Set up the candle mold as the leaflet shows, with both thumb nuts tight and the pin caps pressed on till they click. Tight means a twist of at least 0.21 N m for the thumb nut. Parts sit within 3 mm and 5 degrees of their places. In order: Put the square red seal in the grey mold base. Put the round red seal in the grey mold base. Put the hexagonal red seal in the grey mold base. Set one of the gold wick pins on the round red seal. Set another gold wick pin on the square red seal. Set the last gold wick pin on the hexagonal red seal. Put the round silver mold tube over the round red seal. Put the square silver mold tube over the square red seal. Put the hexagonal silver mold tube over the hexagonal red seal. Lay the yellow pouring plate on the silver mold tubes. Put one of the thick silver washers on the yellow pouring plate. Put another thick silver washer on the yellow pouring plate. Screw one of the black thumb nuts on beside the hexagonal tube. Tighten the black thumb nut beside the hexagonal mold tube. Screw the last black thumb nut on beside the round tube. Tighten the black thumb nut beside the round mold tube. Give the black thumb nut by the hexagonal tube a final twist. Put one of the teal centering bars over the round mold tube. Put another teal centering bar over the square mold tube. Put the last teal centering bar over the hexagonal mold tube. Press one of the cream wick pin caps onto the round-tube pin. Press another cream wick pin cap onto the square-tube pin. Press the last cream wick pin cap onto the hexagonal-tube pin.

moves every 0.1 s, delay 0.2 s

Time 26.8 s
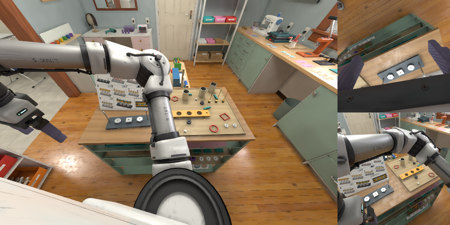C548 R411577290500600500402500521110e489546327 E513549

hold
B502498500
B509492500
B517484500
B525476500
B532470500
B537465500
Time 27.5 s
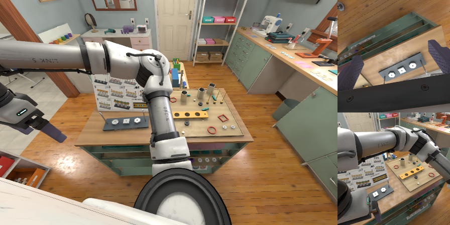C548 R412577290501600500402501521110e489546327 E513549

B540462500
B541461500
B541462500
B538465500
B533470500
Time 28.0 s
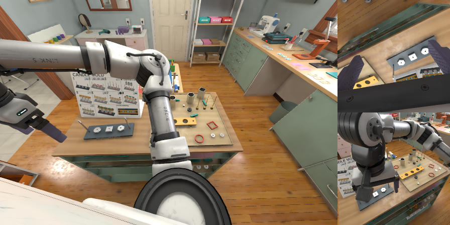C548 R411577290500600500402500521110e489546327 E513549

B526475500
B518482500
B510490500
hold
hold
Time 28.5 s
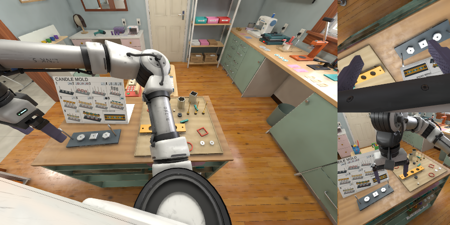C548 R411577290500600499402500521110e489546327 E513549

hold
hold
hold
hold
hold
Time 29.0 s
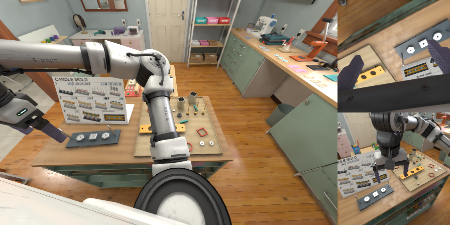C548 R411577290500600500402500521110e489546327 E513549

R500502500
R500508500e500508500
R500516500e500517500
R500523500e500522500
R500525500e500523501
R500524500e500522501
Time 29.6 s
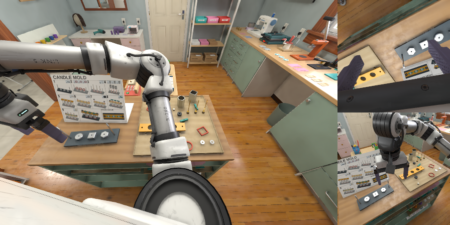C548 R411578290500600500402500521110e489546327 E513549

R500520500e500520500
R500514500e500517498
hold
R500500500
hold
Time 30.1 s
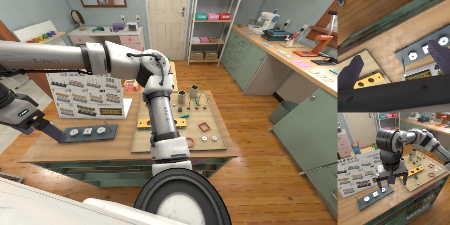C548 R411577290500600499402501521110e489545327 E513549

hold
hold
E504500
E523502
E552504
E576507
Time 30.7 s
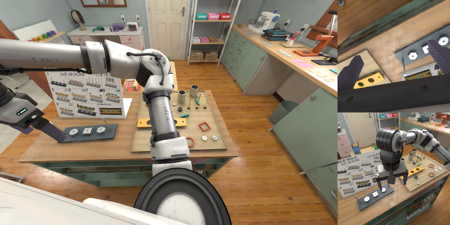C548 R412577291500600500402500522110e490545327 E513549

E583507
E566506
hold
hold
hold
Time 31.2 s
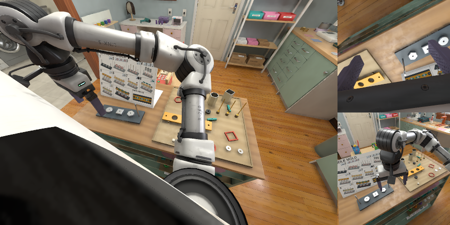C550 R439576318500600499416500554110e525545325 E533550

hold
hold
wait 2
R504493500500501500460
R510488500500502500460
R521495500500503500460
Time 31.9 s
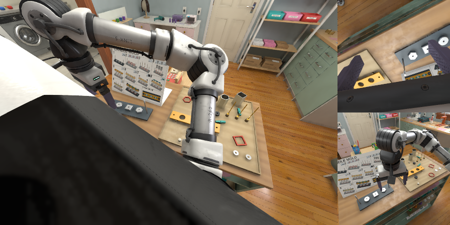C550 R443576320500600499418501557110e529544324 E535551

R532507499500505500500
R541514500500507500460
R547518500500508500460
R549519500499508500460e553505477
R550520500499509499462e553502471
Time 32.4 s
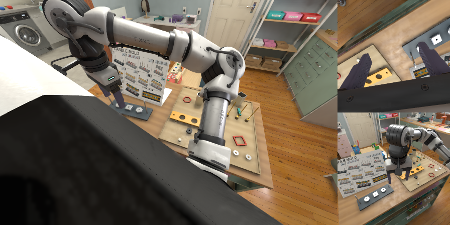C550 R458577320500600500424500565066e547548320 E535551

R550519499500509499500
R549519499500508500500e548509466
R550519500500508500500e546503459
R550520500500509499500e542509460
R550520500500509499500e538508456
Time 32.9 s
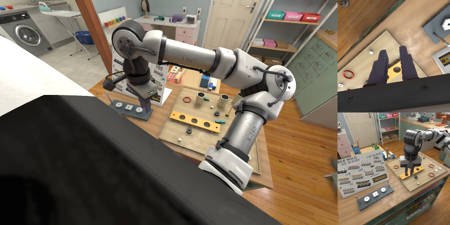C550 R488589320499600500436500577020e574551302 E535551

R550520500499508500500e535506451
R550519499500508500500e531511452
R549519499500509500500e527519456
R549519500500509499500e522510453
R550519500500508499500e517501449
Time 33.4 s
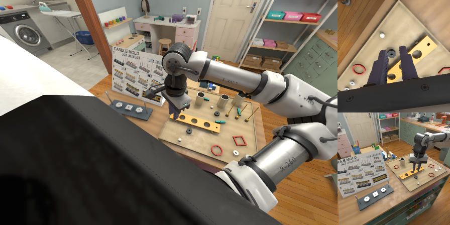C550 R512599320499600500448500585020e593558277 E535551

R550519500500508500500e515507451
R550519500500509500500
R550520500500509500500
R550519499500508499500
R549519499500508499500
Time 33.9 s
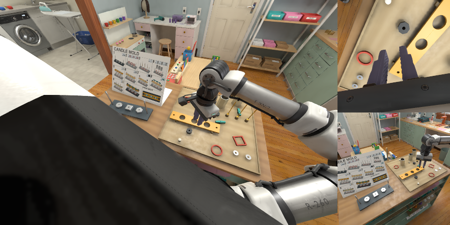C550 R539610320499600500462500593020e600565252 E535551

R549519500500509499500
R550520500500509500500
R550519500500508500500
R549519499500508499500
R549519499500509499500
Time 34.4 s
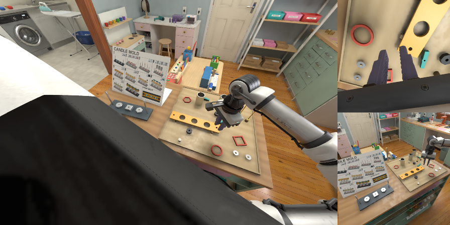C550 R565620320498600500478500597020e602573236 E535551

R548519500500509499500
R544519500500508499500
R532520500500505500500
R519518500501503500500
R508511500
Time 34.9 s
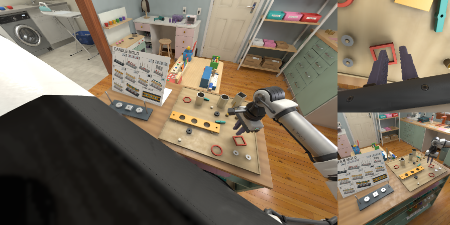C550 R590631319499600499493501600020e601578230 E535551

R502504500
hold
hold
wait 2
R499499501
hold
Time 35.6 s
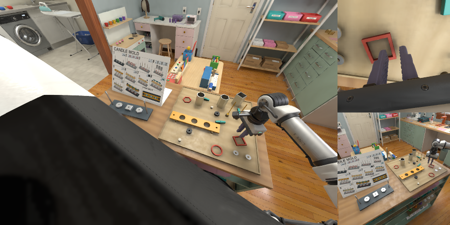C550 R593635319499600500494500600020e601580229 E535551

hold
hold
R499507498
R499513497
R499514498
R500511499
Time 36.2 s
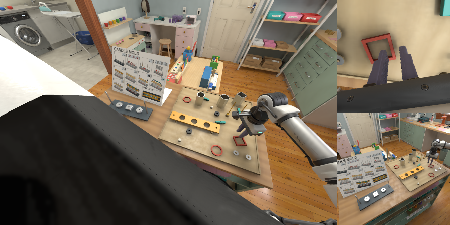C550 R593637319499600500494500600020e601581229 E535551

R500506499
hold
hold
R500500500499500500479
hold
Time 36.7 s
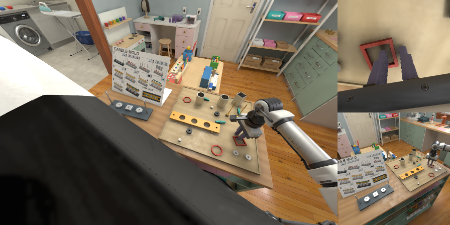C550 R593640319499600500494500600020e601582228 E535551

R500500500500500500500
hold
hold
hold
R500499500
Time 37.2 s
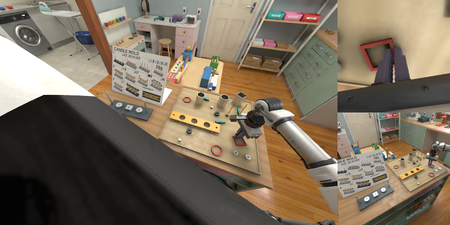C550 R593640319499600500494500600005e601582229 E535551

R498490501
R494480502
R482478506500501500500e502493509
R470483511500502500500
R459486515500503500500
R453487517500503500500
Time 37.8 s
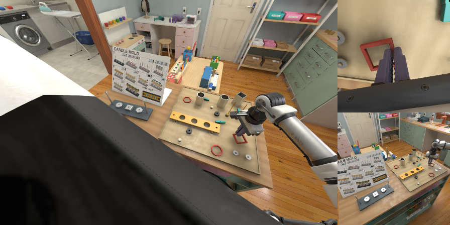C550 R588633321499600500495500600005e601579232 E535551

R450488518500503500500
R449488518500503500500
R449488518500503501500
R449488518500503501500
R450488518500504500500
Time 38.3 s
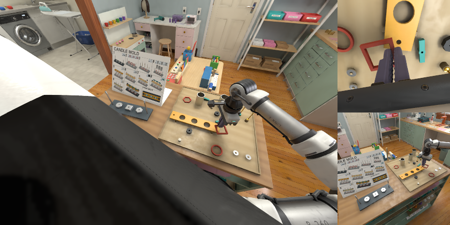C550 R562626329500600500501500600005e601573251 E535551

R450488518500504500500
R450487518500503501500
R449488518500503501500
R450488518501503500500
R450488517501503500500e477492545
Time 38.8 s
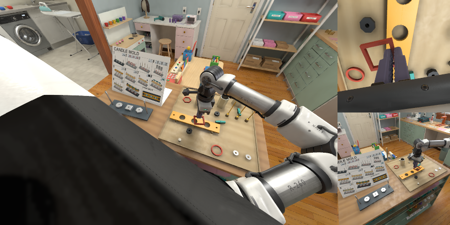C550 R535619339500600499508501600005e595567276 E535551

R450488517500503500500
R449488518500503501500
R449488518500504501500
R450487518500504500500
R450488518500503500500
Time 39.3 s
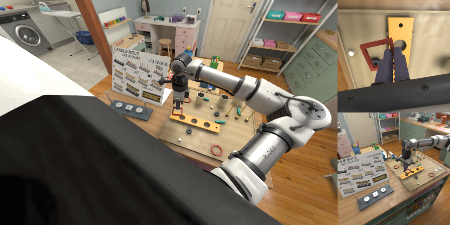C550 R508613349500600499514501599005e580561299 E535551

R450488518501503500500
R449490518501503500500
R449492518501503500500
R449496517500503501500
R449499517500503501500
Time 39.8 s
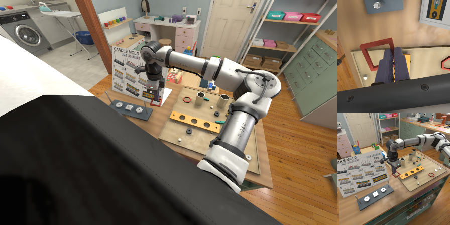C550 R478607359501600499521501598005e557555317 E535551

R453506517501503500500
R457513516501503500500
R462525514501503500500
R465536513501503500500
R467541511500502501500
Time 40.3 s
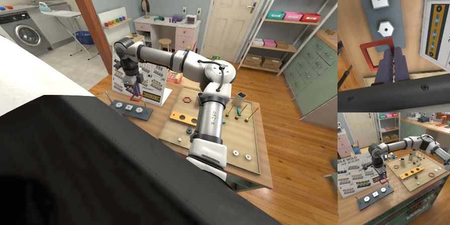C550 R455610367500600499526501597005e534558328 E535551

R471540510500502501500
R480535508
R489527505
R496515502
hold
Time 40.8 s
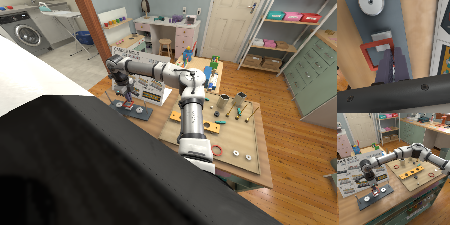C550 R440631372500600499529501596005e521568332 E535551

hold
hold
R500504501
R500507501500501500500
R500508501
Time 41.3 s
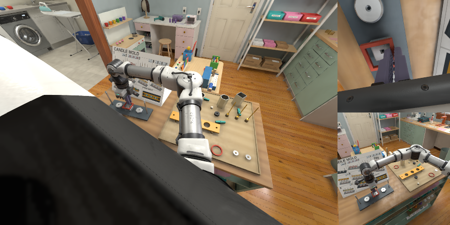C550 R440633373500600499529501596005e520569332 E535551

R500507501
R500505500
R500503500
R501502500
hold
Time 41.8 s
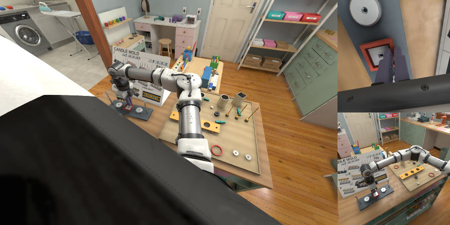C550 R440636373500600499530501595005e520570333 E535551

hold
hold
R500500500500500500510
hold
hold
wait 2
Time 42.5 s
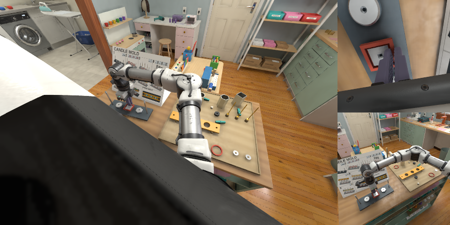C550 R440636373500600499530501595013e520570332 E535551

hold
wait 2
R502488499500500500508
R506476496
R517468491
R526465485
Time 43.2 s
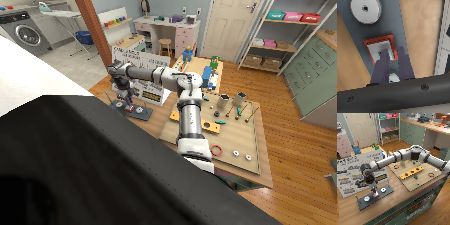C550 R441631372500600499530501595015e522568332 E535551

R532464483
R534464482
R534467481
R535471480e536488484
R539482478499501500500
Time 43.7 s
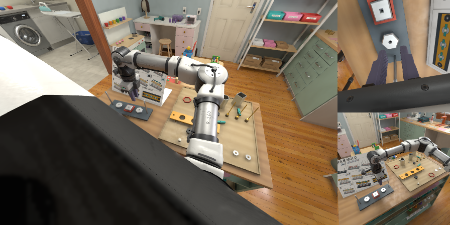C550 R459611362500600500530500595023e540557326 E535551

R544494476
R546503475
R546508475
R546511475
R546513475500501499500
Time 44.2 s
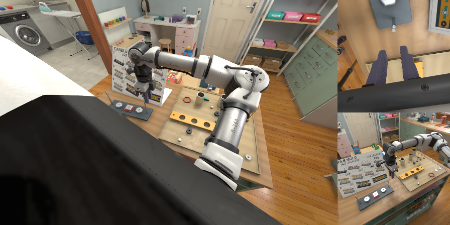C550 R480609351499600500531501595023e563556314 E535551

R546513475
R546513474499501500500
R546513475
R546513475
R546513475
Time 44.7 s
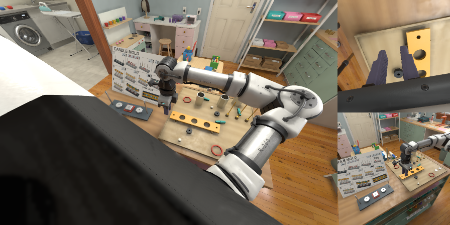C550 R505616337499600500532501595023e584560293 E535551

R545513475e528515450
R545513475500501500500e523515448
R546512475e519514445
R546512475499501499500
R546513475
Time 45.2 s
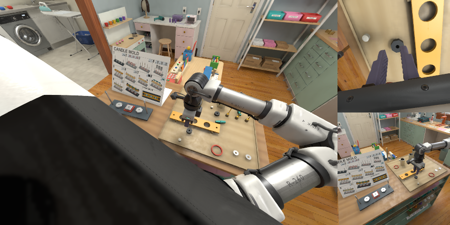C550 R529622324499600500533500594023e599567265 E535551

R546513475
R545513475500501500500
R543513476
R540513478
R529515484
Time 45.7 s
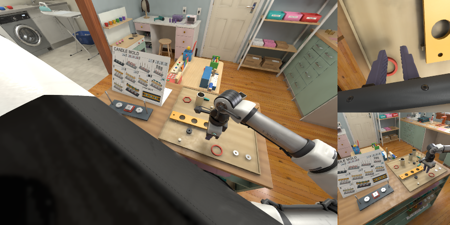C550 R553630310499600500534501594023e601574234 E535551

R518516490
R508510496
R502503499
hold
hold
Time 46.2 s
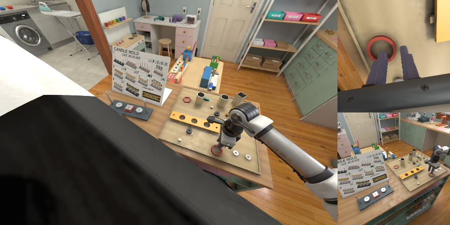C550 R562635305499600500534501594023e600577223 E535551

R500506500
R500511500
R500512500
R500509500
R500505500
R500502500
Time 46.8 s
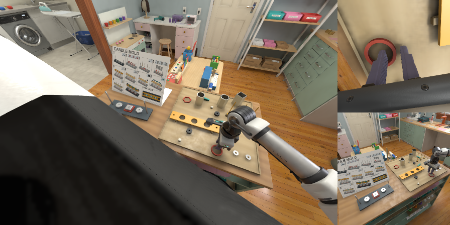C550 R562640305499600500534501594023e600579223 E535551

hold
R500500500500500500477
Re500503500
hold
hold
hold
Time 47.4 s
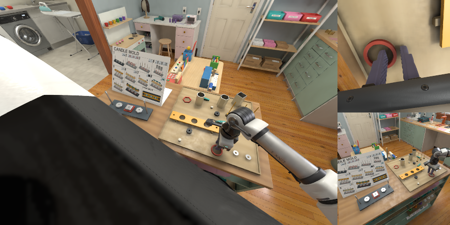C550 R562640305499600500534501594022e600580223 E535551

hold
R499498500
R498489501
R494480503
R483478509
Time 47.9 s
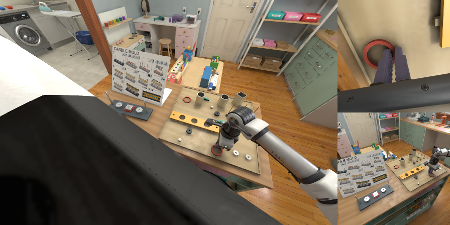C550 R562638306499600500534501594007e600579224 E535551

R471481515
R461484520
R456485523
R454485525500499500500
R453485525e494490561
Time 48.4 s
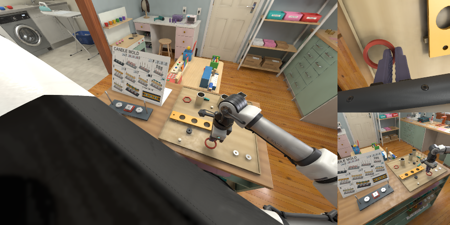C550 R546628314500600499534501594007e602572243 E535551

R453485524
R453485524
R453485525501499501500
R453484525
R453484524
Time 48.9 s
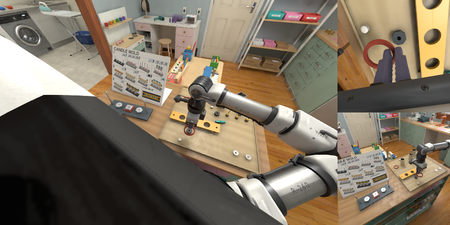C550 R521620327500600499533501594007e595565276 E535551

R453485524500499500500
R453485524
R453485524
R454485524
R454486525
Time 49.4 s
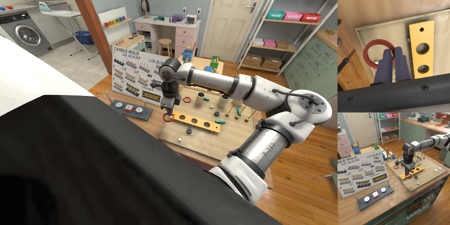C550 R498612339500600499532501595007e577557302 E535551

R453488525
R452490525501499500500
R452494525
R452498525501499501500
R452500525
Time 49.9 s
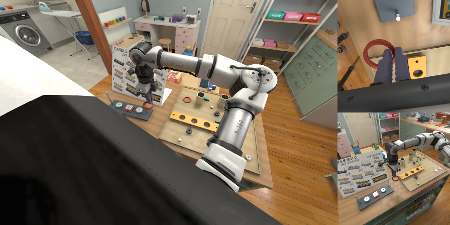C550 R473606352501600499531501595007e553553319 E535551

R452501526
R452502526
R452502526501499500500
R452502526
R453503525
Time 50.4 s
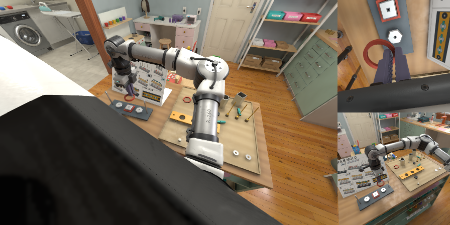C550 R446606366500600499531501595007e525554329 E535551

R458505522
R466508519
R478518513
R489531507500499500500
R497542504
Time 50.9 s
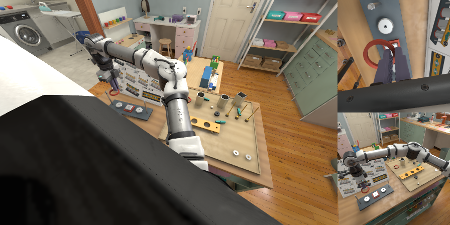C550 R424608377500600499530501595007e500559330 E535551

R500547502
R501541501
R501530500
R501516500
hold
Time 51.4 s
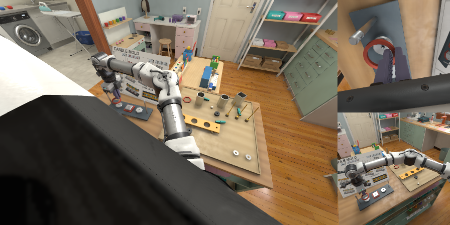C550 R422630378500600499529501596007e500569332 E535551

hold
hold
R500502500
R500505500
R500507500
R500507500
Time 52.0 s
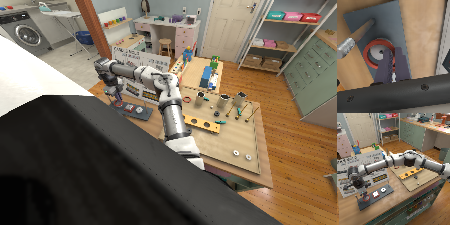C550 R423633378500600499529501596007e500571332 E535551

R500505500
R500503500
R500502500
hold
hold
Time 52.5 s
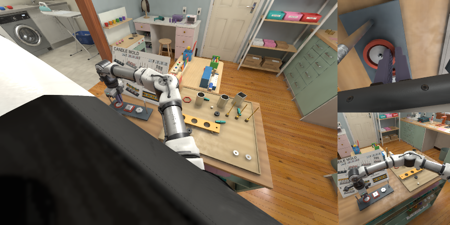C550 R423635378500600499529501596007e500572332 E535551

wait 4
R501501500
hold
hold
R500501500500500500511
hold
hold
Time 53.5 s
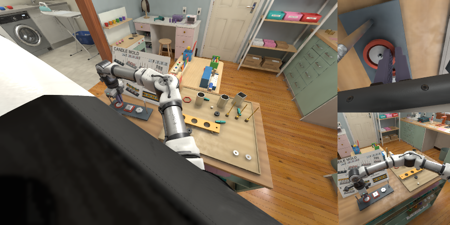C550 R423636378500600499529501596008e500572332 E535551

hold
hold
hold
R503491500500501500500
R509482500500503500500
R521477502500505500503
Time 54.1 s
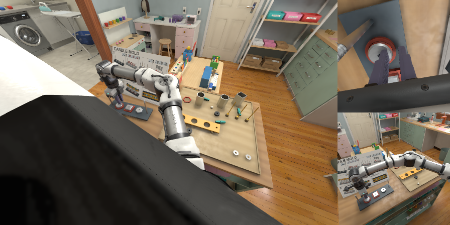C550 R423635378500600499530501595018e501571332 E535551

R533479503500508500500
R543481504500510500500
R547482504500511500500
R549482504499512500500
R548482504499512500500
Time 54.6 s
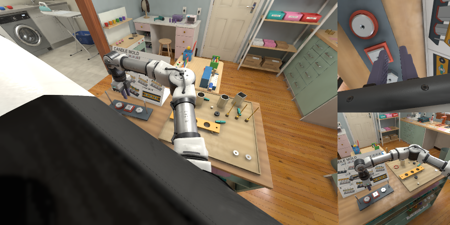C550 R441624380500600500544500590021e518564332 E535551

R548482504500512500500
R548481504500511500500e538491489
R549482504500511500500e535493489
R549482504499512499500
R548482504499512499500
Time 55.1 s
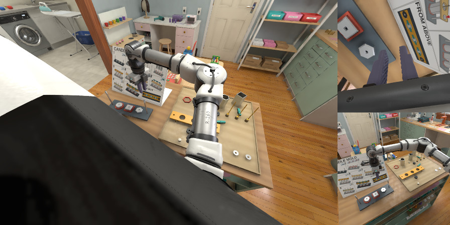C550 R468614382499600500562501578021e539559326 E535551

R548482504500511500500
R549484504500511500500
R550486504500512500500
R551492504500512500500
R551497504500512500500
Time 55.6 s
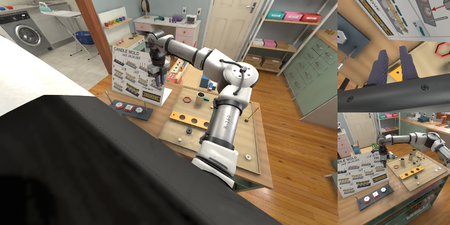C550 R497604384499600500579501561021e555554318 E535551

R550500504500512500500
R546503504500511499500
R537512503500509499500
R527522502499507500500
R519535502499505500500
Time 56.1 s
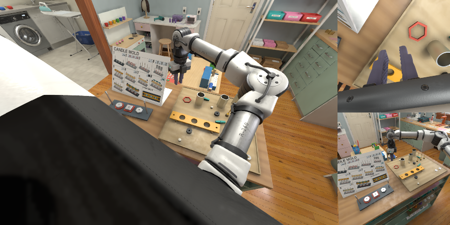C550 R519606386500600500589500545021e567554310 E535551

R514544502500503500500
R511548501500502500500
R510546500501502500500
R507537500501502500500
R503527500
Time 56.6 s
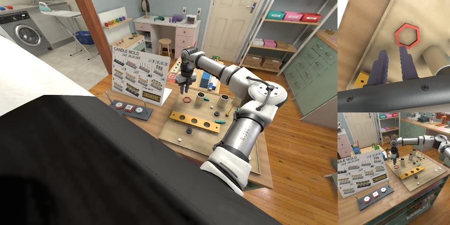C550 R527631387499600500592501539021e572565309 E535551

R501514500
hold
hold
hold
hold
R500506501
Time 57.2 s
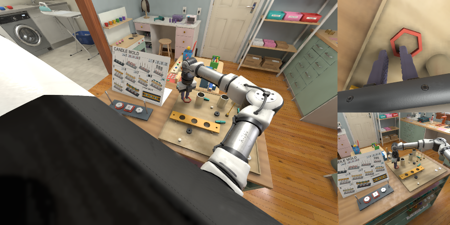C550 R528636387499600500592501539021e573569308 E535551

R500511501
R500513500
R500510500
R500505500
hold
R500500500500500500479
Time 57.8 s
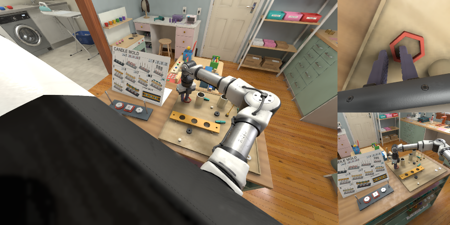C550 R528640387499600500592501539021e573571309 E535551

hold
hold
hold
hold
hold
R500498500
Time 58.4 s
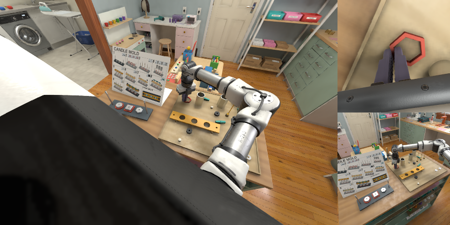C550 R528641387499600500592501539005e573571309 E535551

R500488500
R500475500
R500461500
R499452499
R494454497499502499500
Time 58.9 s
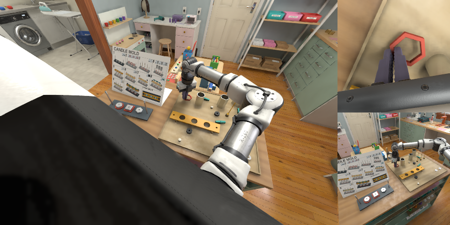C550 R528631387499600500592501539005e573566308 E535551

R488460493499504500500
R476465486500506500500
R467470480500509500500
R458479477500511500500
R454488478499512500500
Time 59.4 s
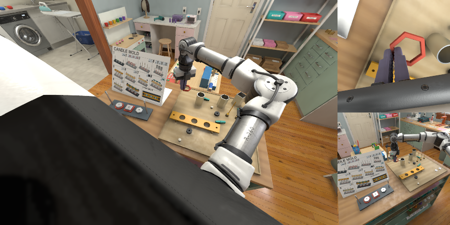C550 R518609381500600500595500530005e570554307 E535551

R452495479499513500500
R450499480500513500500
R448500482500513500500
R447500483500513501500e477504518
R447499486500514501500e474511521
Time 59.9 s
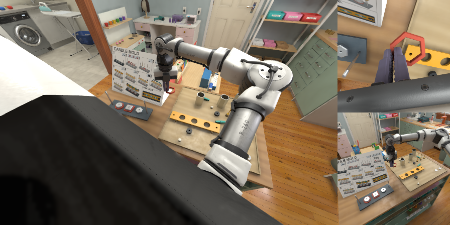C550 R489606369500600499600500504005e561548312 E535551

R447500489500514500500e469505520
R446500492500513500500
R446500494500513501500
R451503496500512501500
R459508497500510500500
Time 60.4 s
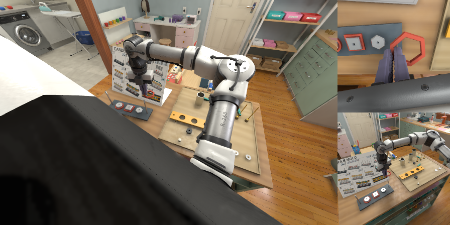C550 R463606364500600499598500481005e543549322 E535551

R471519499500506500500
R484531500500503500500
R494542500500502501500
R498547500
R500541500
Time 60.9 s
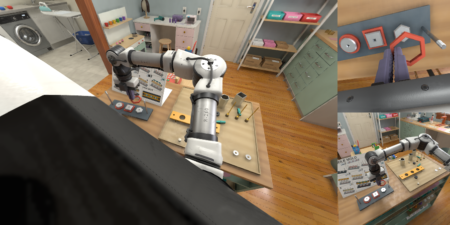C550 R450619364500600499596500470005e532554327 E535551

R500530500
R500515500
hold
R501500500
hold
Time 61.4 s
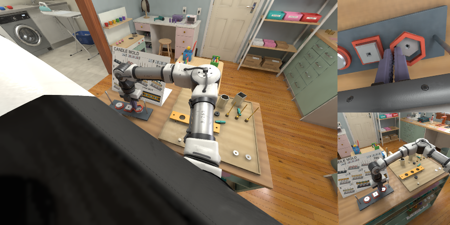C550 R450632364499600499596500470005e532561329 E535551

hold
hold
R500502500
R500505500501500500500
R500507500
R500507499
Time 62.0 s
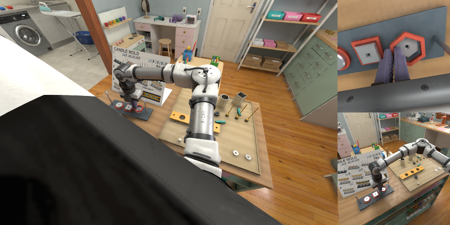C550 R450634364499600500596501470005e533561329 E535551

R500506500
R500504500
hold
hold
R500501500500500500510
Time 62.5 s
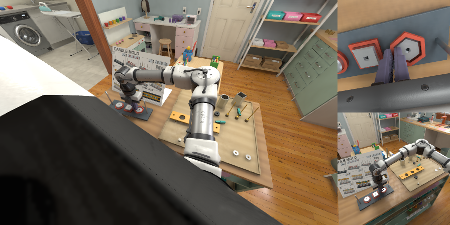C550 R450636364499600500596501470005e533562329 E535551

hold
hold
hold
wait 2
R501490500500500500503
R503477500
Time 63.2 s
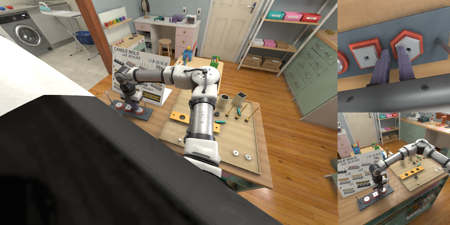C550 R450636364499600500596501470015e532562329 E535551

R508463499500499500500
R514456499
R519455499500499500500
R522458499500498500500
R526468498500497500500
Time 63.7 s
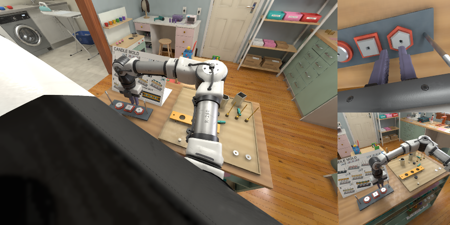C550 R455617363499600500596501472017e538553325 E535551

R531480498499497500500
R541491498499496499500
R548496497500495499500e539502481
R552498496500495500500
R552499496499495500500
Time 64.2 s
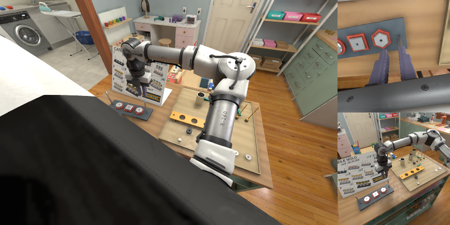C550 R472607362500600500597500477017e553548317 E535551

R552499497499495500500
R552498497500495500500
R553498497500495499500
R553499496500495499500
R552499496500495500500
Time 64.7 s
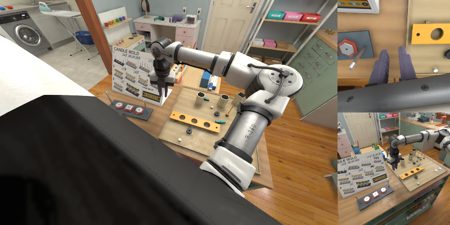C550 R500606360499600500599501487017e573550303 E535551

R552499497500495500500
R552499497499495499500
R552498497499495499500
R552498497500495500500
R552498497500495500500
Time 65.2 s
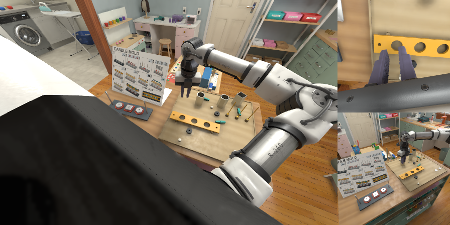C550 R531605358499600500600501497017e586553287 E535551

R553499496500496500500
R553499496500496499500
R552498497500495499500e511509479
R551498497500495500500
R552499497500495500500
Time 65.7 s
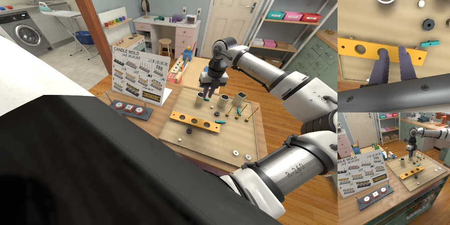C550 R556604357499600500600501505017e594557274 E535551

R552498497500495499500
R549499497500495499500
R544501497500496499500
R532506498500497500500
R520510498
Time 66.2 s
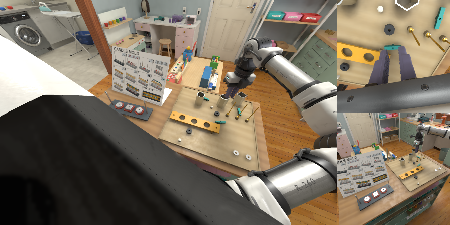C550 R586604355499600500599501516017e597559266 E535551

R509508499500499499500
R502503500
hold
hold
R500508500
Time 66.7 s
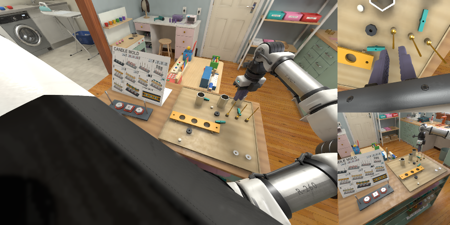C550 R591606355500600500598500517017e597561265 E535551

R500516500
R500520500
R500520500
R500517500
R500513500
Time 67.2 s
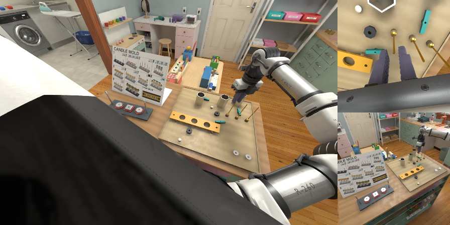C550 R591614355500600500598500517017e598565265 E535551

R500508500
hold
hold
R500499500500500500482
hold
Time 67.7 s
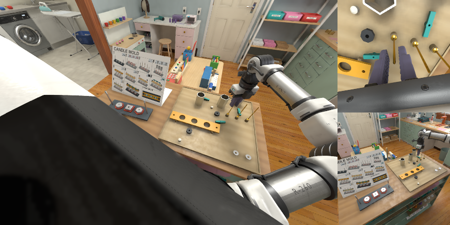C550 R591618355500600500598500517017e598566265 E535551

hold
hold
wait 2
R500499500
R500491500
R500483500
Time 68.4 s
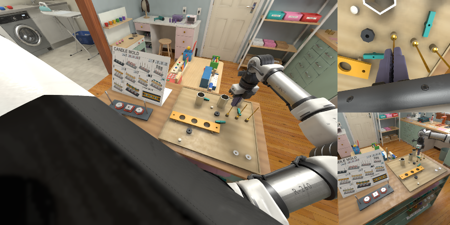C550 R591618355500600500598500517003e598566265 E535551

R496478501
R491478502
R480484505
R467492508
R457498510
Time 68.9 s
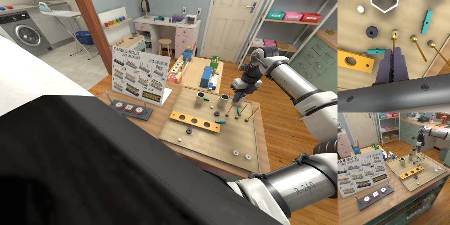C550 R588608355500600500599500517003e597561267 E535551

R451499511
R449499512
R448499511500499501500
R448500510
R448500510
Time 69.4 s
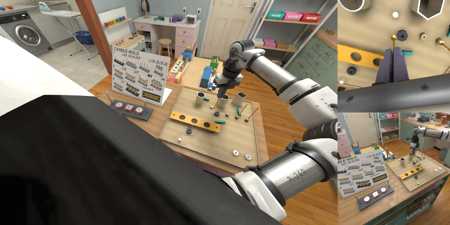C550 R564607361500600500598500517003e593559277 E535551

R448500510e485499528
R448500509e483499529
R448500508500499500500e481498529
R448499508
R448499507
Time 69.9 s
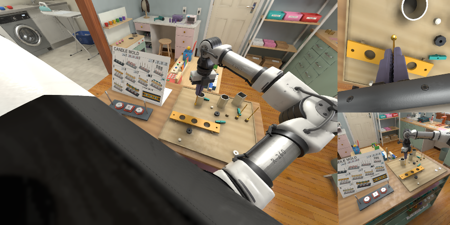C550 R533607366500600500598500519003e584557292 E535551

R447500507
R447500507500499501500
R448499506
R448499505
R447499505
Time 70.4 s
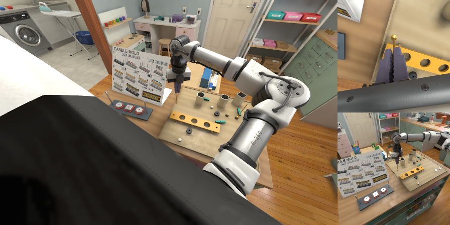C550 R505607370500600499598501520003e570555308 E535551

R447500504
R448500504500499500500
R448499504
R447499503
R447500502
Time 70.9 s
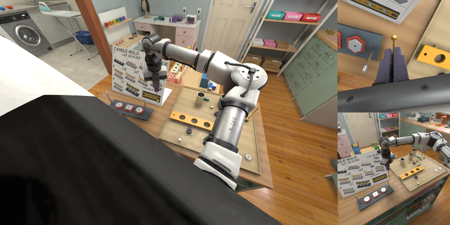C550 R479606372500600499598500521003e550554321 E535551

R447500502501499500500
R447499501
R448499501
R448499500
R448500500
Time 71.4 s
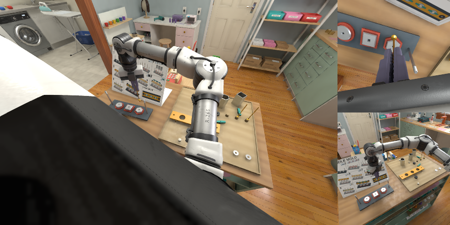C550 R450606373500600499598500521003e526554328 E535551

R450501499
R455502499500499501500
R467507499
R480511500
R491508500
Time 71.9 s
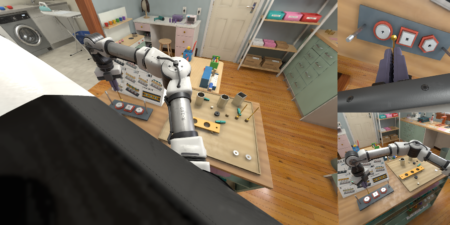C550 R423607373500600499597500522003e502556330 E535551

hold
hold
hold
R500503501
R500505501501500500500
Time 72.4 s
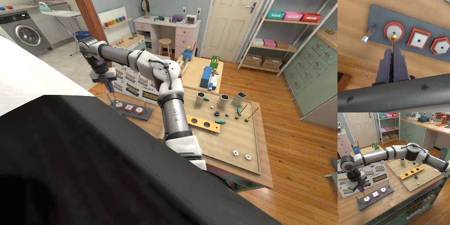C550 R421609373500600499598501522003e500557330 E535551

R500507500
R500508500
R500510500
R501512500
R500510500
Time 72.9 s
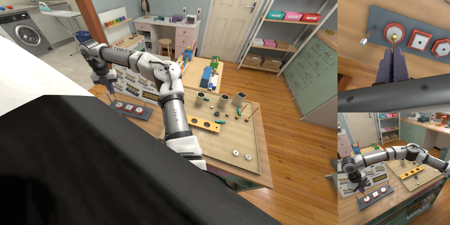C550 R421613373500600500597500522003e501559330 E535551

R500506501
hold
R500501500
hold
hold
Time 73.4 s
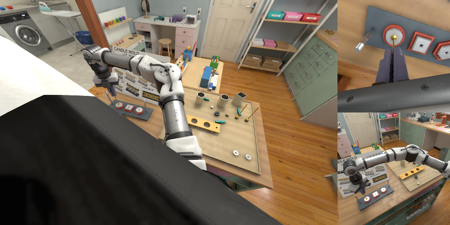C550 R421616373500600500598500522003e501561331 E535551

R500501500500500500515
hold
hold
hold
R500500500
hold
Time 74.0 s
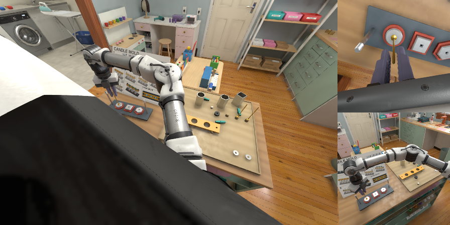C550 R421617373500600500598500522018e501561331 E535551

R500493500
R500481500
R504474499
R511475498
R523483498
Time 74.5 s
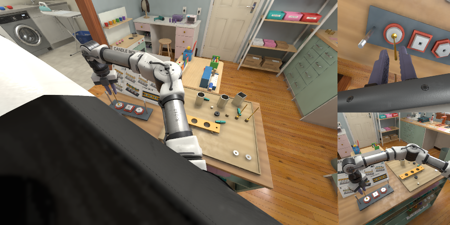C550 R422610373500600500597500522018e502557330 E535551

R537491496500498499500
R548497494
R553499493499498500500e554499496
R555499493e555501493
R555500493499498500500
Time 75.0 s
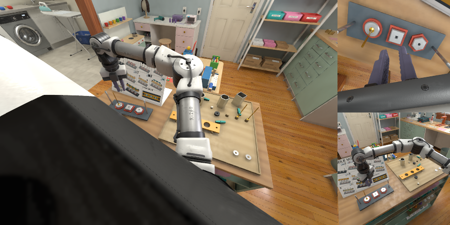C550 R442605370500600501597500524018e522553329 E535551

R555500493
R555499493499498500500
R556499493500498500500
R555500492500498499500
R555500493499498499500
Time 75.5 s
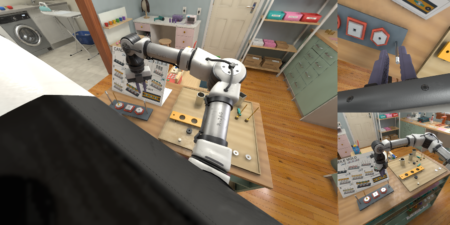C550 R475605366499600501596500528018e550553320 E535551

R555499493499498500500
R555499493
R555500493500498500500
R555500493
R555500493499498499500
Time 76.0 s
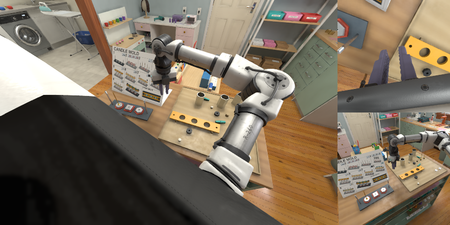C550 R504604362499600500595501532018e572554306 E535551

R555499493499498499500
R555499493500498500500e526507468
R555499493e524509468
R555500493500498500500e520507470
R555499493e518506470
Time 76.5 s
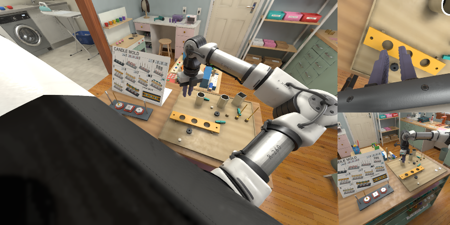C550 R531604359499600500594501534018e587557288 E535551

R555499493500499499500
R555500493500498499500
R555500493
R555499493499498500500
R555499493
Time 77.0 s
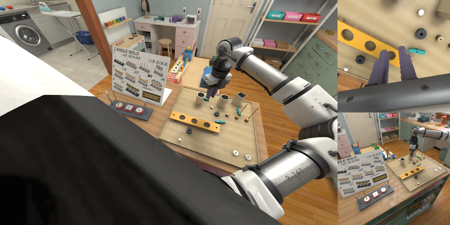C550 R564604355499600500593501538018e595561272 E535551

R555500493500498500500
R555500493e503492481
R553499494500498499500e501489485
R550499494
R541504495500499499500
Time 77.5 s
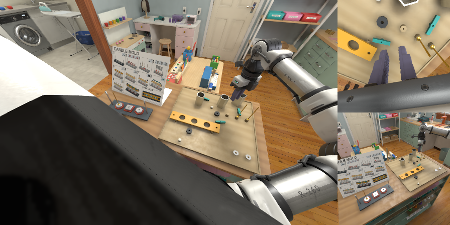C550 R590603351499600500591501541018e597559263 E535551

R529511496
R516510498
R506505500
hold
hold
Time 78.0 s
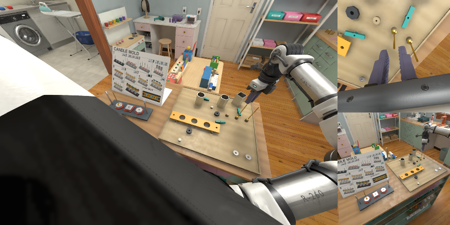C550 R604607350500600500591500542018e598561261 E535551

hold
R500507499
R500515499
R500520500
R500521500
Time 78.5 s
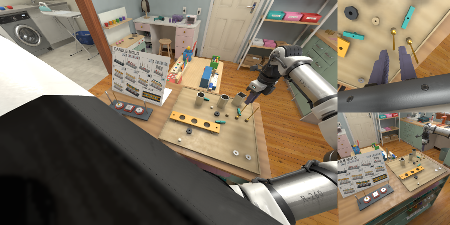C550 R604610350500600500591500541018e599563260 E535551

R500517500
R500513500
R500507500500499500500
hold
hold
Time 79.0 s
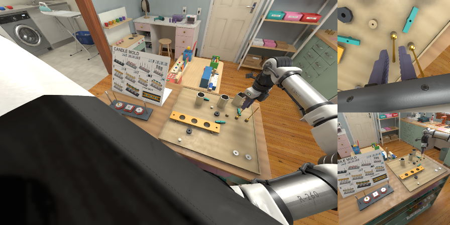C550 R604618350500600500591500542018e600567260 E535551

R500500500500500500482
hold
hold
hold
R500498500
R500490500
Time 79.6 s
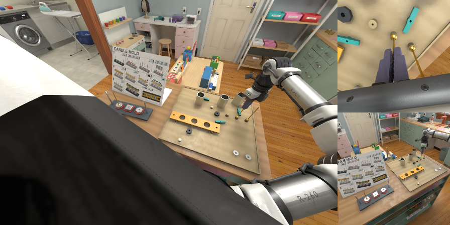C550 R604618350500600500591500542003e600567260 E535551

R499482500
R496477502
R490477504
R477482509
R464488514
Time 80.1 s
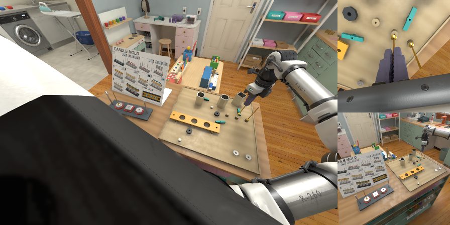C550 R601608351500600500591500542003e598562261 E535551

R455493517
R450494518
R448494518500499501500
R447493517
R447493515
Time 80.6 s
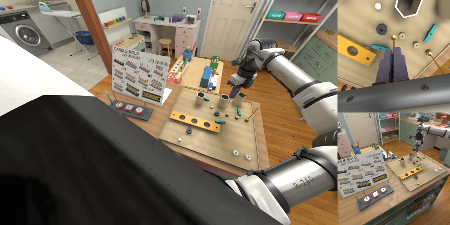C550 R578604359500600500590500543003e595558271 E535551

R447493514
R447494513
R446495513500499500500
R446498511
R446501510
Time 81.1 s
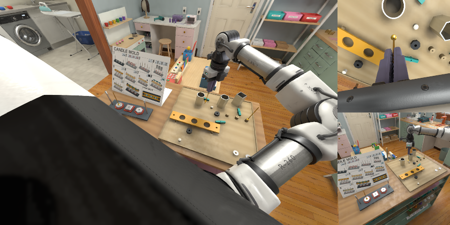C550 R546601367500600499590500544003e587554286 E535551

R446503509
R445503508
R445503506501499500500
R445503505
R445502504500499501500
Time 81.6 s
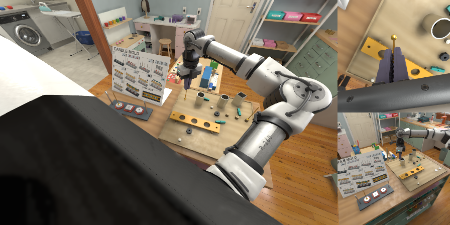C550 R520602371500600500590500544003e576552301 E535551

R445502503e471502527
R445503502e469502526
R445503501e467501524
R445503499
R445502498500499500500
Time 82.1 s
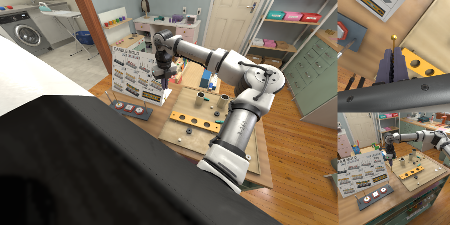C550 R487603372500600499589501545003e559552315 E535551

R445502497
R444503496
R445503495
R446503494501499500500
R448503493
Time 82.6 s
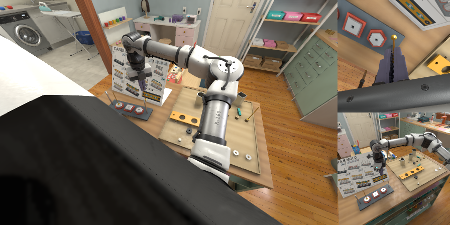C550 R457605370500600499589500546003e538552325 E535551

R452504493
R465508494
R479512496
R491509499500500501500
R497503500
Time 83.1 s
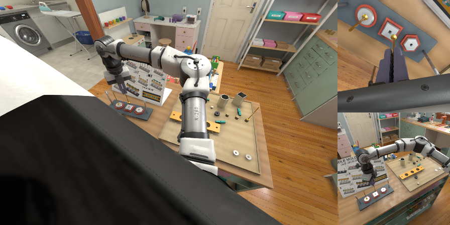C550 R439608367500600500589500547003e521554329 E535551

hold
hold
R500503500
R500505500
R500507500
R500508500
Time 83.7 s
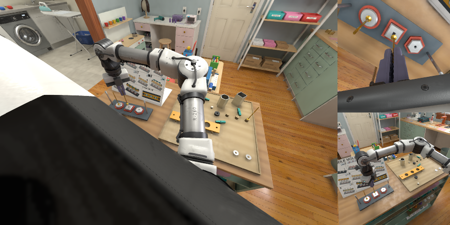C550 R438610367500600500588500547003e520555329 E535551

R500511500
R501512500
R500510500
R500506500
hold
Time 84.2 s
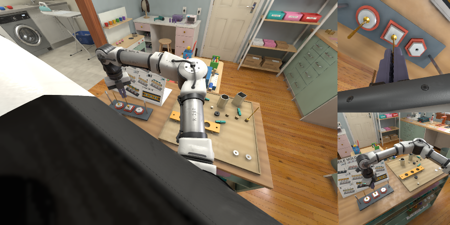C550 R438616367500600499589501546003e521557330 E535551

hold
R500500500500500500515
hold
hold
hold
hold
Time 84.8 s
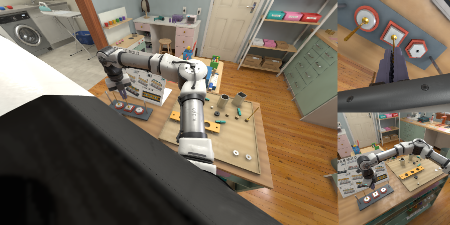C550 R438616367500600500589500547011e521557330 E535551

hold
R500498500
R500488500
R501477500
R507474499
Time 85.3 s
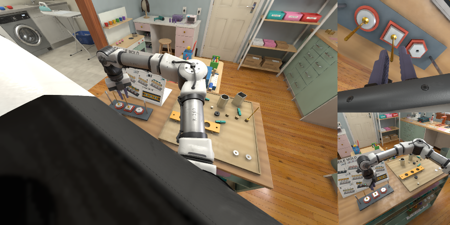C550 R438614367500600499589501547018e521556330 E535551

R515478498
R529487497
R542495495
R550499494
R552499493
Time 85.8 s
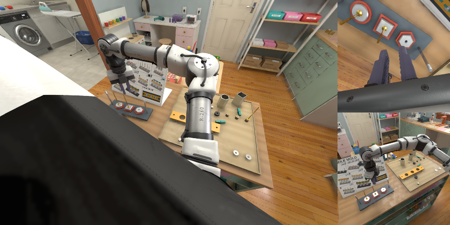C550 R453605366499600500589500546018e531551326 E535551

R553499493
R554499493500501499500
R554500493
R554499493499501500500
R554499493e540506474
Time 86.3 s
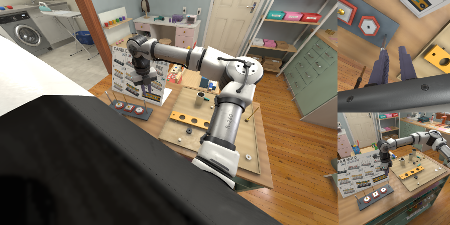C550 R479605362500600500589500546018e556550316 E535551

R554500493
R554500493
R554499494
R554499494500501500500
R554500493
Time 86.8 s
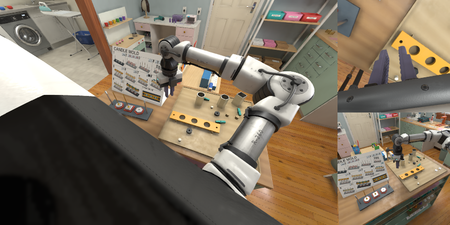C550 R511604358499600500589501545018e577552300 E535551

R554500493
R554499493
R554499493
R554500493500501499500
R554500493
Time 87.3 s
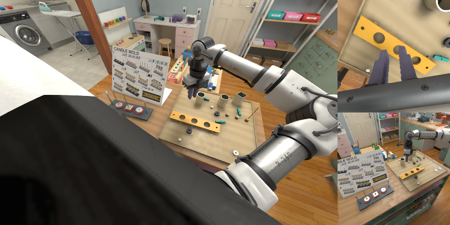C550 R537604355499600500590501545018e590555282 E535551

R554499493
R553499493
R553499493
R554500493500501500500
R554500493
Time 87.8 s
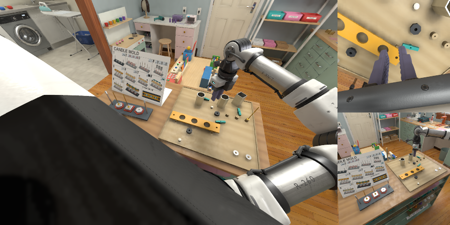C550 R566603351499600500590501544018e596558267 E535551

R554500493
R553499494
R554499494500501499500
R553499493
R551500493
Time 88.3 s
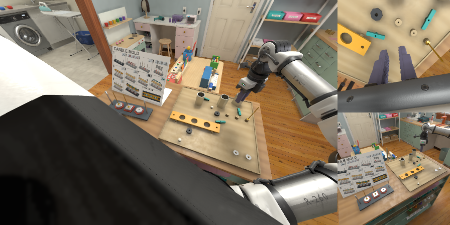C550 R598603347499600500591501542018e599560258 E535551

R546502494
R534507496
R520511498
R509508499
R503503500
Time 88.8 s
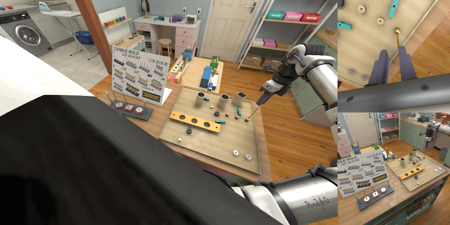C550 R616606345499600500591501542018e599562257 E535551

hold
hold
R499507500
R499515500
R500520500
R501521500e503515500
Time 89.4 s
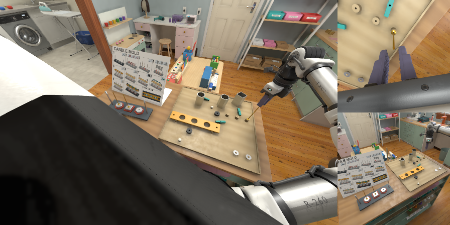C550 R616610345500600500591500542018e600564257 E535551

R500518499e502512498
R500513500e501506498
R500506500e501504501
R500502500e501502502
hold
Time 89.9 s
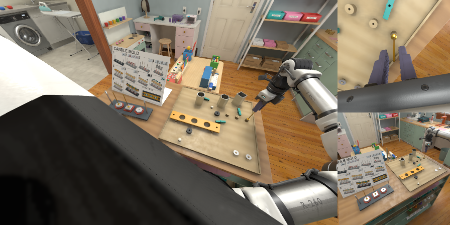C550 R616618345500600500591500542018e600569256 E535551

R500500500500501500482
hold
R500500500500500500500
hold
hold
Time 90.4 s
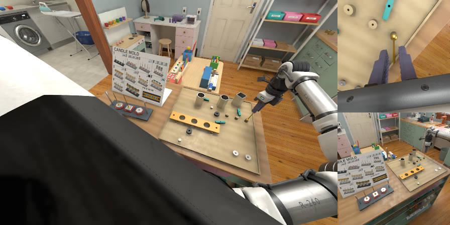C550 R616618345499600500591500542007e601570256 E535551

hold
R500498500
R500491500
R499483500
R496477501
R491476502
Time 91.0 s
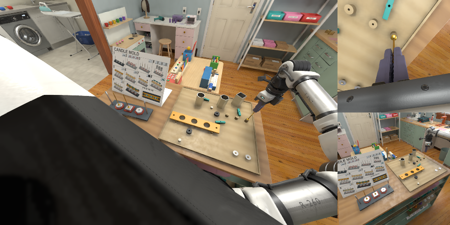C550 R616615345500600500591500542003e600568256 E535551

R478481506
R465486509
R456490511500499500500
R451491512
R449492512
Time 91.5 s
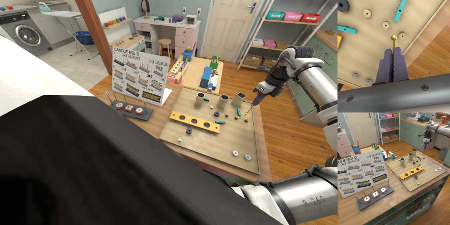C550 R605606348500600500591500542003e599562259 E535551

R448491511
R448491510500499501500
R448491510
R448492510
R448492509
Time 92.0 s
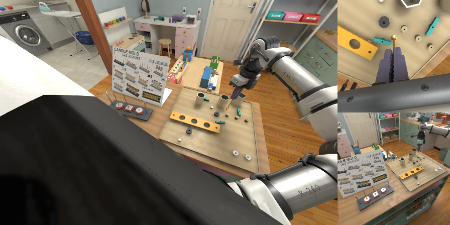C550 R575601354500600500590500543003e596558267 E535551

R448491508
R448491508500499500500
R447491507
R447491506
R447491506
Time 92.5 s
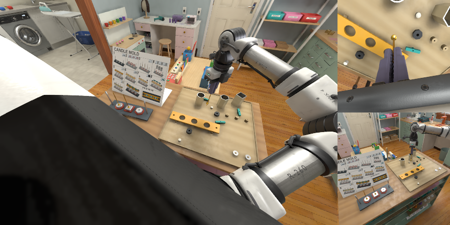C550 R549597358500600500590500544003e589553280 E535551

R448491506
R448492505500499501500
R448492504
R447491504500499500500
R447491503
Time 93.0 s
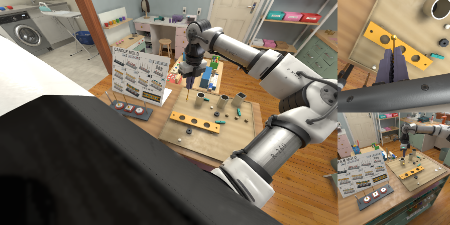C550 R521592361500600500589500545003e578547295 E535551

R447491502
R448491502
R448491502e466496524
R447492501500499501500
R447493500
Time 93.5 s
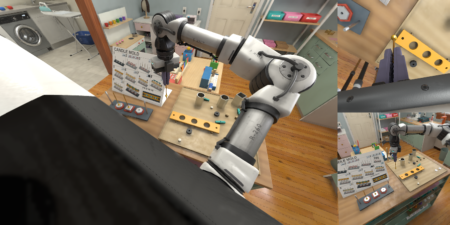C550 R490586362500600500589500545003e561542309 E535551

R448494500
R452499499e464501519
R459507499501499500500e470513520
R471521500e481520517
R480534500
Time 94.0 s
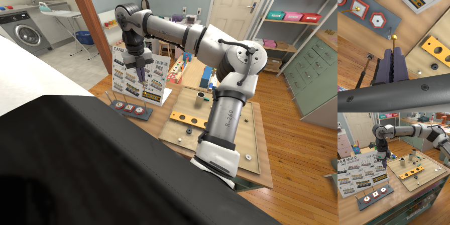C550 R464585362500600500589500546003e542543320 E535551

R486543499
R489545499
R493539500
R496528500
R498514500
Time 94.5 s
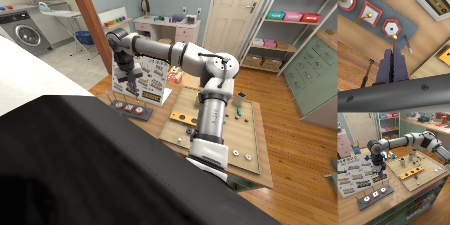C550 R456604362500600500588500547003e538553325 E535551

hold
R500500500
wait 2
R500502500
R500505500
R500507500
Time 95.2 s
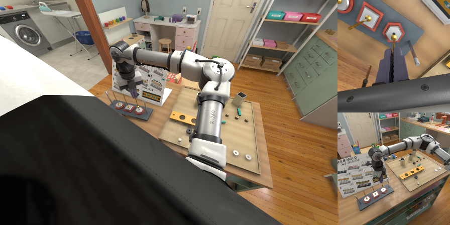C550 R455610362500600500588500547003e538554326 E535551

R500508500
R500510500
R501512500
R500510500
R500506500
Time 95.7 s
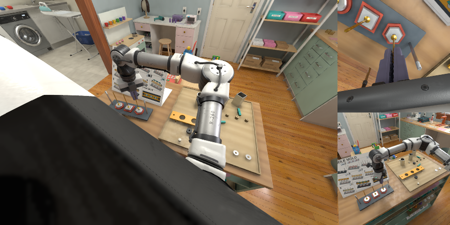C550 R455614362500600500588500547003e539557326 E535551

hold
R500501500
hold
hold
R500500500500500500515
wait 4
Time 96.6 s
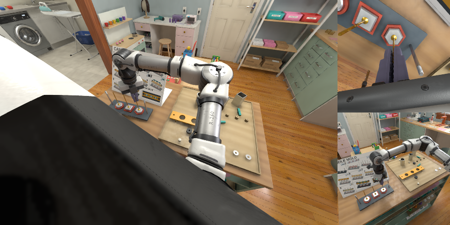C550 R455616362500600500588500547003e539557326 E535551

hold
R500494500500500500540
R500482500500500500540
R504475501500500500530
R510475502
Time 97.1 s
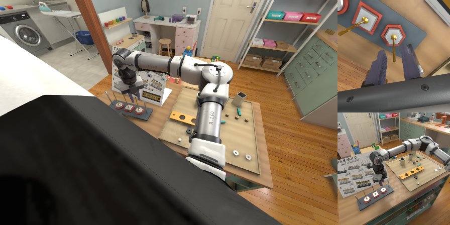C550 R455613362500600500588500547046e538556326 E535551

R522482504
R536492507500501500500
R546499509
R551503510
R553505511500501500500
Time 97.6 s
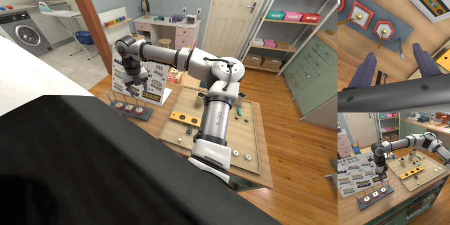C550 R467605364500600500589500546062e549553321 E535551

R554506511
R554506510499501500500
R553506510
R553506510500501499500
R553506510
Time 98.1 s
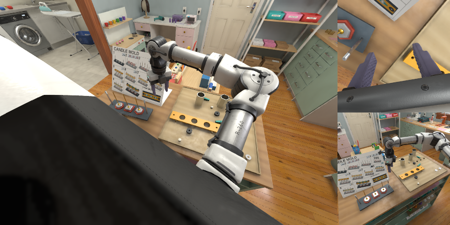C550 R498608370499600500589501545062e567556311 E535551

R554506511500501500500
R554506511
R553506510500501500500
R553505510500501499500
R552506510500501499500
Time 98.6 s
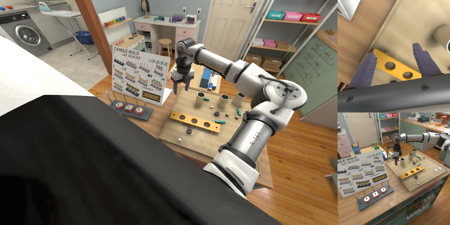C550 R527612376499600500590501543062e578559301 E535551

R549506510e510510491
R541509508500501500500
R527513505
R515512503
hold
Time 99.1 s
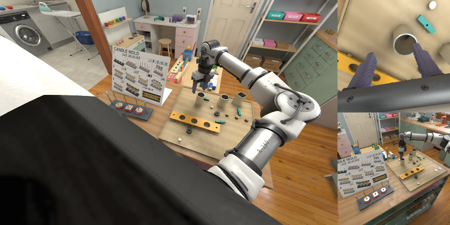C550 R549615380499600500591501542062e583564296 E535551

R501501501
R499500500
hold
R500504500
R500510500
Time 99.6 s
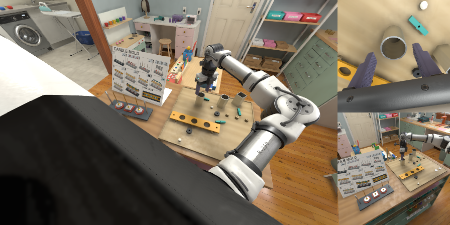C550 R552618381499600500591501542062e583565296 E535551

R500516500
R500519500
R500518500
R500513500
R500509500
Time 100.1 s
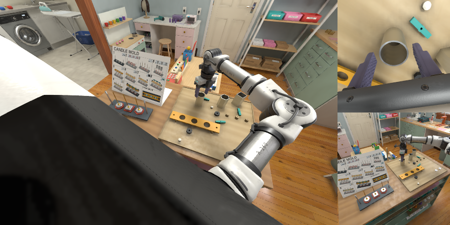C550 R552625381499600500591501542062e584568296 E535551

hold
hold
R500499500500500500460
R500500500500500500460
R500500500500500500460
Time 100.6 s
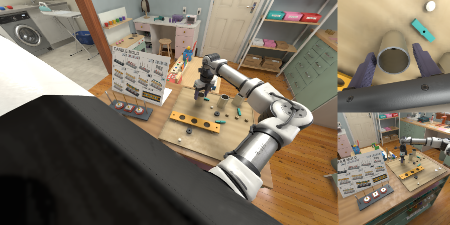C550 R552628381499600500591501542062e584569296 E535551

R500500500500500500460
R500500500500500500490
R500500500500500500490
R499498500500500500490
R498488500
R496477499
R485474499
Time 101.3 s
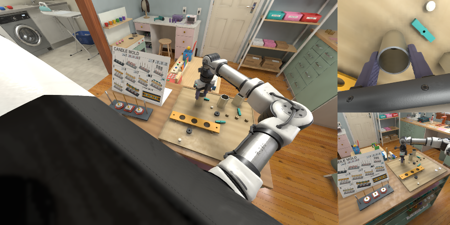C550 R551627381499600500591501542047e584568296 E535551

R473476499
R460478498
R453478497500499500500
R449479497
R449480497
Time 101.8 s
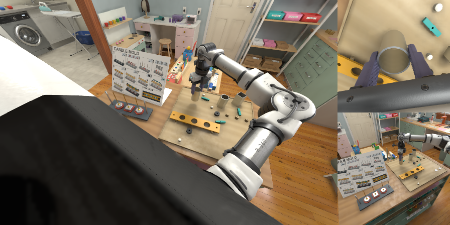C550 R538614380499600500591501542047e579561301 E535551

R449480497
R448480497500499500500
R448482497
R448484496
R448485497
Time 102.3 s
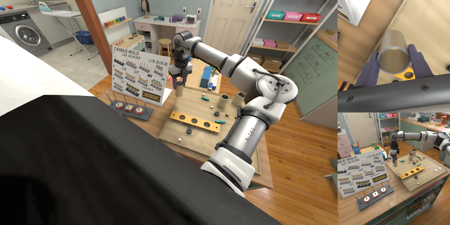C550 R510603378500600500590500544047e566554310 E535551

R446486497500499500500
R446487497
R446488497
R447489496500499501500
R447490497
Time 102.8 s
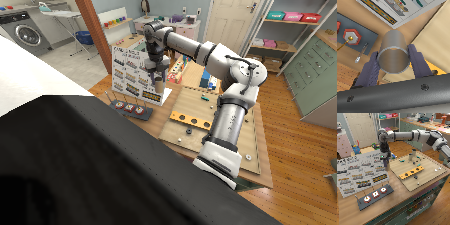C550 R482596377500600500590500544047e548550320 E535551

R446491497
R445491497
R446493497
R446495496501499500500
R446496496
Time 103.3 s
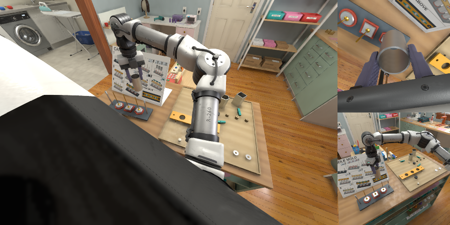C550 R453591375500600499589500545047e524547326 E535551

R447496497
R453499498500499500500
R463504498
R477516498
R489528499
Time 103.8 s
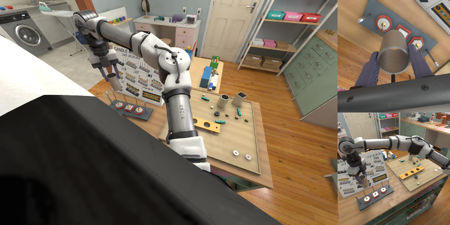C550 R425590373501600499589500547047e499549327 E535551

R497535500
R500537500
R501539500
R500538500
R500533500
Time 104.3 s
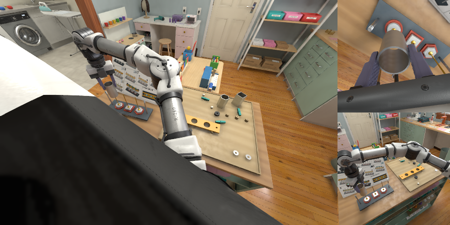C550 R421608373500600500588500547047e500557330 E535551

R500526500
R500514500
hold
hold
R501499500
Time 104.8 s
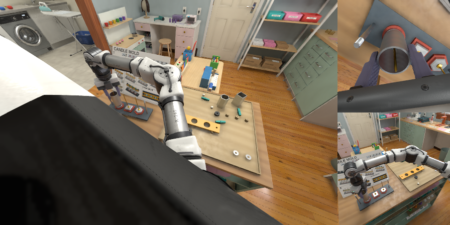C550 R421620373500600500588500547047e501562331 E535551

R501500500
R500502500
R500505500500500501500
R500507500
R500507501
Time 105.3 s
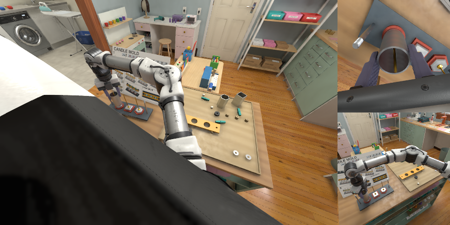C550 R421621373500600500588500547047e502563331 E535551

R499508500
R499509500
R500506500
hold
hold
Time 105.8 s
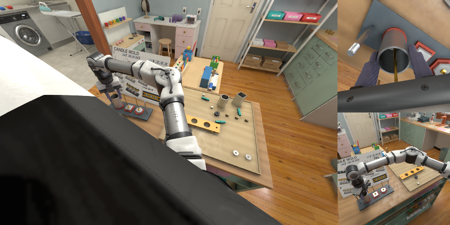C550 R421624373499600500588501547047e502564332 E535551

R501501500500500500510
hold
hold
R500501500
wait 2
R500494500
R500483500
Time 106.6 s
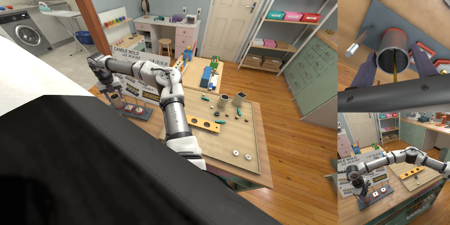C550 R421625373499600500588501547057e502565332 E535551

R501471500500500500503
R503462500
R510463501
R519472501
R531483501
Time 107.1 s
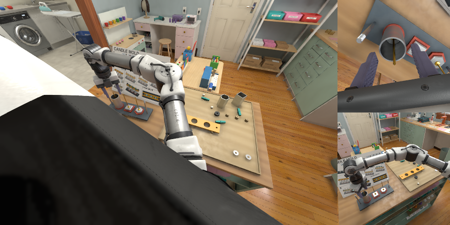C550 R423610373499600500588501547060e503557330 E535551

R543492502
R550498502500499500500
R553499502
R554499502
R554499502e545502491
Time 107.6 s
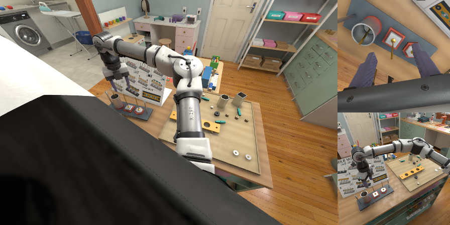C550 R443605374499600500588501547060e524553329 E535551

R554499502499499499500
R554500502
R553499502
R554499502500499500500
R554499502
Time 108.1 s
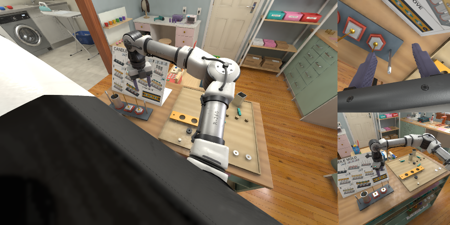C550 R472604375499600500588501548060e548554322 E535551

R554499502
R553500502
R554500502
R554501502499499500500
R554503502
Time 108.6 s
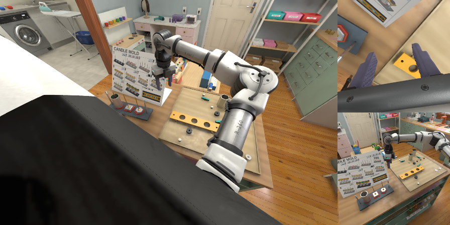C550 R501604376499600500587501549060e566554311 E535551

R554505502500499499500
R554505502
R554505503
R553505503
R553505502500499500500
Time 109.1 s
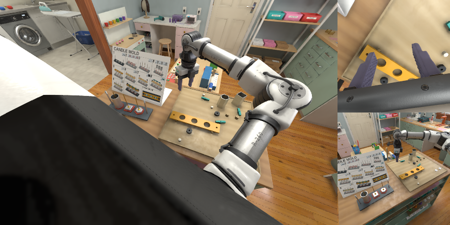C550 R530606377499600500586501550060e578557300 E535551

R554505502
R554505502
R553505502
R553505502
R554505502500499499500
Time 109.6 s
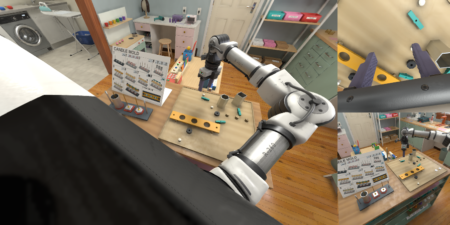C550 R562609378499600500586501551060e585560292 E535551

R554505502
R554505502
R553506502
R553506502500499500500
R552505502
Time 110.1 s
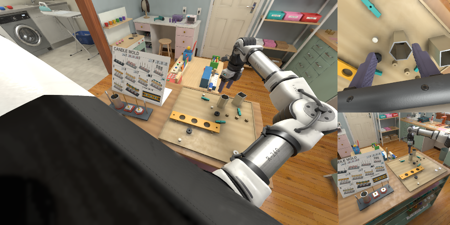C550 R591612379499600500585501552060e587563290 E535551

R549505502
R540508502
R527513502
R514512501
R505506501
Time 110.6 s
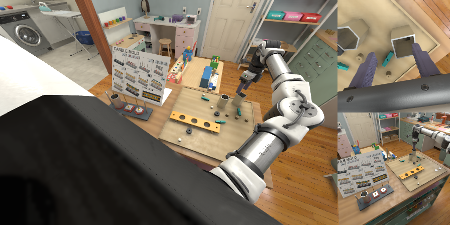C550 R613615380499600499585501553060e584567296 E535551

hold
hold
hold
R500507500
R500514500
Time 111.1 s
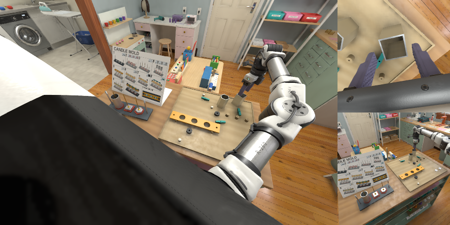C550 R615617380499600500585501553060e583567297 E535551

R500518500
R499519500
R500516500
R500512500
hold
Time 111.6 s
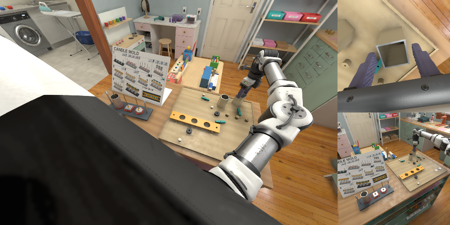C550 R615625380499600500585501553060e585571296 E535551

R500502500
hold
R500500500500500500460
R500500500500500500460
R500500500500500500460
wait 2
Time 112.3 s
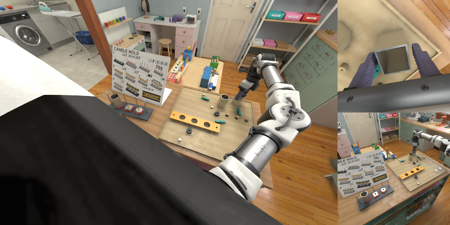C550 R615628380499600500585501553060e585572296 E535551

R500500500500500500460
R500500500500500500490
R500500500500500500490
R499493500500499500490
R498481500
R491468501
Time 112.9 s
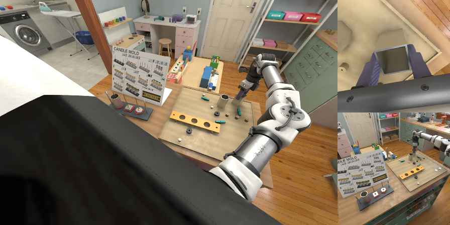C550 R615627380499600500585501553044e585572296 E535551

R480459502500498500500
R472458502500497500500
R469461501500496500500
R463471501500495500500
R454483502500495500500
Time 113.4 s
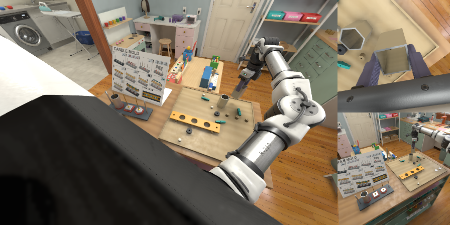C550 R604607381500600500582500557044e584562294 E535551

R448491502500494501500
R446494502500494501500
R445495501500494500500
R444495500500494500500
R444494500500494501500e494499508
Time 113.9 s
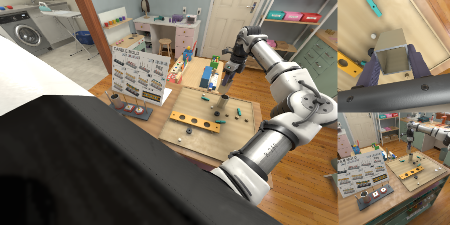C550 R577601382500600500576500565044e584557293 E535551

R445494500500493501500
R445495499499493500500
R445495498499494500500
R445495497500494501500
R445495497500494501500
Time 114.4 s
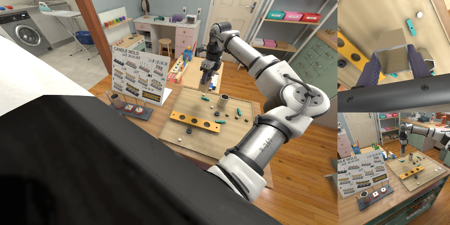C550 R547598381500600500567500574044e579555298 E535551

R445494497500493500500
R444494497500493500500
R445495496500494500500
R445495495500494500500
R445494494500494501500
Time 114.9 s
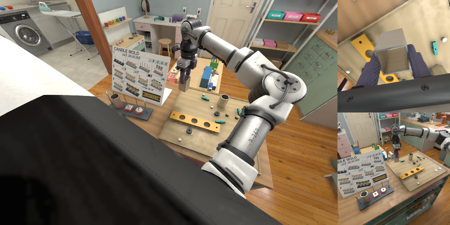C550 R517596379500600500558500581044e569553307 E535551

R445494494500493501500
R445495494500493500500
R445495493500494500500
R445495492500494500500
R446494492500494500500
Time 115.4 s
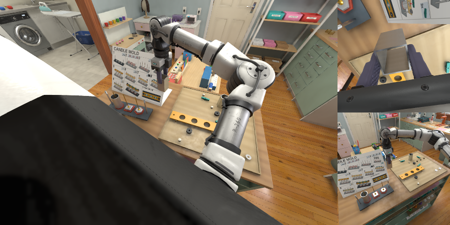C550 R485593376500600499547501588044e554550317 E535551

R446494492501494501500
R446495491501494501500
R446495490500493500500
R446495490500493500500
R450497491500494500500
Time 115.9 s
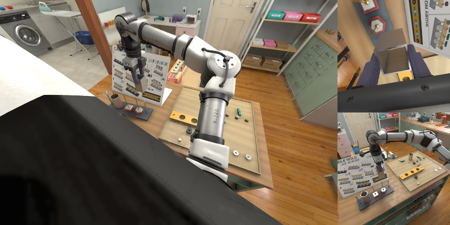C550 R455590371500600499536500593044e534548325 E535551

R457499492500495500500
R469508494
R483521496501498501500
R493531498
R498536500
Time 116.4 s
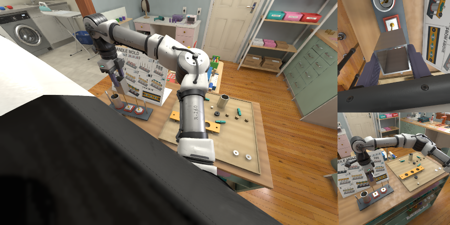C550 R439594368500600500530500595044e519550328 E535551

R500538500
R501539500
R501536500
R500531500
R500521500
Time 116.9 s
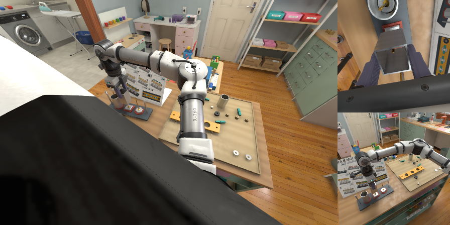C550 R438614367500600500529500596044e521559330 E535551

R500509500
R500501500
hold
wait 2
R500502500499501500500
R500505500
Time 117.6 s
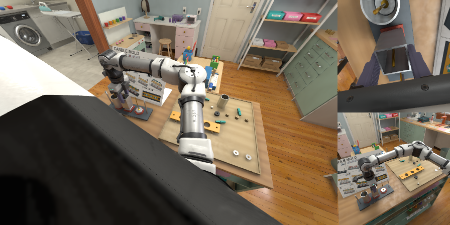C550 R438619367499600500529500596044e521561331 E535551

R500507500
R500507500
R500508500
R500508500
R500506500
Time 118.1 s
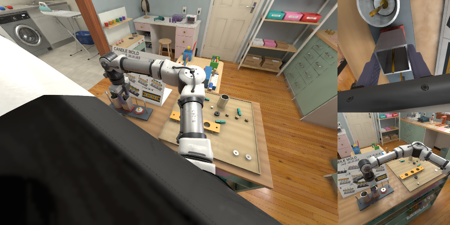C550 R438623367500600499530501595044e521563331 E535551

hold
hold
R500501500500500500510
hold
hold
hold
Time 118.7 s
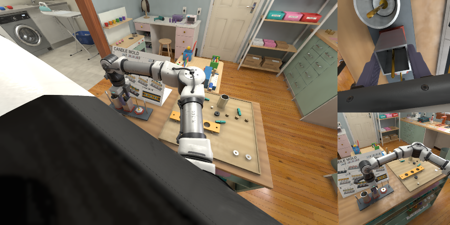C550 R438624367500600499530501595045e521564332 E535551

hold
hold
R500494500
R500483500
R503474499500500500506
R507469499
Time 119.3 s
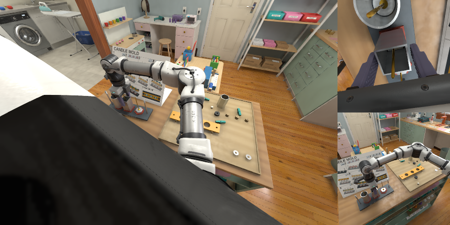C550 R438623367500600499530501595054e521562331 E535551

R518469498500501500500
R532472497500502500500
R543479496500503500500
R549488497500503500500e543496488
R551496497499503499500
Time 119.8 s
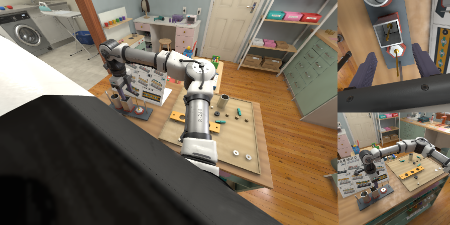C550 R448607366499600500532501595060e533554327 E535551

R553501497499503499500
R553503497500503500500
R553504498500503500500
R552504499499503500500
R552504500499503500500
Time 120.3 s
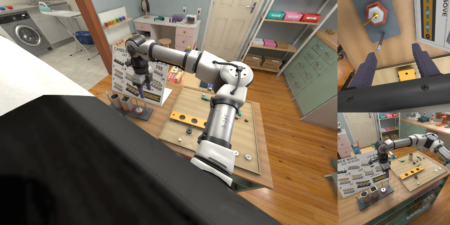C550 R476606365499600500537500593060e556555318 E535551

R553504500500503499500
R553504501500503499500
R553503502500504500500
R553504503500504500500
R553504503500503500500
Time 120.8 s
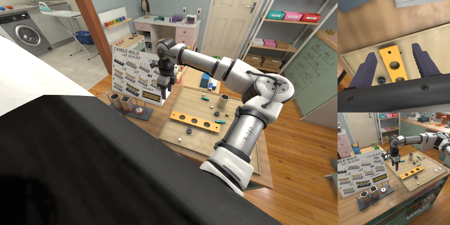C550 R507608365499600500544501590060e574557304 E535551

R552504503500503499500
R552504504500503499500
R552504505500503500500
R552504506500503500500
R553503507500503500500
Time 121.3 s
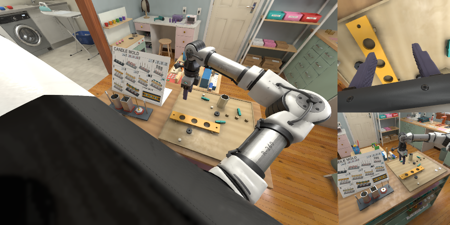C550 R533610367499600500548500588060e585560292 E535551

R552503507500503500500
R552504508500503499500
R552504508500503499500
R552504509500503500500
R550504509500504500500
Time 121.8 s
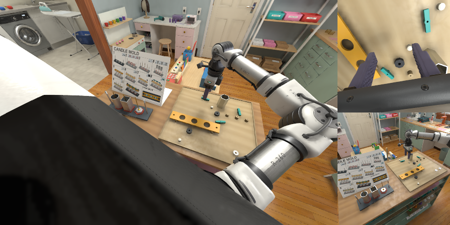C550 R564612371499600500553501585060e590563285 E535551

R547504509500503499500
R538507508500502499500
R525511506
R513511503
R505506501501501499500
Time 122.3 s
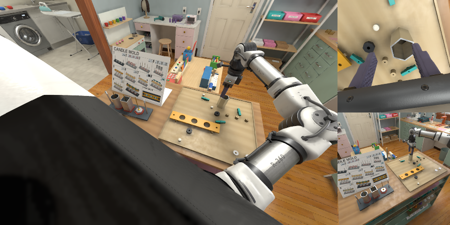C550 R586616375499600499557501582060e590566286 E535551

hold
R500500500500500500500
hold
hold
R499506500
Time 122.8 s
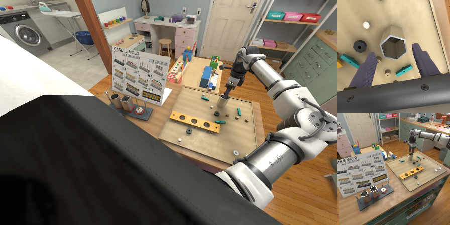C550 R587618376499600500558501582060e590566286 E535551

R500513500
R500518500
R500519500
R500516500
R501512500
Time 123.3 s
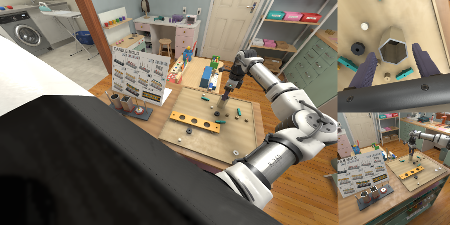C550 R587624376499600500558501582060e591570285 E535551

R500506500
R500502500
hold
R500500500500500500460
R500500500500500500460
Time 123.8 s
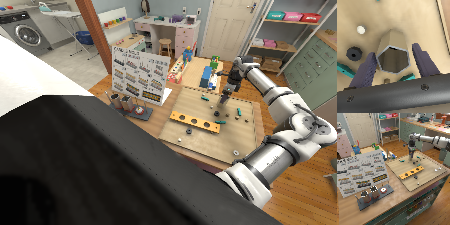C550 R587628376499600500558500582060e591571285 E535551

R500500500500500500460
hold
R500500500500500500460
R500500500500500500460
R500498500500500500490
R498489500500500500490
R494479499500500500490
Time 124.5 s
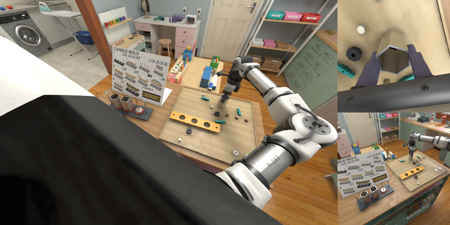C550 R587627376499600500558501582045e591571285 E535551

R482476498500501500500
R469479497500502500500
R457484496500502500500e498494502
R450486495500502500500
R447487495500502500500
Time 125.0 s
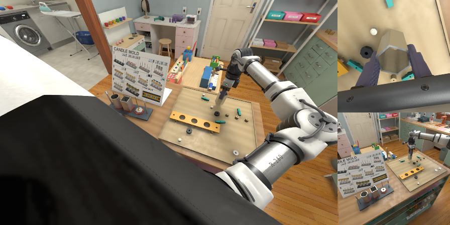C550 R577618375500600500559500581045e590566285 E535551

R447486495500502500500
R446487494499502501500
R447487494499503501500
R447487495500503501500
R447486495500502500500
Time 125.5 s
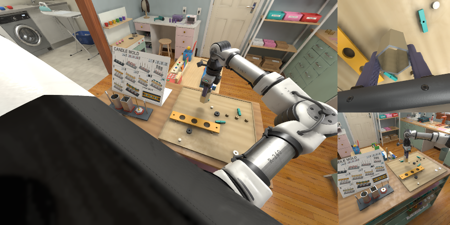C550 R546610371500600499563501578045e586561291 E535551

R447487495500502500500
R447487495500502500500
R447487494500502501500
R446487494500502501500
R446487495500503500500
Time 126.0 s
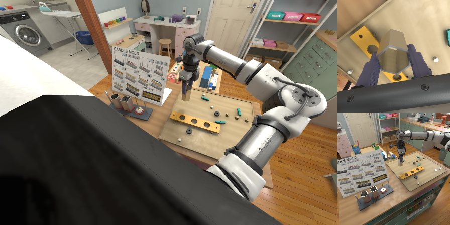C550 R520604369500600500566500575045e577555301 E535551

R447487495500503500500
R447487494500502500500
R447486495500502500500
R447487495500502500500
R447487495500502501500
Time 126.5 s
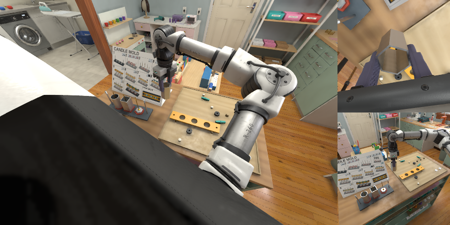C550 R492597366500600499569500572045e561548312 E535551

R447488495500503501500
R448489494
R455493495501502500500
R464499496
R478512498
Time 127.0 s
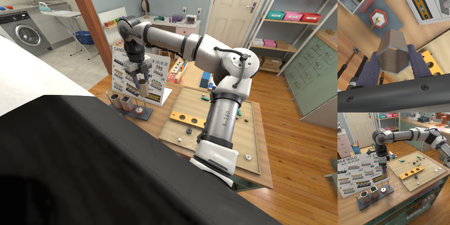C550 R462590363500600499573500569045e541544321 E535551

R490526499
R497534500
R499537500
R500538500500501500500
R501538500
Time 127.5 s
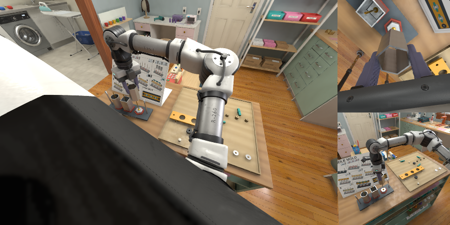C550 R455604362500600500573500568045e537549324 E535551

R501533500
R500526500
R500515499
hold
hold
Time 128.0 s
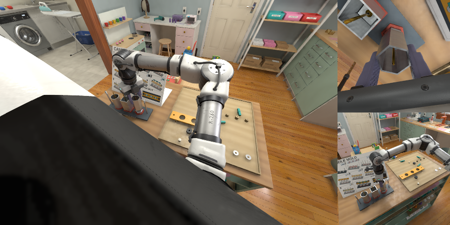C550 R455619362500600500574500568045e538556326 E535551

hold
hold
R500502500
R500504500
R500506500
R500507500
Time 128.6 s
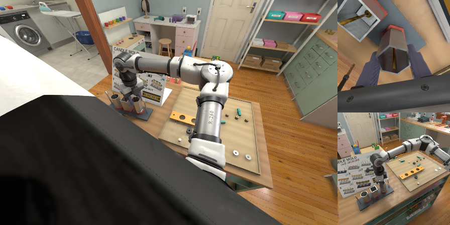C550 R455620362500600500574500568045e538557326 E535551

R500509500
R499509500
hold
R500501500
hold
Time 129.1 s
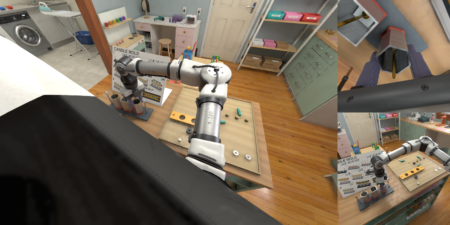C550 R455624362500600500574500568045e538559327 E535551

hold
R500501500500500500510
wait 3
R500494500
R500484500
R502474499500499500517
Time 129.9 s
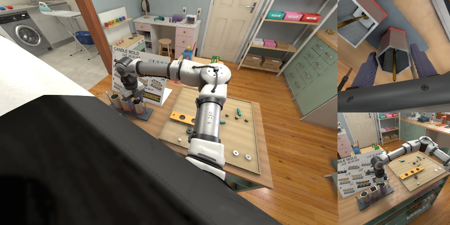C550 R455624362500600500574500568055e538558327 E535551

R505467497
R513468494500498500500
R523476488500496500500e523490488
R533487483500494500500e533497485
R541499481499493500500
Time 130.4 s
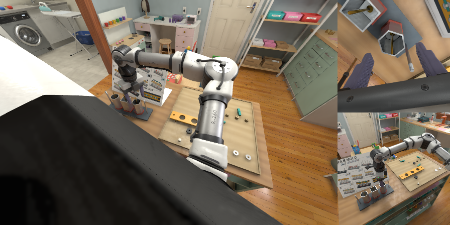C550 R459610360500600500572500570072e544551323 E535551

R545508480499493500500
R546513481499493500500
R547515483500492500500
R547515485500492500500
R547515486499492499500
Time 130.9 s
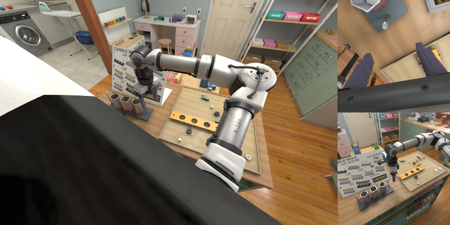C550 R482612350499600500562501578072e567554310 E535551

R548515488499493499500
R549515490500493500500
R549515492500492500500
R549515494500492500500
R549516495499493499500
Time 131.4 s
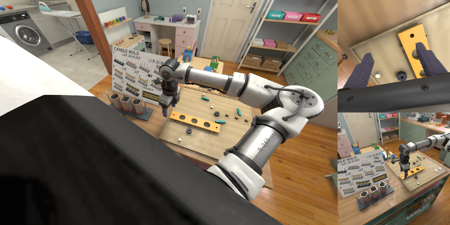C550 R508620343499600500550501587072e585561292 E535551

R549516497499493499500
R547515499500493500500
R538515500500494500500
R525517500
R512514500500498499500
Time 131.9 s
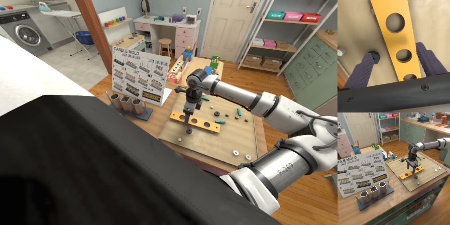C550 R535629341499600499537501593072e595567274 E535551

R504507500
hold
hold
R500508500
R500516500
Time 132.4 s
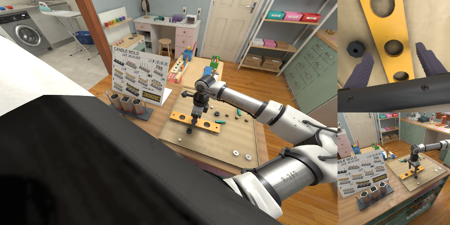C550 R538632341500600499535501594072e596569273 E535551

R500518500
R500514500e502511499
R500508499
R500503500
hold
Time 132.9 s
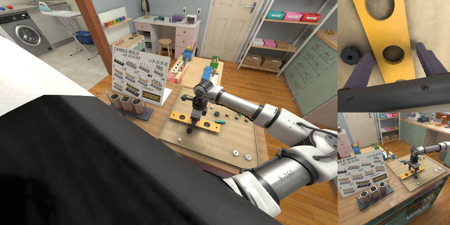C550 R538640341499600499535501594072e597574273 E535551

R500500500500500500460
R500500500500500500460
R500500500500500500460
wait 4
R500500500500500500460
R500500500500500500490
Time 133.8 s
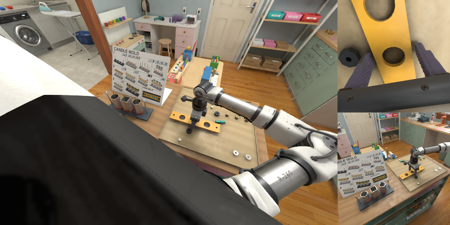C550 R538640341500600499535501594058e597574273 E535551

R500500500500500500490
R500498500500500500490
R499490500
R498481501
R490473502
R481468505
R470467508
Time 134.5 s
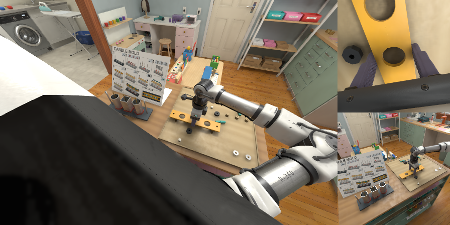C550 R537635341500600499535501594058e596570274 E535551

R462467510500499500500
R459468511
R458468511
R458469511500499501500
R456472511
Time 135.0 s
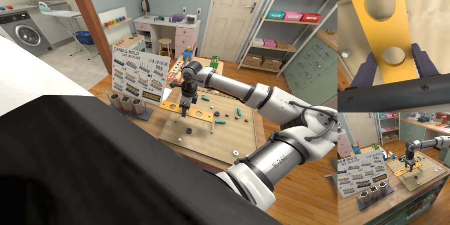C550 R517616347500600499535501594058e587560290 E535551

R454480512
R451487513501499500500
R449494513
R449497513500499500500
R449498513500499500500
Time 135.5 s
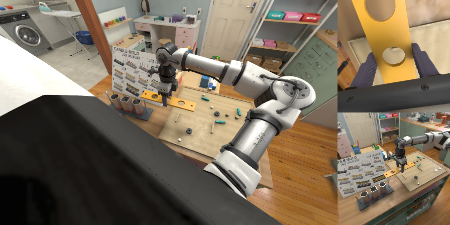C550 R494607353500600499533501594058e569553307 E535551

R449498513
R449499513501499501500
R449499513
R449499514501499500500
R450499514
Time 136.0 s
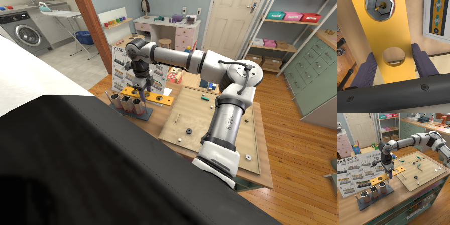C550 R467606360500600499532501595058e546552322 E535551

R452499512500499500500
R457500511
R468506509501499501500
R481511506
R492508503
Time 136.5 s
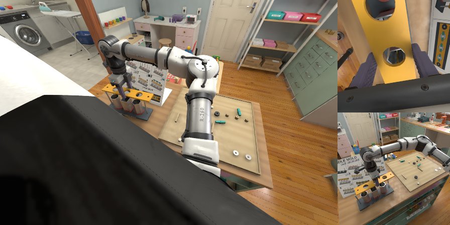C550 R440607367500600499530501595058e522554329 E535551

R498502501500500500500
hold
hold
R501503500
R501506500500500499500
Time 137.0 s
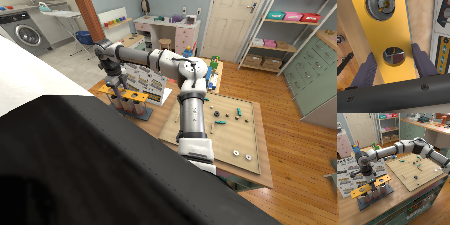C550 R438610367500600500530501595058e520555330 E535551

R501506500
R500504500
R500504500
R500505500
R500508500
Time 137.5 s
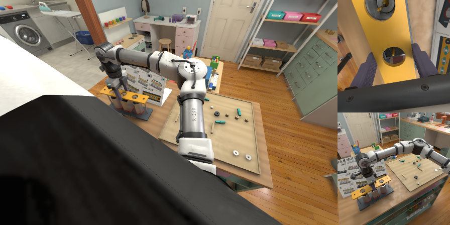C550 R438613367501600500530500595058e520557330 E535551

R500510500
R500511499
R500510499
R500508500
R500504500
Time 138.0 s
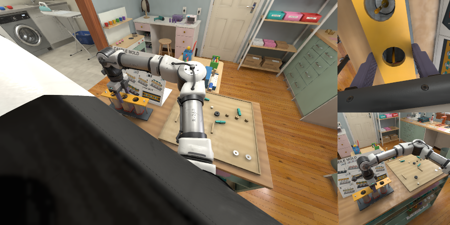C550 R438618367501600499530500595058e520559331 E535551

R500501500
hold
hold
R500501500500500500510
hold
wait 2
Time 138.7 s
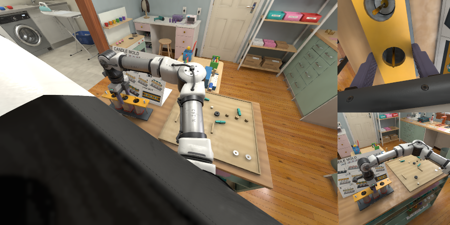C550 R438620367500600499530501595063e521560331 E535551

R500494500500500500471
R500482500
R501472499
R504468498
R512473495
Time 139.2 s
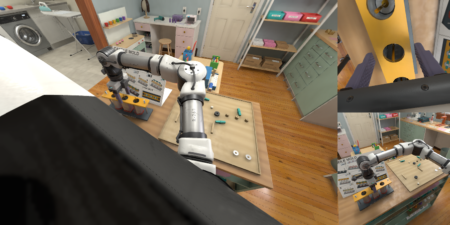C550 R439611367500600499530500595062e520557330 E535551

R523484489
R534494483
R542498479
R547501477500501500500e550500485
R548503476
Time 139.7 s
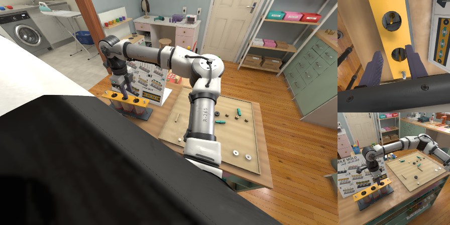C550 R452605360500600500530500595039e535551326 E535551

R548506476
R548508476
R548509476
R548510476499501500500
R548510476
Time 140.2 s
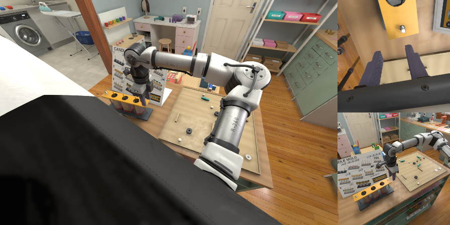C550 R478608348500600500531500595039e562553313 E535551

R548511476
R548511477
R548511477
R548511476499501500500
R548511476
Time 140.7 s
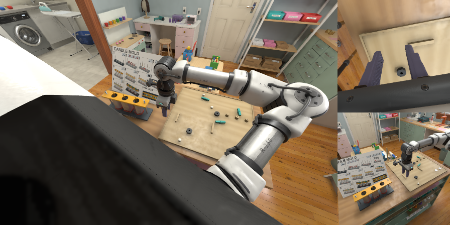C550 R504614335499600500531500595039e584557292 E535551

R548510477
R547510477e524515447
R547510477500501499500e520515445
R548511477e516515442
R548511476
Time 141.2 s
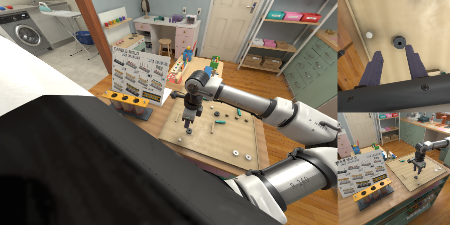C550 R529619322499600500533500595039e598565264 E535551

R548511476
R547510476499501500500
R547510477
R548510477
R548511476
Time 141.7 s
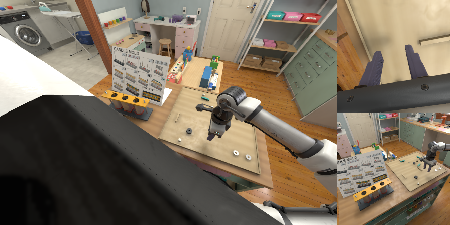C550 R555625310499600500534501594039e601572232 E535551

R546511477
R545510478500501499500
R537512482
R524515488
R512513494
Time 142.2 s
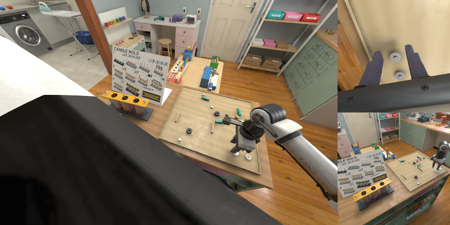C550 R578631298499600500534500594039e596577209 E535551

R505507498
hold
hold
hold
R499505500
R499511500
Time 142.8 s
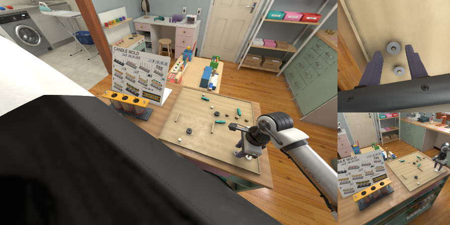C550 R582635296499600500534500594039e595579207 E535551

R500512500
R500510500e500510500
R500506500e499508499
hold
hold
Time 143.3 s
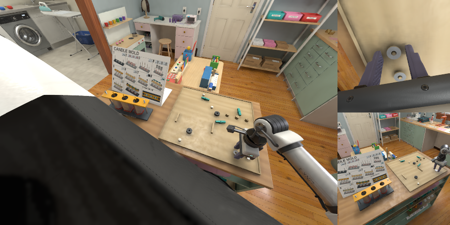C550 R581639296499600500534500594039e595582207 E535551

R500501500500500500461
hold
hold
hold
hold
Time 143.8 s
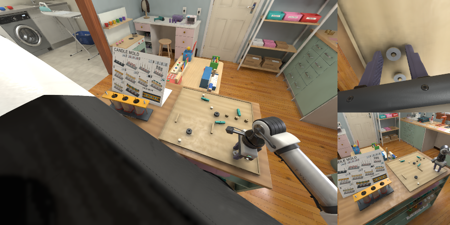C550 R582641296499600500534500594035e594584207 E535551

hold
R500498500
R498490501
R494481502
R484479507
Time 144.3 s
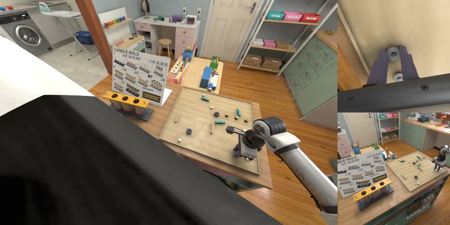C550 R581639297499600500534500594021e595583207 E535551

R473483513
R463487518
R456489521
R452489522500499501500
R452489522
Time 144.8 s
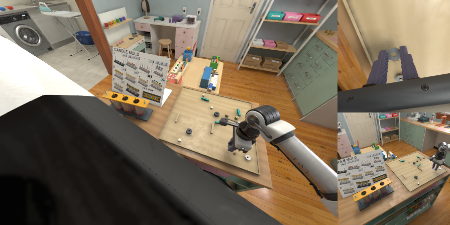C550 R566630304500600500534500594021e599577220 E535551

R453489522
R453489522
R452489522
R452489522
R453489522
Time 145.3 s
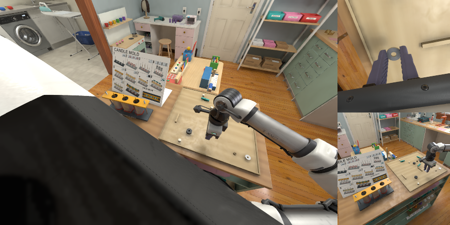C550 R543625314499600499534501594021e601570249 E535551

R453489522500499500500
R452489522
R452489522
R453489522
R453489522501499501500
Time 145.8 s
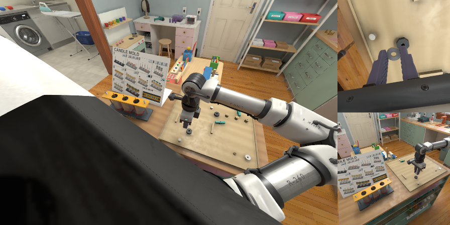C550 R515618327500600499533501594021e592562281 E535551

R453489522
R453489522
R453489522
R453489522e459495536
R453489522500499500500
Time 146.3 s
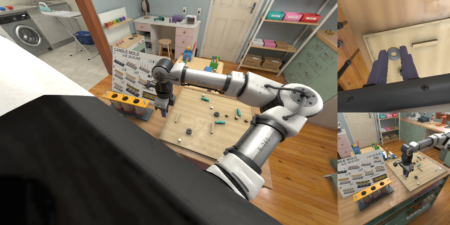C550 R489612339500600499532501595021e573556305 E535551

R453489522
R453490522
R453492522
R452494522
R452496522
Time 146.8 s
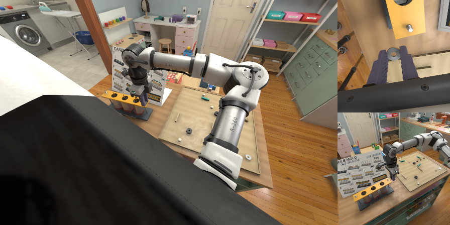C550 R466606350500600499531501595021e548552321 E535551

R452497523501499501500
R453498523
R453499523
R453499523
R452499523501499500500
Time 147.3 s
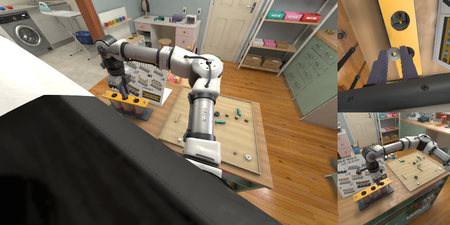C550 R438604363500600499531501595021e521553329 E535551

R453499523
R455500521
R460502520
R471507515
R482511510
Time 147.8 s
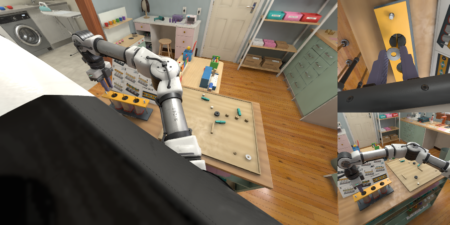C550 R415604373500600499530501595021e489557328 E535551

R493509506
hold
hold
hold
R500507500
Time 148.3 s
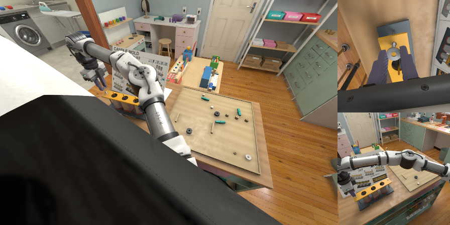C550 R408607377500600500530500595021e482559326 E535551

R499513500
R500512500
R500507500
R500505500
R500506500
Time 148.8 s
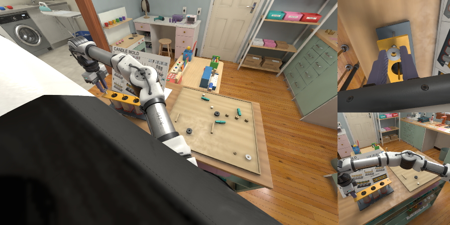C550 R408611377500600500530500595021e483561327 E535551

R500510500
R500512500
R500509500
R500504500
R500502500
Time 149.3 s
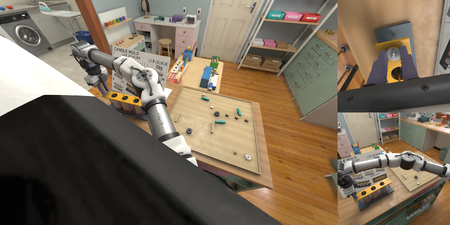C550 R408616377500600500530501595021e484563327 E535551

hold
hold
hold
R500500500499500500512
hold
hold
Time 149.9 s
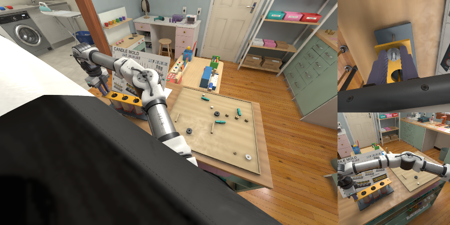C550 R408616377500600500530501595021e484564327 E535551

hold
hold
hold
R501494500500500500505
R501482500
R506476497
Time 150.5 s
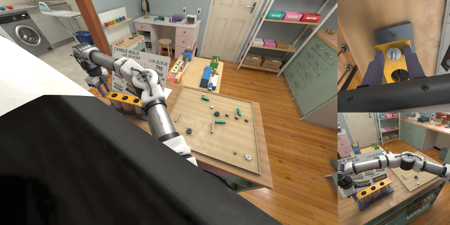C550 R408616377500600499530501595038e483563327 E535551

R515477492
R528484488
R540490483
R547496479
R549499477
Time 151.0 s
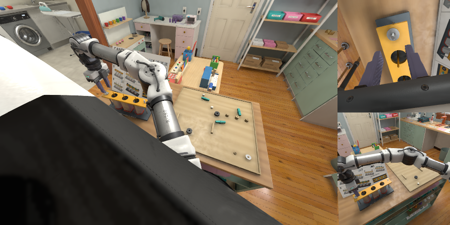C550 R417606373500600499530501595038e499556329 E535551

R549499477500501500500
R550500477
R550500477
R550500477
R550501477
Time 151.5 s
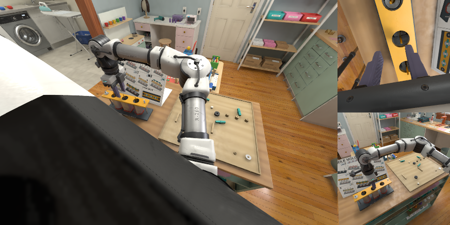C550 R446605360499600500531500595038e530552327 E535551

R550504477
R549507478
R549508478499501500500
R549509478e546507473
R549509477e545510470
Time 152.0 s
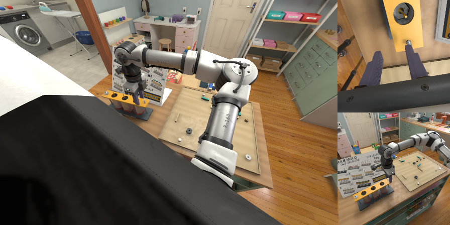C550 R470607349499600500531500595038e557552316 E535551

R549510477
R549510478
R549510478
R549510478499501499500
R549509478
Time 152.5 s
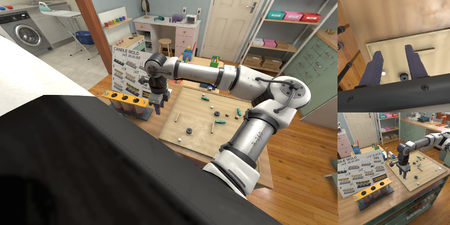C550 R496612337499600500531500595038e581557297 E535551

R549509478
R549509477
R549510477
R549510477500501500500
R549510478
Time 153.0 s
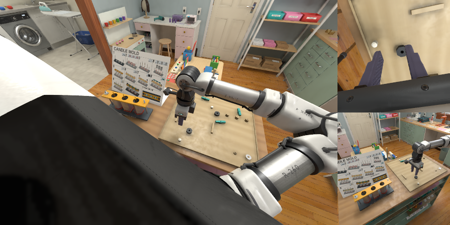C550 R522617324499600500532501595038e597563268 E535551

R549509478
R548509478
R549509478e501516444
R549510477e497517446
R549510477e493514450
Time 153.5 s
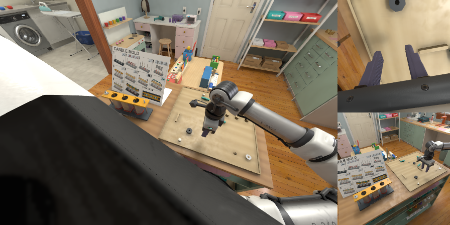C550 R548622312499600500533500594038e601572236 E535551

R549509478500501499500
R548509478
R549509478
R548510478
R545510479500501500500
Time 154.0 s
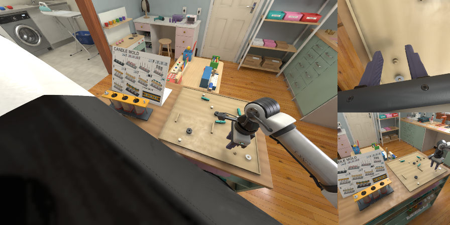C550 R577628299499600500534500594038e596578211 E535551

R537512483
R525514489
R513512494
R505507498
hold
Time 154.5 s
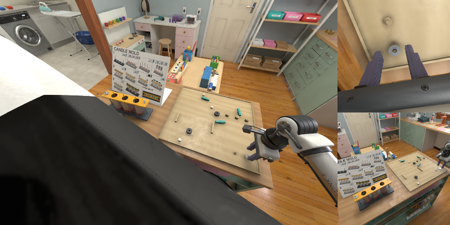C550 R594634292499600501534500594038e592582201 E535551

hold
hold
hold
R500505500
R500511500
R500513500
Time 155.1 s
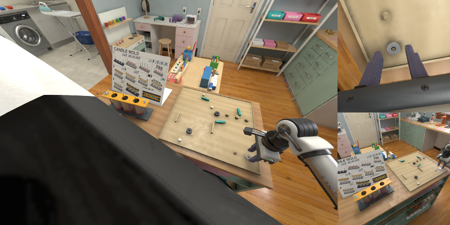C550 R595635292499600501535500594038e592583201 E535551

R500510500
R500506500
hold
hold
R500499500500500500462
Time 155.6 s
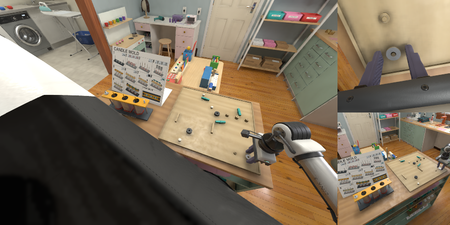C550 R594640292499600501535500594038e592585201 E535551

hold
R500500500
hold
hold
hold
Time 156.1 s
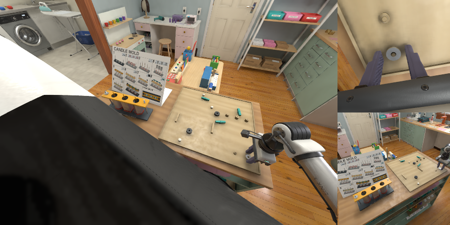C550 R594640292499600501535500594023e592585201 E535551

R499498500
R498490501e501499503
R495481503
R485480508
R475483513
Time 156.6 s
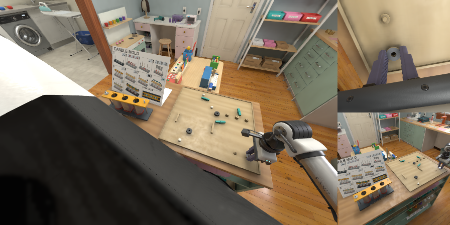C550 R593636292499600501534500594021e592584202 E535551

R465487519
R458489522499499500500
R454489524
R454489524
R454490524
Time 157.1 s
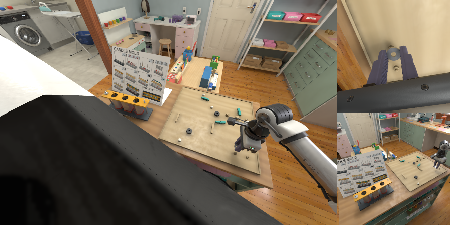C550 R574628302500600499534501594021e598578216 E535551

R454489524501499501500
R454489524e506491548
R455489524e502491554
R454490524
R454490524500499500500
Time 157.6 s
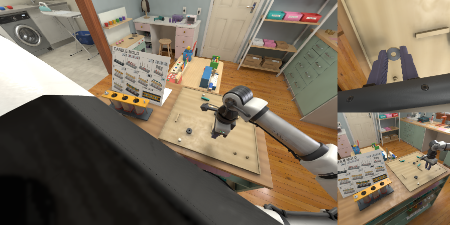C550 R550622315499600500533500594021e602572241 E535551

R454489524
R454489524
R455489524
R455489524
R454489524500499501500
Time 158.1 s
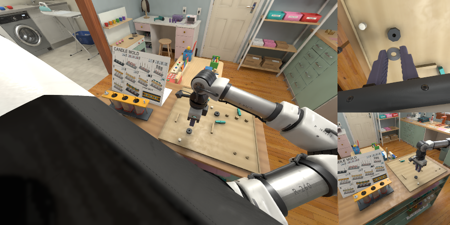C550 R525617328500600499532501595021e596564272 E535551

R454490524
R455490524501499500500
R455489524
R454489524
R454490524e462495538
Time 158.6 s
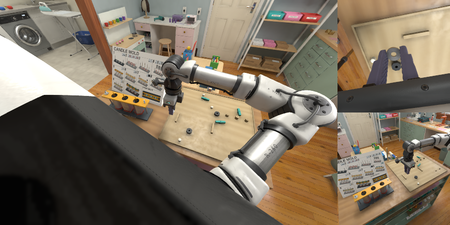C550 R501611341500600499531501595021e580557298 E535551

R455490524500499501500
R455489523
R458490522
R462493520
R472501515501499500500
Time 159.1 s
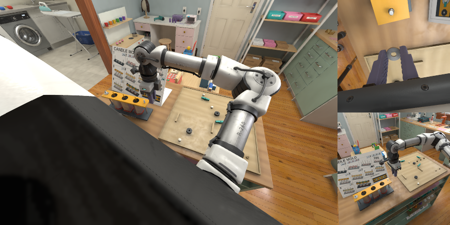C550 R476605353500600499530501595021e558554316 E535551

R483507509
R492506504
hold
hold
hold
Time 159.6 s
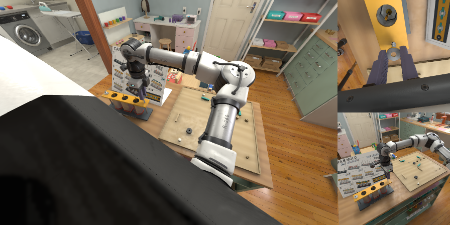C550 R468606358500600500529500596021e550554321 E535551

R501507500499500500500
R500513500
R500512500
R500508500
R501506500
R500506500
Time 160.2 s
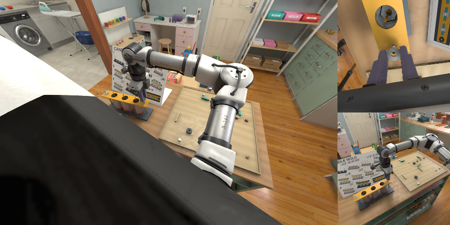C550 R468611358500600499529501596021e550556321 E535551

R500509500
R500512500500500501500
R500509500
R500504500
hold
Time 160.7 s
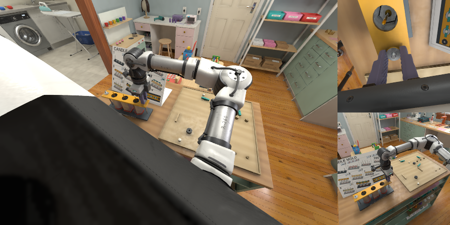C550 R468616358499600499529502596021e551559322 E535551

hold
R500500500500500500512
hold
hold
hold
hold
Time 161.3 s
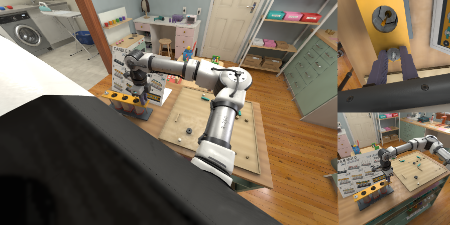C550 R468616358499600499529502596033e551559322 E535551

hold
R500499500500500500511
R501490499
R502480498
R508478496500497499500
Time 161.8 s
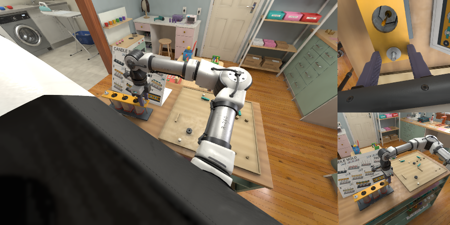C550 R468614358499600499529502596044e551558321 E535551

R517484492500494499500
R528497486500491500500
R537507481500488500500
R542513479500486500500
R542516478500485500500
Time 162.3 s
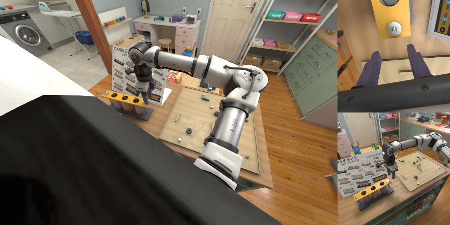C550 R482610351500600499514501599044e562556315 E535551

R543518477499485500500
R543518477499485500500
R544518477500485500500e535519464
R544518478500485499500e534519461
R543518478500485499500
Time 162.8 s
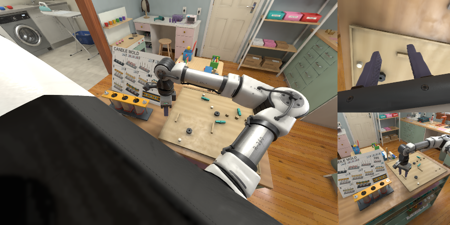C550 R502618340499600499488500599044e583565297 E535551

R543517478500485500500
R542517478500486500500
R538518480500487500500
R527519485500491499500
R516517491499494499500
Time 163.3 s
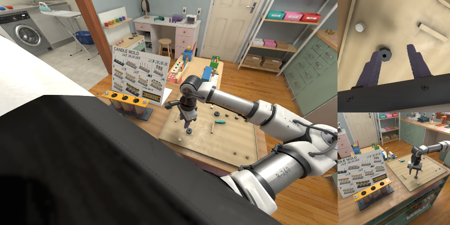C550 R526629327499600500461499592044e597574273 E535551

R507510497
R502504500
hold
hold
R500508500
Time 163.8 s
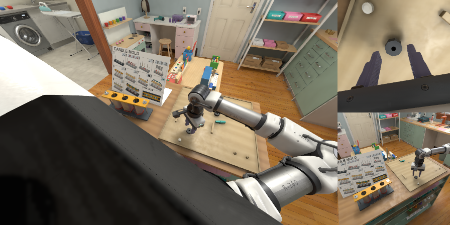C550 R529633326499600499457500590044e599576268 E535551

R500516500
R500518500
R500514500
R500507500
hold
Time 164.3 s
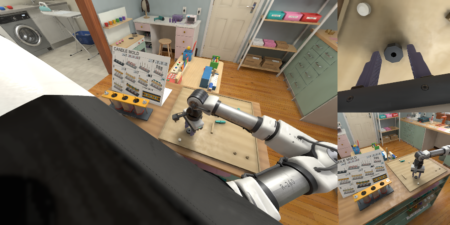C550 R529640326499600499457501590044e599579268 E535551

hold
R500500500500500500460
R500500500500500500460
R500500500500500500460
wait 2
R500500500500500500467
hold
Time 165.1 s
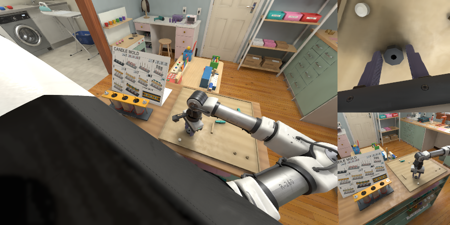C550 R529640326499600499457500590029e599580268 E535551

hold
R500498500
R498490501
R495480502500498500500
R487476507500494500500e495491516
R476477512500491500500e490492529
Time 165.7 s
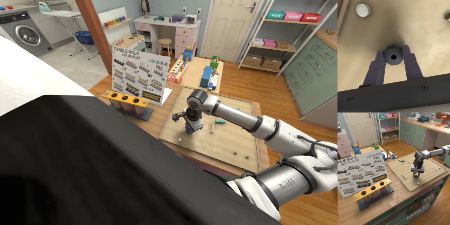C550 R527634327500600499455500590029e598577269 E535551

R467479517500488500500
R461479520500485500500
R459478522500484500500
R459478522500484500500
R459478522500484501500
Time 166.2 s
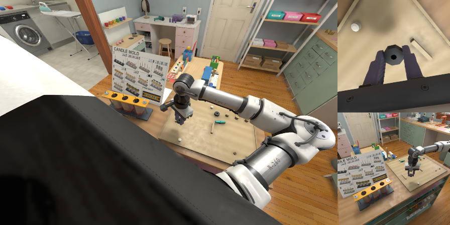C550 R509623337500600499434501575029e588572290 E535551

R458479521500484501500
R458479521501484500500
R459479521501484500500
R459478521500484500500
R460478521500484500500
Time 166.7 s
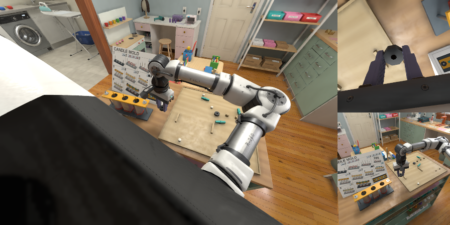C550 R486611348500600499415500552029e570565310 E535551

R462481520501485500500
R466485518501487501500
R475494513501491501500
R484503508500494500500
R492505504500497500500
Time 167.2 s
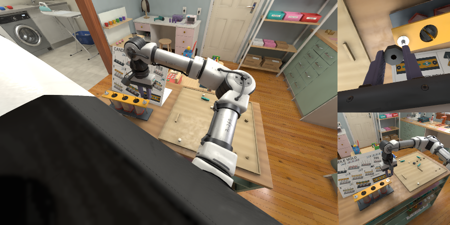C550 R470604357500600499405500532029e552561322 E535551

hold
hold
R501500500
R501501500
R500507500
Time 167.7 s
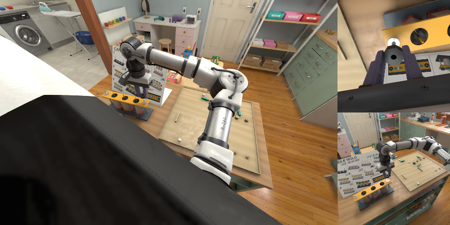C550 R468605358500600499405500530029e550561323 E535551

R500513500
R500512500
R500508500
R500506500
R500505500
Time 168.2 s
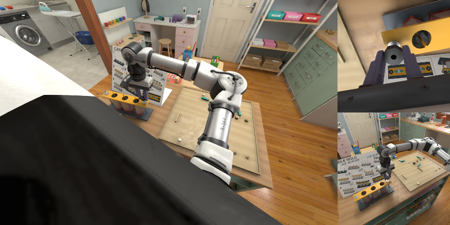C550 R468610358500600499405500530029e550564323 E535551

R500505500
R500505500
R500505500
R500505500
hold
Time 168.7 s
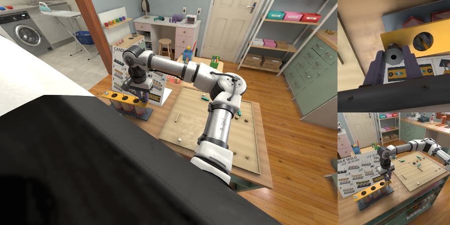C550 R468613358500600499405500530029e551565323 E535551

R500501500
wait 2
R500501500500514500500
R500501500500529500500
R500501500500540500500e501498499
R500501500500547500500
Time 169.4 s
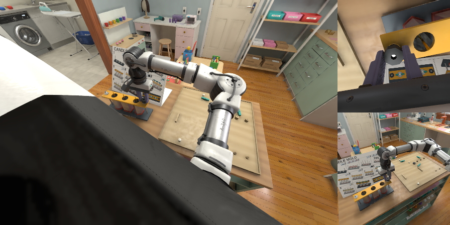C550 R468613358500600499410500543029e551564323 E535551

R500501500500551500500
R500501500500551500500
R500501500500551499500
R500501500500551499500
R500501500500551500500
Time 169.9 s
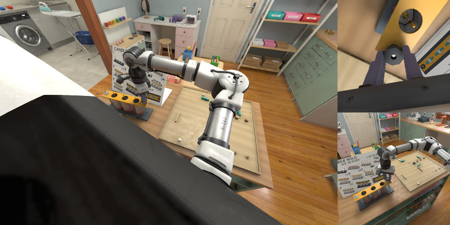C550 R468613358500600499476501597029e551560322 E535551

R500500500500551499500
R500500500500551499500
R500500500500551500500
R500500500500551499500
R500500500500551499500
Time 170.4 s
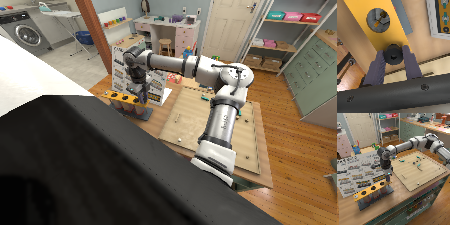C550 R468613358500600499565501576029e550554321 E535551

R500500500500551499500
R500500500500551499500e500497499
R500500500500551499500e500505502
R500500500500551499500
R500500500500552499500e499499500
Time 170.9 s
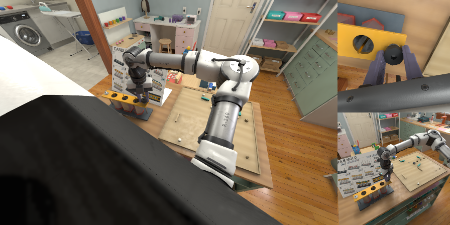C550 R468613358500600499600500491029e550551320 E535551

R500500500500552499500e500503501
R500500500500551499500
R500500500500549499500
R500500500500543499500
R500500500500533499500
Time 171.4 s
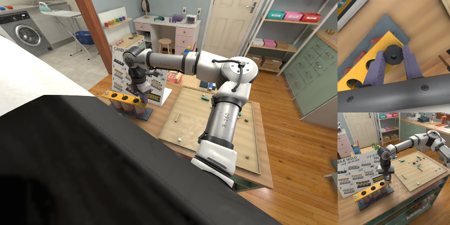C550 R468613358500600499550499414029e549548319 E535551

R500500500499519499500
hold
hold
R500500500500500500510
R500500500500500500509
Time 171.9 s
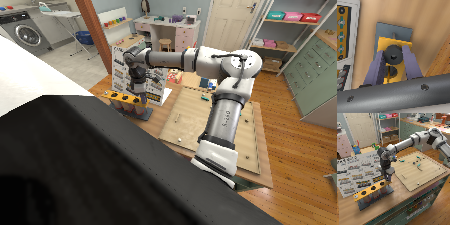C550 R468613358500600499512499401029e549546318 E535551

hold
hold
hold
hold
R500500500500497500500
R500500500500485500500
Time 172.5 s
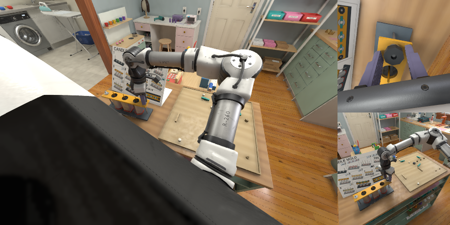C550 R468613358500600499512499401038e549546318 E535551

R500500500500470500500
R500500500500457500500
R500500500500449500500e504517505
R500500500500446500500
R501501500500445500500
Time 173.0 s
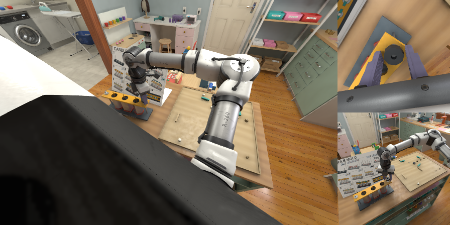C550 R468613358500600499573499432038e550551320 E535551

R500501500500444500500
R500500500500444500500
R500500500500444500500
R500500500500444500500
R500500500500444500500
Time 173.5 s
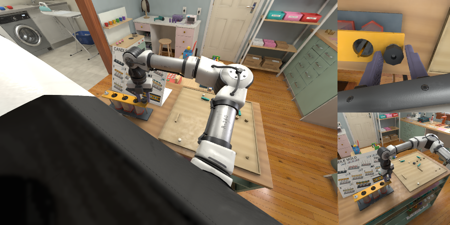C550 R468613358500600499596500529038e551558322 E535551

R500500500500445500500e501514503
R500500500500445500500
R500500500500444500500
R500500500500444500500
R500500500500444500500
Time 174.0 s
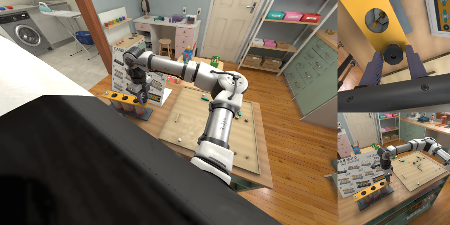C550 R468613358500600500524500597038e551564323 E535551

R500500500500445500500
R500500500500445500500
R500500500499444500500e497511503
R500500500499444500500
R500501500500444500500e499497500
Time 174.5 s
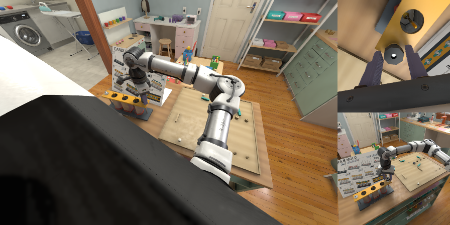C550 R468613358500600499429501570038e551568324 E535551

R500500500500445500500e502492498
R500500500500445500500
R500500500500444501500
R500500500500444500500
R500500500500446500500
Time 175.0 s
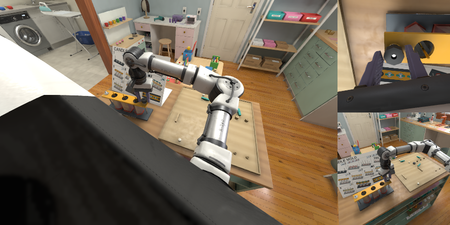C550 R468613358499600499401499484038e551569324 E535551

R500500500500454500500
R500500500500464500500
R500500500500479500500
hold
hold
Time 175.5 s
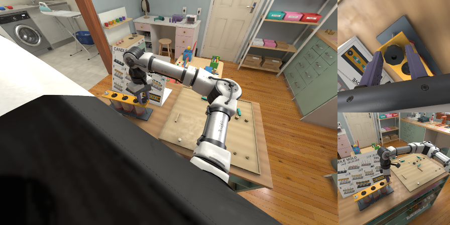C550 R468613358500600499438499422038e550571324 E535551

R500500500500501500462
hold
R500500500500500500500
hold
hold
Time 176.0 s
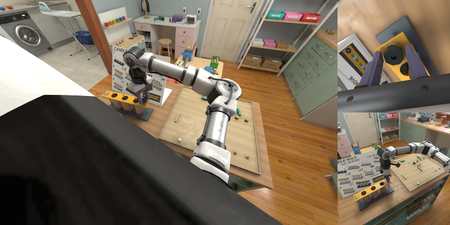C550 R468613358500600499438499422038e550571324 E535551

hold
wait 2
R500500500500514500500
R500500500500529500500
R500500500500541500500
R500500500500549500500
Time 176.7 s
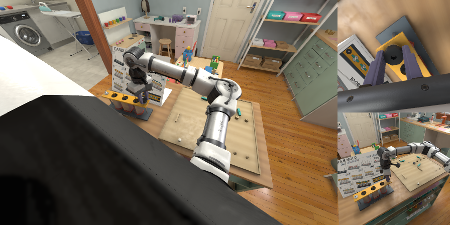C550 R468613358500600499423499436029e550570324 E535551

R500500500500552500500
R500500500500552499500
R500500500500552499500
R500500500500553500500
R500500500500553500500
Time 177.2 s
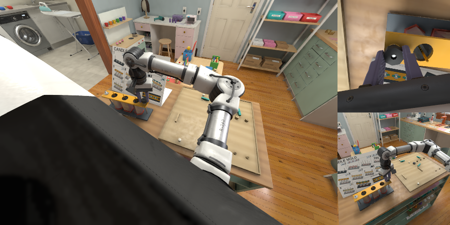C550 R468613358500600499403500524029e551566323 E535551

R500500500500552499500e500495499
R500500500500552499500
R500500500500553500500
R500500500500553499500
R500500500500552499500
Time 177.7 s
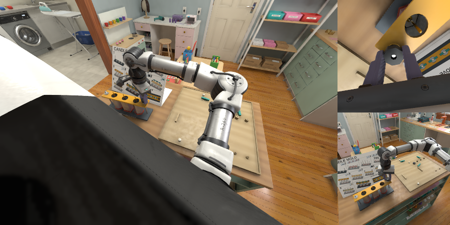C550 R468613358500600500457500590029e551562322 E535551

R500500500500552500500
R500500500500553500500
R500500500500553500500
R500500500500552500500
R500500500500552500500
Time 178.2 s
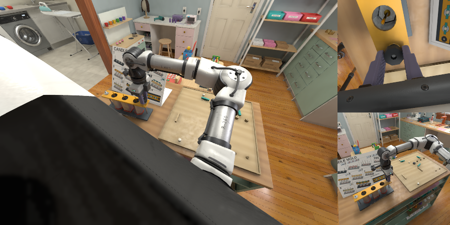C550 R468613358500600500551500586029e550556321 E535551

R500500500500552500500
R500500500500552500500
R500500500500553500500e500497499
R500500500500553500500e500503501
R500500500500552500500
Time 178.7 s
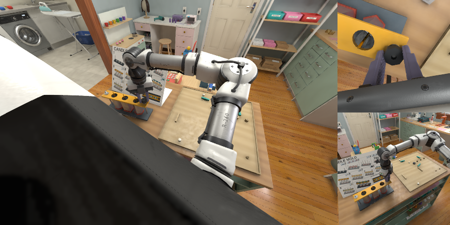C550 R468613358500600499600500506029e550551320 E535551

R500500500500552500500e500499500
R500500500500553500500e501504501
R500500500500553500500
R500500500500551500500
R500500500500544500500
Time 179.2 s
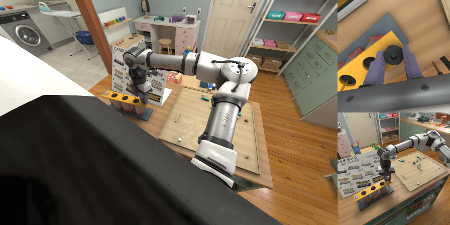C550 R468613358500600499553499415029e550550319 E535551

R500500500500534500500
R500500500500519500500
hold
hold
R500500500500500500510
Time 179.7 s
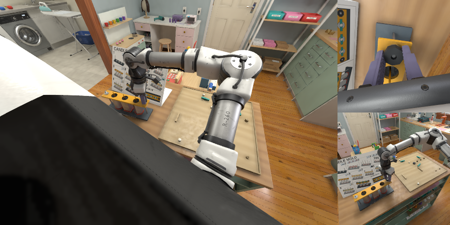C550 R468613358500600499505499400029e549546318 E535551

R500500500500500500509
hold
hold
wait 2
R500500500500498500500
R500500500500485500500
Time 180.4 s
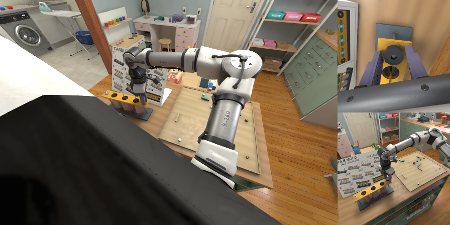C550 R468613358500600499505499400038e549546318 E535551

R500500500500470500500
R500500500500457500500e503515505
R500500500500449500500
R500500500500445500500
R500500500500444500500
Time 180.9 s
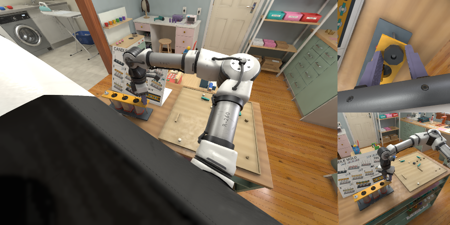C550 R468613358500600499552499415038e550551320 E535551

R500500500500444500500
R500500500500445500500
R500500500500445500500
R500501500500444500500
R500501500500444500500e500515504
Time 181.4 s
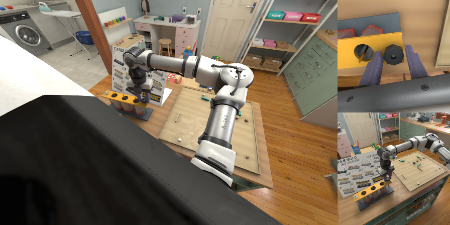C550 R468613358500600499599500511038e550558322 E535551

R500500500500444500500
R500500500500444500500
R500500500500445500500
R500500500500445500500
R500500500499444500500
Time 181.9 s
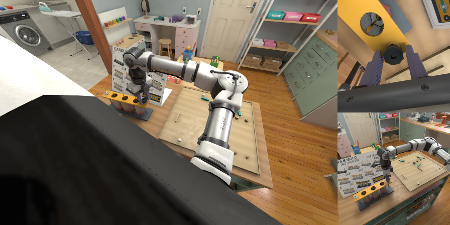C550 R468614358500600500550500587038e551564323 E535551

R500500500499444500500
R500500500500445500500
R500500500500445501500e501511501
R500500500500444501500
R500500500500444500500
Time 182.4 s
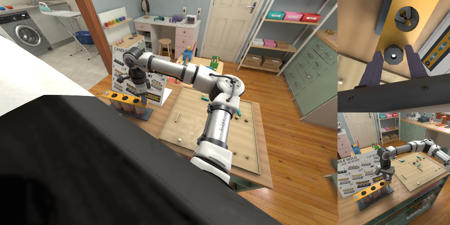C550 R468613358500600500451501587038e551568324 E535551

R500500500500444500500e500492499
R500500500500444500500
R501500500500445500500
R500501500500445500500
R500500500500446500500
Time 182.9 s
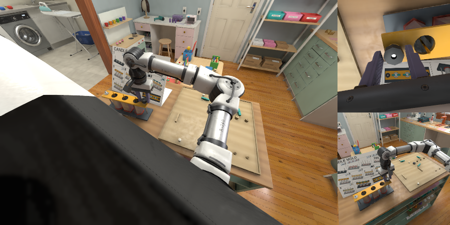C550 R468613358500600499400499492038e551569324 E535551

R500500500500453500500
R500500500500464500500
R500500500500480500500
R499500500500493500500
hold
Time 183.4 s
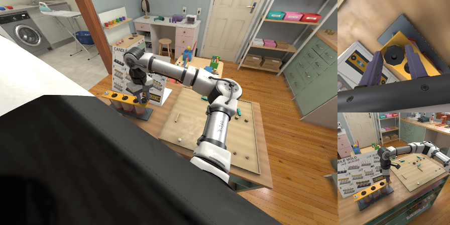C550 R468614358500600499431499428038e550571324 E535551

R500500500500500500462
hold
hold
hold
hold
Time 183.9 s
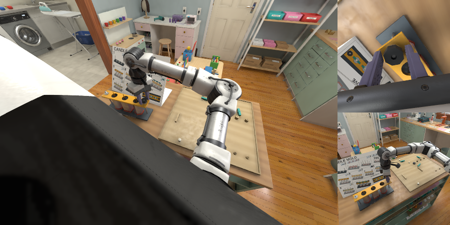C550 R468614358500600499433499426030e550571324 E535551

hold
R500500500500503500500
R500500500500515500500
R500500500500530500500
R500500500500543500500
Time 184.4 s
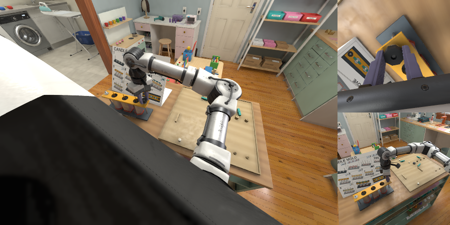C550 R468614358500600499426499432029e550571324 E535551

R500500500500551500500
R500500500500555500500
R500500500500556500500
R500500500500556499500
R500500500500556499500e500494499
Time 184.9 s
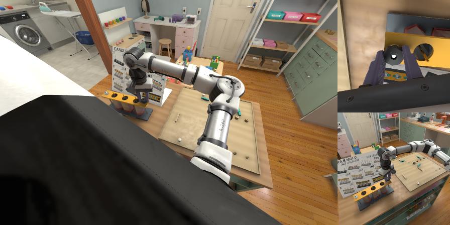C550 R468614358499600499404500528029e551567323 E535551

R500500500500556500500
R500500500500555500500
R500500500500555499500
R500500500500556500500
R500500500500556500500
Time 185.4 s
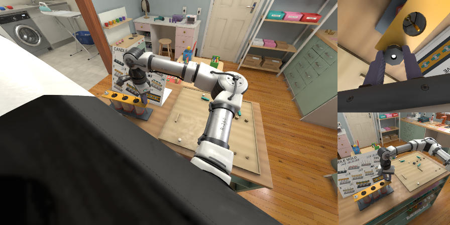C550 R468614358500600500475500597029e551562323 E535551

R501500500500556499500
R500500500500556500500
R501500500500556500500
R500500500500555500500
R500500500500555500500
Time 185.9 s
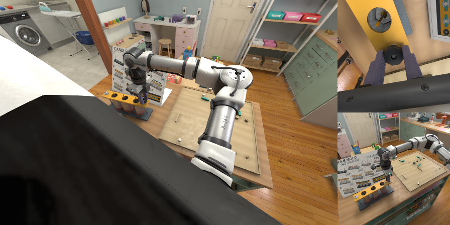C550 R468614358500600500571500570029e551556321 E535551

R500500500500556500500
R500500500500556500500
R500500500500556500500e499497499
R500500500500556500500e500504501
R500500500500556500500
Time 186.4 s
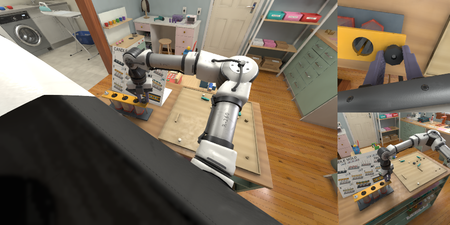C550 R468614358500600499599500485029e550550320 E535551

R500500500500555500500e501503501
R500500500500555500500e502504501
R500500500500554500500
R500500500500547500500
R500500500500536500500
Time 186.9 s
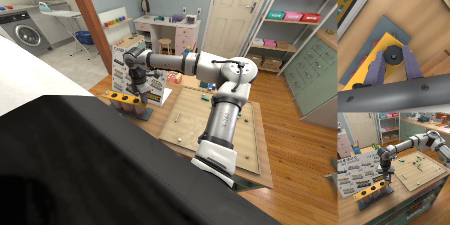C550 R468614358500600499538499408029e549550319 E535551

R500500500500521500500
hold
hold
hold
R500500500500500500510
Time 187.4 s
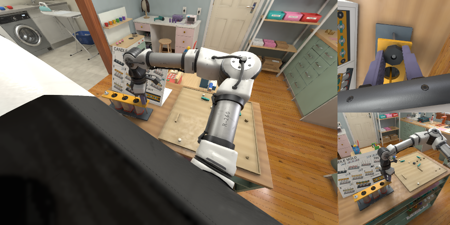C550 R468614358500600499504499400029e549547318 E535551

R500500500500500500509
hold
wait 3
R500500500500492500500
R500500500500477500500
R500500500500463500500
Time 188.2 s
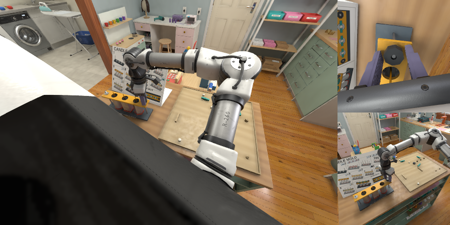C550 R468614358500600499506499400038e549547319 E535551

R500500500500452500500
R500500500500446500500e502517505
R500500500500445500500
R500500500500445500500
R500500500500444500500
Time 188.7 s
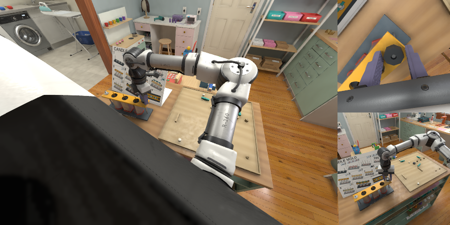C550 R468614358500600499576499435038e550554321 E535551

R500500500500444500500
R500500500500444500500
R500500500500444500500
R500500500500445500500
R500501500500445500500e500513503
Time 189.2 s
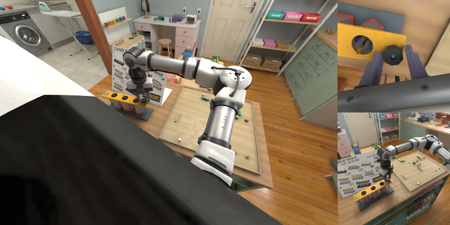C550 R468613358500600499591500542038e551560322 E535551

R500500500500444500500
R500500500500444500500
R500500500500445500500
R500500500500445500500
R500500500500444500500
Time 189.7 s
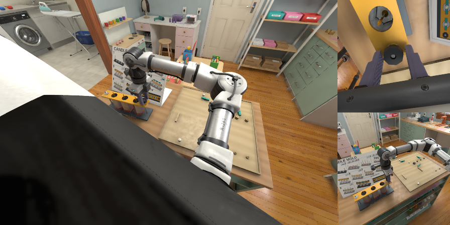C550 R468613358500600500511500599038e551565323 E535551

R500500500499444500500
R500500500499444500500e499510502
R500500500500444500500
R500500500500445500500e501496499
R500500500500445500500
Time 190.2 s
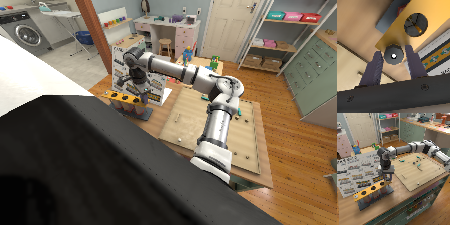C550 R468613358500600499420500560038e550570324 E535551

R500500500500444500500
R500500500500444500500
R500500500500444500500
R500500500499449500500
R500501500499458500500
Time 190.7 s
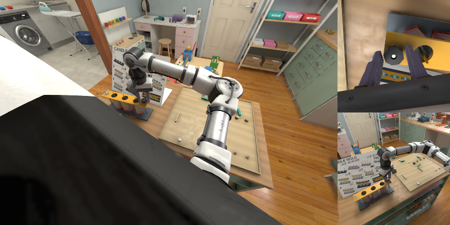C550 R468613358500600499404500471038e550570324 E535551

R500500500500472500500
hold
R500500500500497500500
hold
R500500500500500500462
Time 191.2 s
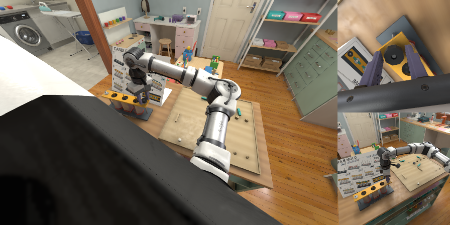C550 R468613358500600499433499426038e550571324 E535551

hold
hold
hold
hold
hold
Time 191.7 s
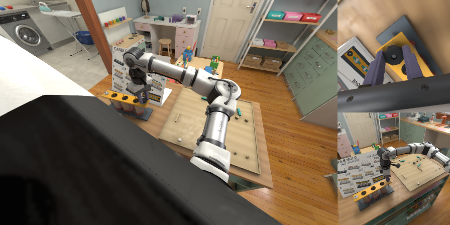C550 R468614358500600499433499426029e550571324 E535551

R500500500500508500500
R500500500500523500500
R500500500500537500500
R500500500500548500500
R500500500500553500500
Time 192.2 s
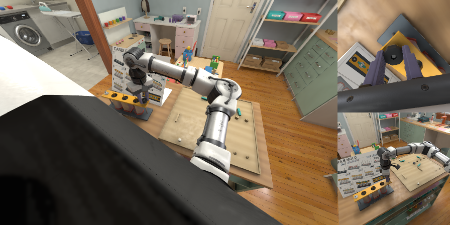C550 R468614358500600499413499450029e550570324 E535551

R500500500500555500500
R500500500500556499500
R500500500500556499500
R500500500500555499500
R500500500500555499500
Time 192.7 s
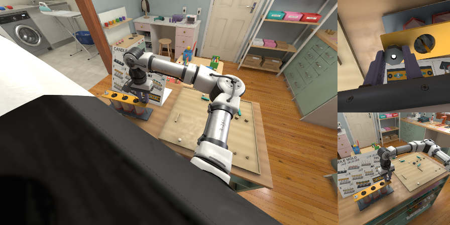C550 R468614358499600499412500547029e551566323 E535551

R500500500500556499500
R500500500500556499500
R500500500500556499500
R501500500500556499500e498492499
R501500500500555499500
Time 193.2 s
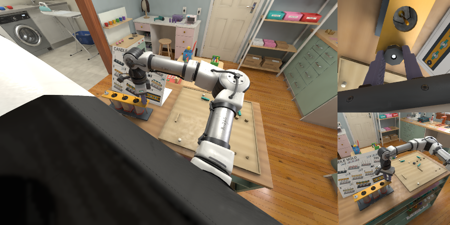C550 R468614358499600500496500600029e551560322 E535551

R501500500499555499500
R500500500499556499500
R500500500499556499500
R500500500500556500500
R500500500500556500500
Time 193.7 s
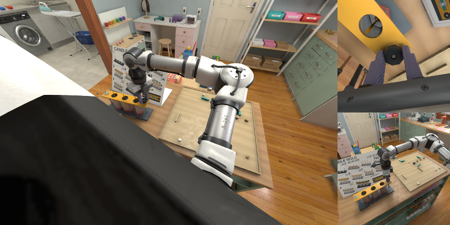C550 R468614358500600500584500555029e550554321 E535551

R500500500500555500500
R500500500500555500500e499498500
R500500500500556500500e500503501
R500500500500556500500
R500500500500555500500e500503501
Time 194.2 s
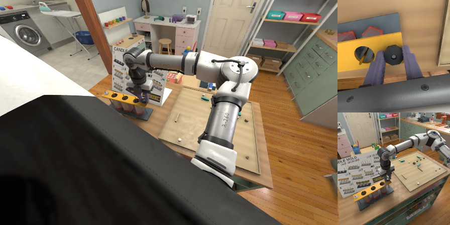C550 R468614358500600499590500456029e550551320 E535551

R500500500500555500500
R500500500500551500500
R500500500500542500500e498492498
R500500500500528500500
R500500500500513500500
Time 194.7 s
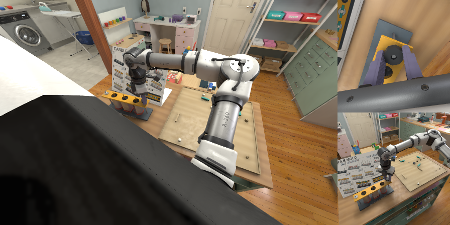C550 R468614358500600499517499402029e549548319 E535551

hold
hold
R500500500500500500510
R500500500500500500509
hold
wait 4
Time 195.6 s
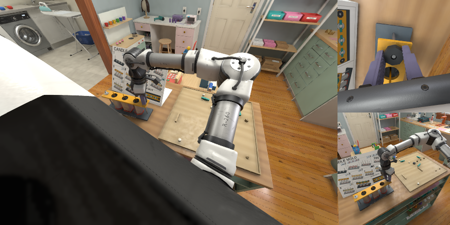C550 R468614358500600499506499400029e549548319 E535551

hold
R500500500500498500500
R500500500500486500500
R500500500500472500500
R500500500500460500500
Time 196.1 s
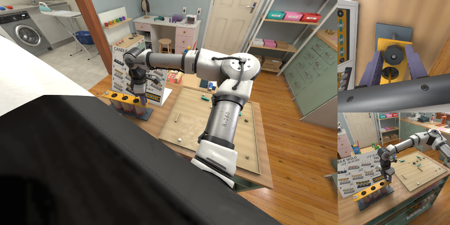C550 R468614358500600499520499402038e549548319 E535551

R500500500500453500500
R500500500500449500500
R500500500500448500500
R500500500500449500500
R500500500500449500500e501515504
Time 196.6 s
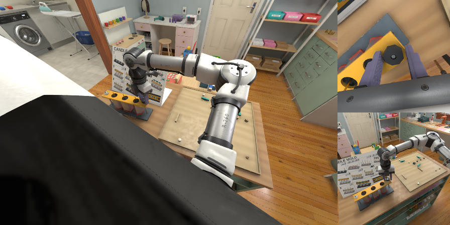C550 R468614358500600499584500446038e550554321 E535551

R500500500500448500500
R500501500500448500500
R500500500500449500500
R500500500500449500500
R500500500500448500500
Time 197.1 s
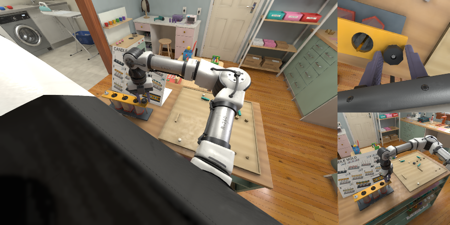C550 R468614358500600499593500538038e551561322 E535551

R500500500500448500500
R500500500500449500500
R500500500500449500500
R500500500500448500500e500511502
R500501500500448500500
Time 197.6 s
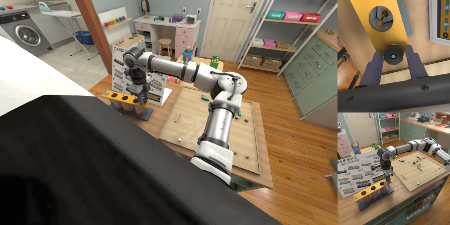C550 R468614358500600500522500598038e551565323 E535551

R500501500499448500500
R500500500499449500500
R500500500500449500500
R500500500500448500500
R500500500500448500500e500500500
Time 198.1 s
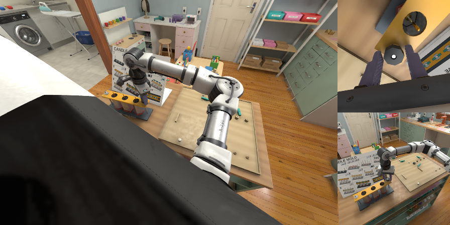C550 R468614358500600499433501574038e551569324 E535551

R500500500500450500500e500493499
R500500500500457500500
R500499500500467500500
R500500500500481500500
hold
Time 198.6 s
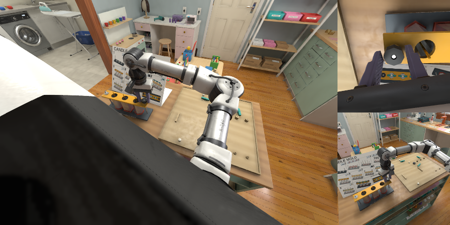C550 R468614358500600499400500500038e551568324 E535551

hold
R500500500500501500462
hold
hold
hold
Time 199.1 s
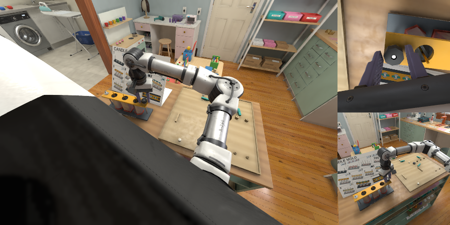C550 R468614358500600499400500494038e551569324 E535551

hold
hold
R500500500500502500500
R500500500500513500500
R500500500500527500500
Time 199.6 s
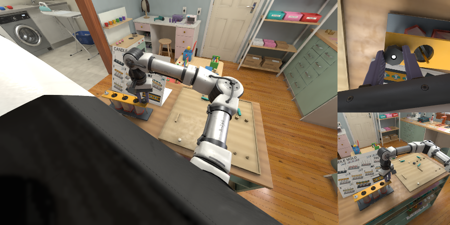C550 R468614358500600499400500498029e551569324 E535551

R500500500500539500500
R500500500500547500500
R500500500500550500500
R500500500500551500500
R500500500500551500500
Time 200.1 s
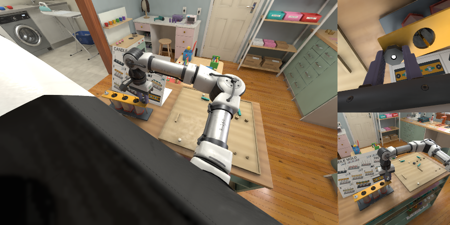C550 R468614358500600499422500563029e551565323 E535551

R500500500500551500500
R500500500500551500500
R501500500500551500500
R501500500500551500500
R501500500500551499500
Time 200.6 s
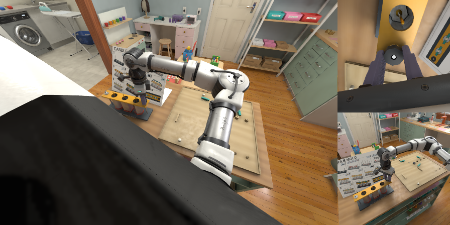C550 R468614358500600499506501600029e551560322 E535551

R500500500500551499500
R500500500500550499500
R501500500500550499500
R501500500500551499500
R501500500500551499500
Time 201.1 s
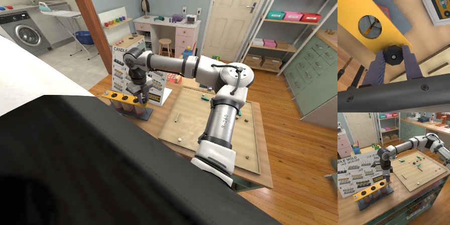C550 R468614358500600499584501554029e550554321 E535551

R500500500500549499500
R500500500500543499500e498492498
R500500500500533499500e499501501
R500500500500518499500
R500500500500506499500
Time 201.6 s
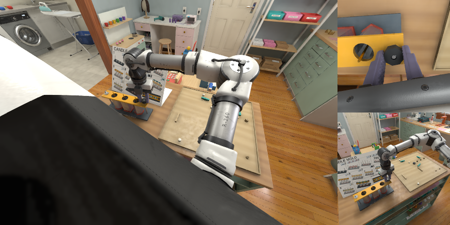C550 R468614358500600499596500472029e550550319 E535551

hold
hold
R500500500499500499510
hold
hold
hold
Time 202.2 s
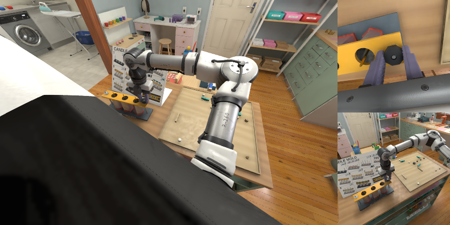C550 R468614358500600499595500470029e550550320 E535551

hold
hold
R501494500500500500505
R502483500
R507478499500499500500e505497496
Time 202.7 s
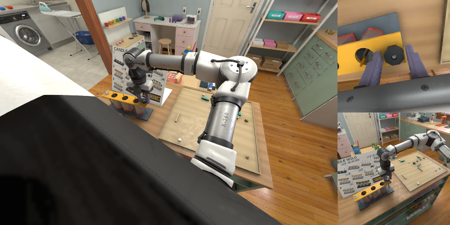C550 R468612358500600499595499470044e549550320 E535551

R514482499500497500500e513507496
R527492500500495500500e523512492
R540500500500494500500e532511485
R548506499500492500500
R551509499500491500500
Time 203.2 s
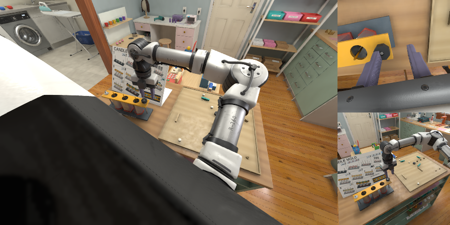C550 R479606358500600499597500477044e559552315 E535551

R552511499500491500500
R552513499500491500500
R552513499500491500500e530505471
R552513499500491499500
R552513499500491499500
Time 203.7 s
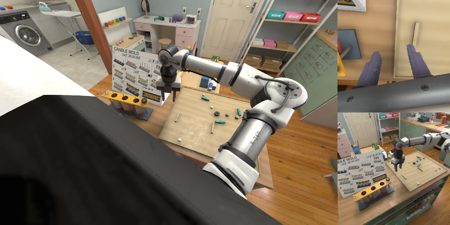C550 R510613357499600499600500495044e578557301 E535551

R552513499500491500500
R552513500500491500500
R552513500500491500500
R551513499500491500500
R551513499500491500500
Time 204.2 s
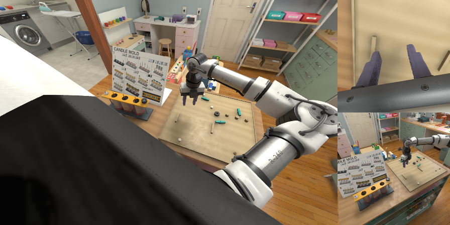C550 R535620357499600500599501511044e590563285 E535551

R552513499500491499500
R552513499500491499500
R551513499500491500500
R549513499500491500500
R540514499500493500500
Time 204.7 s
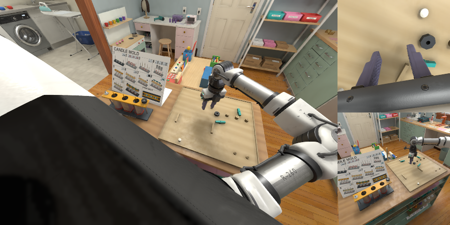C550 R565627356499600500596501529044e596569272 E535551

R526516500500496499500
R514513500500498499500
R504507500
hold
hold
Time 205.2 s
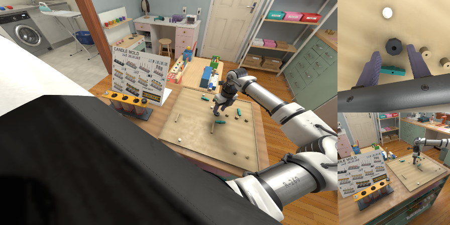C550 R575633356499600499594501535044e598572269 E535551

hold
hold
R500508500
R500516500
R500518500
R500514500
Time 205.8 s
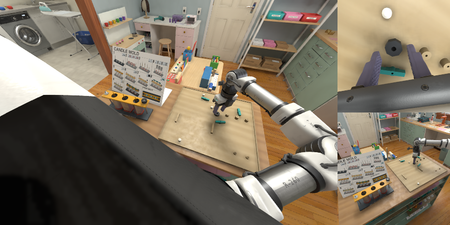C550 R575636356500600500594500535044e598574269 E535551

R500508500
hold
hold
R500500500500500500460
R500500500500500500460
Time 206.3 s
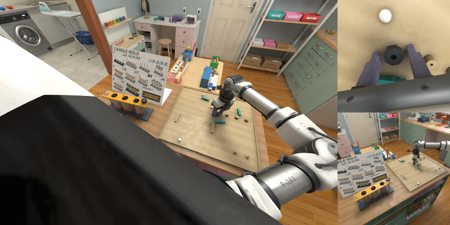C550 R575641356500600500594501535044e598576269 E535551

R500500500500500500460
hold
R500500500500500500470
hold
R500498500
R498489500500499500500
R494480502500498500500
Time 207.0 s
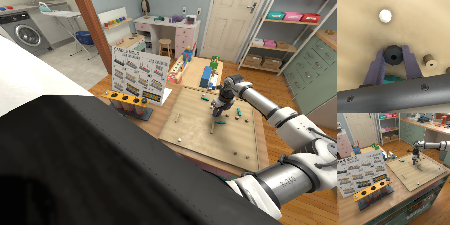C550 R575640356500600500594501535029e598576269 E535551

R483479505500495500500e497494508
R471484508500492500500
R460487510500488500500
R453488512500486500500
R449488512500485501500
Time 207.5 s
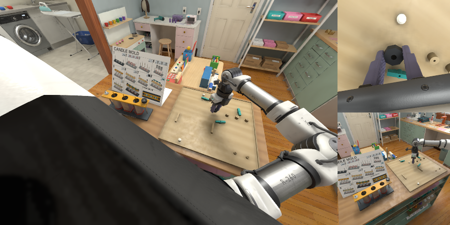C550 R566631359500600500590500543029e596572275 E535551

R448488512500485501500
R449489512500485500500
R449489511500485500500
R449488510500485500500
R449488510500485500500
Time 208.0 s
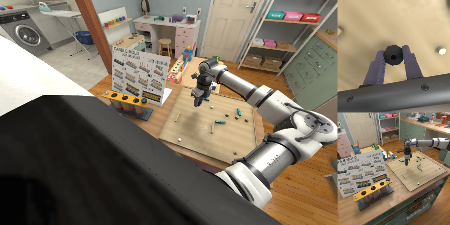C550 R539625365500600500574500567029e587568291 E535551

R448489510500485501500
R448489509500485501500
R449488508500485500500
R449488508501485500500
R448488507501485500500
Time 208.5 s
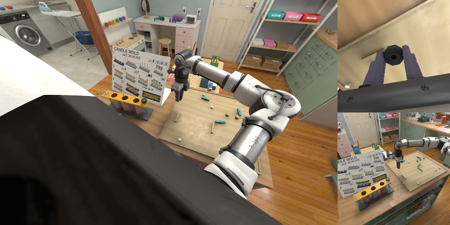C550 R508618370500600499550501586029e573565308 E535551

R448488507500485500500
R448489506500485500500
R448489506500485501500
R448489505500485501500
R448488505500485500500
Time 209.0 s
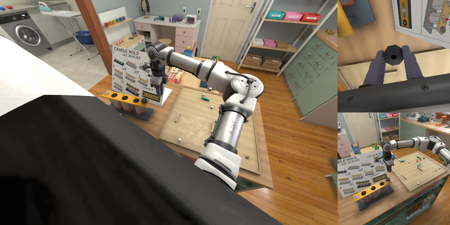C550 R483613374500600499527501596029e553562321 E535551

R448488504501485500500
R448489504501485500500
R449489503501485500500
R448489502500485500500
R448491502500485501500
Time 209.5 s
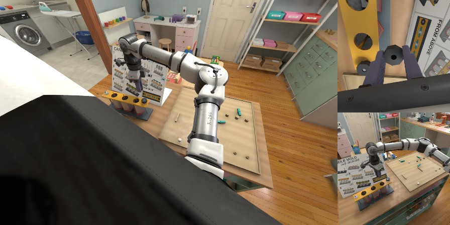C550 R455606376500600499499501600029e528559329 E535551

R447494502501484501500
R447496501501484500500
R447496500501485500500
R450497500501486500500
R455499500500487500500
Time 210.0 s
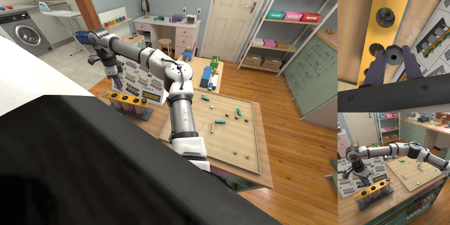C550 R427603377500600499470501595029e500559330 E535551

R467505500500490500500
R479510500501494501500
R491508501
hold
hold
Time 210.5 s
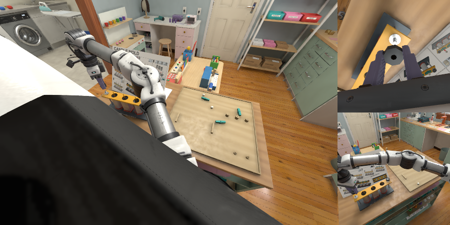C550 R408605377500600500453500588029e482561326 E535551

hold
R500507500
R500514500
R500513500
R500508500
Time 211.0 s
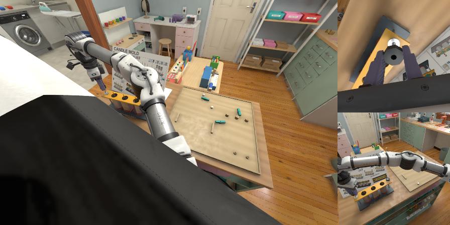C550 R408609377500600500454500589029e483562327 E535551

R500506500
R500506500
R500505500
R500505500
R500505500
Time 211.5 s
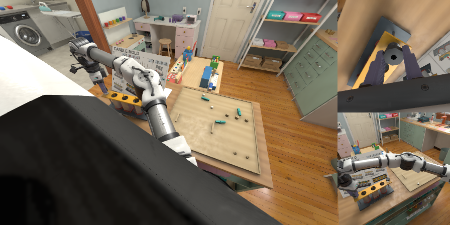C550 R408611377499600500454500589029e484564327 E535551

R500504500
R500502500
hold
hold
R500501500500515499500
R500501500500530499500
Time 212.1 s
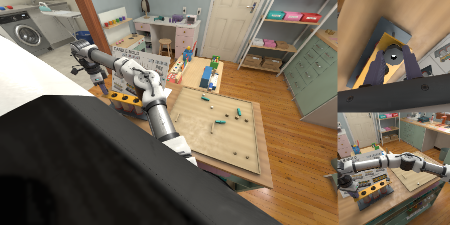C550 R408613377499600500454500589029e484565328 E535551

R500501500500542500500
R501501500500549500500
R501501500500553500500
R501501500500554500500
R500501500500554500500
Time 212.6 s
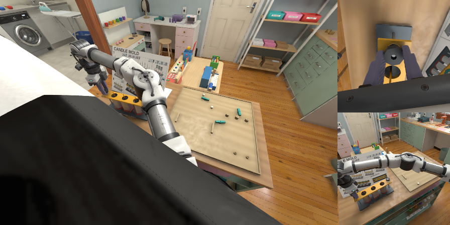C550 R408613377500600500529500596029e484564328 E535551

R500501500500553500500
R500501500500553500500
R501501500500554500500
R501501500500554500500
R501501500500553500500
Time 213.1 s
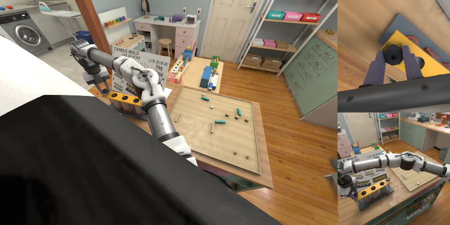C550 R408613377500600500593500537029e483563327 E535551

R500501500500553500500
R500501500500554500500
R500500500500554500500e501502500
R500500500500554500500
R500500500500553500500
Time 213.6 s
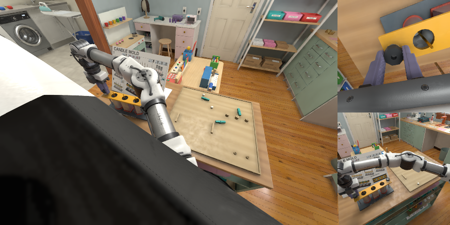C550 R408613377500600500582500442029e483563327 E535551

R500500500500552500500
R500500500500545500500
R500500500500535500500
R500500500500519500500
hold
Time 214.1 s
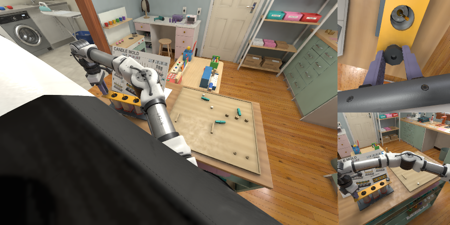C550 R408613377500600499505499400029e483562327 E535551

R500500500500501500500
hold
hold
R500500500500500500510
R500500500500500500509
hold
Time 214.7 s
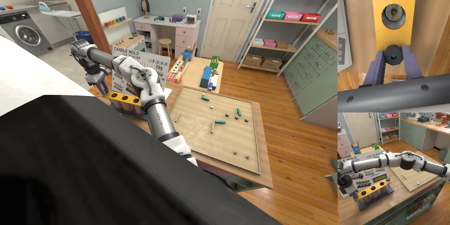C550 R408613377500600499494499400029e483562327 E535551

hold
R500500500500498500500
R500500500500485500500
R500500500500470500500
R500500500500457500500
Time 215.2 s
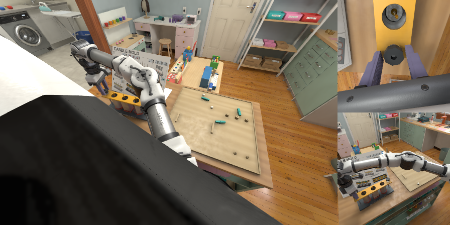C550 R408613377500600499503499400038e483562327 E535551

R500500500500449500500
R500500500500445500500
R500501500500444500500
R501501500500444500500
R501500500500445500500
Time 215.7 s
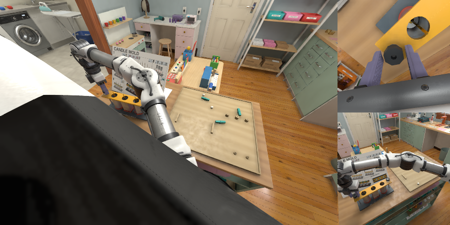C550 R408613377500600499581499442038e483563327 E535551

R500500500500445500500
R499500500500444500500
R499500500500444500500
R500500500500444500500
R500500500500444500500
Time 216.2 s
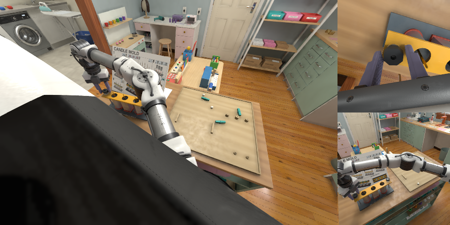C550 R408613377500600500591500540038e483564327 E535551

R500500500500444500500
R500500500500445500500
R500500500500445500500
R500500500500444500500
R500500500500444500500
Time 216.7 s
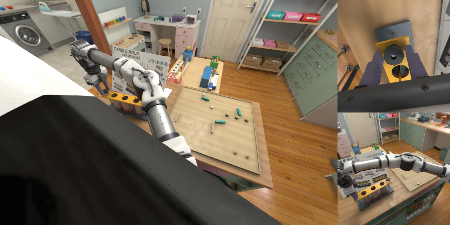C550 R408613377500600500512500599038e483565328 E535551

R500500500500444500500
R500500500500444500500
R500500500500445500500
R500500500500445500500
R500500500500444500500
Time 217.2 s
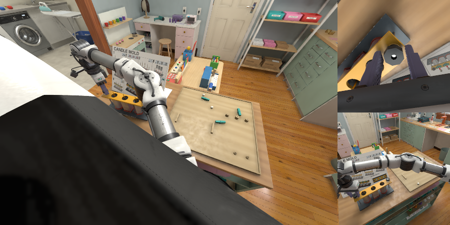C550 R408613377500600500420500561038e484565328 E535551

R500500500500444500500
R500500500500445500500
R500500500500446499500
R500500500500453499500
R500500500500464500500
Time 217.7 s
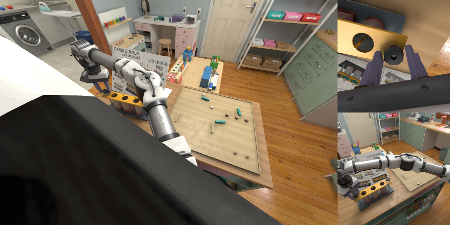C550 R408613377500600500407500463038e484566328 E535551

R500500500500480500500
R500500500500493500500
hold
R500500500500500500462
hold
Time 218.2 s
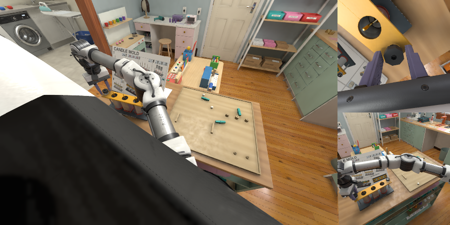C550 R408613377500600500425500434038e484566328 E535551

hold
hold
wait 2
R500500500500503500500
R500500500500515500500
R500500500500530500500
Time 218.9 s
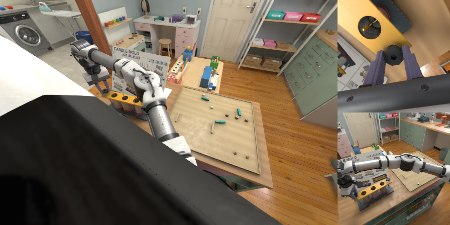C550 R408613377500600500425500434029e484566328 E535551

R500500500500543500500
R500500500500551500500
R500500500500555500500
R500500500500556500500
R500500500500556500500
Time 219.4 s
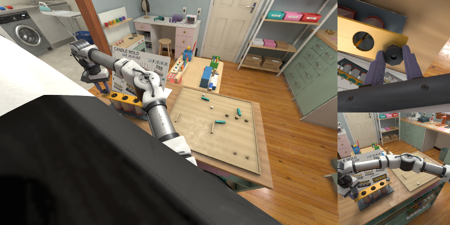C550 R408613377500600500400500498029e483566328 E535551

R500500500500556500500
R500500500500556500500
R500500500500556500500
R500500500500556500500
R500500500500556500500
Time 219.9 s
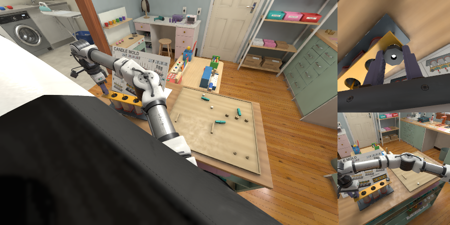C550 R408613377500600500457500590029e483565328 E535551

R500500500500556500500
R501500500500556500500
R501500500500556500500
R501500500500556500500
R500500500500556500500
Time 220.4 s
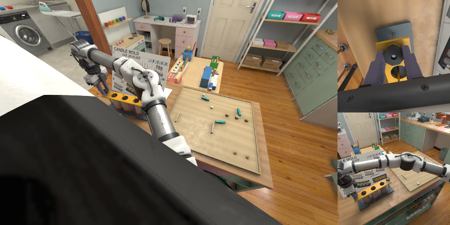C550 R408613377500600500556500583029e483564327 E535551

R500500500500556500500e501502500
R501500500500556500500
R501500500500556500500
R501500500500556500500
R500500500500556500500
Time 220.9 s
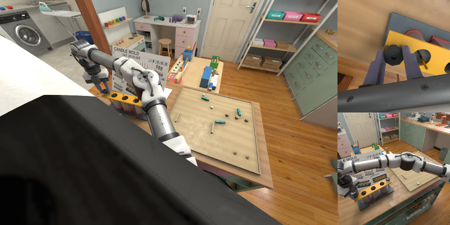C550 R408614377500600499600500504029e484564327 E535551

R500500500500556500500
R500500500500555500500
R500500500500555500500
R500500500500555500500
R500500500500547500500
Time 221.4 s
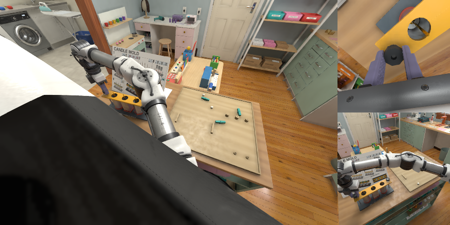C550 R408614377500600500545500411029e484563327 E535551

R500500500500536500500
R500500500500520500500
R500500500500507500500
hold
hold
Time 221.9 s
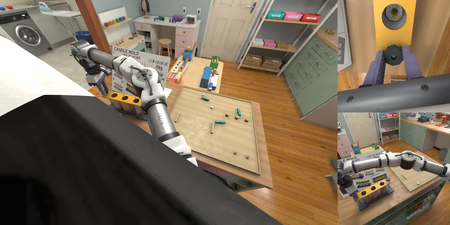C550 R408614377500600500492500400029e484562327 E535551

R500500500500500500510
R500500500500500500509
hold
hold
R500500500500492500500
R500500500500478500500
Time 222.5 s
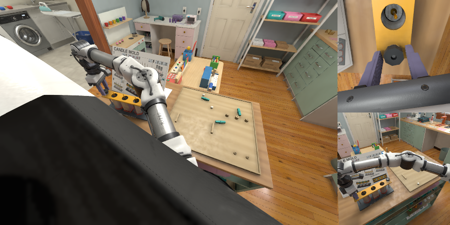C550 R408614377500600500492500400038e484562327 E535551

R500500500500463500500
R500500500500452500500
R500500500500446500500
R500500500500445500500
R500500500500445500500
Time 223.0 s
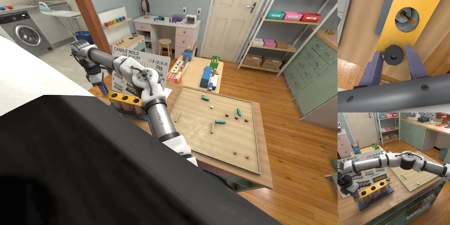C550 R408614377500600499559500419038e483563327 E535551

R500500500500444500500
R500500500500444500500
R500500500500444500500
R500501500500444500500
R500500500500444500500
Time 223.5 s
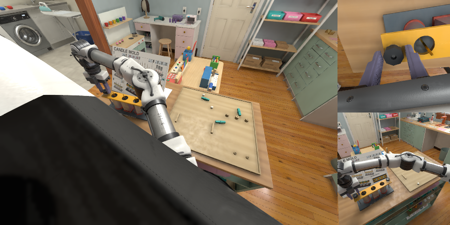C550 R408613377500600499600500499038e483564327 E535551

R500500500500445500500
R500500500500445500500
R500500500500444500500
R500500500500444500500
R500500500500444500500
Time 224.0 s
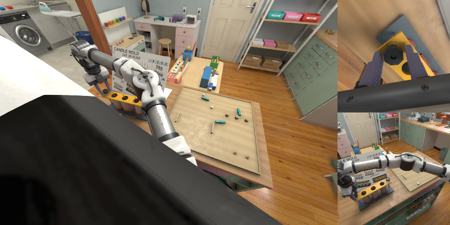C550 R408614377501600499543500590038e483565327 E535551

R500500500500444501500
R500500500500445501500
R500500500500445500500
R500500500500444500500
R500500500500444500500
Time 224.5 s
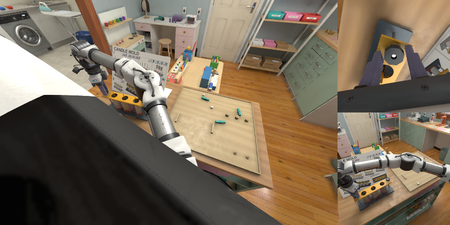C550 R408614377500600500453500588038e484565328 E535551

R500500500500445500500
R500500500500445500500
R500500500500444500500
R500500500500444500500
R500500500500449500500
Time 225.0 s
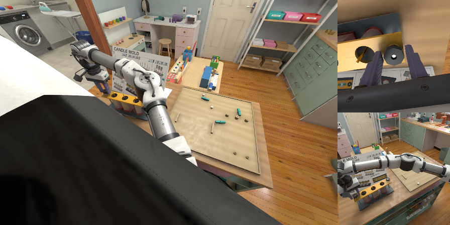C550 R408614377499600500400499504038e484566328 E535551

R500500500500458500500
R500500500500472500500
R500500500500487500500
hold
hold
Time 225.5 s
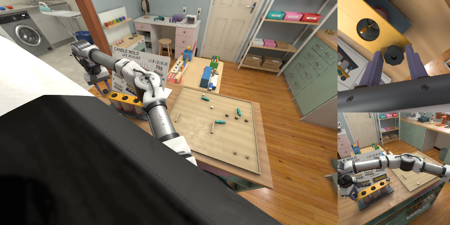C550 R408614377499600499424499435038e484566328 E535551

R500500500500501500462
hold
hold
hold
hold
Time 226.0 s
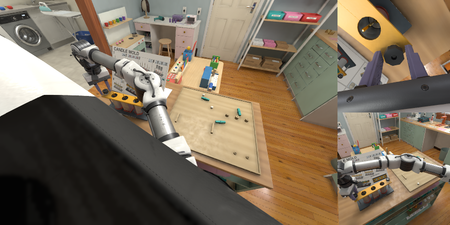C550 R408614377499600499424499435038e484566328 E535551

hold
R500500500
hold
R500500500500508500500
R500500500500522500500
R500500500500536500500
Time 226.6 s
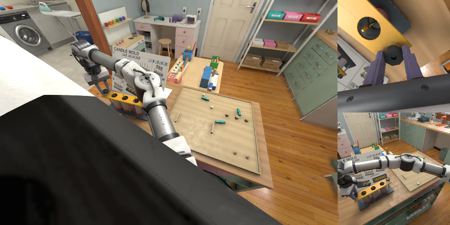C550 R408614377499600499423499436029e484566328 E535551

R500500500500548500500
R500500500500554500500
R500500500500555500500
R500500500500555500500
R500500500500556500500
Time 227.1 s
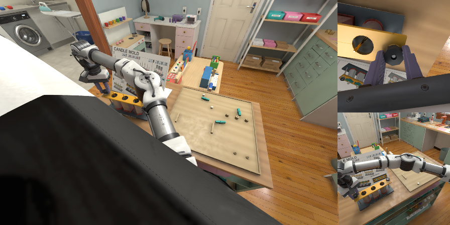C550 R408614377499600500400499510029e484566328 E535551

R500500500500556500500
R500500500500556500500
R500500500500556500500
R500500500500556500500
R501500500500556500500
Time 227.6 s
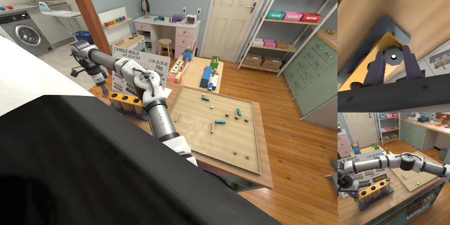C550 R408614377500600500458500591029e484565328 E535551

R501500500500555500500
R501500500500555500500
R500500500500556500500
R500500500500556500500e499503500
R501500500500556500500
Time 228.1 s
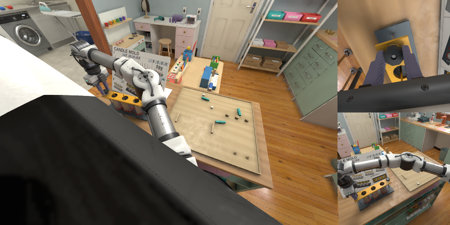C550 R408614377500600500556500583029e483564327 E535551

R501500500500556500500
R501500500500556500500
R500500500500556500500
R500500500500555500500
R500500500500555500500
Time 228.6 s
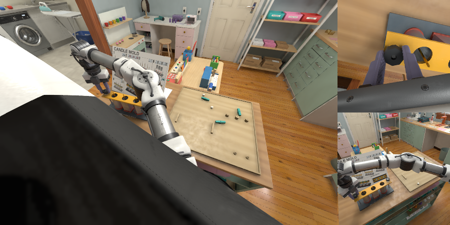C550 R408614377501600499599499483029e483564327 E535551

R500500500500556500500
R500500500500556500500
R500500500500556500500
R500500500500551500500
R500500500500542500500
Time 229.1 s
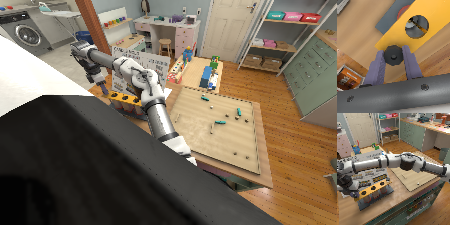C550 R408614377500600499536499407029e483563327 E535551

R500500500500528500500
R500500500500513500500
hold
hold
R500500500500500500510
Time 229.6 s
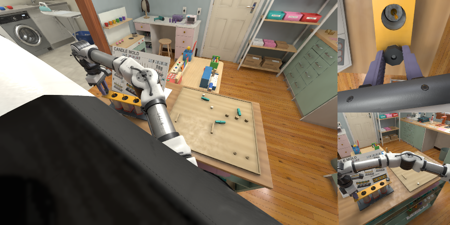C550 R408614377500600499492499400029e483563327 E535551

R500500500500500500509
hold
hold
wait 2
R500500500500497500500
R500500500500485500500
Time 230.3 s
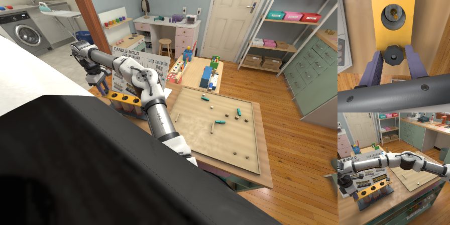C550 R408614377500600499492499400038e483563327 E535551

R500500500500470500500
R500500500500457500500
R500500500500449500500
R500500500500445500500
R500500500500444500500
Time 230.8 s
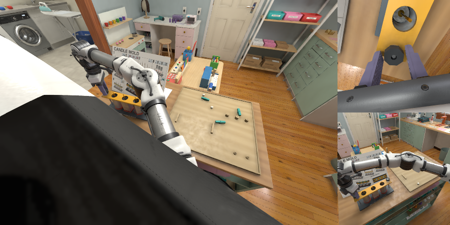C550 R408614377500600499541499409038e483563327 E535551

R500500500500444500500
R500500500500445500500
R500500500500445500500
R500500500500444500500
R500500500500444500500
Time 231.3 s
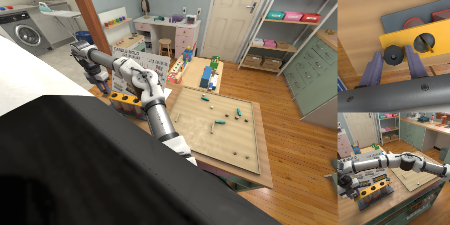C550 R408614377501600499600499499038e483564327 E535551

R500500500500444501500
R500500500500444501500
R500500500500445500500
R500500500500445500500
R499500500500444500500
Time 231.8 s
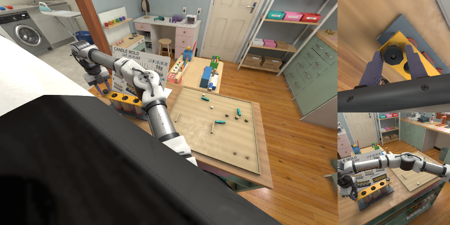C550 R408614377500600500560500580038e484565328 E535551

R500500500500444500500
R500500500500444500500
R500500500500444500500
R500500500500445500500
R500500500500445500500
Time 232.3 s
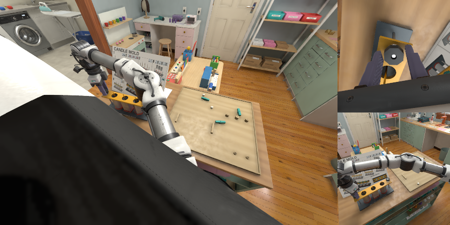C550 R408614377500600500452500588038e484566328 E535551

R500500500500444500500
R500501500500444500500
R500501500500444500500
R500500500500444500500
R500499500500446500500
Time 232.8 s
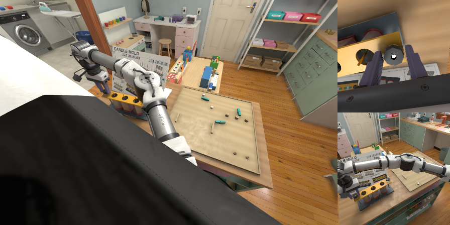C550 R408614377500600500401500514038e484566328 E535551

R500500500500454500500
R500500500500464500500
R500500500500480500500
hold
R500500500500499499500
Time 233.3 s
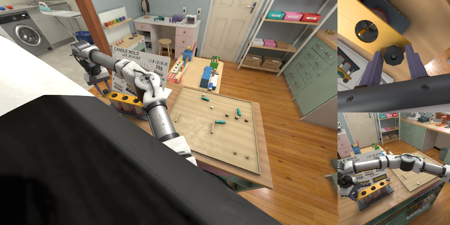C550 R408614377499600499423499436038e484567328 E535551

R500500500500500499462
R500500500500500500500
hold
hold
hold
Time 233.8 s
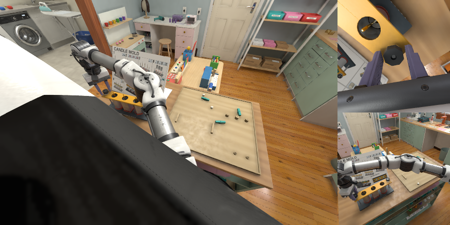C550 R408614377500600499424499435038e483567328 E535551

hold
hold
hold
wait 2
R500500500500503500500
R500500500500515500500
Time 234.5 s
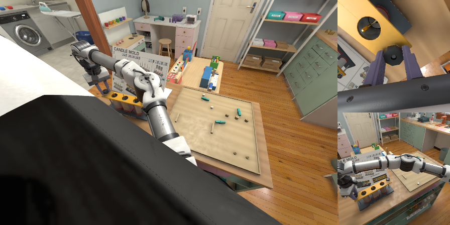C550 R408614377500600499424499435029e483567328 E535551

R500500500500530500500
R500500500500543500500
R500500500500551500500
R500500500500555500500
R500500500500556500500
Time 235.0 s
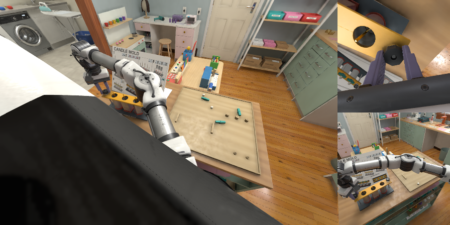C550 R408614377500600499401500489029e484566328 E535551

R500500500500556500500
R500500500500556500500
R500500500500556500500
R500499500500555500500
R500499500500555500500
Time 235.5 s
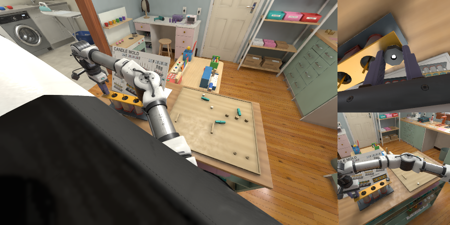C550 R408614377500600500432500573029e484565328 E535551

R500499500500556500500
R500500500500556500500
R500500500500556500500
R501500500500556500500
R501500500500556500500
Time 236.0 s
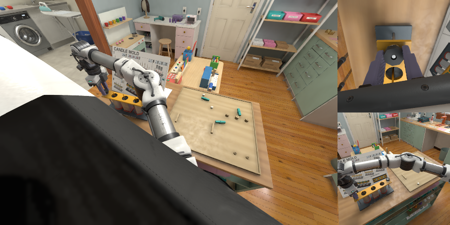C550 R408614377500600500538500592029e484565328 E535551

R501500500500556500500e499503501
R500500500500556500500
R500500500500556500500
R500500500500555500500
R500500500500555500500
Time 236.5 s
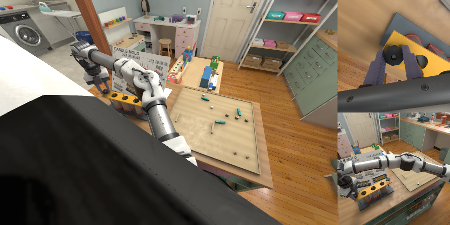C550 R408614377500600500597500524029e483565328 E535551

R500500500500556500500
R500500500500556500500
R500500500500556500500
R500500500500556500500
R500500500500554500500
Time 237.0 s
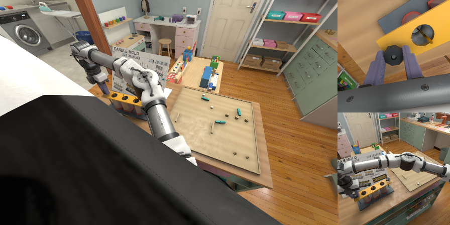C550 R408614377500600499570499429029e483564327 E535551

R500500500500546500500
R500500500500536500500
R500499500500521500500
hold
hold
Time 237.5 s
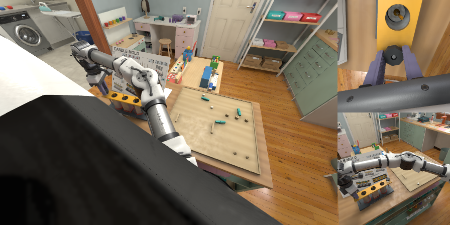C550 R408614377500600499495499400029e483563327 E535551

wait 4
R500498500
hold
hold
R500498500500500500510
R500498500500500500509
hold
hold
hold
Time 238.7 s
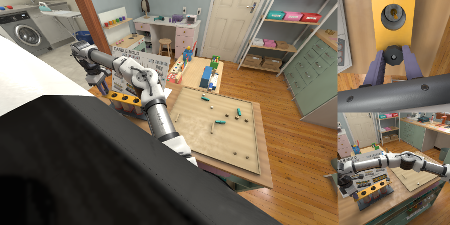C550 R408614377500600499493499400037e483563327 E535551

hold
R500501500500492500500
R500501500500478500500
R500500500500463500500
R500500500500452500500
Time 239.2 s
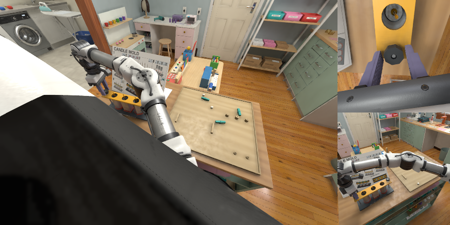C550 R408614377500600499502499400038e483563327 E535551

R500500499500447500500
R501500500500445500500
R501500500500444500500
R500500500500444500500
R500500500500444500500
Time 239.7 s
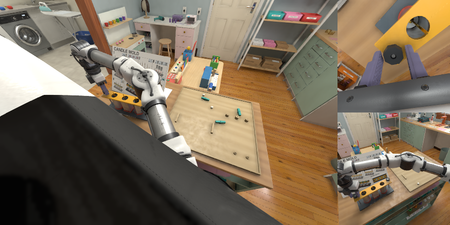C550 R409614377500600499581499441038e483564327 E535551

R500500500500444500500
R500500500500444500500
R499500500500445500500
R499500500500445500500
R500500500500444500500
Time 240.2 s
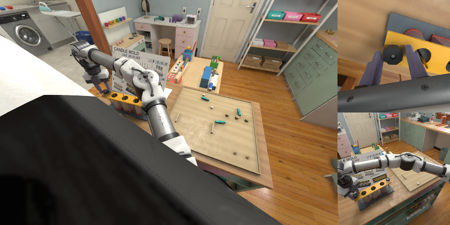C550 R409614377501600499592500540038e483565327 E535551

R500500500500444500500
R500500501500444500500
R500500500500444500500
R500500500500445500500
R500500500500445500500
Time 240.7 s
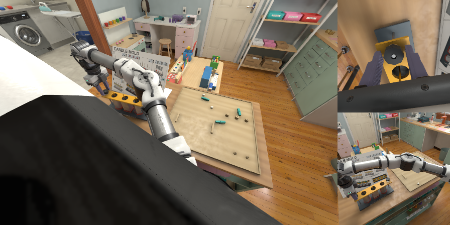C550 R408614377500600500502500600038e483565328 E535551

R500500500499444500500
R500500500499444500500
R500500500500444500500
R500500500500444500500
R500500500500445500500
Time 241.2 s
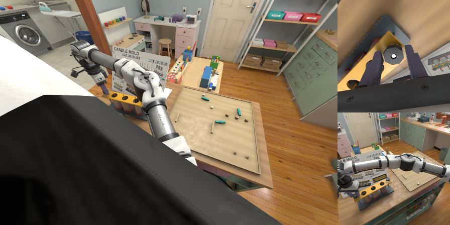C550 R408614377500600500421500561038e483566328 E535551

R500500500500445500500
R500500500500444500500
R500500499500449500500
R500500499500458500500
R500500500500472500500
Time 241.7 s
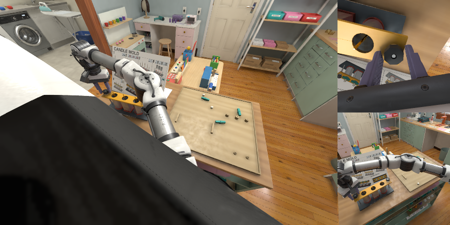C550 R408614377500600500407500464038e484566328 E535551

R500500501500487500500
hold
hold
R500500500500501500462
hold
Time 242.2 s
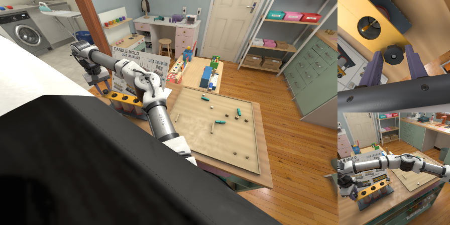C550 R408614377500600500425499434038e484567328 E535551

hold
hold
hold
hold
R500500500500508500500
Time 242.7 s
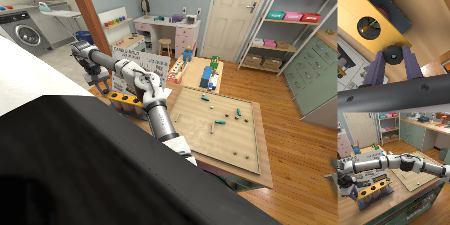C550 R408614377500600499424499435029e484567328 E535551

R500500500500522500500
R500500500500537500500
R500500500500548500500
R500500500500553500500
R500500500500555500500
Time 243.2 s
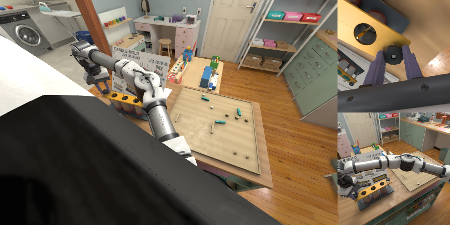C550 R408614377500600500405500470029e484566328 E535551

R500500500500556500500
R500500500500556500500
R500500500500556500500
R500500500500556500500
R500500500500556500500
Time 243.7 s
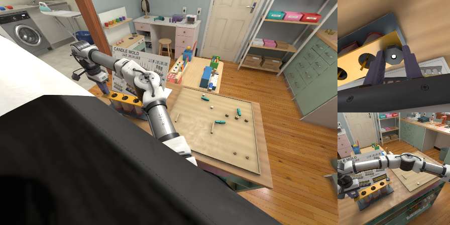C550 R408614377500600500425500566029e484565328 E535551

R500500500500556500500
R500500500500555500500
R500500500500555500500
R500500500500556500500
R500500500500556500500
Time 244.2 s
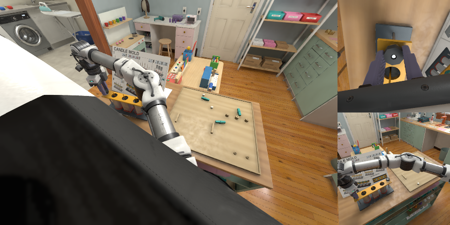C550 R408614377500600500518500598029e483565328 E535551

R500500500500556500500
R500500500500556500500e500502500
R500500500500556500500
R500500500500556500500
R500500500500556500500
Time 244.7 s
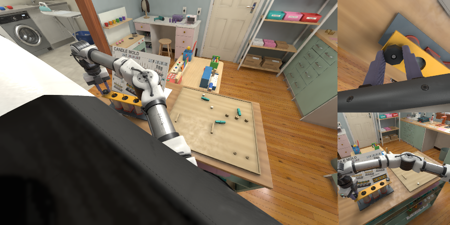C550 R408614377500600500594500534029e483565327 E535551

R500500500500555500500
R500500500500555500500
R500500500500556500500
R500500500500556500500
R500500500500556500500
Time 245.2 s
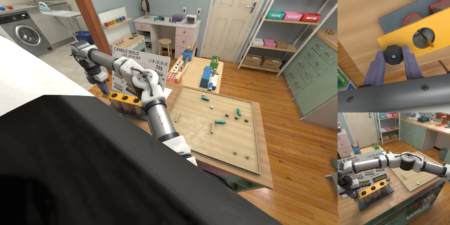C550 R408614377500600499577499437029e483564327 E535551

R500500500500551500500
R500500500500542500500
R500500500500529500500
R500500500500514500500
hold
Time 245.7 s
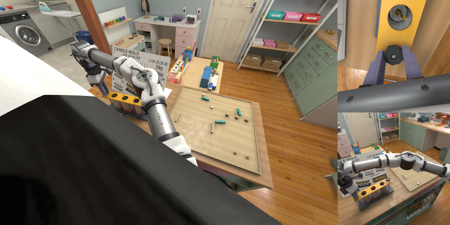C550 R408614377500600499499499400029e483563327 E535551

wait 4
R500501500
hold
hold
R500501500500500500510
R500501500500500500509
hold
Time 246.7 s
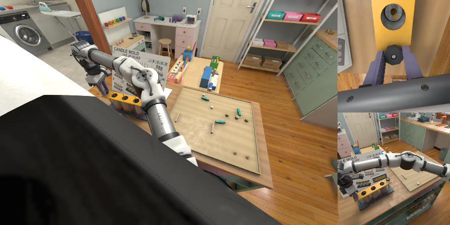C550 R408614377500600499493499400029e483563327 E535551

hold
hold
hold
R500500500500493500500
R500500500500480500500
R500500500500466500500
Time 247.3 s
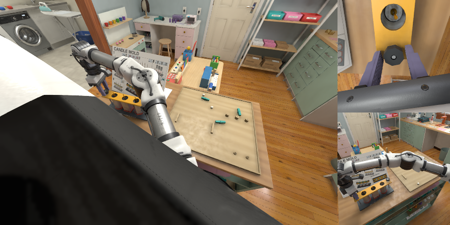C550 R408614377500600499494499400038e483563327 E535551

R500500500500456500500
R500500500500452500500
R500500500500450500500
R500500500500449500500
R500500500500449500500
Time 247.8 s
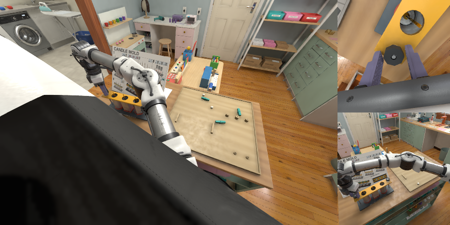C550 R408614377500600499561499421038e483564327 E535551

R500500500500450500500
R500500500500450500500
R500500500500449500500
R500500500500449500500
R500500500500454500500
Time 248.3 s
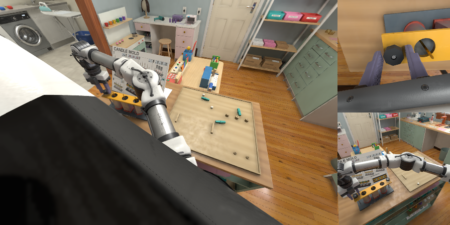C550 R408614377500600499599500513038e483564327 E535551

R500500500500462500500
R500500500500475500500
R500500500500489500500
hold
hold
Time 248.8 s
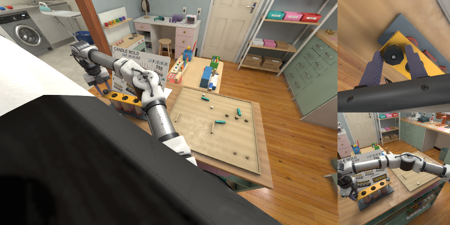C550 R408614377501600499576500565038e483565327 E535551

R500500500500500500462
hold
hold
hold
hold
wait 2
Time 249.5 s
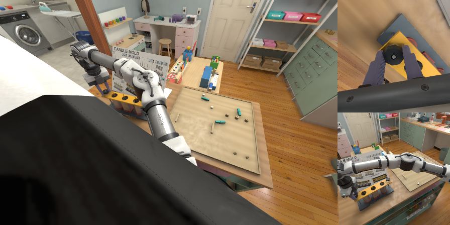C550 R408614377501600499576500565029e483565328 E535551

hold
R500500500500507500500
R500500500500519500500
R500500500500532500500
R500500500500542500500
R500500500500547500500
R500500500500549500500
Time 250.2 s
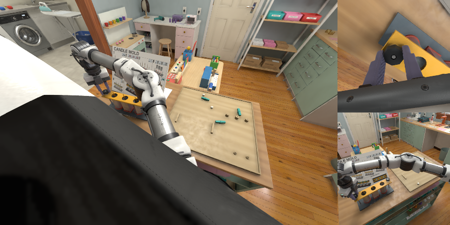C550 R408614377501600499593500537029e483565327 E535551

R500500500500550500500
R500500501501551500500
R501500500500546500500
R500500500500538500500
R501500500500526499500
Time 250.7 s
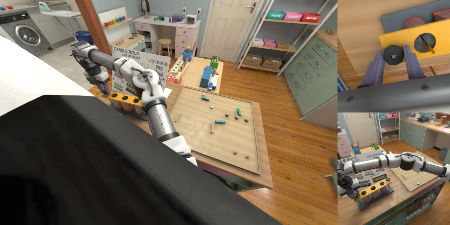C550 R408614377500600499585500447031e484564327 E535551

hold
R500500499
R500500499500502500500
hold
hold
R500500499500501500510
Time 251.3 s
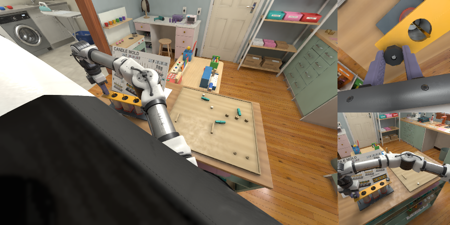C550 R409614377500600500571500429029e484563327 E535551

hold
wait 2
R500500500
hold
R500493500
R501482500500499500500
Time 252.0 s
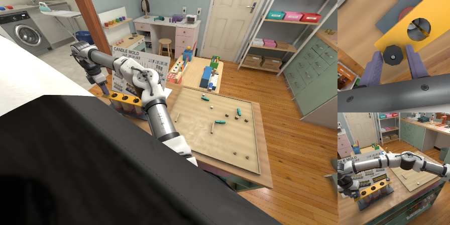C550 R409614377500600500570500429039e484563327 E535551

R506477498500494500503
R512480496500488500500
R517488495500483500500
R519494495500482500500
R519498494500481500500
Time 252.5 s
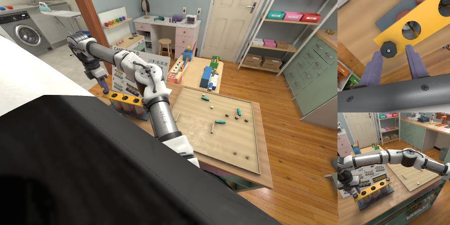C550 R413606375500600500581500441039e489559328 E535551

R519499494499481500500
R519499494499481500500
R519500494500481500500e523503504
R519500494500481500500
R519500494500481500500
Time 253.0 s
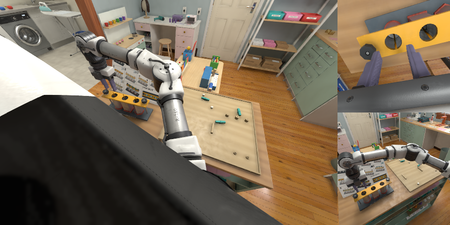C550 R424605372500600500597500476042e503558330 E535551

R519499494500481500500
R519499494500481499500
R519499494499482499500
R519499494499482500500
R519499494500481500500
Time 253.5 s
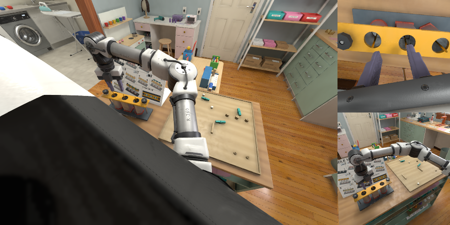C550 R435604368500600500599500511042e514558331 E535551

R519500494500481500500
R519500494500481500500
R519499494500481500500
R519499494499481500500
R519500494499481500500
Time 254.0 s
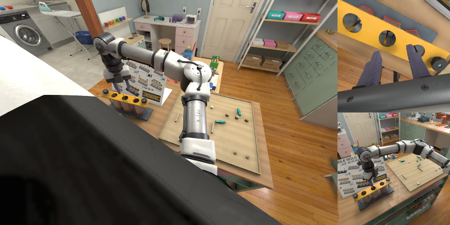C550 R444604365500600500591500542042e526559330 E535551

R519500494500481500500
R519499494500482500500
R519499494500482500500
R519499494500481499500
R519499494500481499500
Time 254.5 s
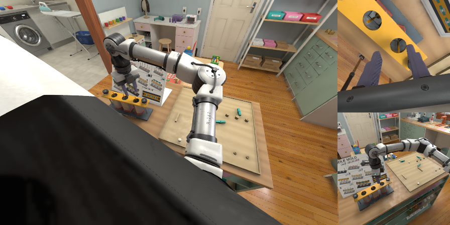C550 R454603362499600500570501571042e537560328 E535551

R519500494499481500500e518496493
R519501494499482500500e519492491
R519501494500482500500
R516504495500484500500
R512509496500488500500
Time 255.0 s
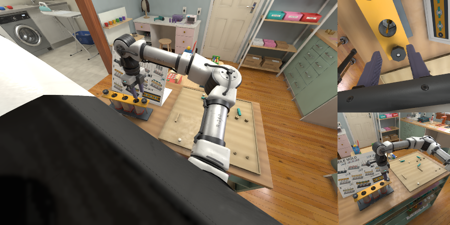C550 R464603359500600500541500591042e547559324 E535551

R507509498500492500500
R503505499
hold
hold
hold
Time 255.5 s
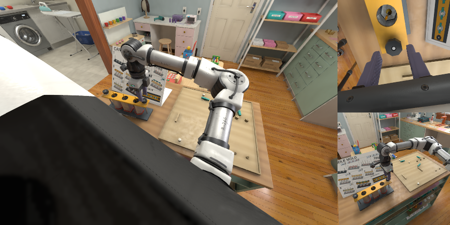C550 R468606358499600500529500596042e550561323 E535551

R500508500
R500517500
R500519500
R500514500
R500508500
hold
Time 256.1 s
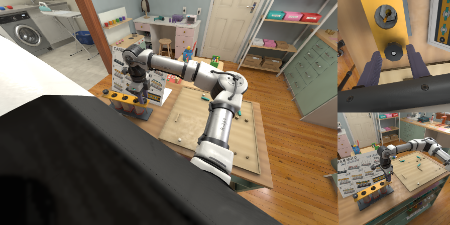C550 R468613358500600500530500596042e551564323 E535551

hold
R500500500500501500460
R500500500500501500460
R500500500500500500460
hold
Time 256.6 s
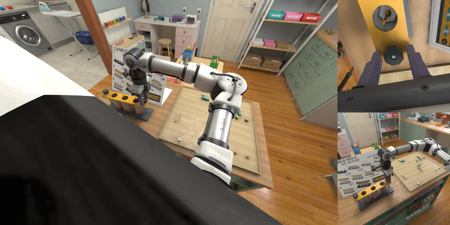C550 R468614358500600500530500595042e551565323 E535551

hold
R500500500500500500470
R500500500500502500500
R500500500500512500500
R500500500500523500500
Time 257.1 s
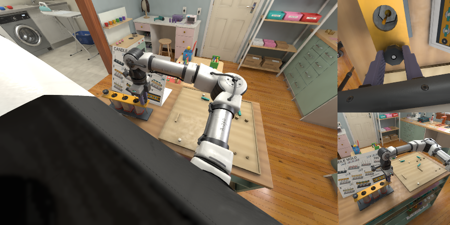C550 R468614358499600500530500595029e551565323 E535551

R500500500500529500500
R500500500500528500500
R500500500500518500500
hold
R500500500499502500500
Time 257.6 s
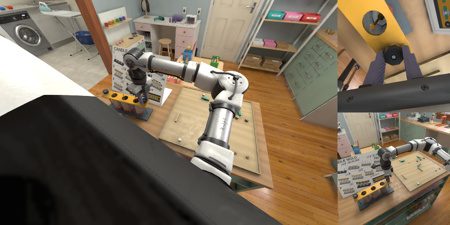C550 R468614358500600500565500576029e551562322 E535551

hold
hold
R500500500500514500500
R500500500500527500500
R500500500500537500500
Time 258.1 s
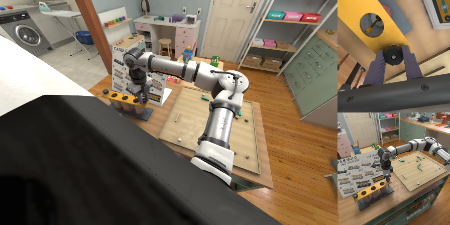C550 R468614358500600500572501569029e551562322 E535551

R500500500500544500500
R500500500500547500500
R500499500500546500500e499494499
R500499500499540500500
R500499500499532500500
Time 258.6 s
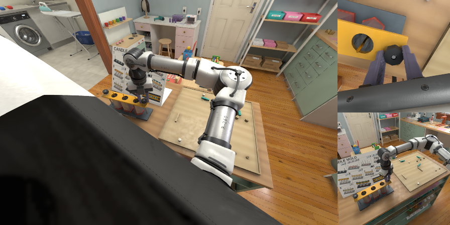C550 R468614358500600499600500494029e551558321 E535551

R500499500500519500500
R500499500500508500500
hold
hold
hold
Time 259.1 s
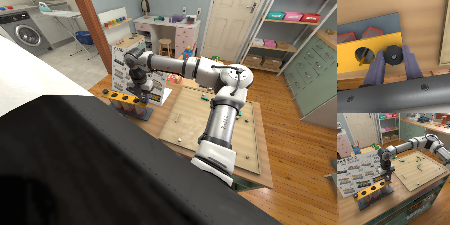C550 R468614358500600499596500473029e551557321 E535551

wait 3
R500498500500513500500
R500498500500526500500
R500498500500537500500
R500498500500542500500
R500498500500538500500
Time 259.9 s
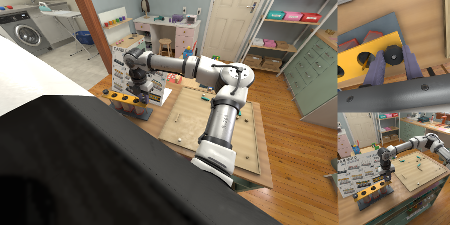C550 R468614358499600499583500445029e550554321 E535551

R500498500500530500500
R500498500500519500500
hold
hold
hold
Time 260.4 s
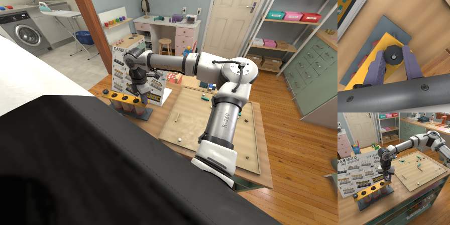C550 R468614358499600499554500416029e550551320 E535551

hold
hold
hold
hold
R500497500500502500510
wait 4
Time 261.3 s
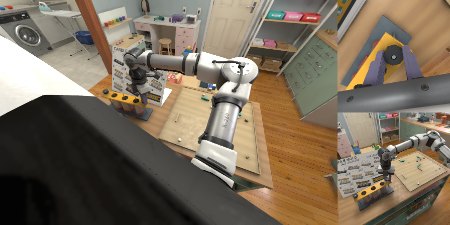C550 R468613358499600499552500415039e550551320 E535551

hold
R500495500500500500487
R501484500
R507480500500499500500
R516484499500498500500
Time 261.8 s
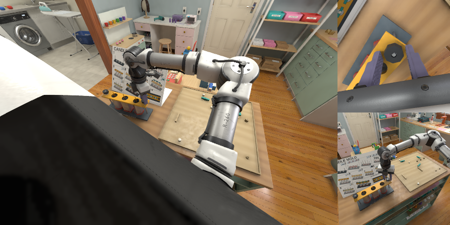C550 R468610358499600499552500415039e550549319 E535551

R529492499500495500500
R541500500500493499500
R549506500500492499500e536510480
R551508499500491500500
R552509499499491500500
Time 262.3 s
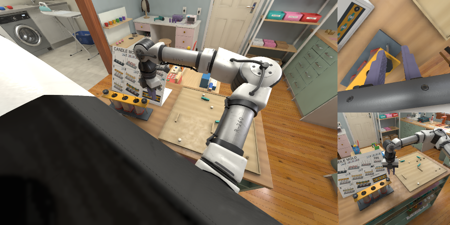C550 R485607358500600500560500420026e563549311 E535551

R552510500500491500500
R552510500500491500500
R553509499500492500500
R553509499500492499500
R552509499500491499500
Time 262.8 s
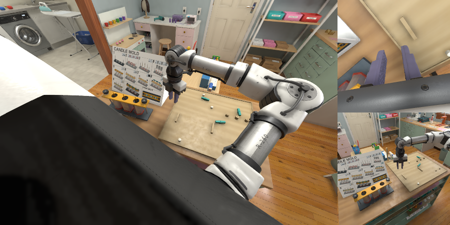C550 R513612357499600499572501431026e580555296 E535551

R552509500500491500500
R552509500500491500500
R552509499500491500500
R552510499500491499500e514513477
R553510500500492499500
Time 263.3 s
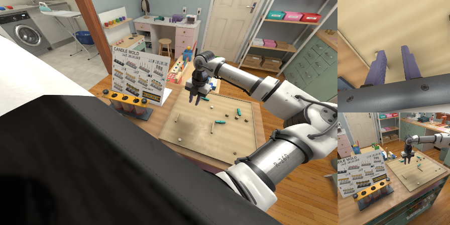C550 R541617357499600500583501444026e591561281 E535551

R553509500500492500500
R552508499500491500500
R552509499500491499500
R552510500500491499500
R552509500500491500500
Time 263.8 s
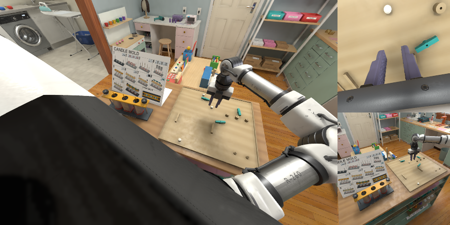C550 R570622357499600499591501459026e597567271 E535551

R552509500500491500500
R552509499500491500500
R551510499501492499500
R549510499501492499500
R540511500500493499500
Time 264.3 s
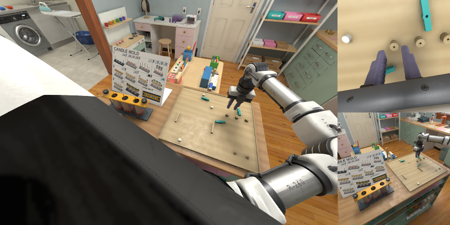C550 R598627357499600500597501474026e599571266 E535551

R526514500500496500500
R513513501500498500500
hold
R501501500
hold
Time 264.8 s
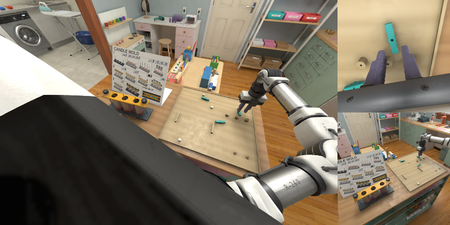C550 R610633357499600499598501481026e598574267 E535551

hold
hold
hold
R499501500
hold
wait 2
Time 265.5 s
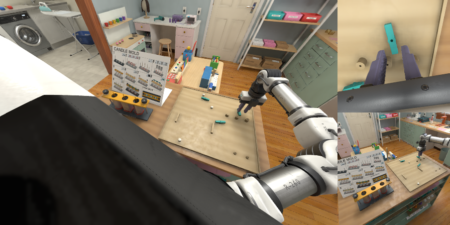C550 R610633356499600500598501481026e599574267 E535551

R500508500
R500515500
R500516500
R500512500
R500506500
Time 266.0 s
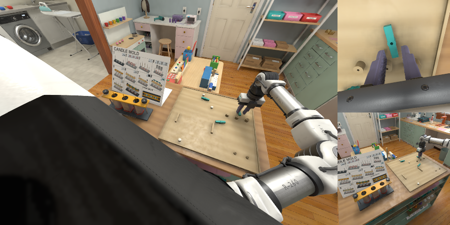C550 R610638356499600499598501481026e599576267 E535551

hold
hold
R500500500501500500474
hold
hold
hold
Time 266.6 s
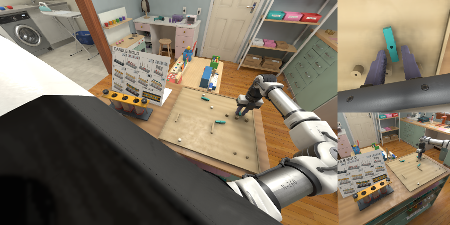C550 R610640356499600500598501481026e599577267 E535551

hold
hold
R500494500
R499482500499499500500
R491476501500498500500
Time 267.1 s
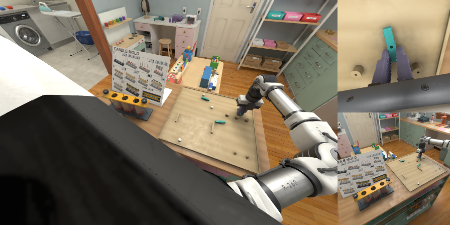C550 R610640356499600500598501481011e599577267 E535551

R480478502500496500500
R467484502500492500500
R455487503500489500500e499496503
R448489503500489500500
R446489503500488500500
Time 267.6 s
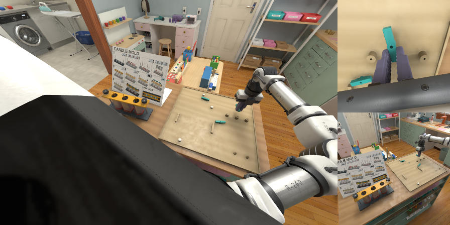C550 R597629357500600500600500492011e599572267 E535551

R446489503499488500500
R445490503499488501500
R445490504500488501500
R446489504500488501500
R446489503500488500500
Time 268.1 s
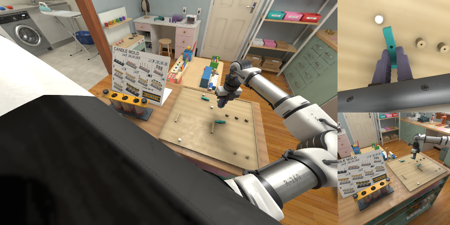C550 R567623359500600500599500515011e596568273 E535551

R445489504500487500500
R445489504500487501500
R445490503500488501500
R446490503500488500500
R446489504500488500500
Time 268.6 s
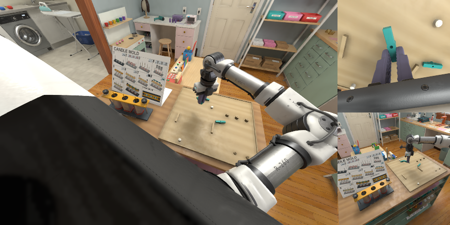C550 R541617361499600500594501535011e589564286 E535551

R446489504500488500500e478497531
R446490503500488500500
R445490503500488501500
R445489504500488501500
R446489504500488500500
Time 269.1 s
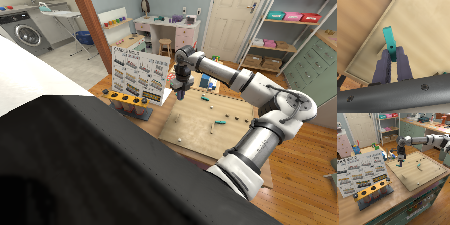C550 R512612362500600499583500555011e576561303 E535551

R446489503500488500500
R446489503500488500500
R445490503500487501500
R445492503501487501500
R445493504501488500500
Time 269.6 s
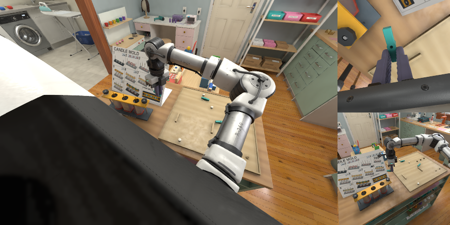C550 R482606364500600499568501573011e556558318 E535551

R445493504500488500500
R445495503500488500500
R445496503501488501500
R445496504501487501500
R447497504500488500500
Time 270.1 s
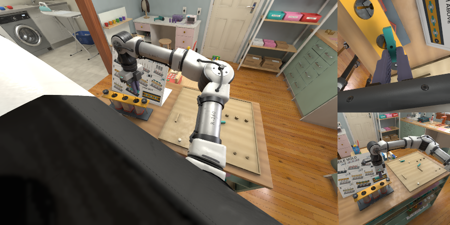C550 R453603366500600499550501587011e531556328 E535551

R449498503500489500500
R458502502501491501500
R472508502501493501500
R485509502
R494506501500499500500
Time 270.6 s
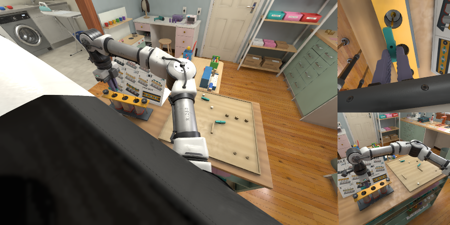C550 R427602368500600499532501595011e507557330 E535551

hold
hold
hold
hold
R502503505500500501500
R504506510
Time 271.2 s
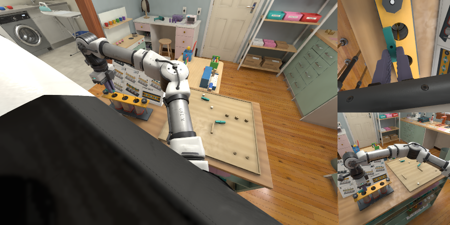C550 R424605368500600499530501595011e506558331 E535551

R504507508
R501506503
R500505500
R500506500
R499510501
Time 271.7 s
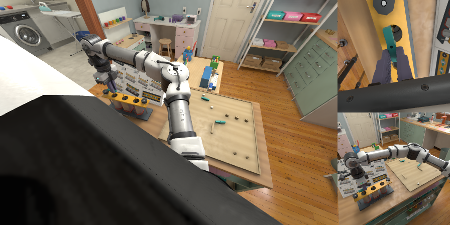C550 R425607371499600499530501595011e506560331 E535551

R498513502
R498514502
R498514502
R499511501
R500506500
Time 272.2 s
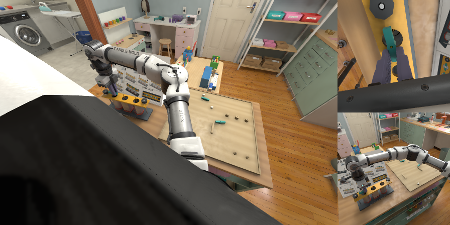C550 R425614372499600499530501595011e506563332 E535551

R500502500
hold
hold
R500500500500500500510
hold
hold
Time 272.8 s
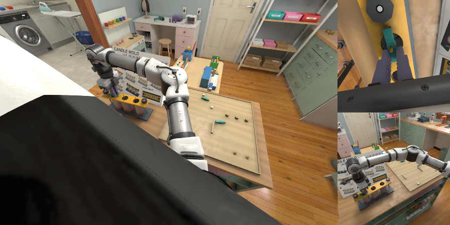C550 R425616372499600499530501595011e506564332 E535551

hold
R500494500500500500505
R501482500
R505475500
R512477499
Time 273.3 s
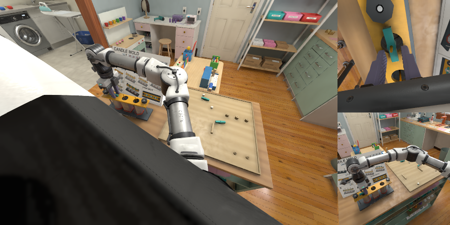C550 R425612372499600499530501595026e506562331 E535551

R524485499500501500500
R538493499500502500500e538499499
R549498499500502500500
R553500499499502500500
R554500499499502500500
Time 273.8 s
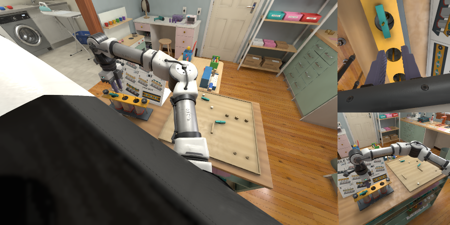C550 R438605371499600500531500595026e521559331 E535551

R555501500500502500500
R555503501500502500500
R554507502499502499500
R554510503499502499500
R554511504499502500500
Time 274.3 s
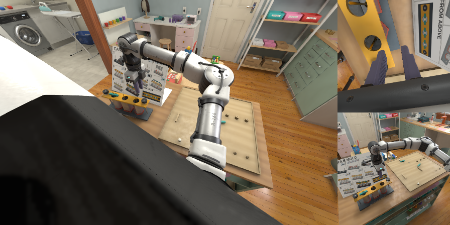C550 R467606371498600500535501594026e546560324 E535551

R554510504500503500500
R553510505
R553511506500502499500
R554511506499502499500
R554511507500503499500
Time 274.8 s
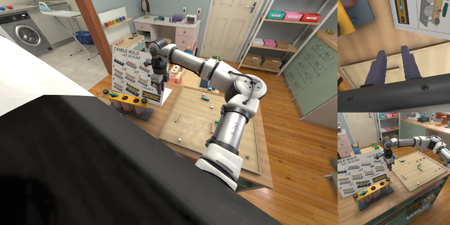C550 R496611374498600500539501592026e566563314 E535551

R553511508
R552512509500502500500
R552513509500502500500
R552514510500502500500
R552514510500502500500e512512489
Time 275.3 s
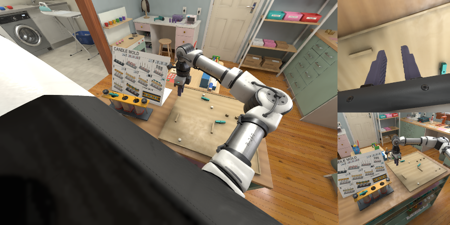C550 R524618378499600500542501591026e578567303 E535551

R552514511500503499500
R552514512
R550515513500502500500
R548515513500502500500
R540516511500502499500
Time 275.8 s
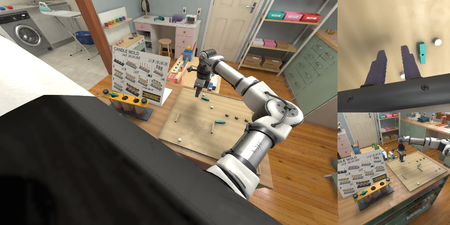C550 R555626384499600499546501589026e583573299 E535551

R526517507
R513514504
R505507502
hold
hold
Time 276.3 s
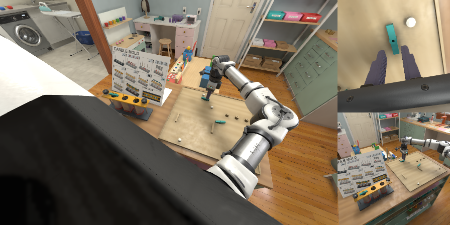C550 R568633388499600499548501588026e582576299 E535551

R500507500
R500514500
R500515500
R500512500
hold
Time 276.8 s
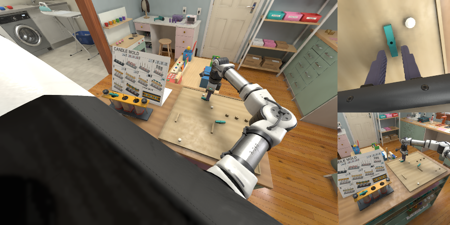C550 R568637388499600499548501588026e583578299 E535551

R500502500
R500500500500500500474
hold
hold
hold
hold
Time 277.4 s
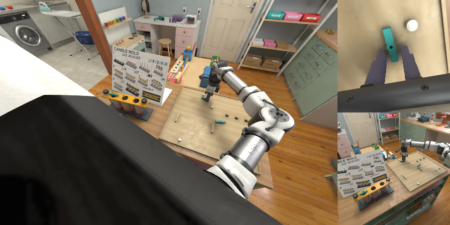C550 R568640388499600499548501588020e583579299 E535551

hold
R500498500
R499489500
R496478499
R487474497
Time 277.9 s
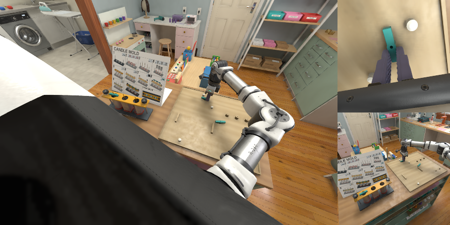C550 R567638388499600499548501588011e583578299 E535551

R476476495500499500500
R464478494500498500500
R456479492500498500500
R452479491500498500500
R452479491500498501500
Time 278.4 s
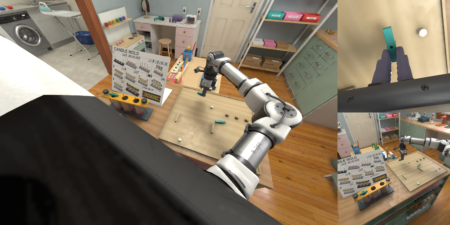C550 R553625385500600500546500589011e582572300 E535551

R452480491500498501500
R452480491500498500500
R451482491499498500500
R450484491499497501500
R450488491500497501500e483496516
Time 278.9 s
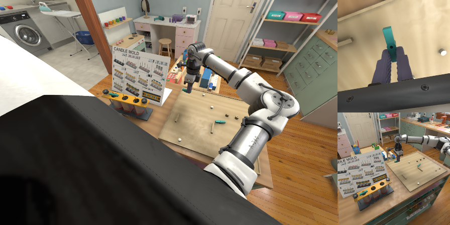C550 R527614380500600500543500590011e576565305 E535551

R449491490500498500500
R449493490500498500500
R448493490500497500500
R449492491
R449492491500498500500
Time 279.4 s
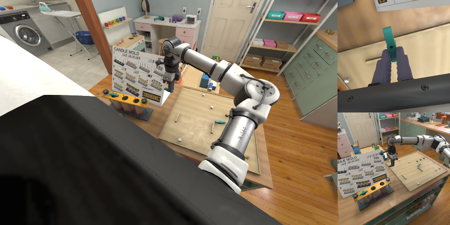C550 R499609375500600500538500592011e565562314 E535551

R448492490500497501500
R448492490
R449492490500498500500
R449493490500498500500
R448493491500497500500
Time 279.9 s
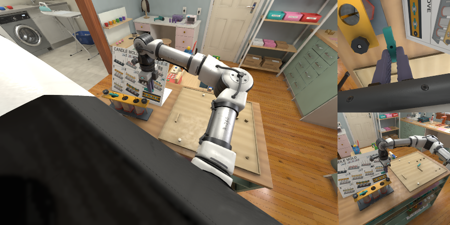C550 R469605369500600499534500594011e548559323 E535551

R449493491
R452494491500498500500
R457497492500498501500
R468503494
R480509496
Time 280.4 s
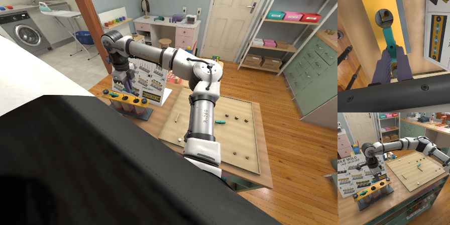C550 R445602365500600499530501595011e527556329 E535551

R491507498500499500500
hold
R500500500
hold
R501501501
R502504506500500501500
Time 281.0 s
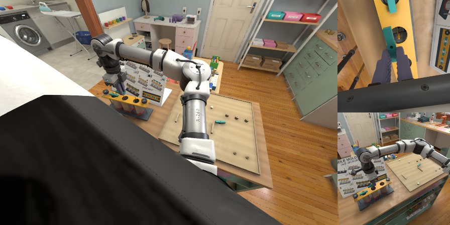C550 R440604364500600499529501596011e523557330 E535551

R503506511500501501500
R503507508500501501500
R501506503
R500505500
R500506500
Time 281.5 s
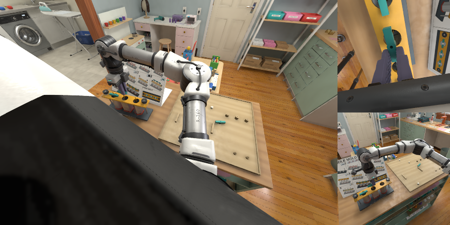C550 R441607367498600499530501595011e524559330 E535551

R501510499
R502513499
R502514499
R501514499
R501510499
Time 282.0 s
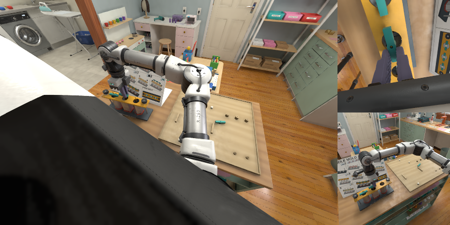C550 R442613366498600499530501595011e525562331 E535551

R500506500
hold
R500501500
hold
hold
R500500500500500500510
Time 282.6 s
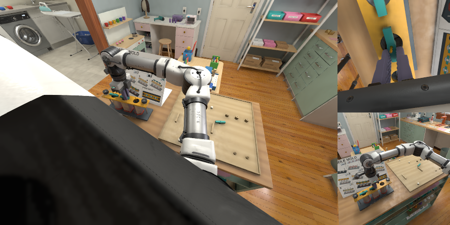C550 R442616366499600499530501595011e525563331 E535551

hold
hold
hold
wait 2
R500494500500500500505
R500483500
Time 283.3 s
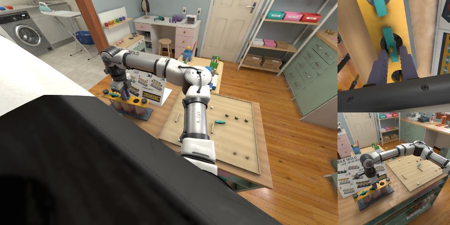C550 R442616366499600499530501595021e525563331 E535551

R504476499
R511477498500499500500
R523484496e520496495
R536492494500498500500
R546498492500497499500
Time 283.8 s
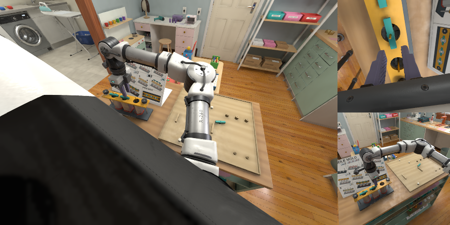C550 R447606365498600499529501596026e530558329 E535551

R551501491500497499500
R552503490499498500500
R552505491499498500500
R552508491500497500500
R551510490500497500500
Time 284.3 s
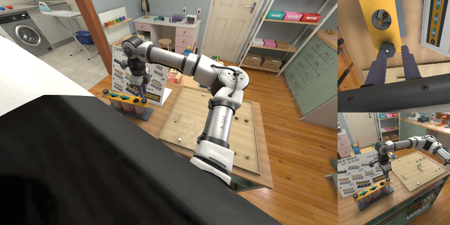C550 R473606360499600499525501597026e554559320 E535551

R551511490499497499500
R552511491499497499500
R552512491
R552512491500498500500e534515468
R551512490500497500500
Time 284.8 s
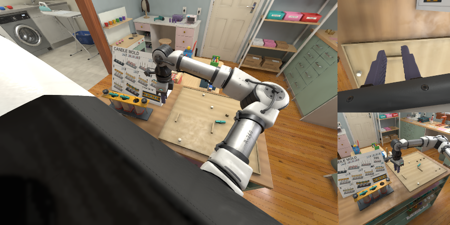C550 R504612355499600499519501598026e576564305 E535551

R551512491500497499500
R551511491500497499500
R552511491500497500500
R552512490499497500500
R551512490
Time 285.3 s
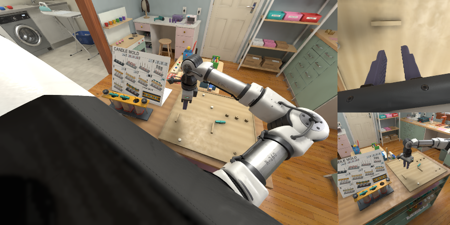C550 R529618350498600500514500599026e591571285 E535551

R551511491500498499500
R551511491500497499500
R552512491500497499500
R552512491500497500500
R550512491
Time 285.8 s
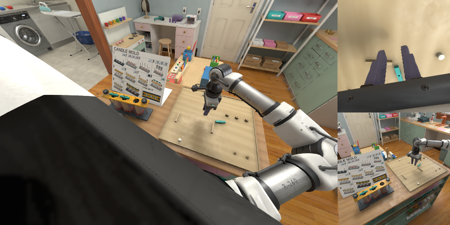C550 R559625345499600500509500600026e599576266 E535551

R548512491500498500500e505510475
R539513492500498499500e504509481
R526515495e501509487
R513513498500499499500
R505507499
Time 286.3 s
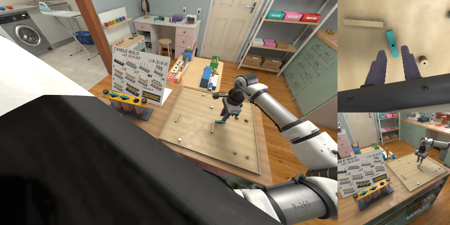C550 R579632341499600500505500600026e601580254 E535551

R501501500500500500500
hold
hold
R500507500
R500514500
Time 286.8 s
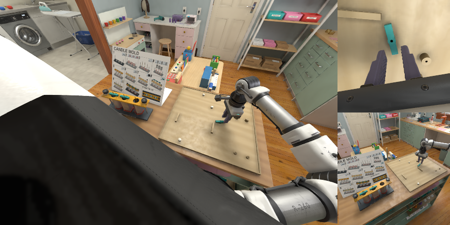C550 R580633341499600500505500600026e601581254 E535551

R500515500
R500512500
R500507500
hold
hold
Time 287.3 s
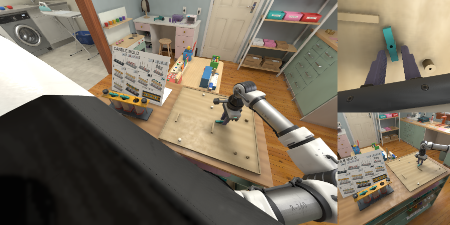C550 R580639341499600500505500600026e601584253 E535551

R500500500500500500474
hold
hold
hold
hold
hold
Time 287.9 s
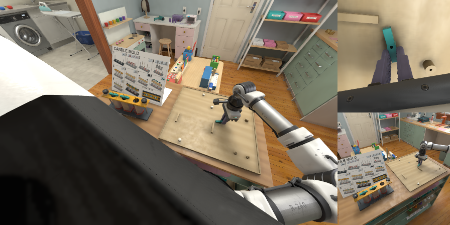C550 R580639341499600500505500600011e601584253 E535551

R500498500
R499488500
R496478500
R486476502500501500500
R474479504
R461482506500502500500
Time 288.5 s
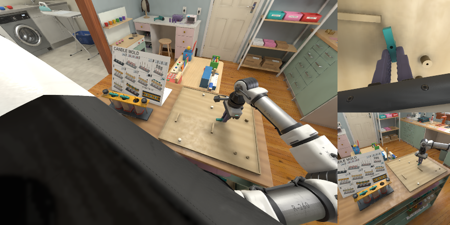C550 R577632341499600500506500600011e601580255 E535551

R452485506500503500500
R449485507500503500500
R448485507500503500500e492492531
R447486508500503501500e489493535
R447486508500503501500e488490534
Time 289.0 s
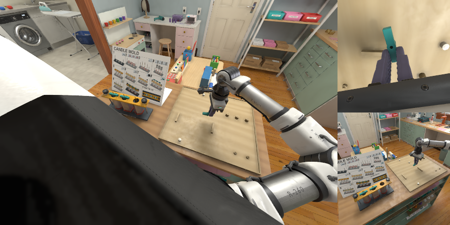C550 R553623345500600500511500599011e599575268 E535551

R448485507500503500500e485489536
R448485507500503500500
R448485507500503500500
R448485507500503501500
R448485507500503501500
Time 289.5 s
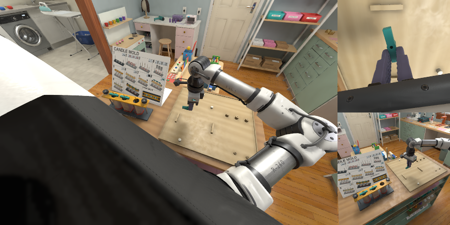C550 R522615349500600500517500599011e590569287 E535551

R448486508500503500500
R448486508500503500500
R448485507500503501500
R448486507501503501500
R448488507501503500500
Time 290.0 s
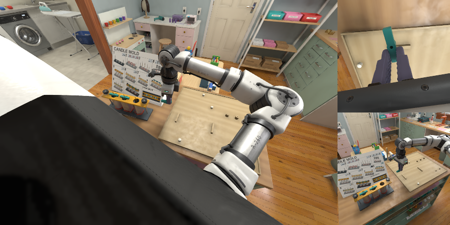C550 R496608353500600499522501598011e573561307 E535551

R447490508500503500500
R447491508500503500500
R450493507500503500500
R454495506501503501500
R466502505501502501500
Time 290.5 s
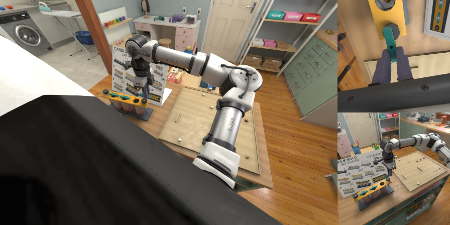C550 R468602356500600499528501596011e550555321 E535551

R479508503
R490507501
R497503500
hold
hold
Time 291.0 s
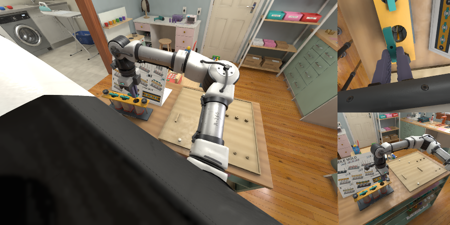C550 R458604358500600500529500596011e542556325 E535551

hold
hold
R502503506
R504506510500501501500e502509502
R503507508
R501506503
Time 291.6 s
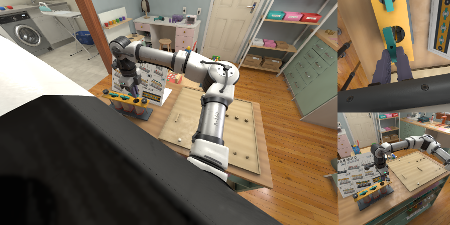C550 R459606360499600500530500595011e542557325 E535551

R500506500
R500506500
R500510500
R500513500
R500515500
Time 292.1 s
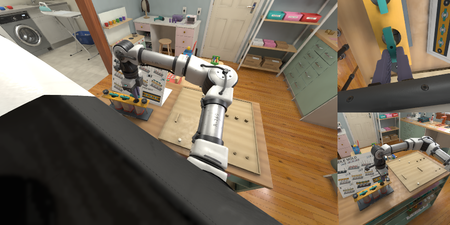C550 R459610361499600500530501595011e542560326 E535551

R500514500
R500510500
R500506500
hold
hold
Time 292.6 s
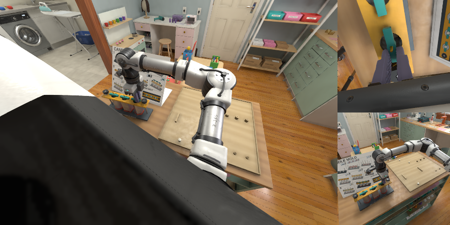C550 R459616361499600500530500595011e543563326 E535551

hold
hold
R499500500500500500510
hold
R500500500
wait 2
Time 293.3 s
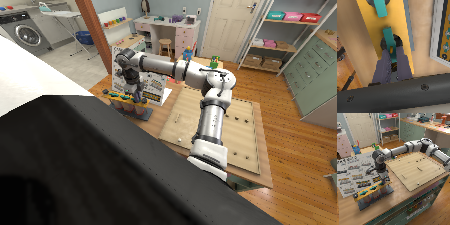C550 R459616361499600500530501595015e543563326 E535551

hold
R500494500500500500508
R500483500
R504477500
R510478501
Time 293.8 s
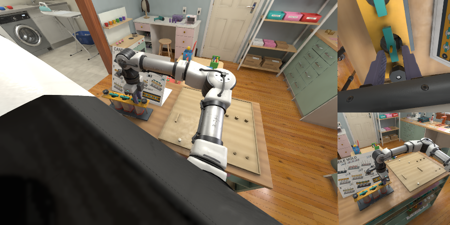C550 R459613361499600500530501595029e543561326 E535551

R520484502
R533494503
R543502503
R549505504500501500500
R551508504
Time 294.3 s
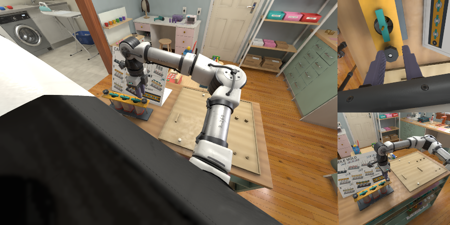C550 R470606362499600500530500595029e553559321 E535551

R551510504
R550512504499501499500
R550513504
R550513504
R551513505500501500500
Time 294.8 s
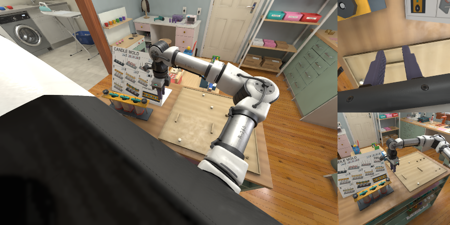C550 R497611364499600500532501595029e571563309 E535551

R550512505
R550512504
R550513504
R550513504500501499500e518512478
R550513504
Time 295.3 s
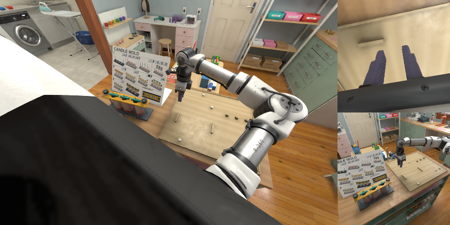C550 R527619366498600500532501595029e584568296 E535551

R550512505
R550512505500501500500
R550513504
R549513504
R547513504500501499500
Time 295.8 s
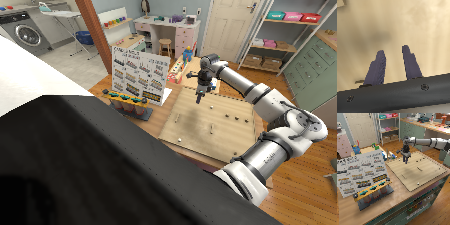C550 R551625369498600500534501594029e591573286 E535551

R538514503
R525516502
R513513501
R505506500
hold
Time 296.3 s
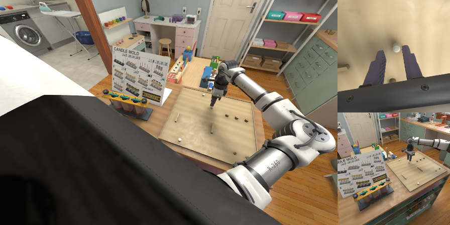C550 R570632370499600499535501594029e593576283 E535551

hold
hold
R500509500
R500517500
R500519500
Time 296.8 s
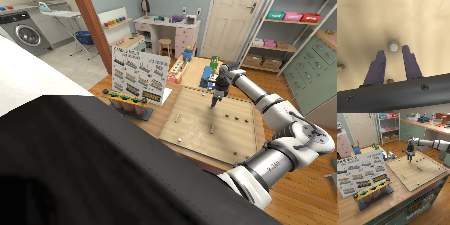C550 R571636370499600499535501594029e593577283 E535551

R500515500
R500508500
R499503500
hold
R500500500500500500471
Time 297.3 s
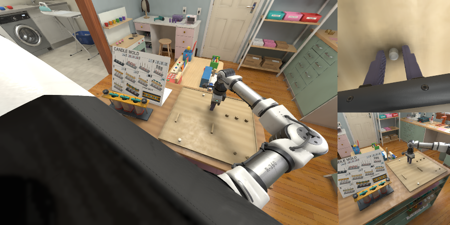C550 R571641370499600500535501594029e593580283 E535551

hold
hold
hold
hold
hold
R499498500
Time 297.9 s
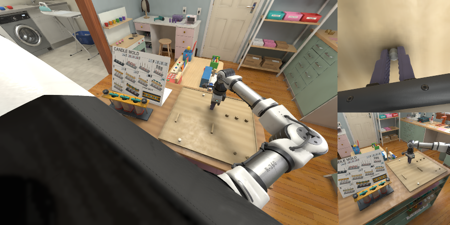C550 R571641370499600500535501594014e593580283 E535551

R497489500
R493480500
R482478500
R468481501
R456485501500499500500
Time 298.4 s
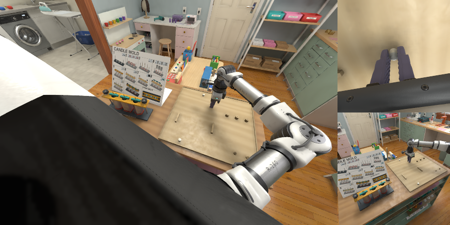C550 R567634370499600500535500594014e592577284 E535551

R450486501
R447486501
R446486501e485496523
R447486501500499500500
R447486501
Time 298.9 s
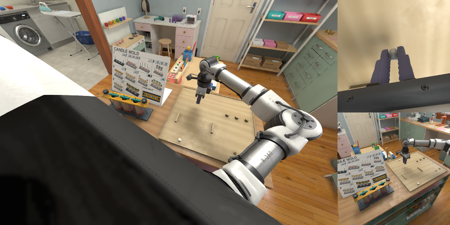C550 R538625371500600500534500594014e587572293 E535551

R447486501
R446486501500499501500
R447486501
R447486501
R447486501
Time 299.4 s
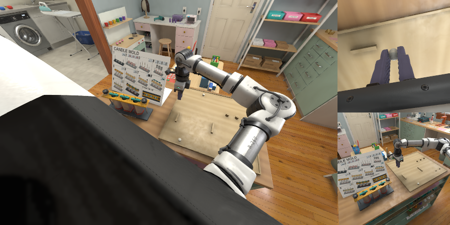C550 R509617371500600500532500595014e575567306 E535551

R446486501
R447486501500499500500
R447486501
R447486501
R446487501
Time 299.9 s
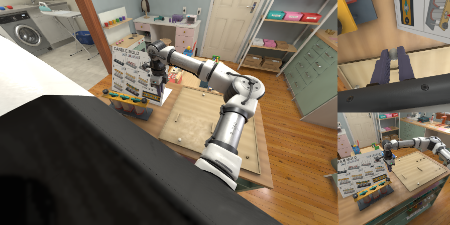C550 R483611372500600499532501595014e556562320 E535551

R446488501
R446489501500499500500
R446490501
R446491501501499501500
R446491501
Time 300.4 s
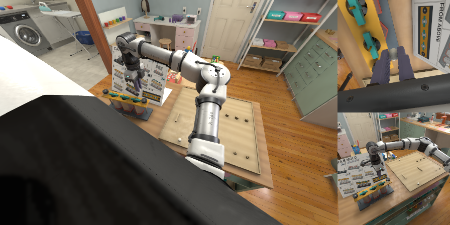C550 R451604372500600499531501595014e532558328 E535551

R447491501
R449492501500499500500
R454494501
R466501501
R479508501
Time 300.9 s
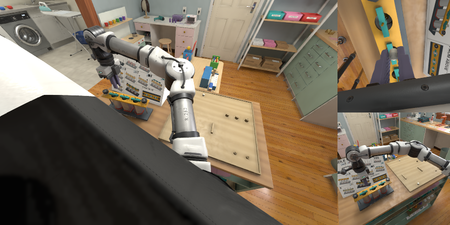C550 R427600373500600499530501596014e505556330 E535551

R490507501
R497503500
R500500500
hold
R500501500
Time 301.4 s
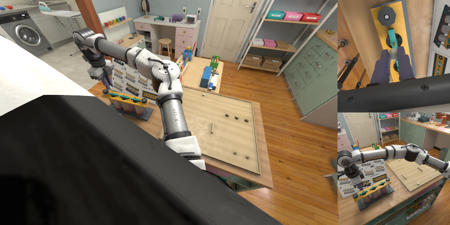C550 R421602373500600499530501596014e499558330 E535551

R500504500
R500509500
R500511500
R500511500
R501508500
R501506500
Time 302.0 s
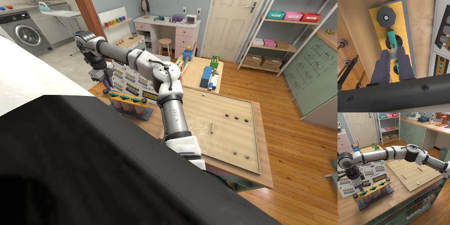C550 R421606373500600500530501596014e500560330 E535551

R500506500
R500506500
R500506500
R500505500
R500503500
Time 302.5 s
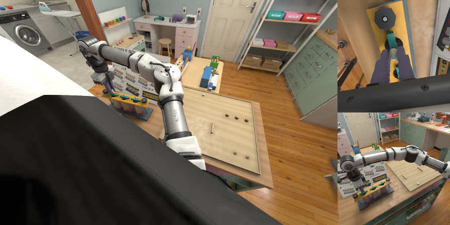C550 R421609373500600499530501596014e500561331 E535551

R500501500
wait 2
R500504500
R500507500
R500509500
R500512501
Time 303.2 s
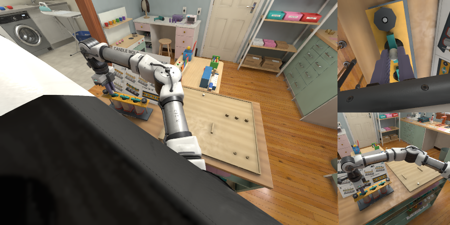C550 R421611373499600500530500596014e500562331 E535551

hold
hold
R501506501
R501501500
R501500500
R500500500500500499510
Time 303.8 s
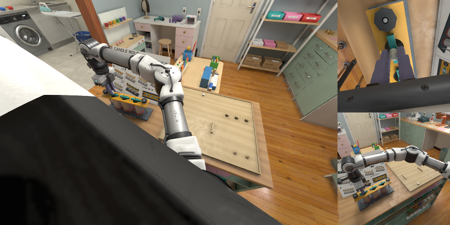C550 R421611373500600500530501596014e501562331 E535551

hold
R500500500500500500500
hold
hold
hold
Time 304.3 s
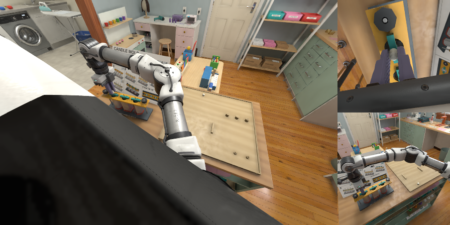C550 R421611373500600500530500596022e501562331 E535551

R500498500500500500505
R501488500
R503479500
R512480498
R523487497
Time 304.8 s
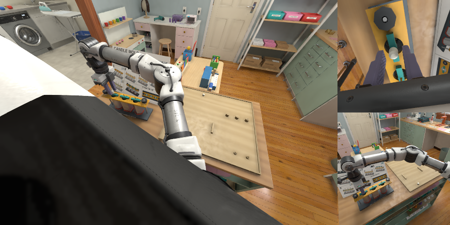C550 R422606373500600500530500596029e501559330 E535551

R537494497e539499502
R548500496
R554504497500501500500
R555505497
R555505498
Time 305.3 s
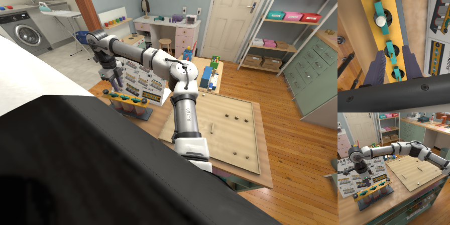C550 R439603371500600500530500595029e522558330 E535551

R556504500
R556505502499501499500
R555506503
R555506505499501500500
R555506506
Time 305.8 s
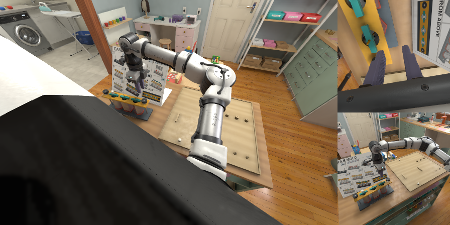C550 R472606371500600500531500595029e548560323 E535551

R555506508
R554507510
R554507511500501499500
R554506512
R553506514500501500500
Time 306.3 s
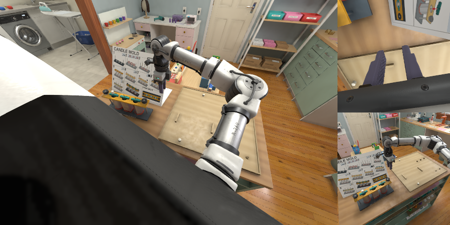C550 R498609375499600500532501595029e566563313 E535551

R553507515
R552510517
R551513518
R549517519
R547520519500501500500
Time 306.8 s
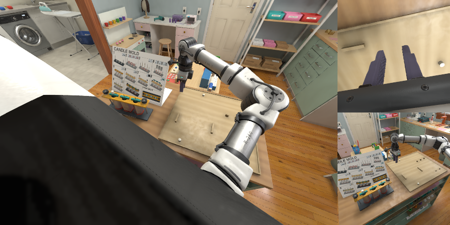C550 R530614384499600499533501594029e574566307 E535551

R546522520
R546522521501501499500
R544521522
R541521521
R529521516
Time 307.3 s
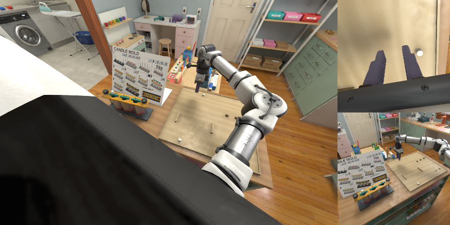C550 R555626395499600500534501594029e575572307 E535551

R517520510
R507512505
hold
hold
hold
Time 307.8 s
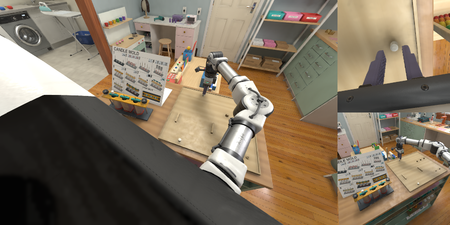C550 R564633400499600500534500594029e572576310 E535551

R500509501
R500517501
R499519500
R500515500
R500508500
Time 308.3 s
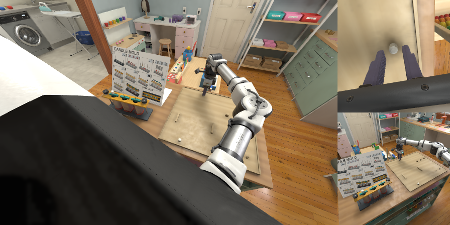C550 R563638400500600500534500594029e572579310 E535551

R500503500
hold
R500500500500501500471
hold
hold
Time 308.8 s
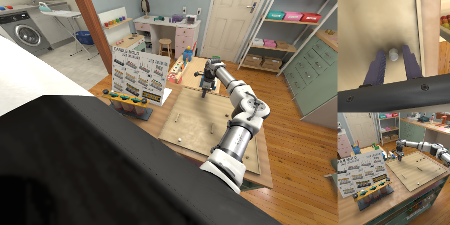C550 R563641400500600500534500594029e572580310 E535551

hold
hold
hold
hold
hold
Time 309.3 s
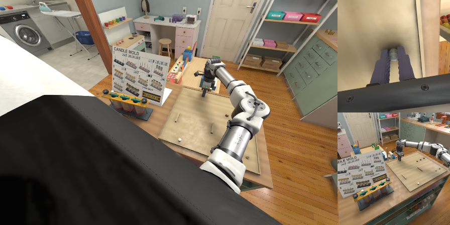C550 R563641400500600500535500594014e572580310 E535551

R500498500
R498489499
R495480496
R486478490500499500500e507494494
R475481483e510494491
R465484478e511493489
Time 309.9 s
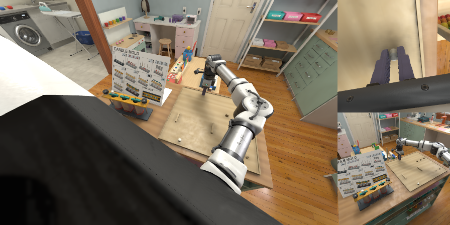C550 R561634398500600500535500594014e574577309 E535551

R460485475
R456485474
R454485475499499501500
R454485477
R453485478
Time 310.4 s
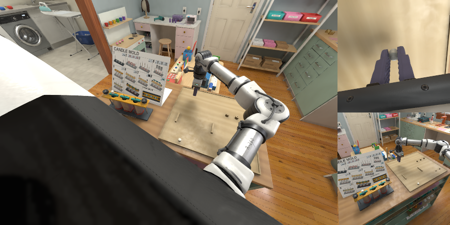C550 R539626385500600500534500594014e578573304 E535551

R452485480
R452485481500499500500
R451486483
R451485484
R450485486499499501500
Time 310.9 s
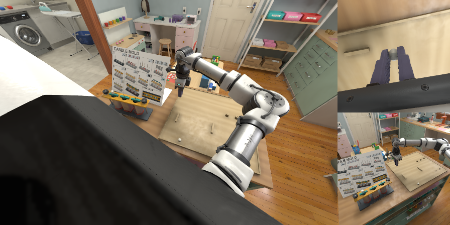C550 R514618375500600500533500595014e574568308 E535551

R450485488
R450486489
R450486491500499500500
R449485493
R449485494
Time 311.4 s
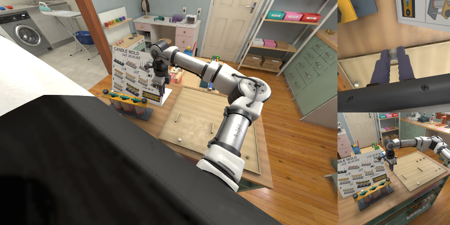C550 R487610368500600499531501595014e560562317 E535551

R448488496e462495518
R448489498
R448490499500499500500
R448490500
R451491502
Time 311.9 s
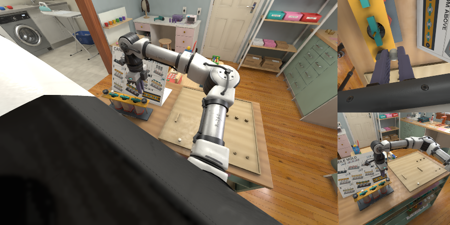C550 R456602366500600499530501595014e539558327 E535551

R456493503501499501500
R468500502
R480507502
R491507501
hold
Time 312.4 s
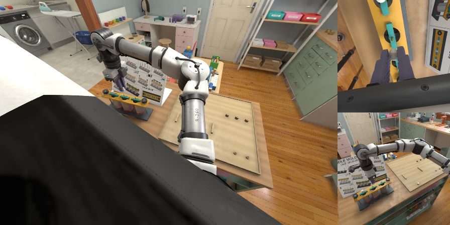C550 R438602367500600500529501596014e520557330 E535551

R500500500
hold
R500501500
R500504500
R500508500500500499500
R500511500
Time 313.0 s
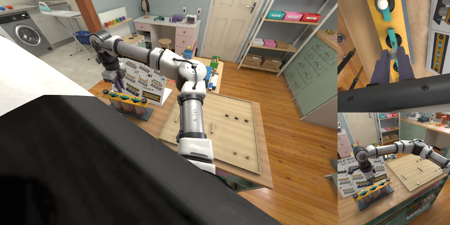C550 R438603367500600500529500596014e520558330 E535551

R500511500
R500509500
R500507500
R500506500
R500505500
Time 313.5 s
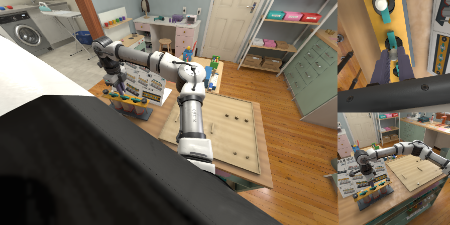C550 R438608367500600500529500596014e520560331 E535551

R500505500
R500506500
hold
hold
hold
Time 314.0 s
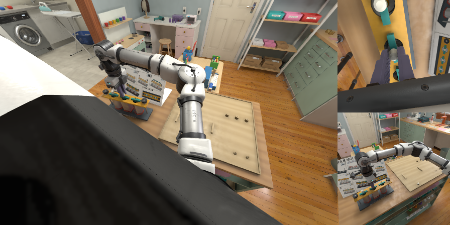C550 R438611367500600500529500596014e520561331 E535551

hold
R500503500
R500506500
R500509500
R501512500
R501512501
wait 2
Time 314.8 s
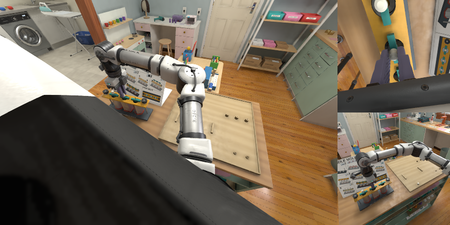C550 R438611368500600500529500596014e520562332 E535551

hold
R501505500
R501501500
R500500501
R500500500500500500510
hold
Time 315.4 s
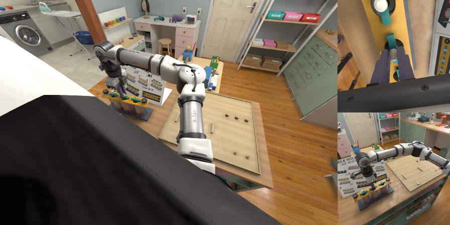C550 R438611367500600500529500596014e520561331 E535551

hold
hold
R500498500500500499505
R501489500
R502479499500499500500
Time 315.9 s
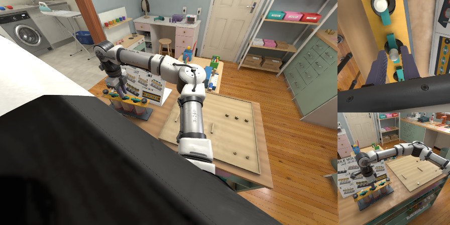C550 R438611367500600500529500596029e520561331 E535551

R508479494500495501500
R516486489500491500500
R524495484500487500500
R529501480499484500500
R533505477499482500500
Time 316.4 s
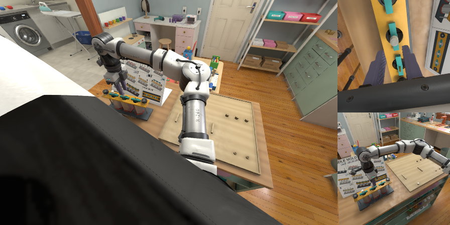C550 R444603363500600500517500599029e527557329 E535551

R533505477500481500500e539509491
R533505477500481500500
R533505477499481500500
R533506476499482499500
R533508476499482499500
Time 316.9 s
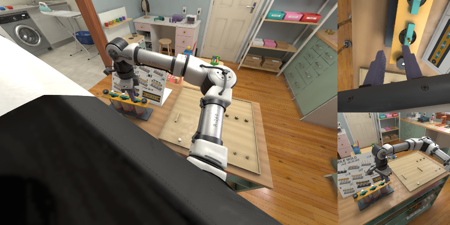C550 R460605352500600500486500599029e548561324 E535551

R533511477500481500500
R533514477500481500500
R533516477499482500500e534509478
R533517477499482500500e534499473
R533517477499481500500e533504472
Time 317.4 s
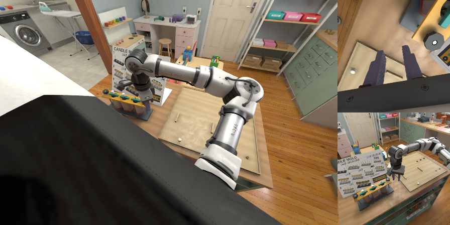C550 R478611339500600501453499588029e566566314 E535551

R533517477499481500500
R533517477499482499500
R534517477500482499500
R533516477500482500500
R533516476500482500500
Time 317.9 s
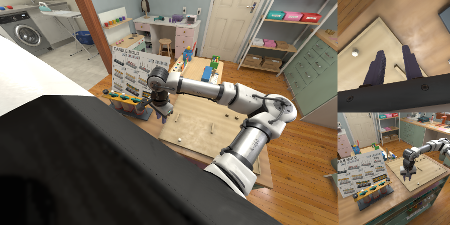C550 R498621325500600500423500564029e583572297 E535551

R532517477500482500500
R530518479499483500500
R523519484499487499500
R514518490500492499500
R506511495500496500500
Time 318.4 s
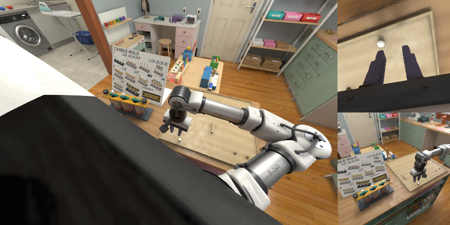C550 R513629315499600499408499540029e596582277 E535551

hold
R501500500
hold
R500502500
R500509501
R500516501e500511499
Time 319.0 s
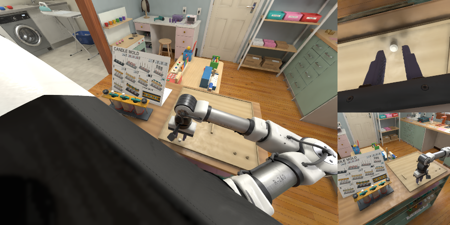C550 R515633313499600500406499535029e597583273 E535551

R500518500e499512499
R500515500e499509499
R500508500
hold
hold
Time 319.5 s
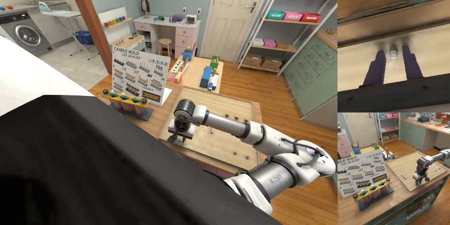C550 R515640313499600499406499535029e597588273 E535551

R500500500500500500471
hold
hold
hold
hold
hold
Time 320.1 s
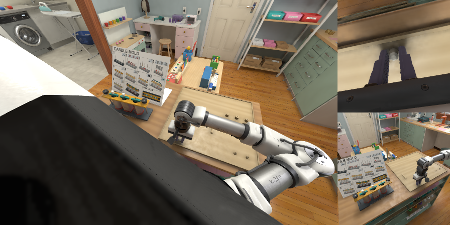C550 R515641313499600499406499535014e597588273 E535551

R500498500
R499489501
R496480503500501500500
R488476510500504500500
R480476517500507500500
R472477523500510500500
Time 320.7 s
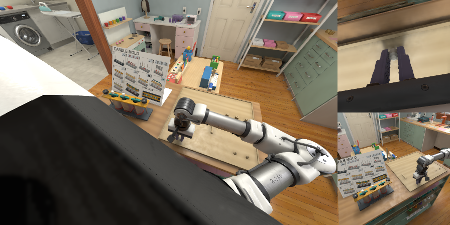C550 R514635314499600500407499536014e595584277 E535551

R467477526500511500500
R465477527500512500500
R465477528500512500500
R465477528500512500500
R465477528500512500500e468485533
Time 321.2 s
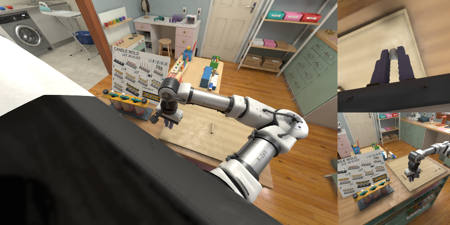C550 R496621329500600499417501555014e581574300 E535551

R466478528501512501500
R466478529501512501500
R465478529500512500500
R464479528500512500500
R464482529501513500500
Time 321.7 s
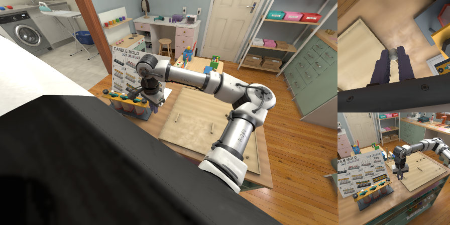C550 R479610342500600499430500571014e562564316 E535551

R464484529501513500500
R466487528501511500500
R470490524501510500500
R479498518501508501500
R487506512501505501500
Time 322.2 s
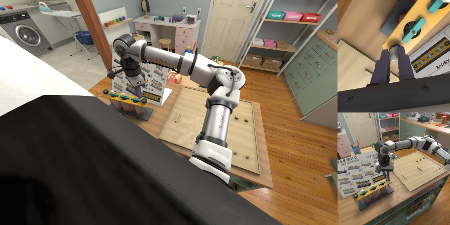C550 R460601358500600499448501585014e541557325 E535551

R494507506500502500500
hold
hold
hold
hold
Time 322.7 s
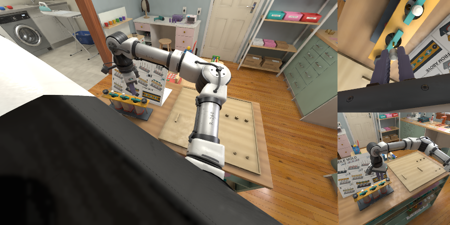C550 R455602362500600499453501588014e537558327 E535551

hold
R500505500
R500509500
R500511500
R500511500
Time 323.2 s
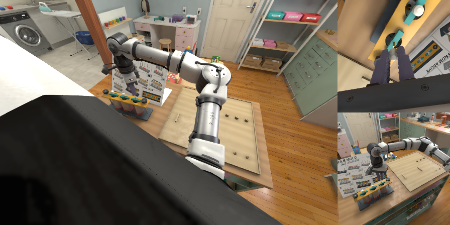C550 R455604362500600499453501588014e538559327 E535551

R500509500
R500506500
R500505500
R500506500
R500506500
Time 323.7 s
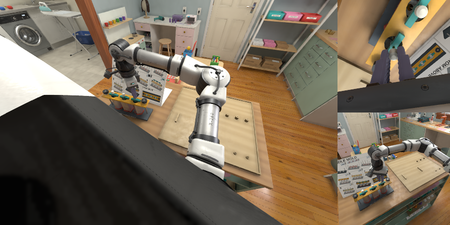C550 R455609362500600499453501588014e538561327 E535551

R500506500
hold
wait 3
R500504500
R500507500
R500509500
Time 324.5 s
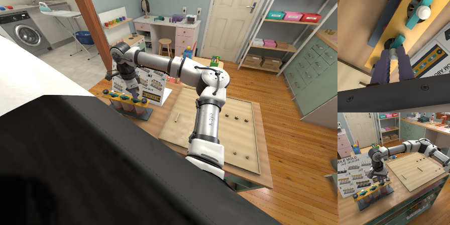C550 R455611362500600499453500588014e538562328 E535551

R501512501
hold
R501511500
hold
hold
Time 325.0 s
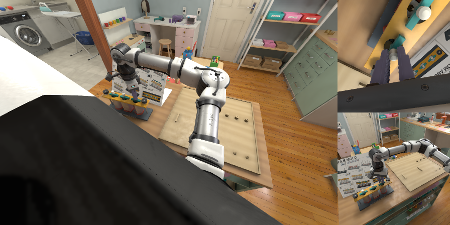C550 R455611362499600500453500588014e538563328 E535551

R500505501
R500501501
R500500500
R501500500500500500510
hold
R500500500
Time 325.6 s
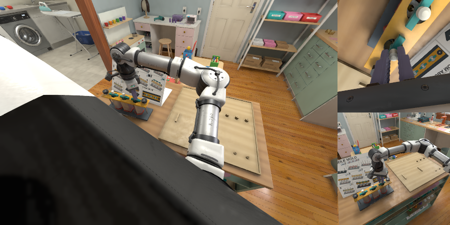C550 R455611362500600499453501588014e538562328 E535551

hold
hold
hold
R500498500
R500491500
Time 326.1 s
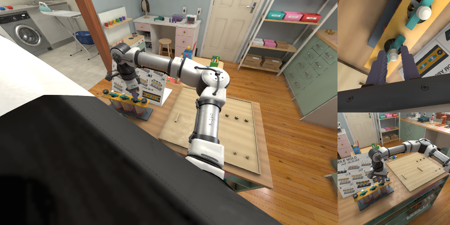C550 R455611362500600499453501588024e538562328 E535551

R500482500500500500536
R500476500
R499472499
R498468497
R497464494
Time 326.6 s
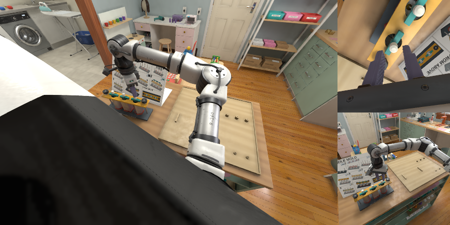C550 R455600362500600499453500588052e537557327 E535551

R495465489
R494469485
R494481486e496493499
R495493490
R497500495
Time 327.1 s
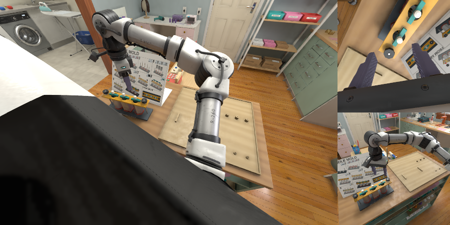C550 R453585356500600500453500588060e534550325 E535551

hold
hold
hold
hold
hold
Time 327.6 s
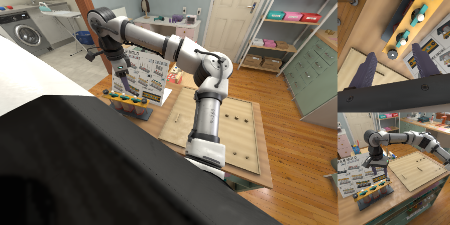C550 R452585355500600499453501588060e534550325 E535551

hold
hold
hold
hold
hold
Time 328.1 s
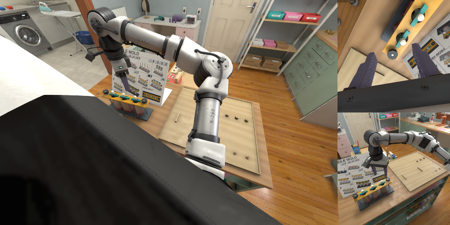C550 R452585355500600499453501588060e534550325 E535551

done
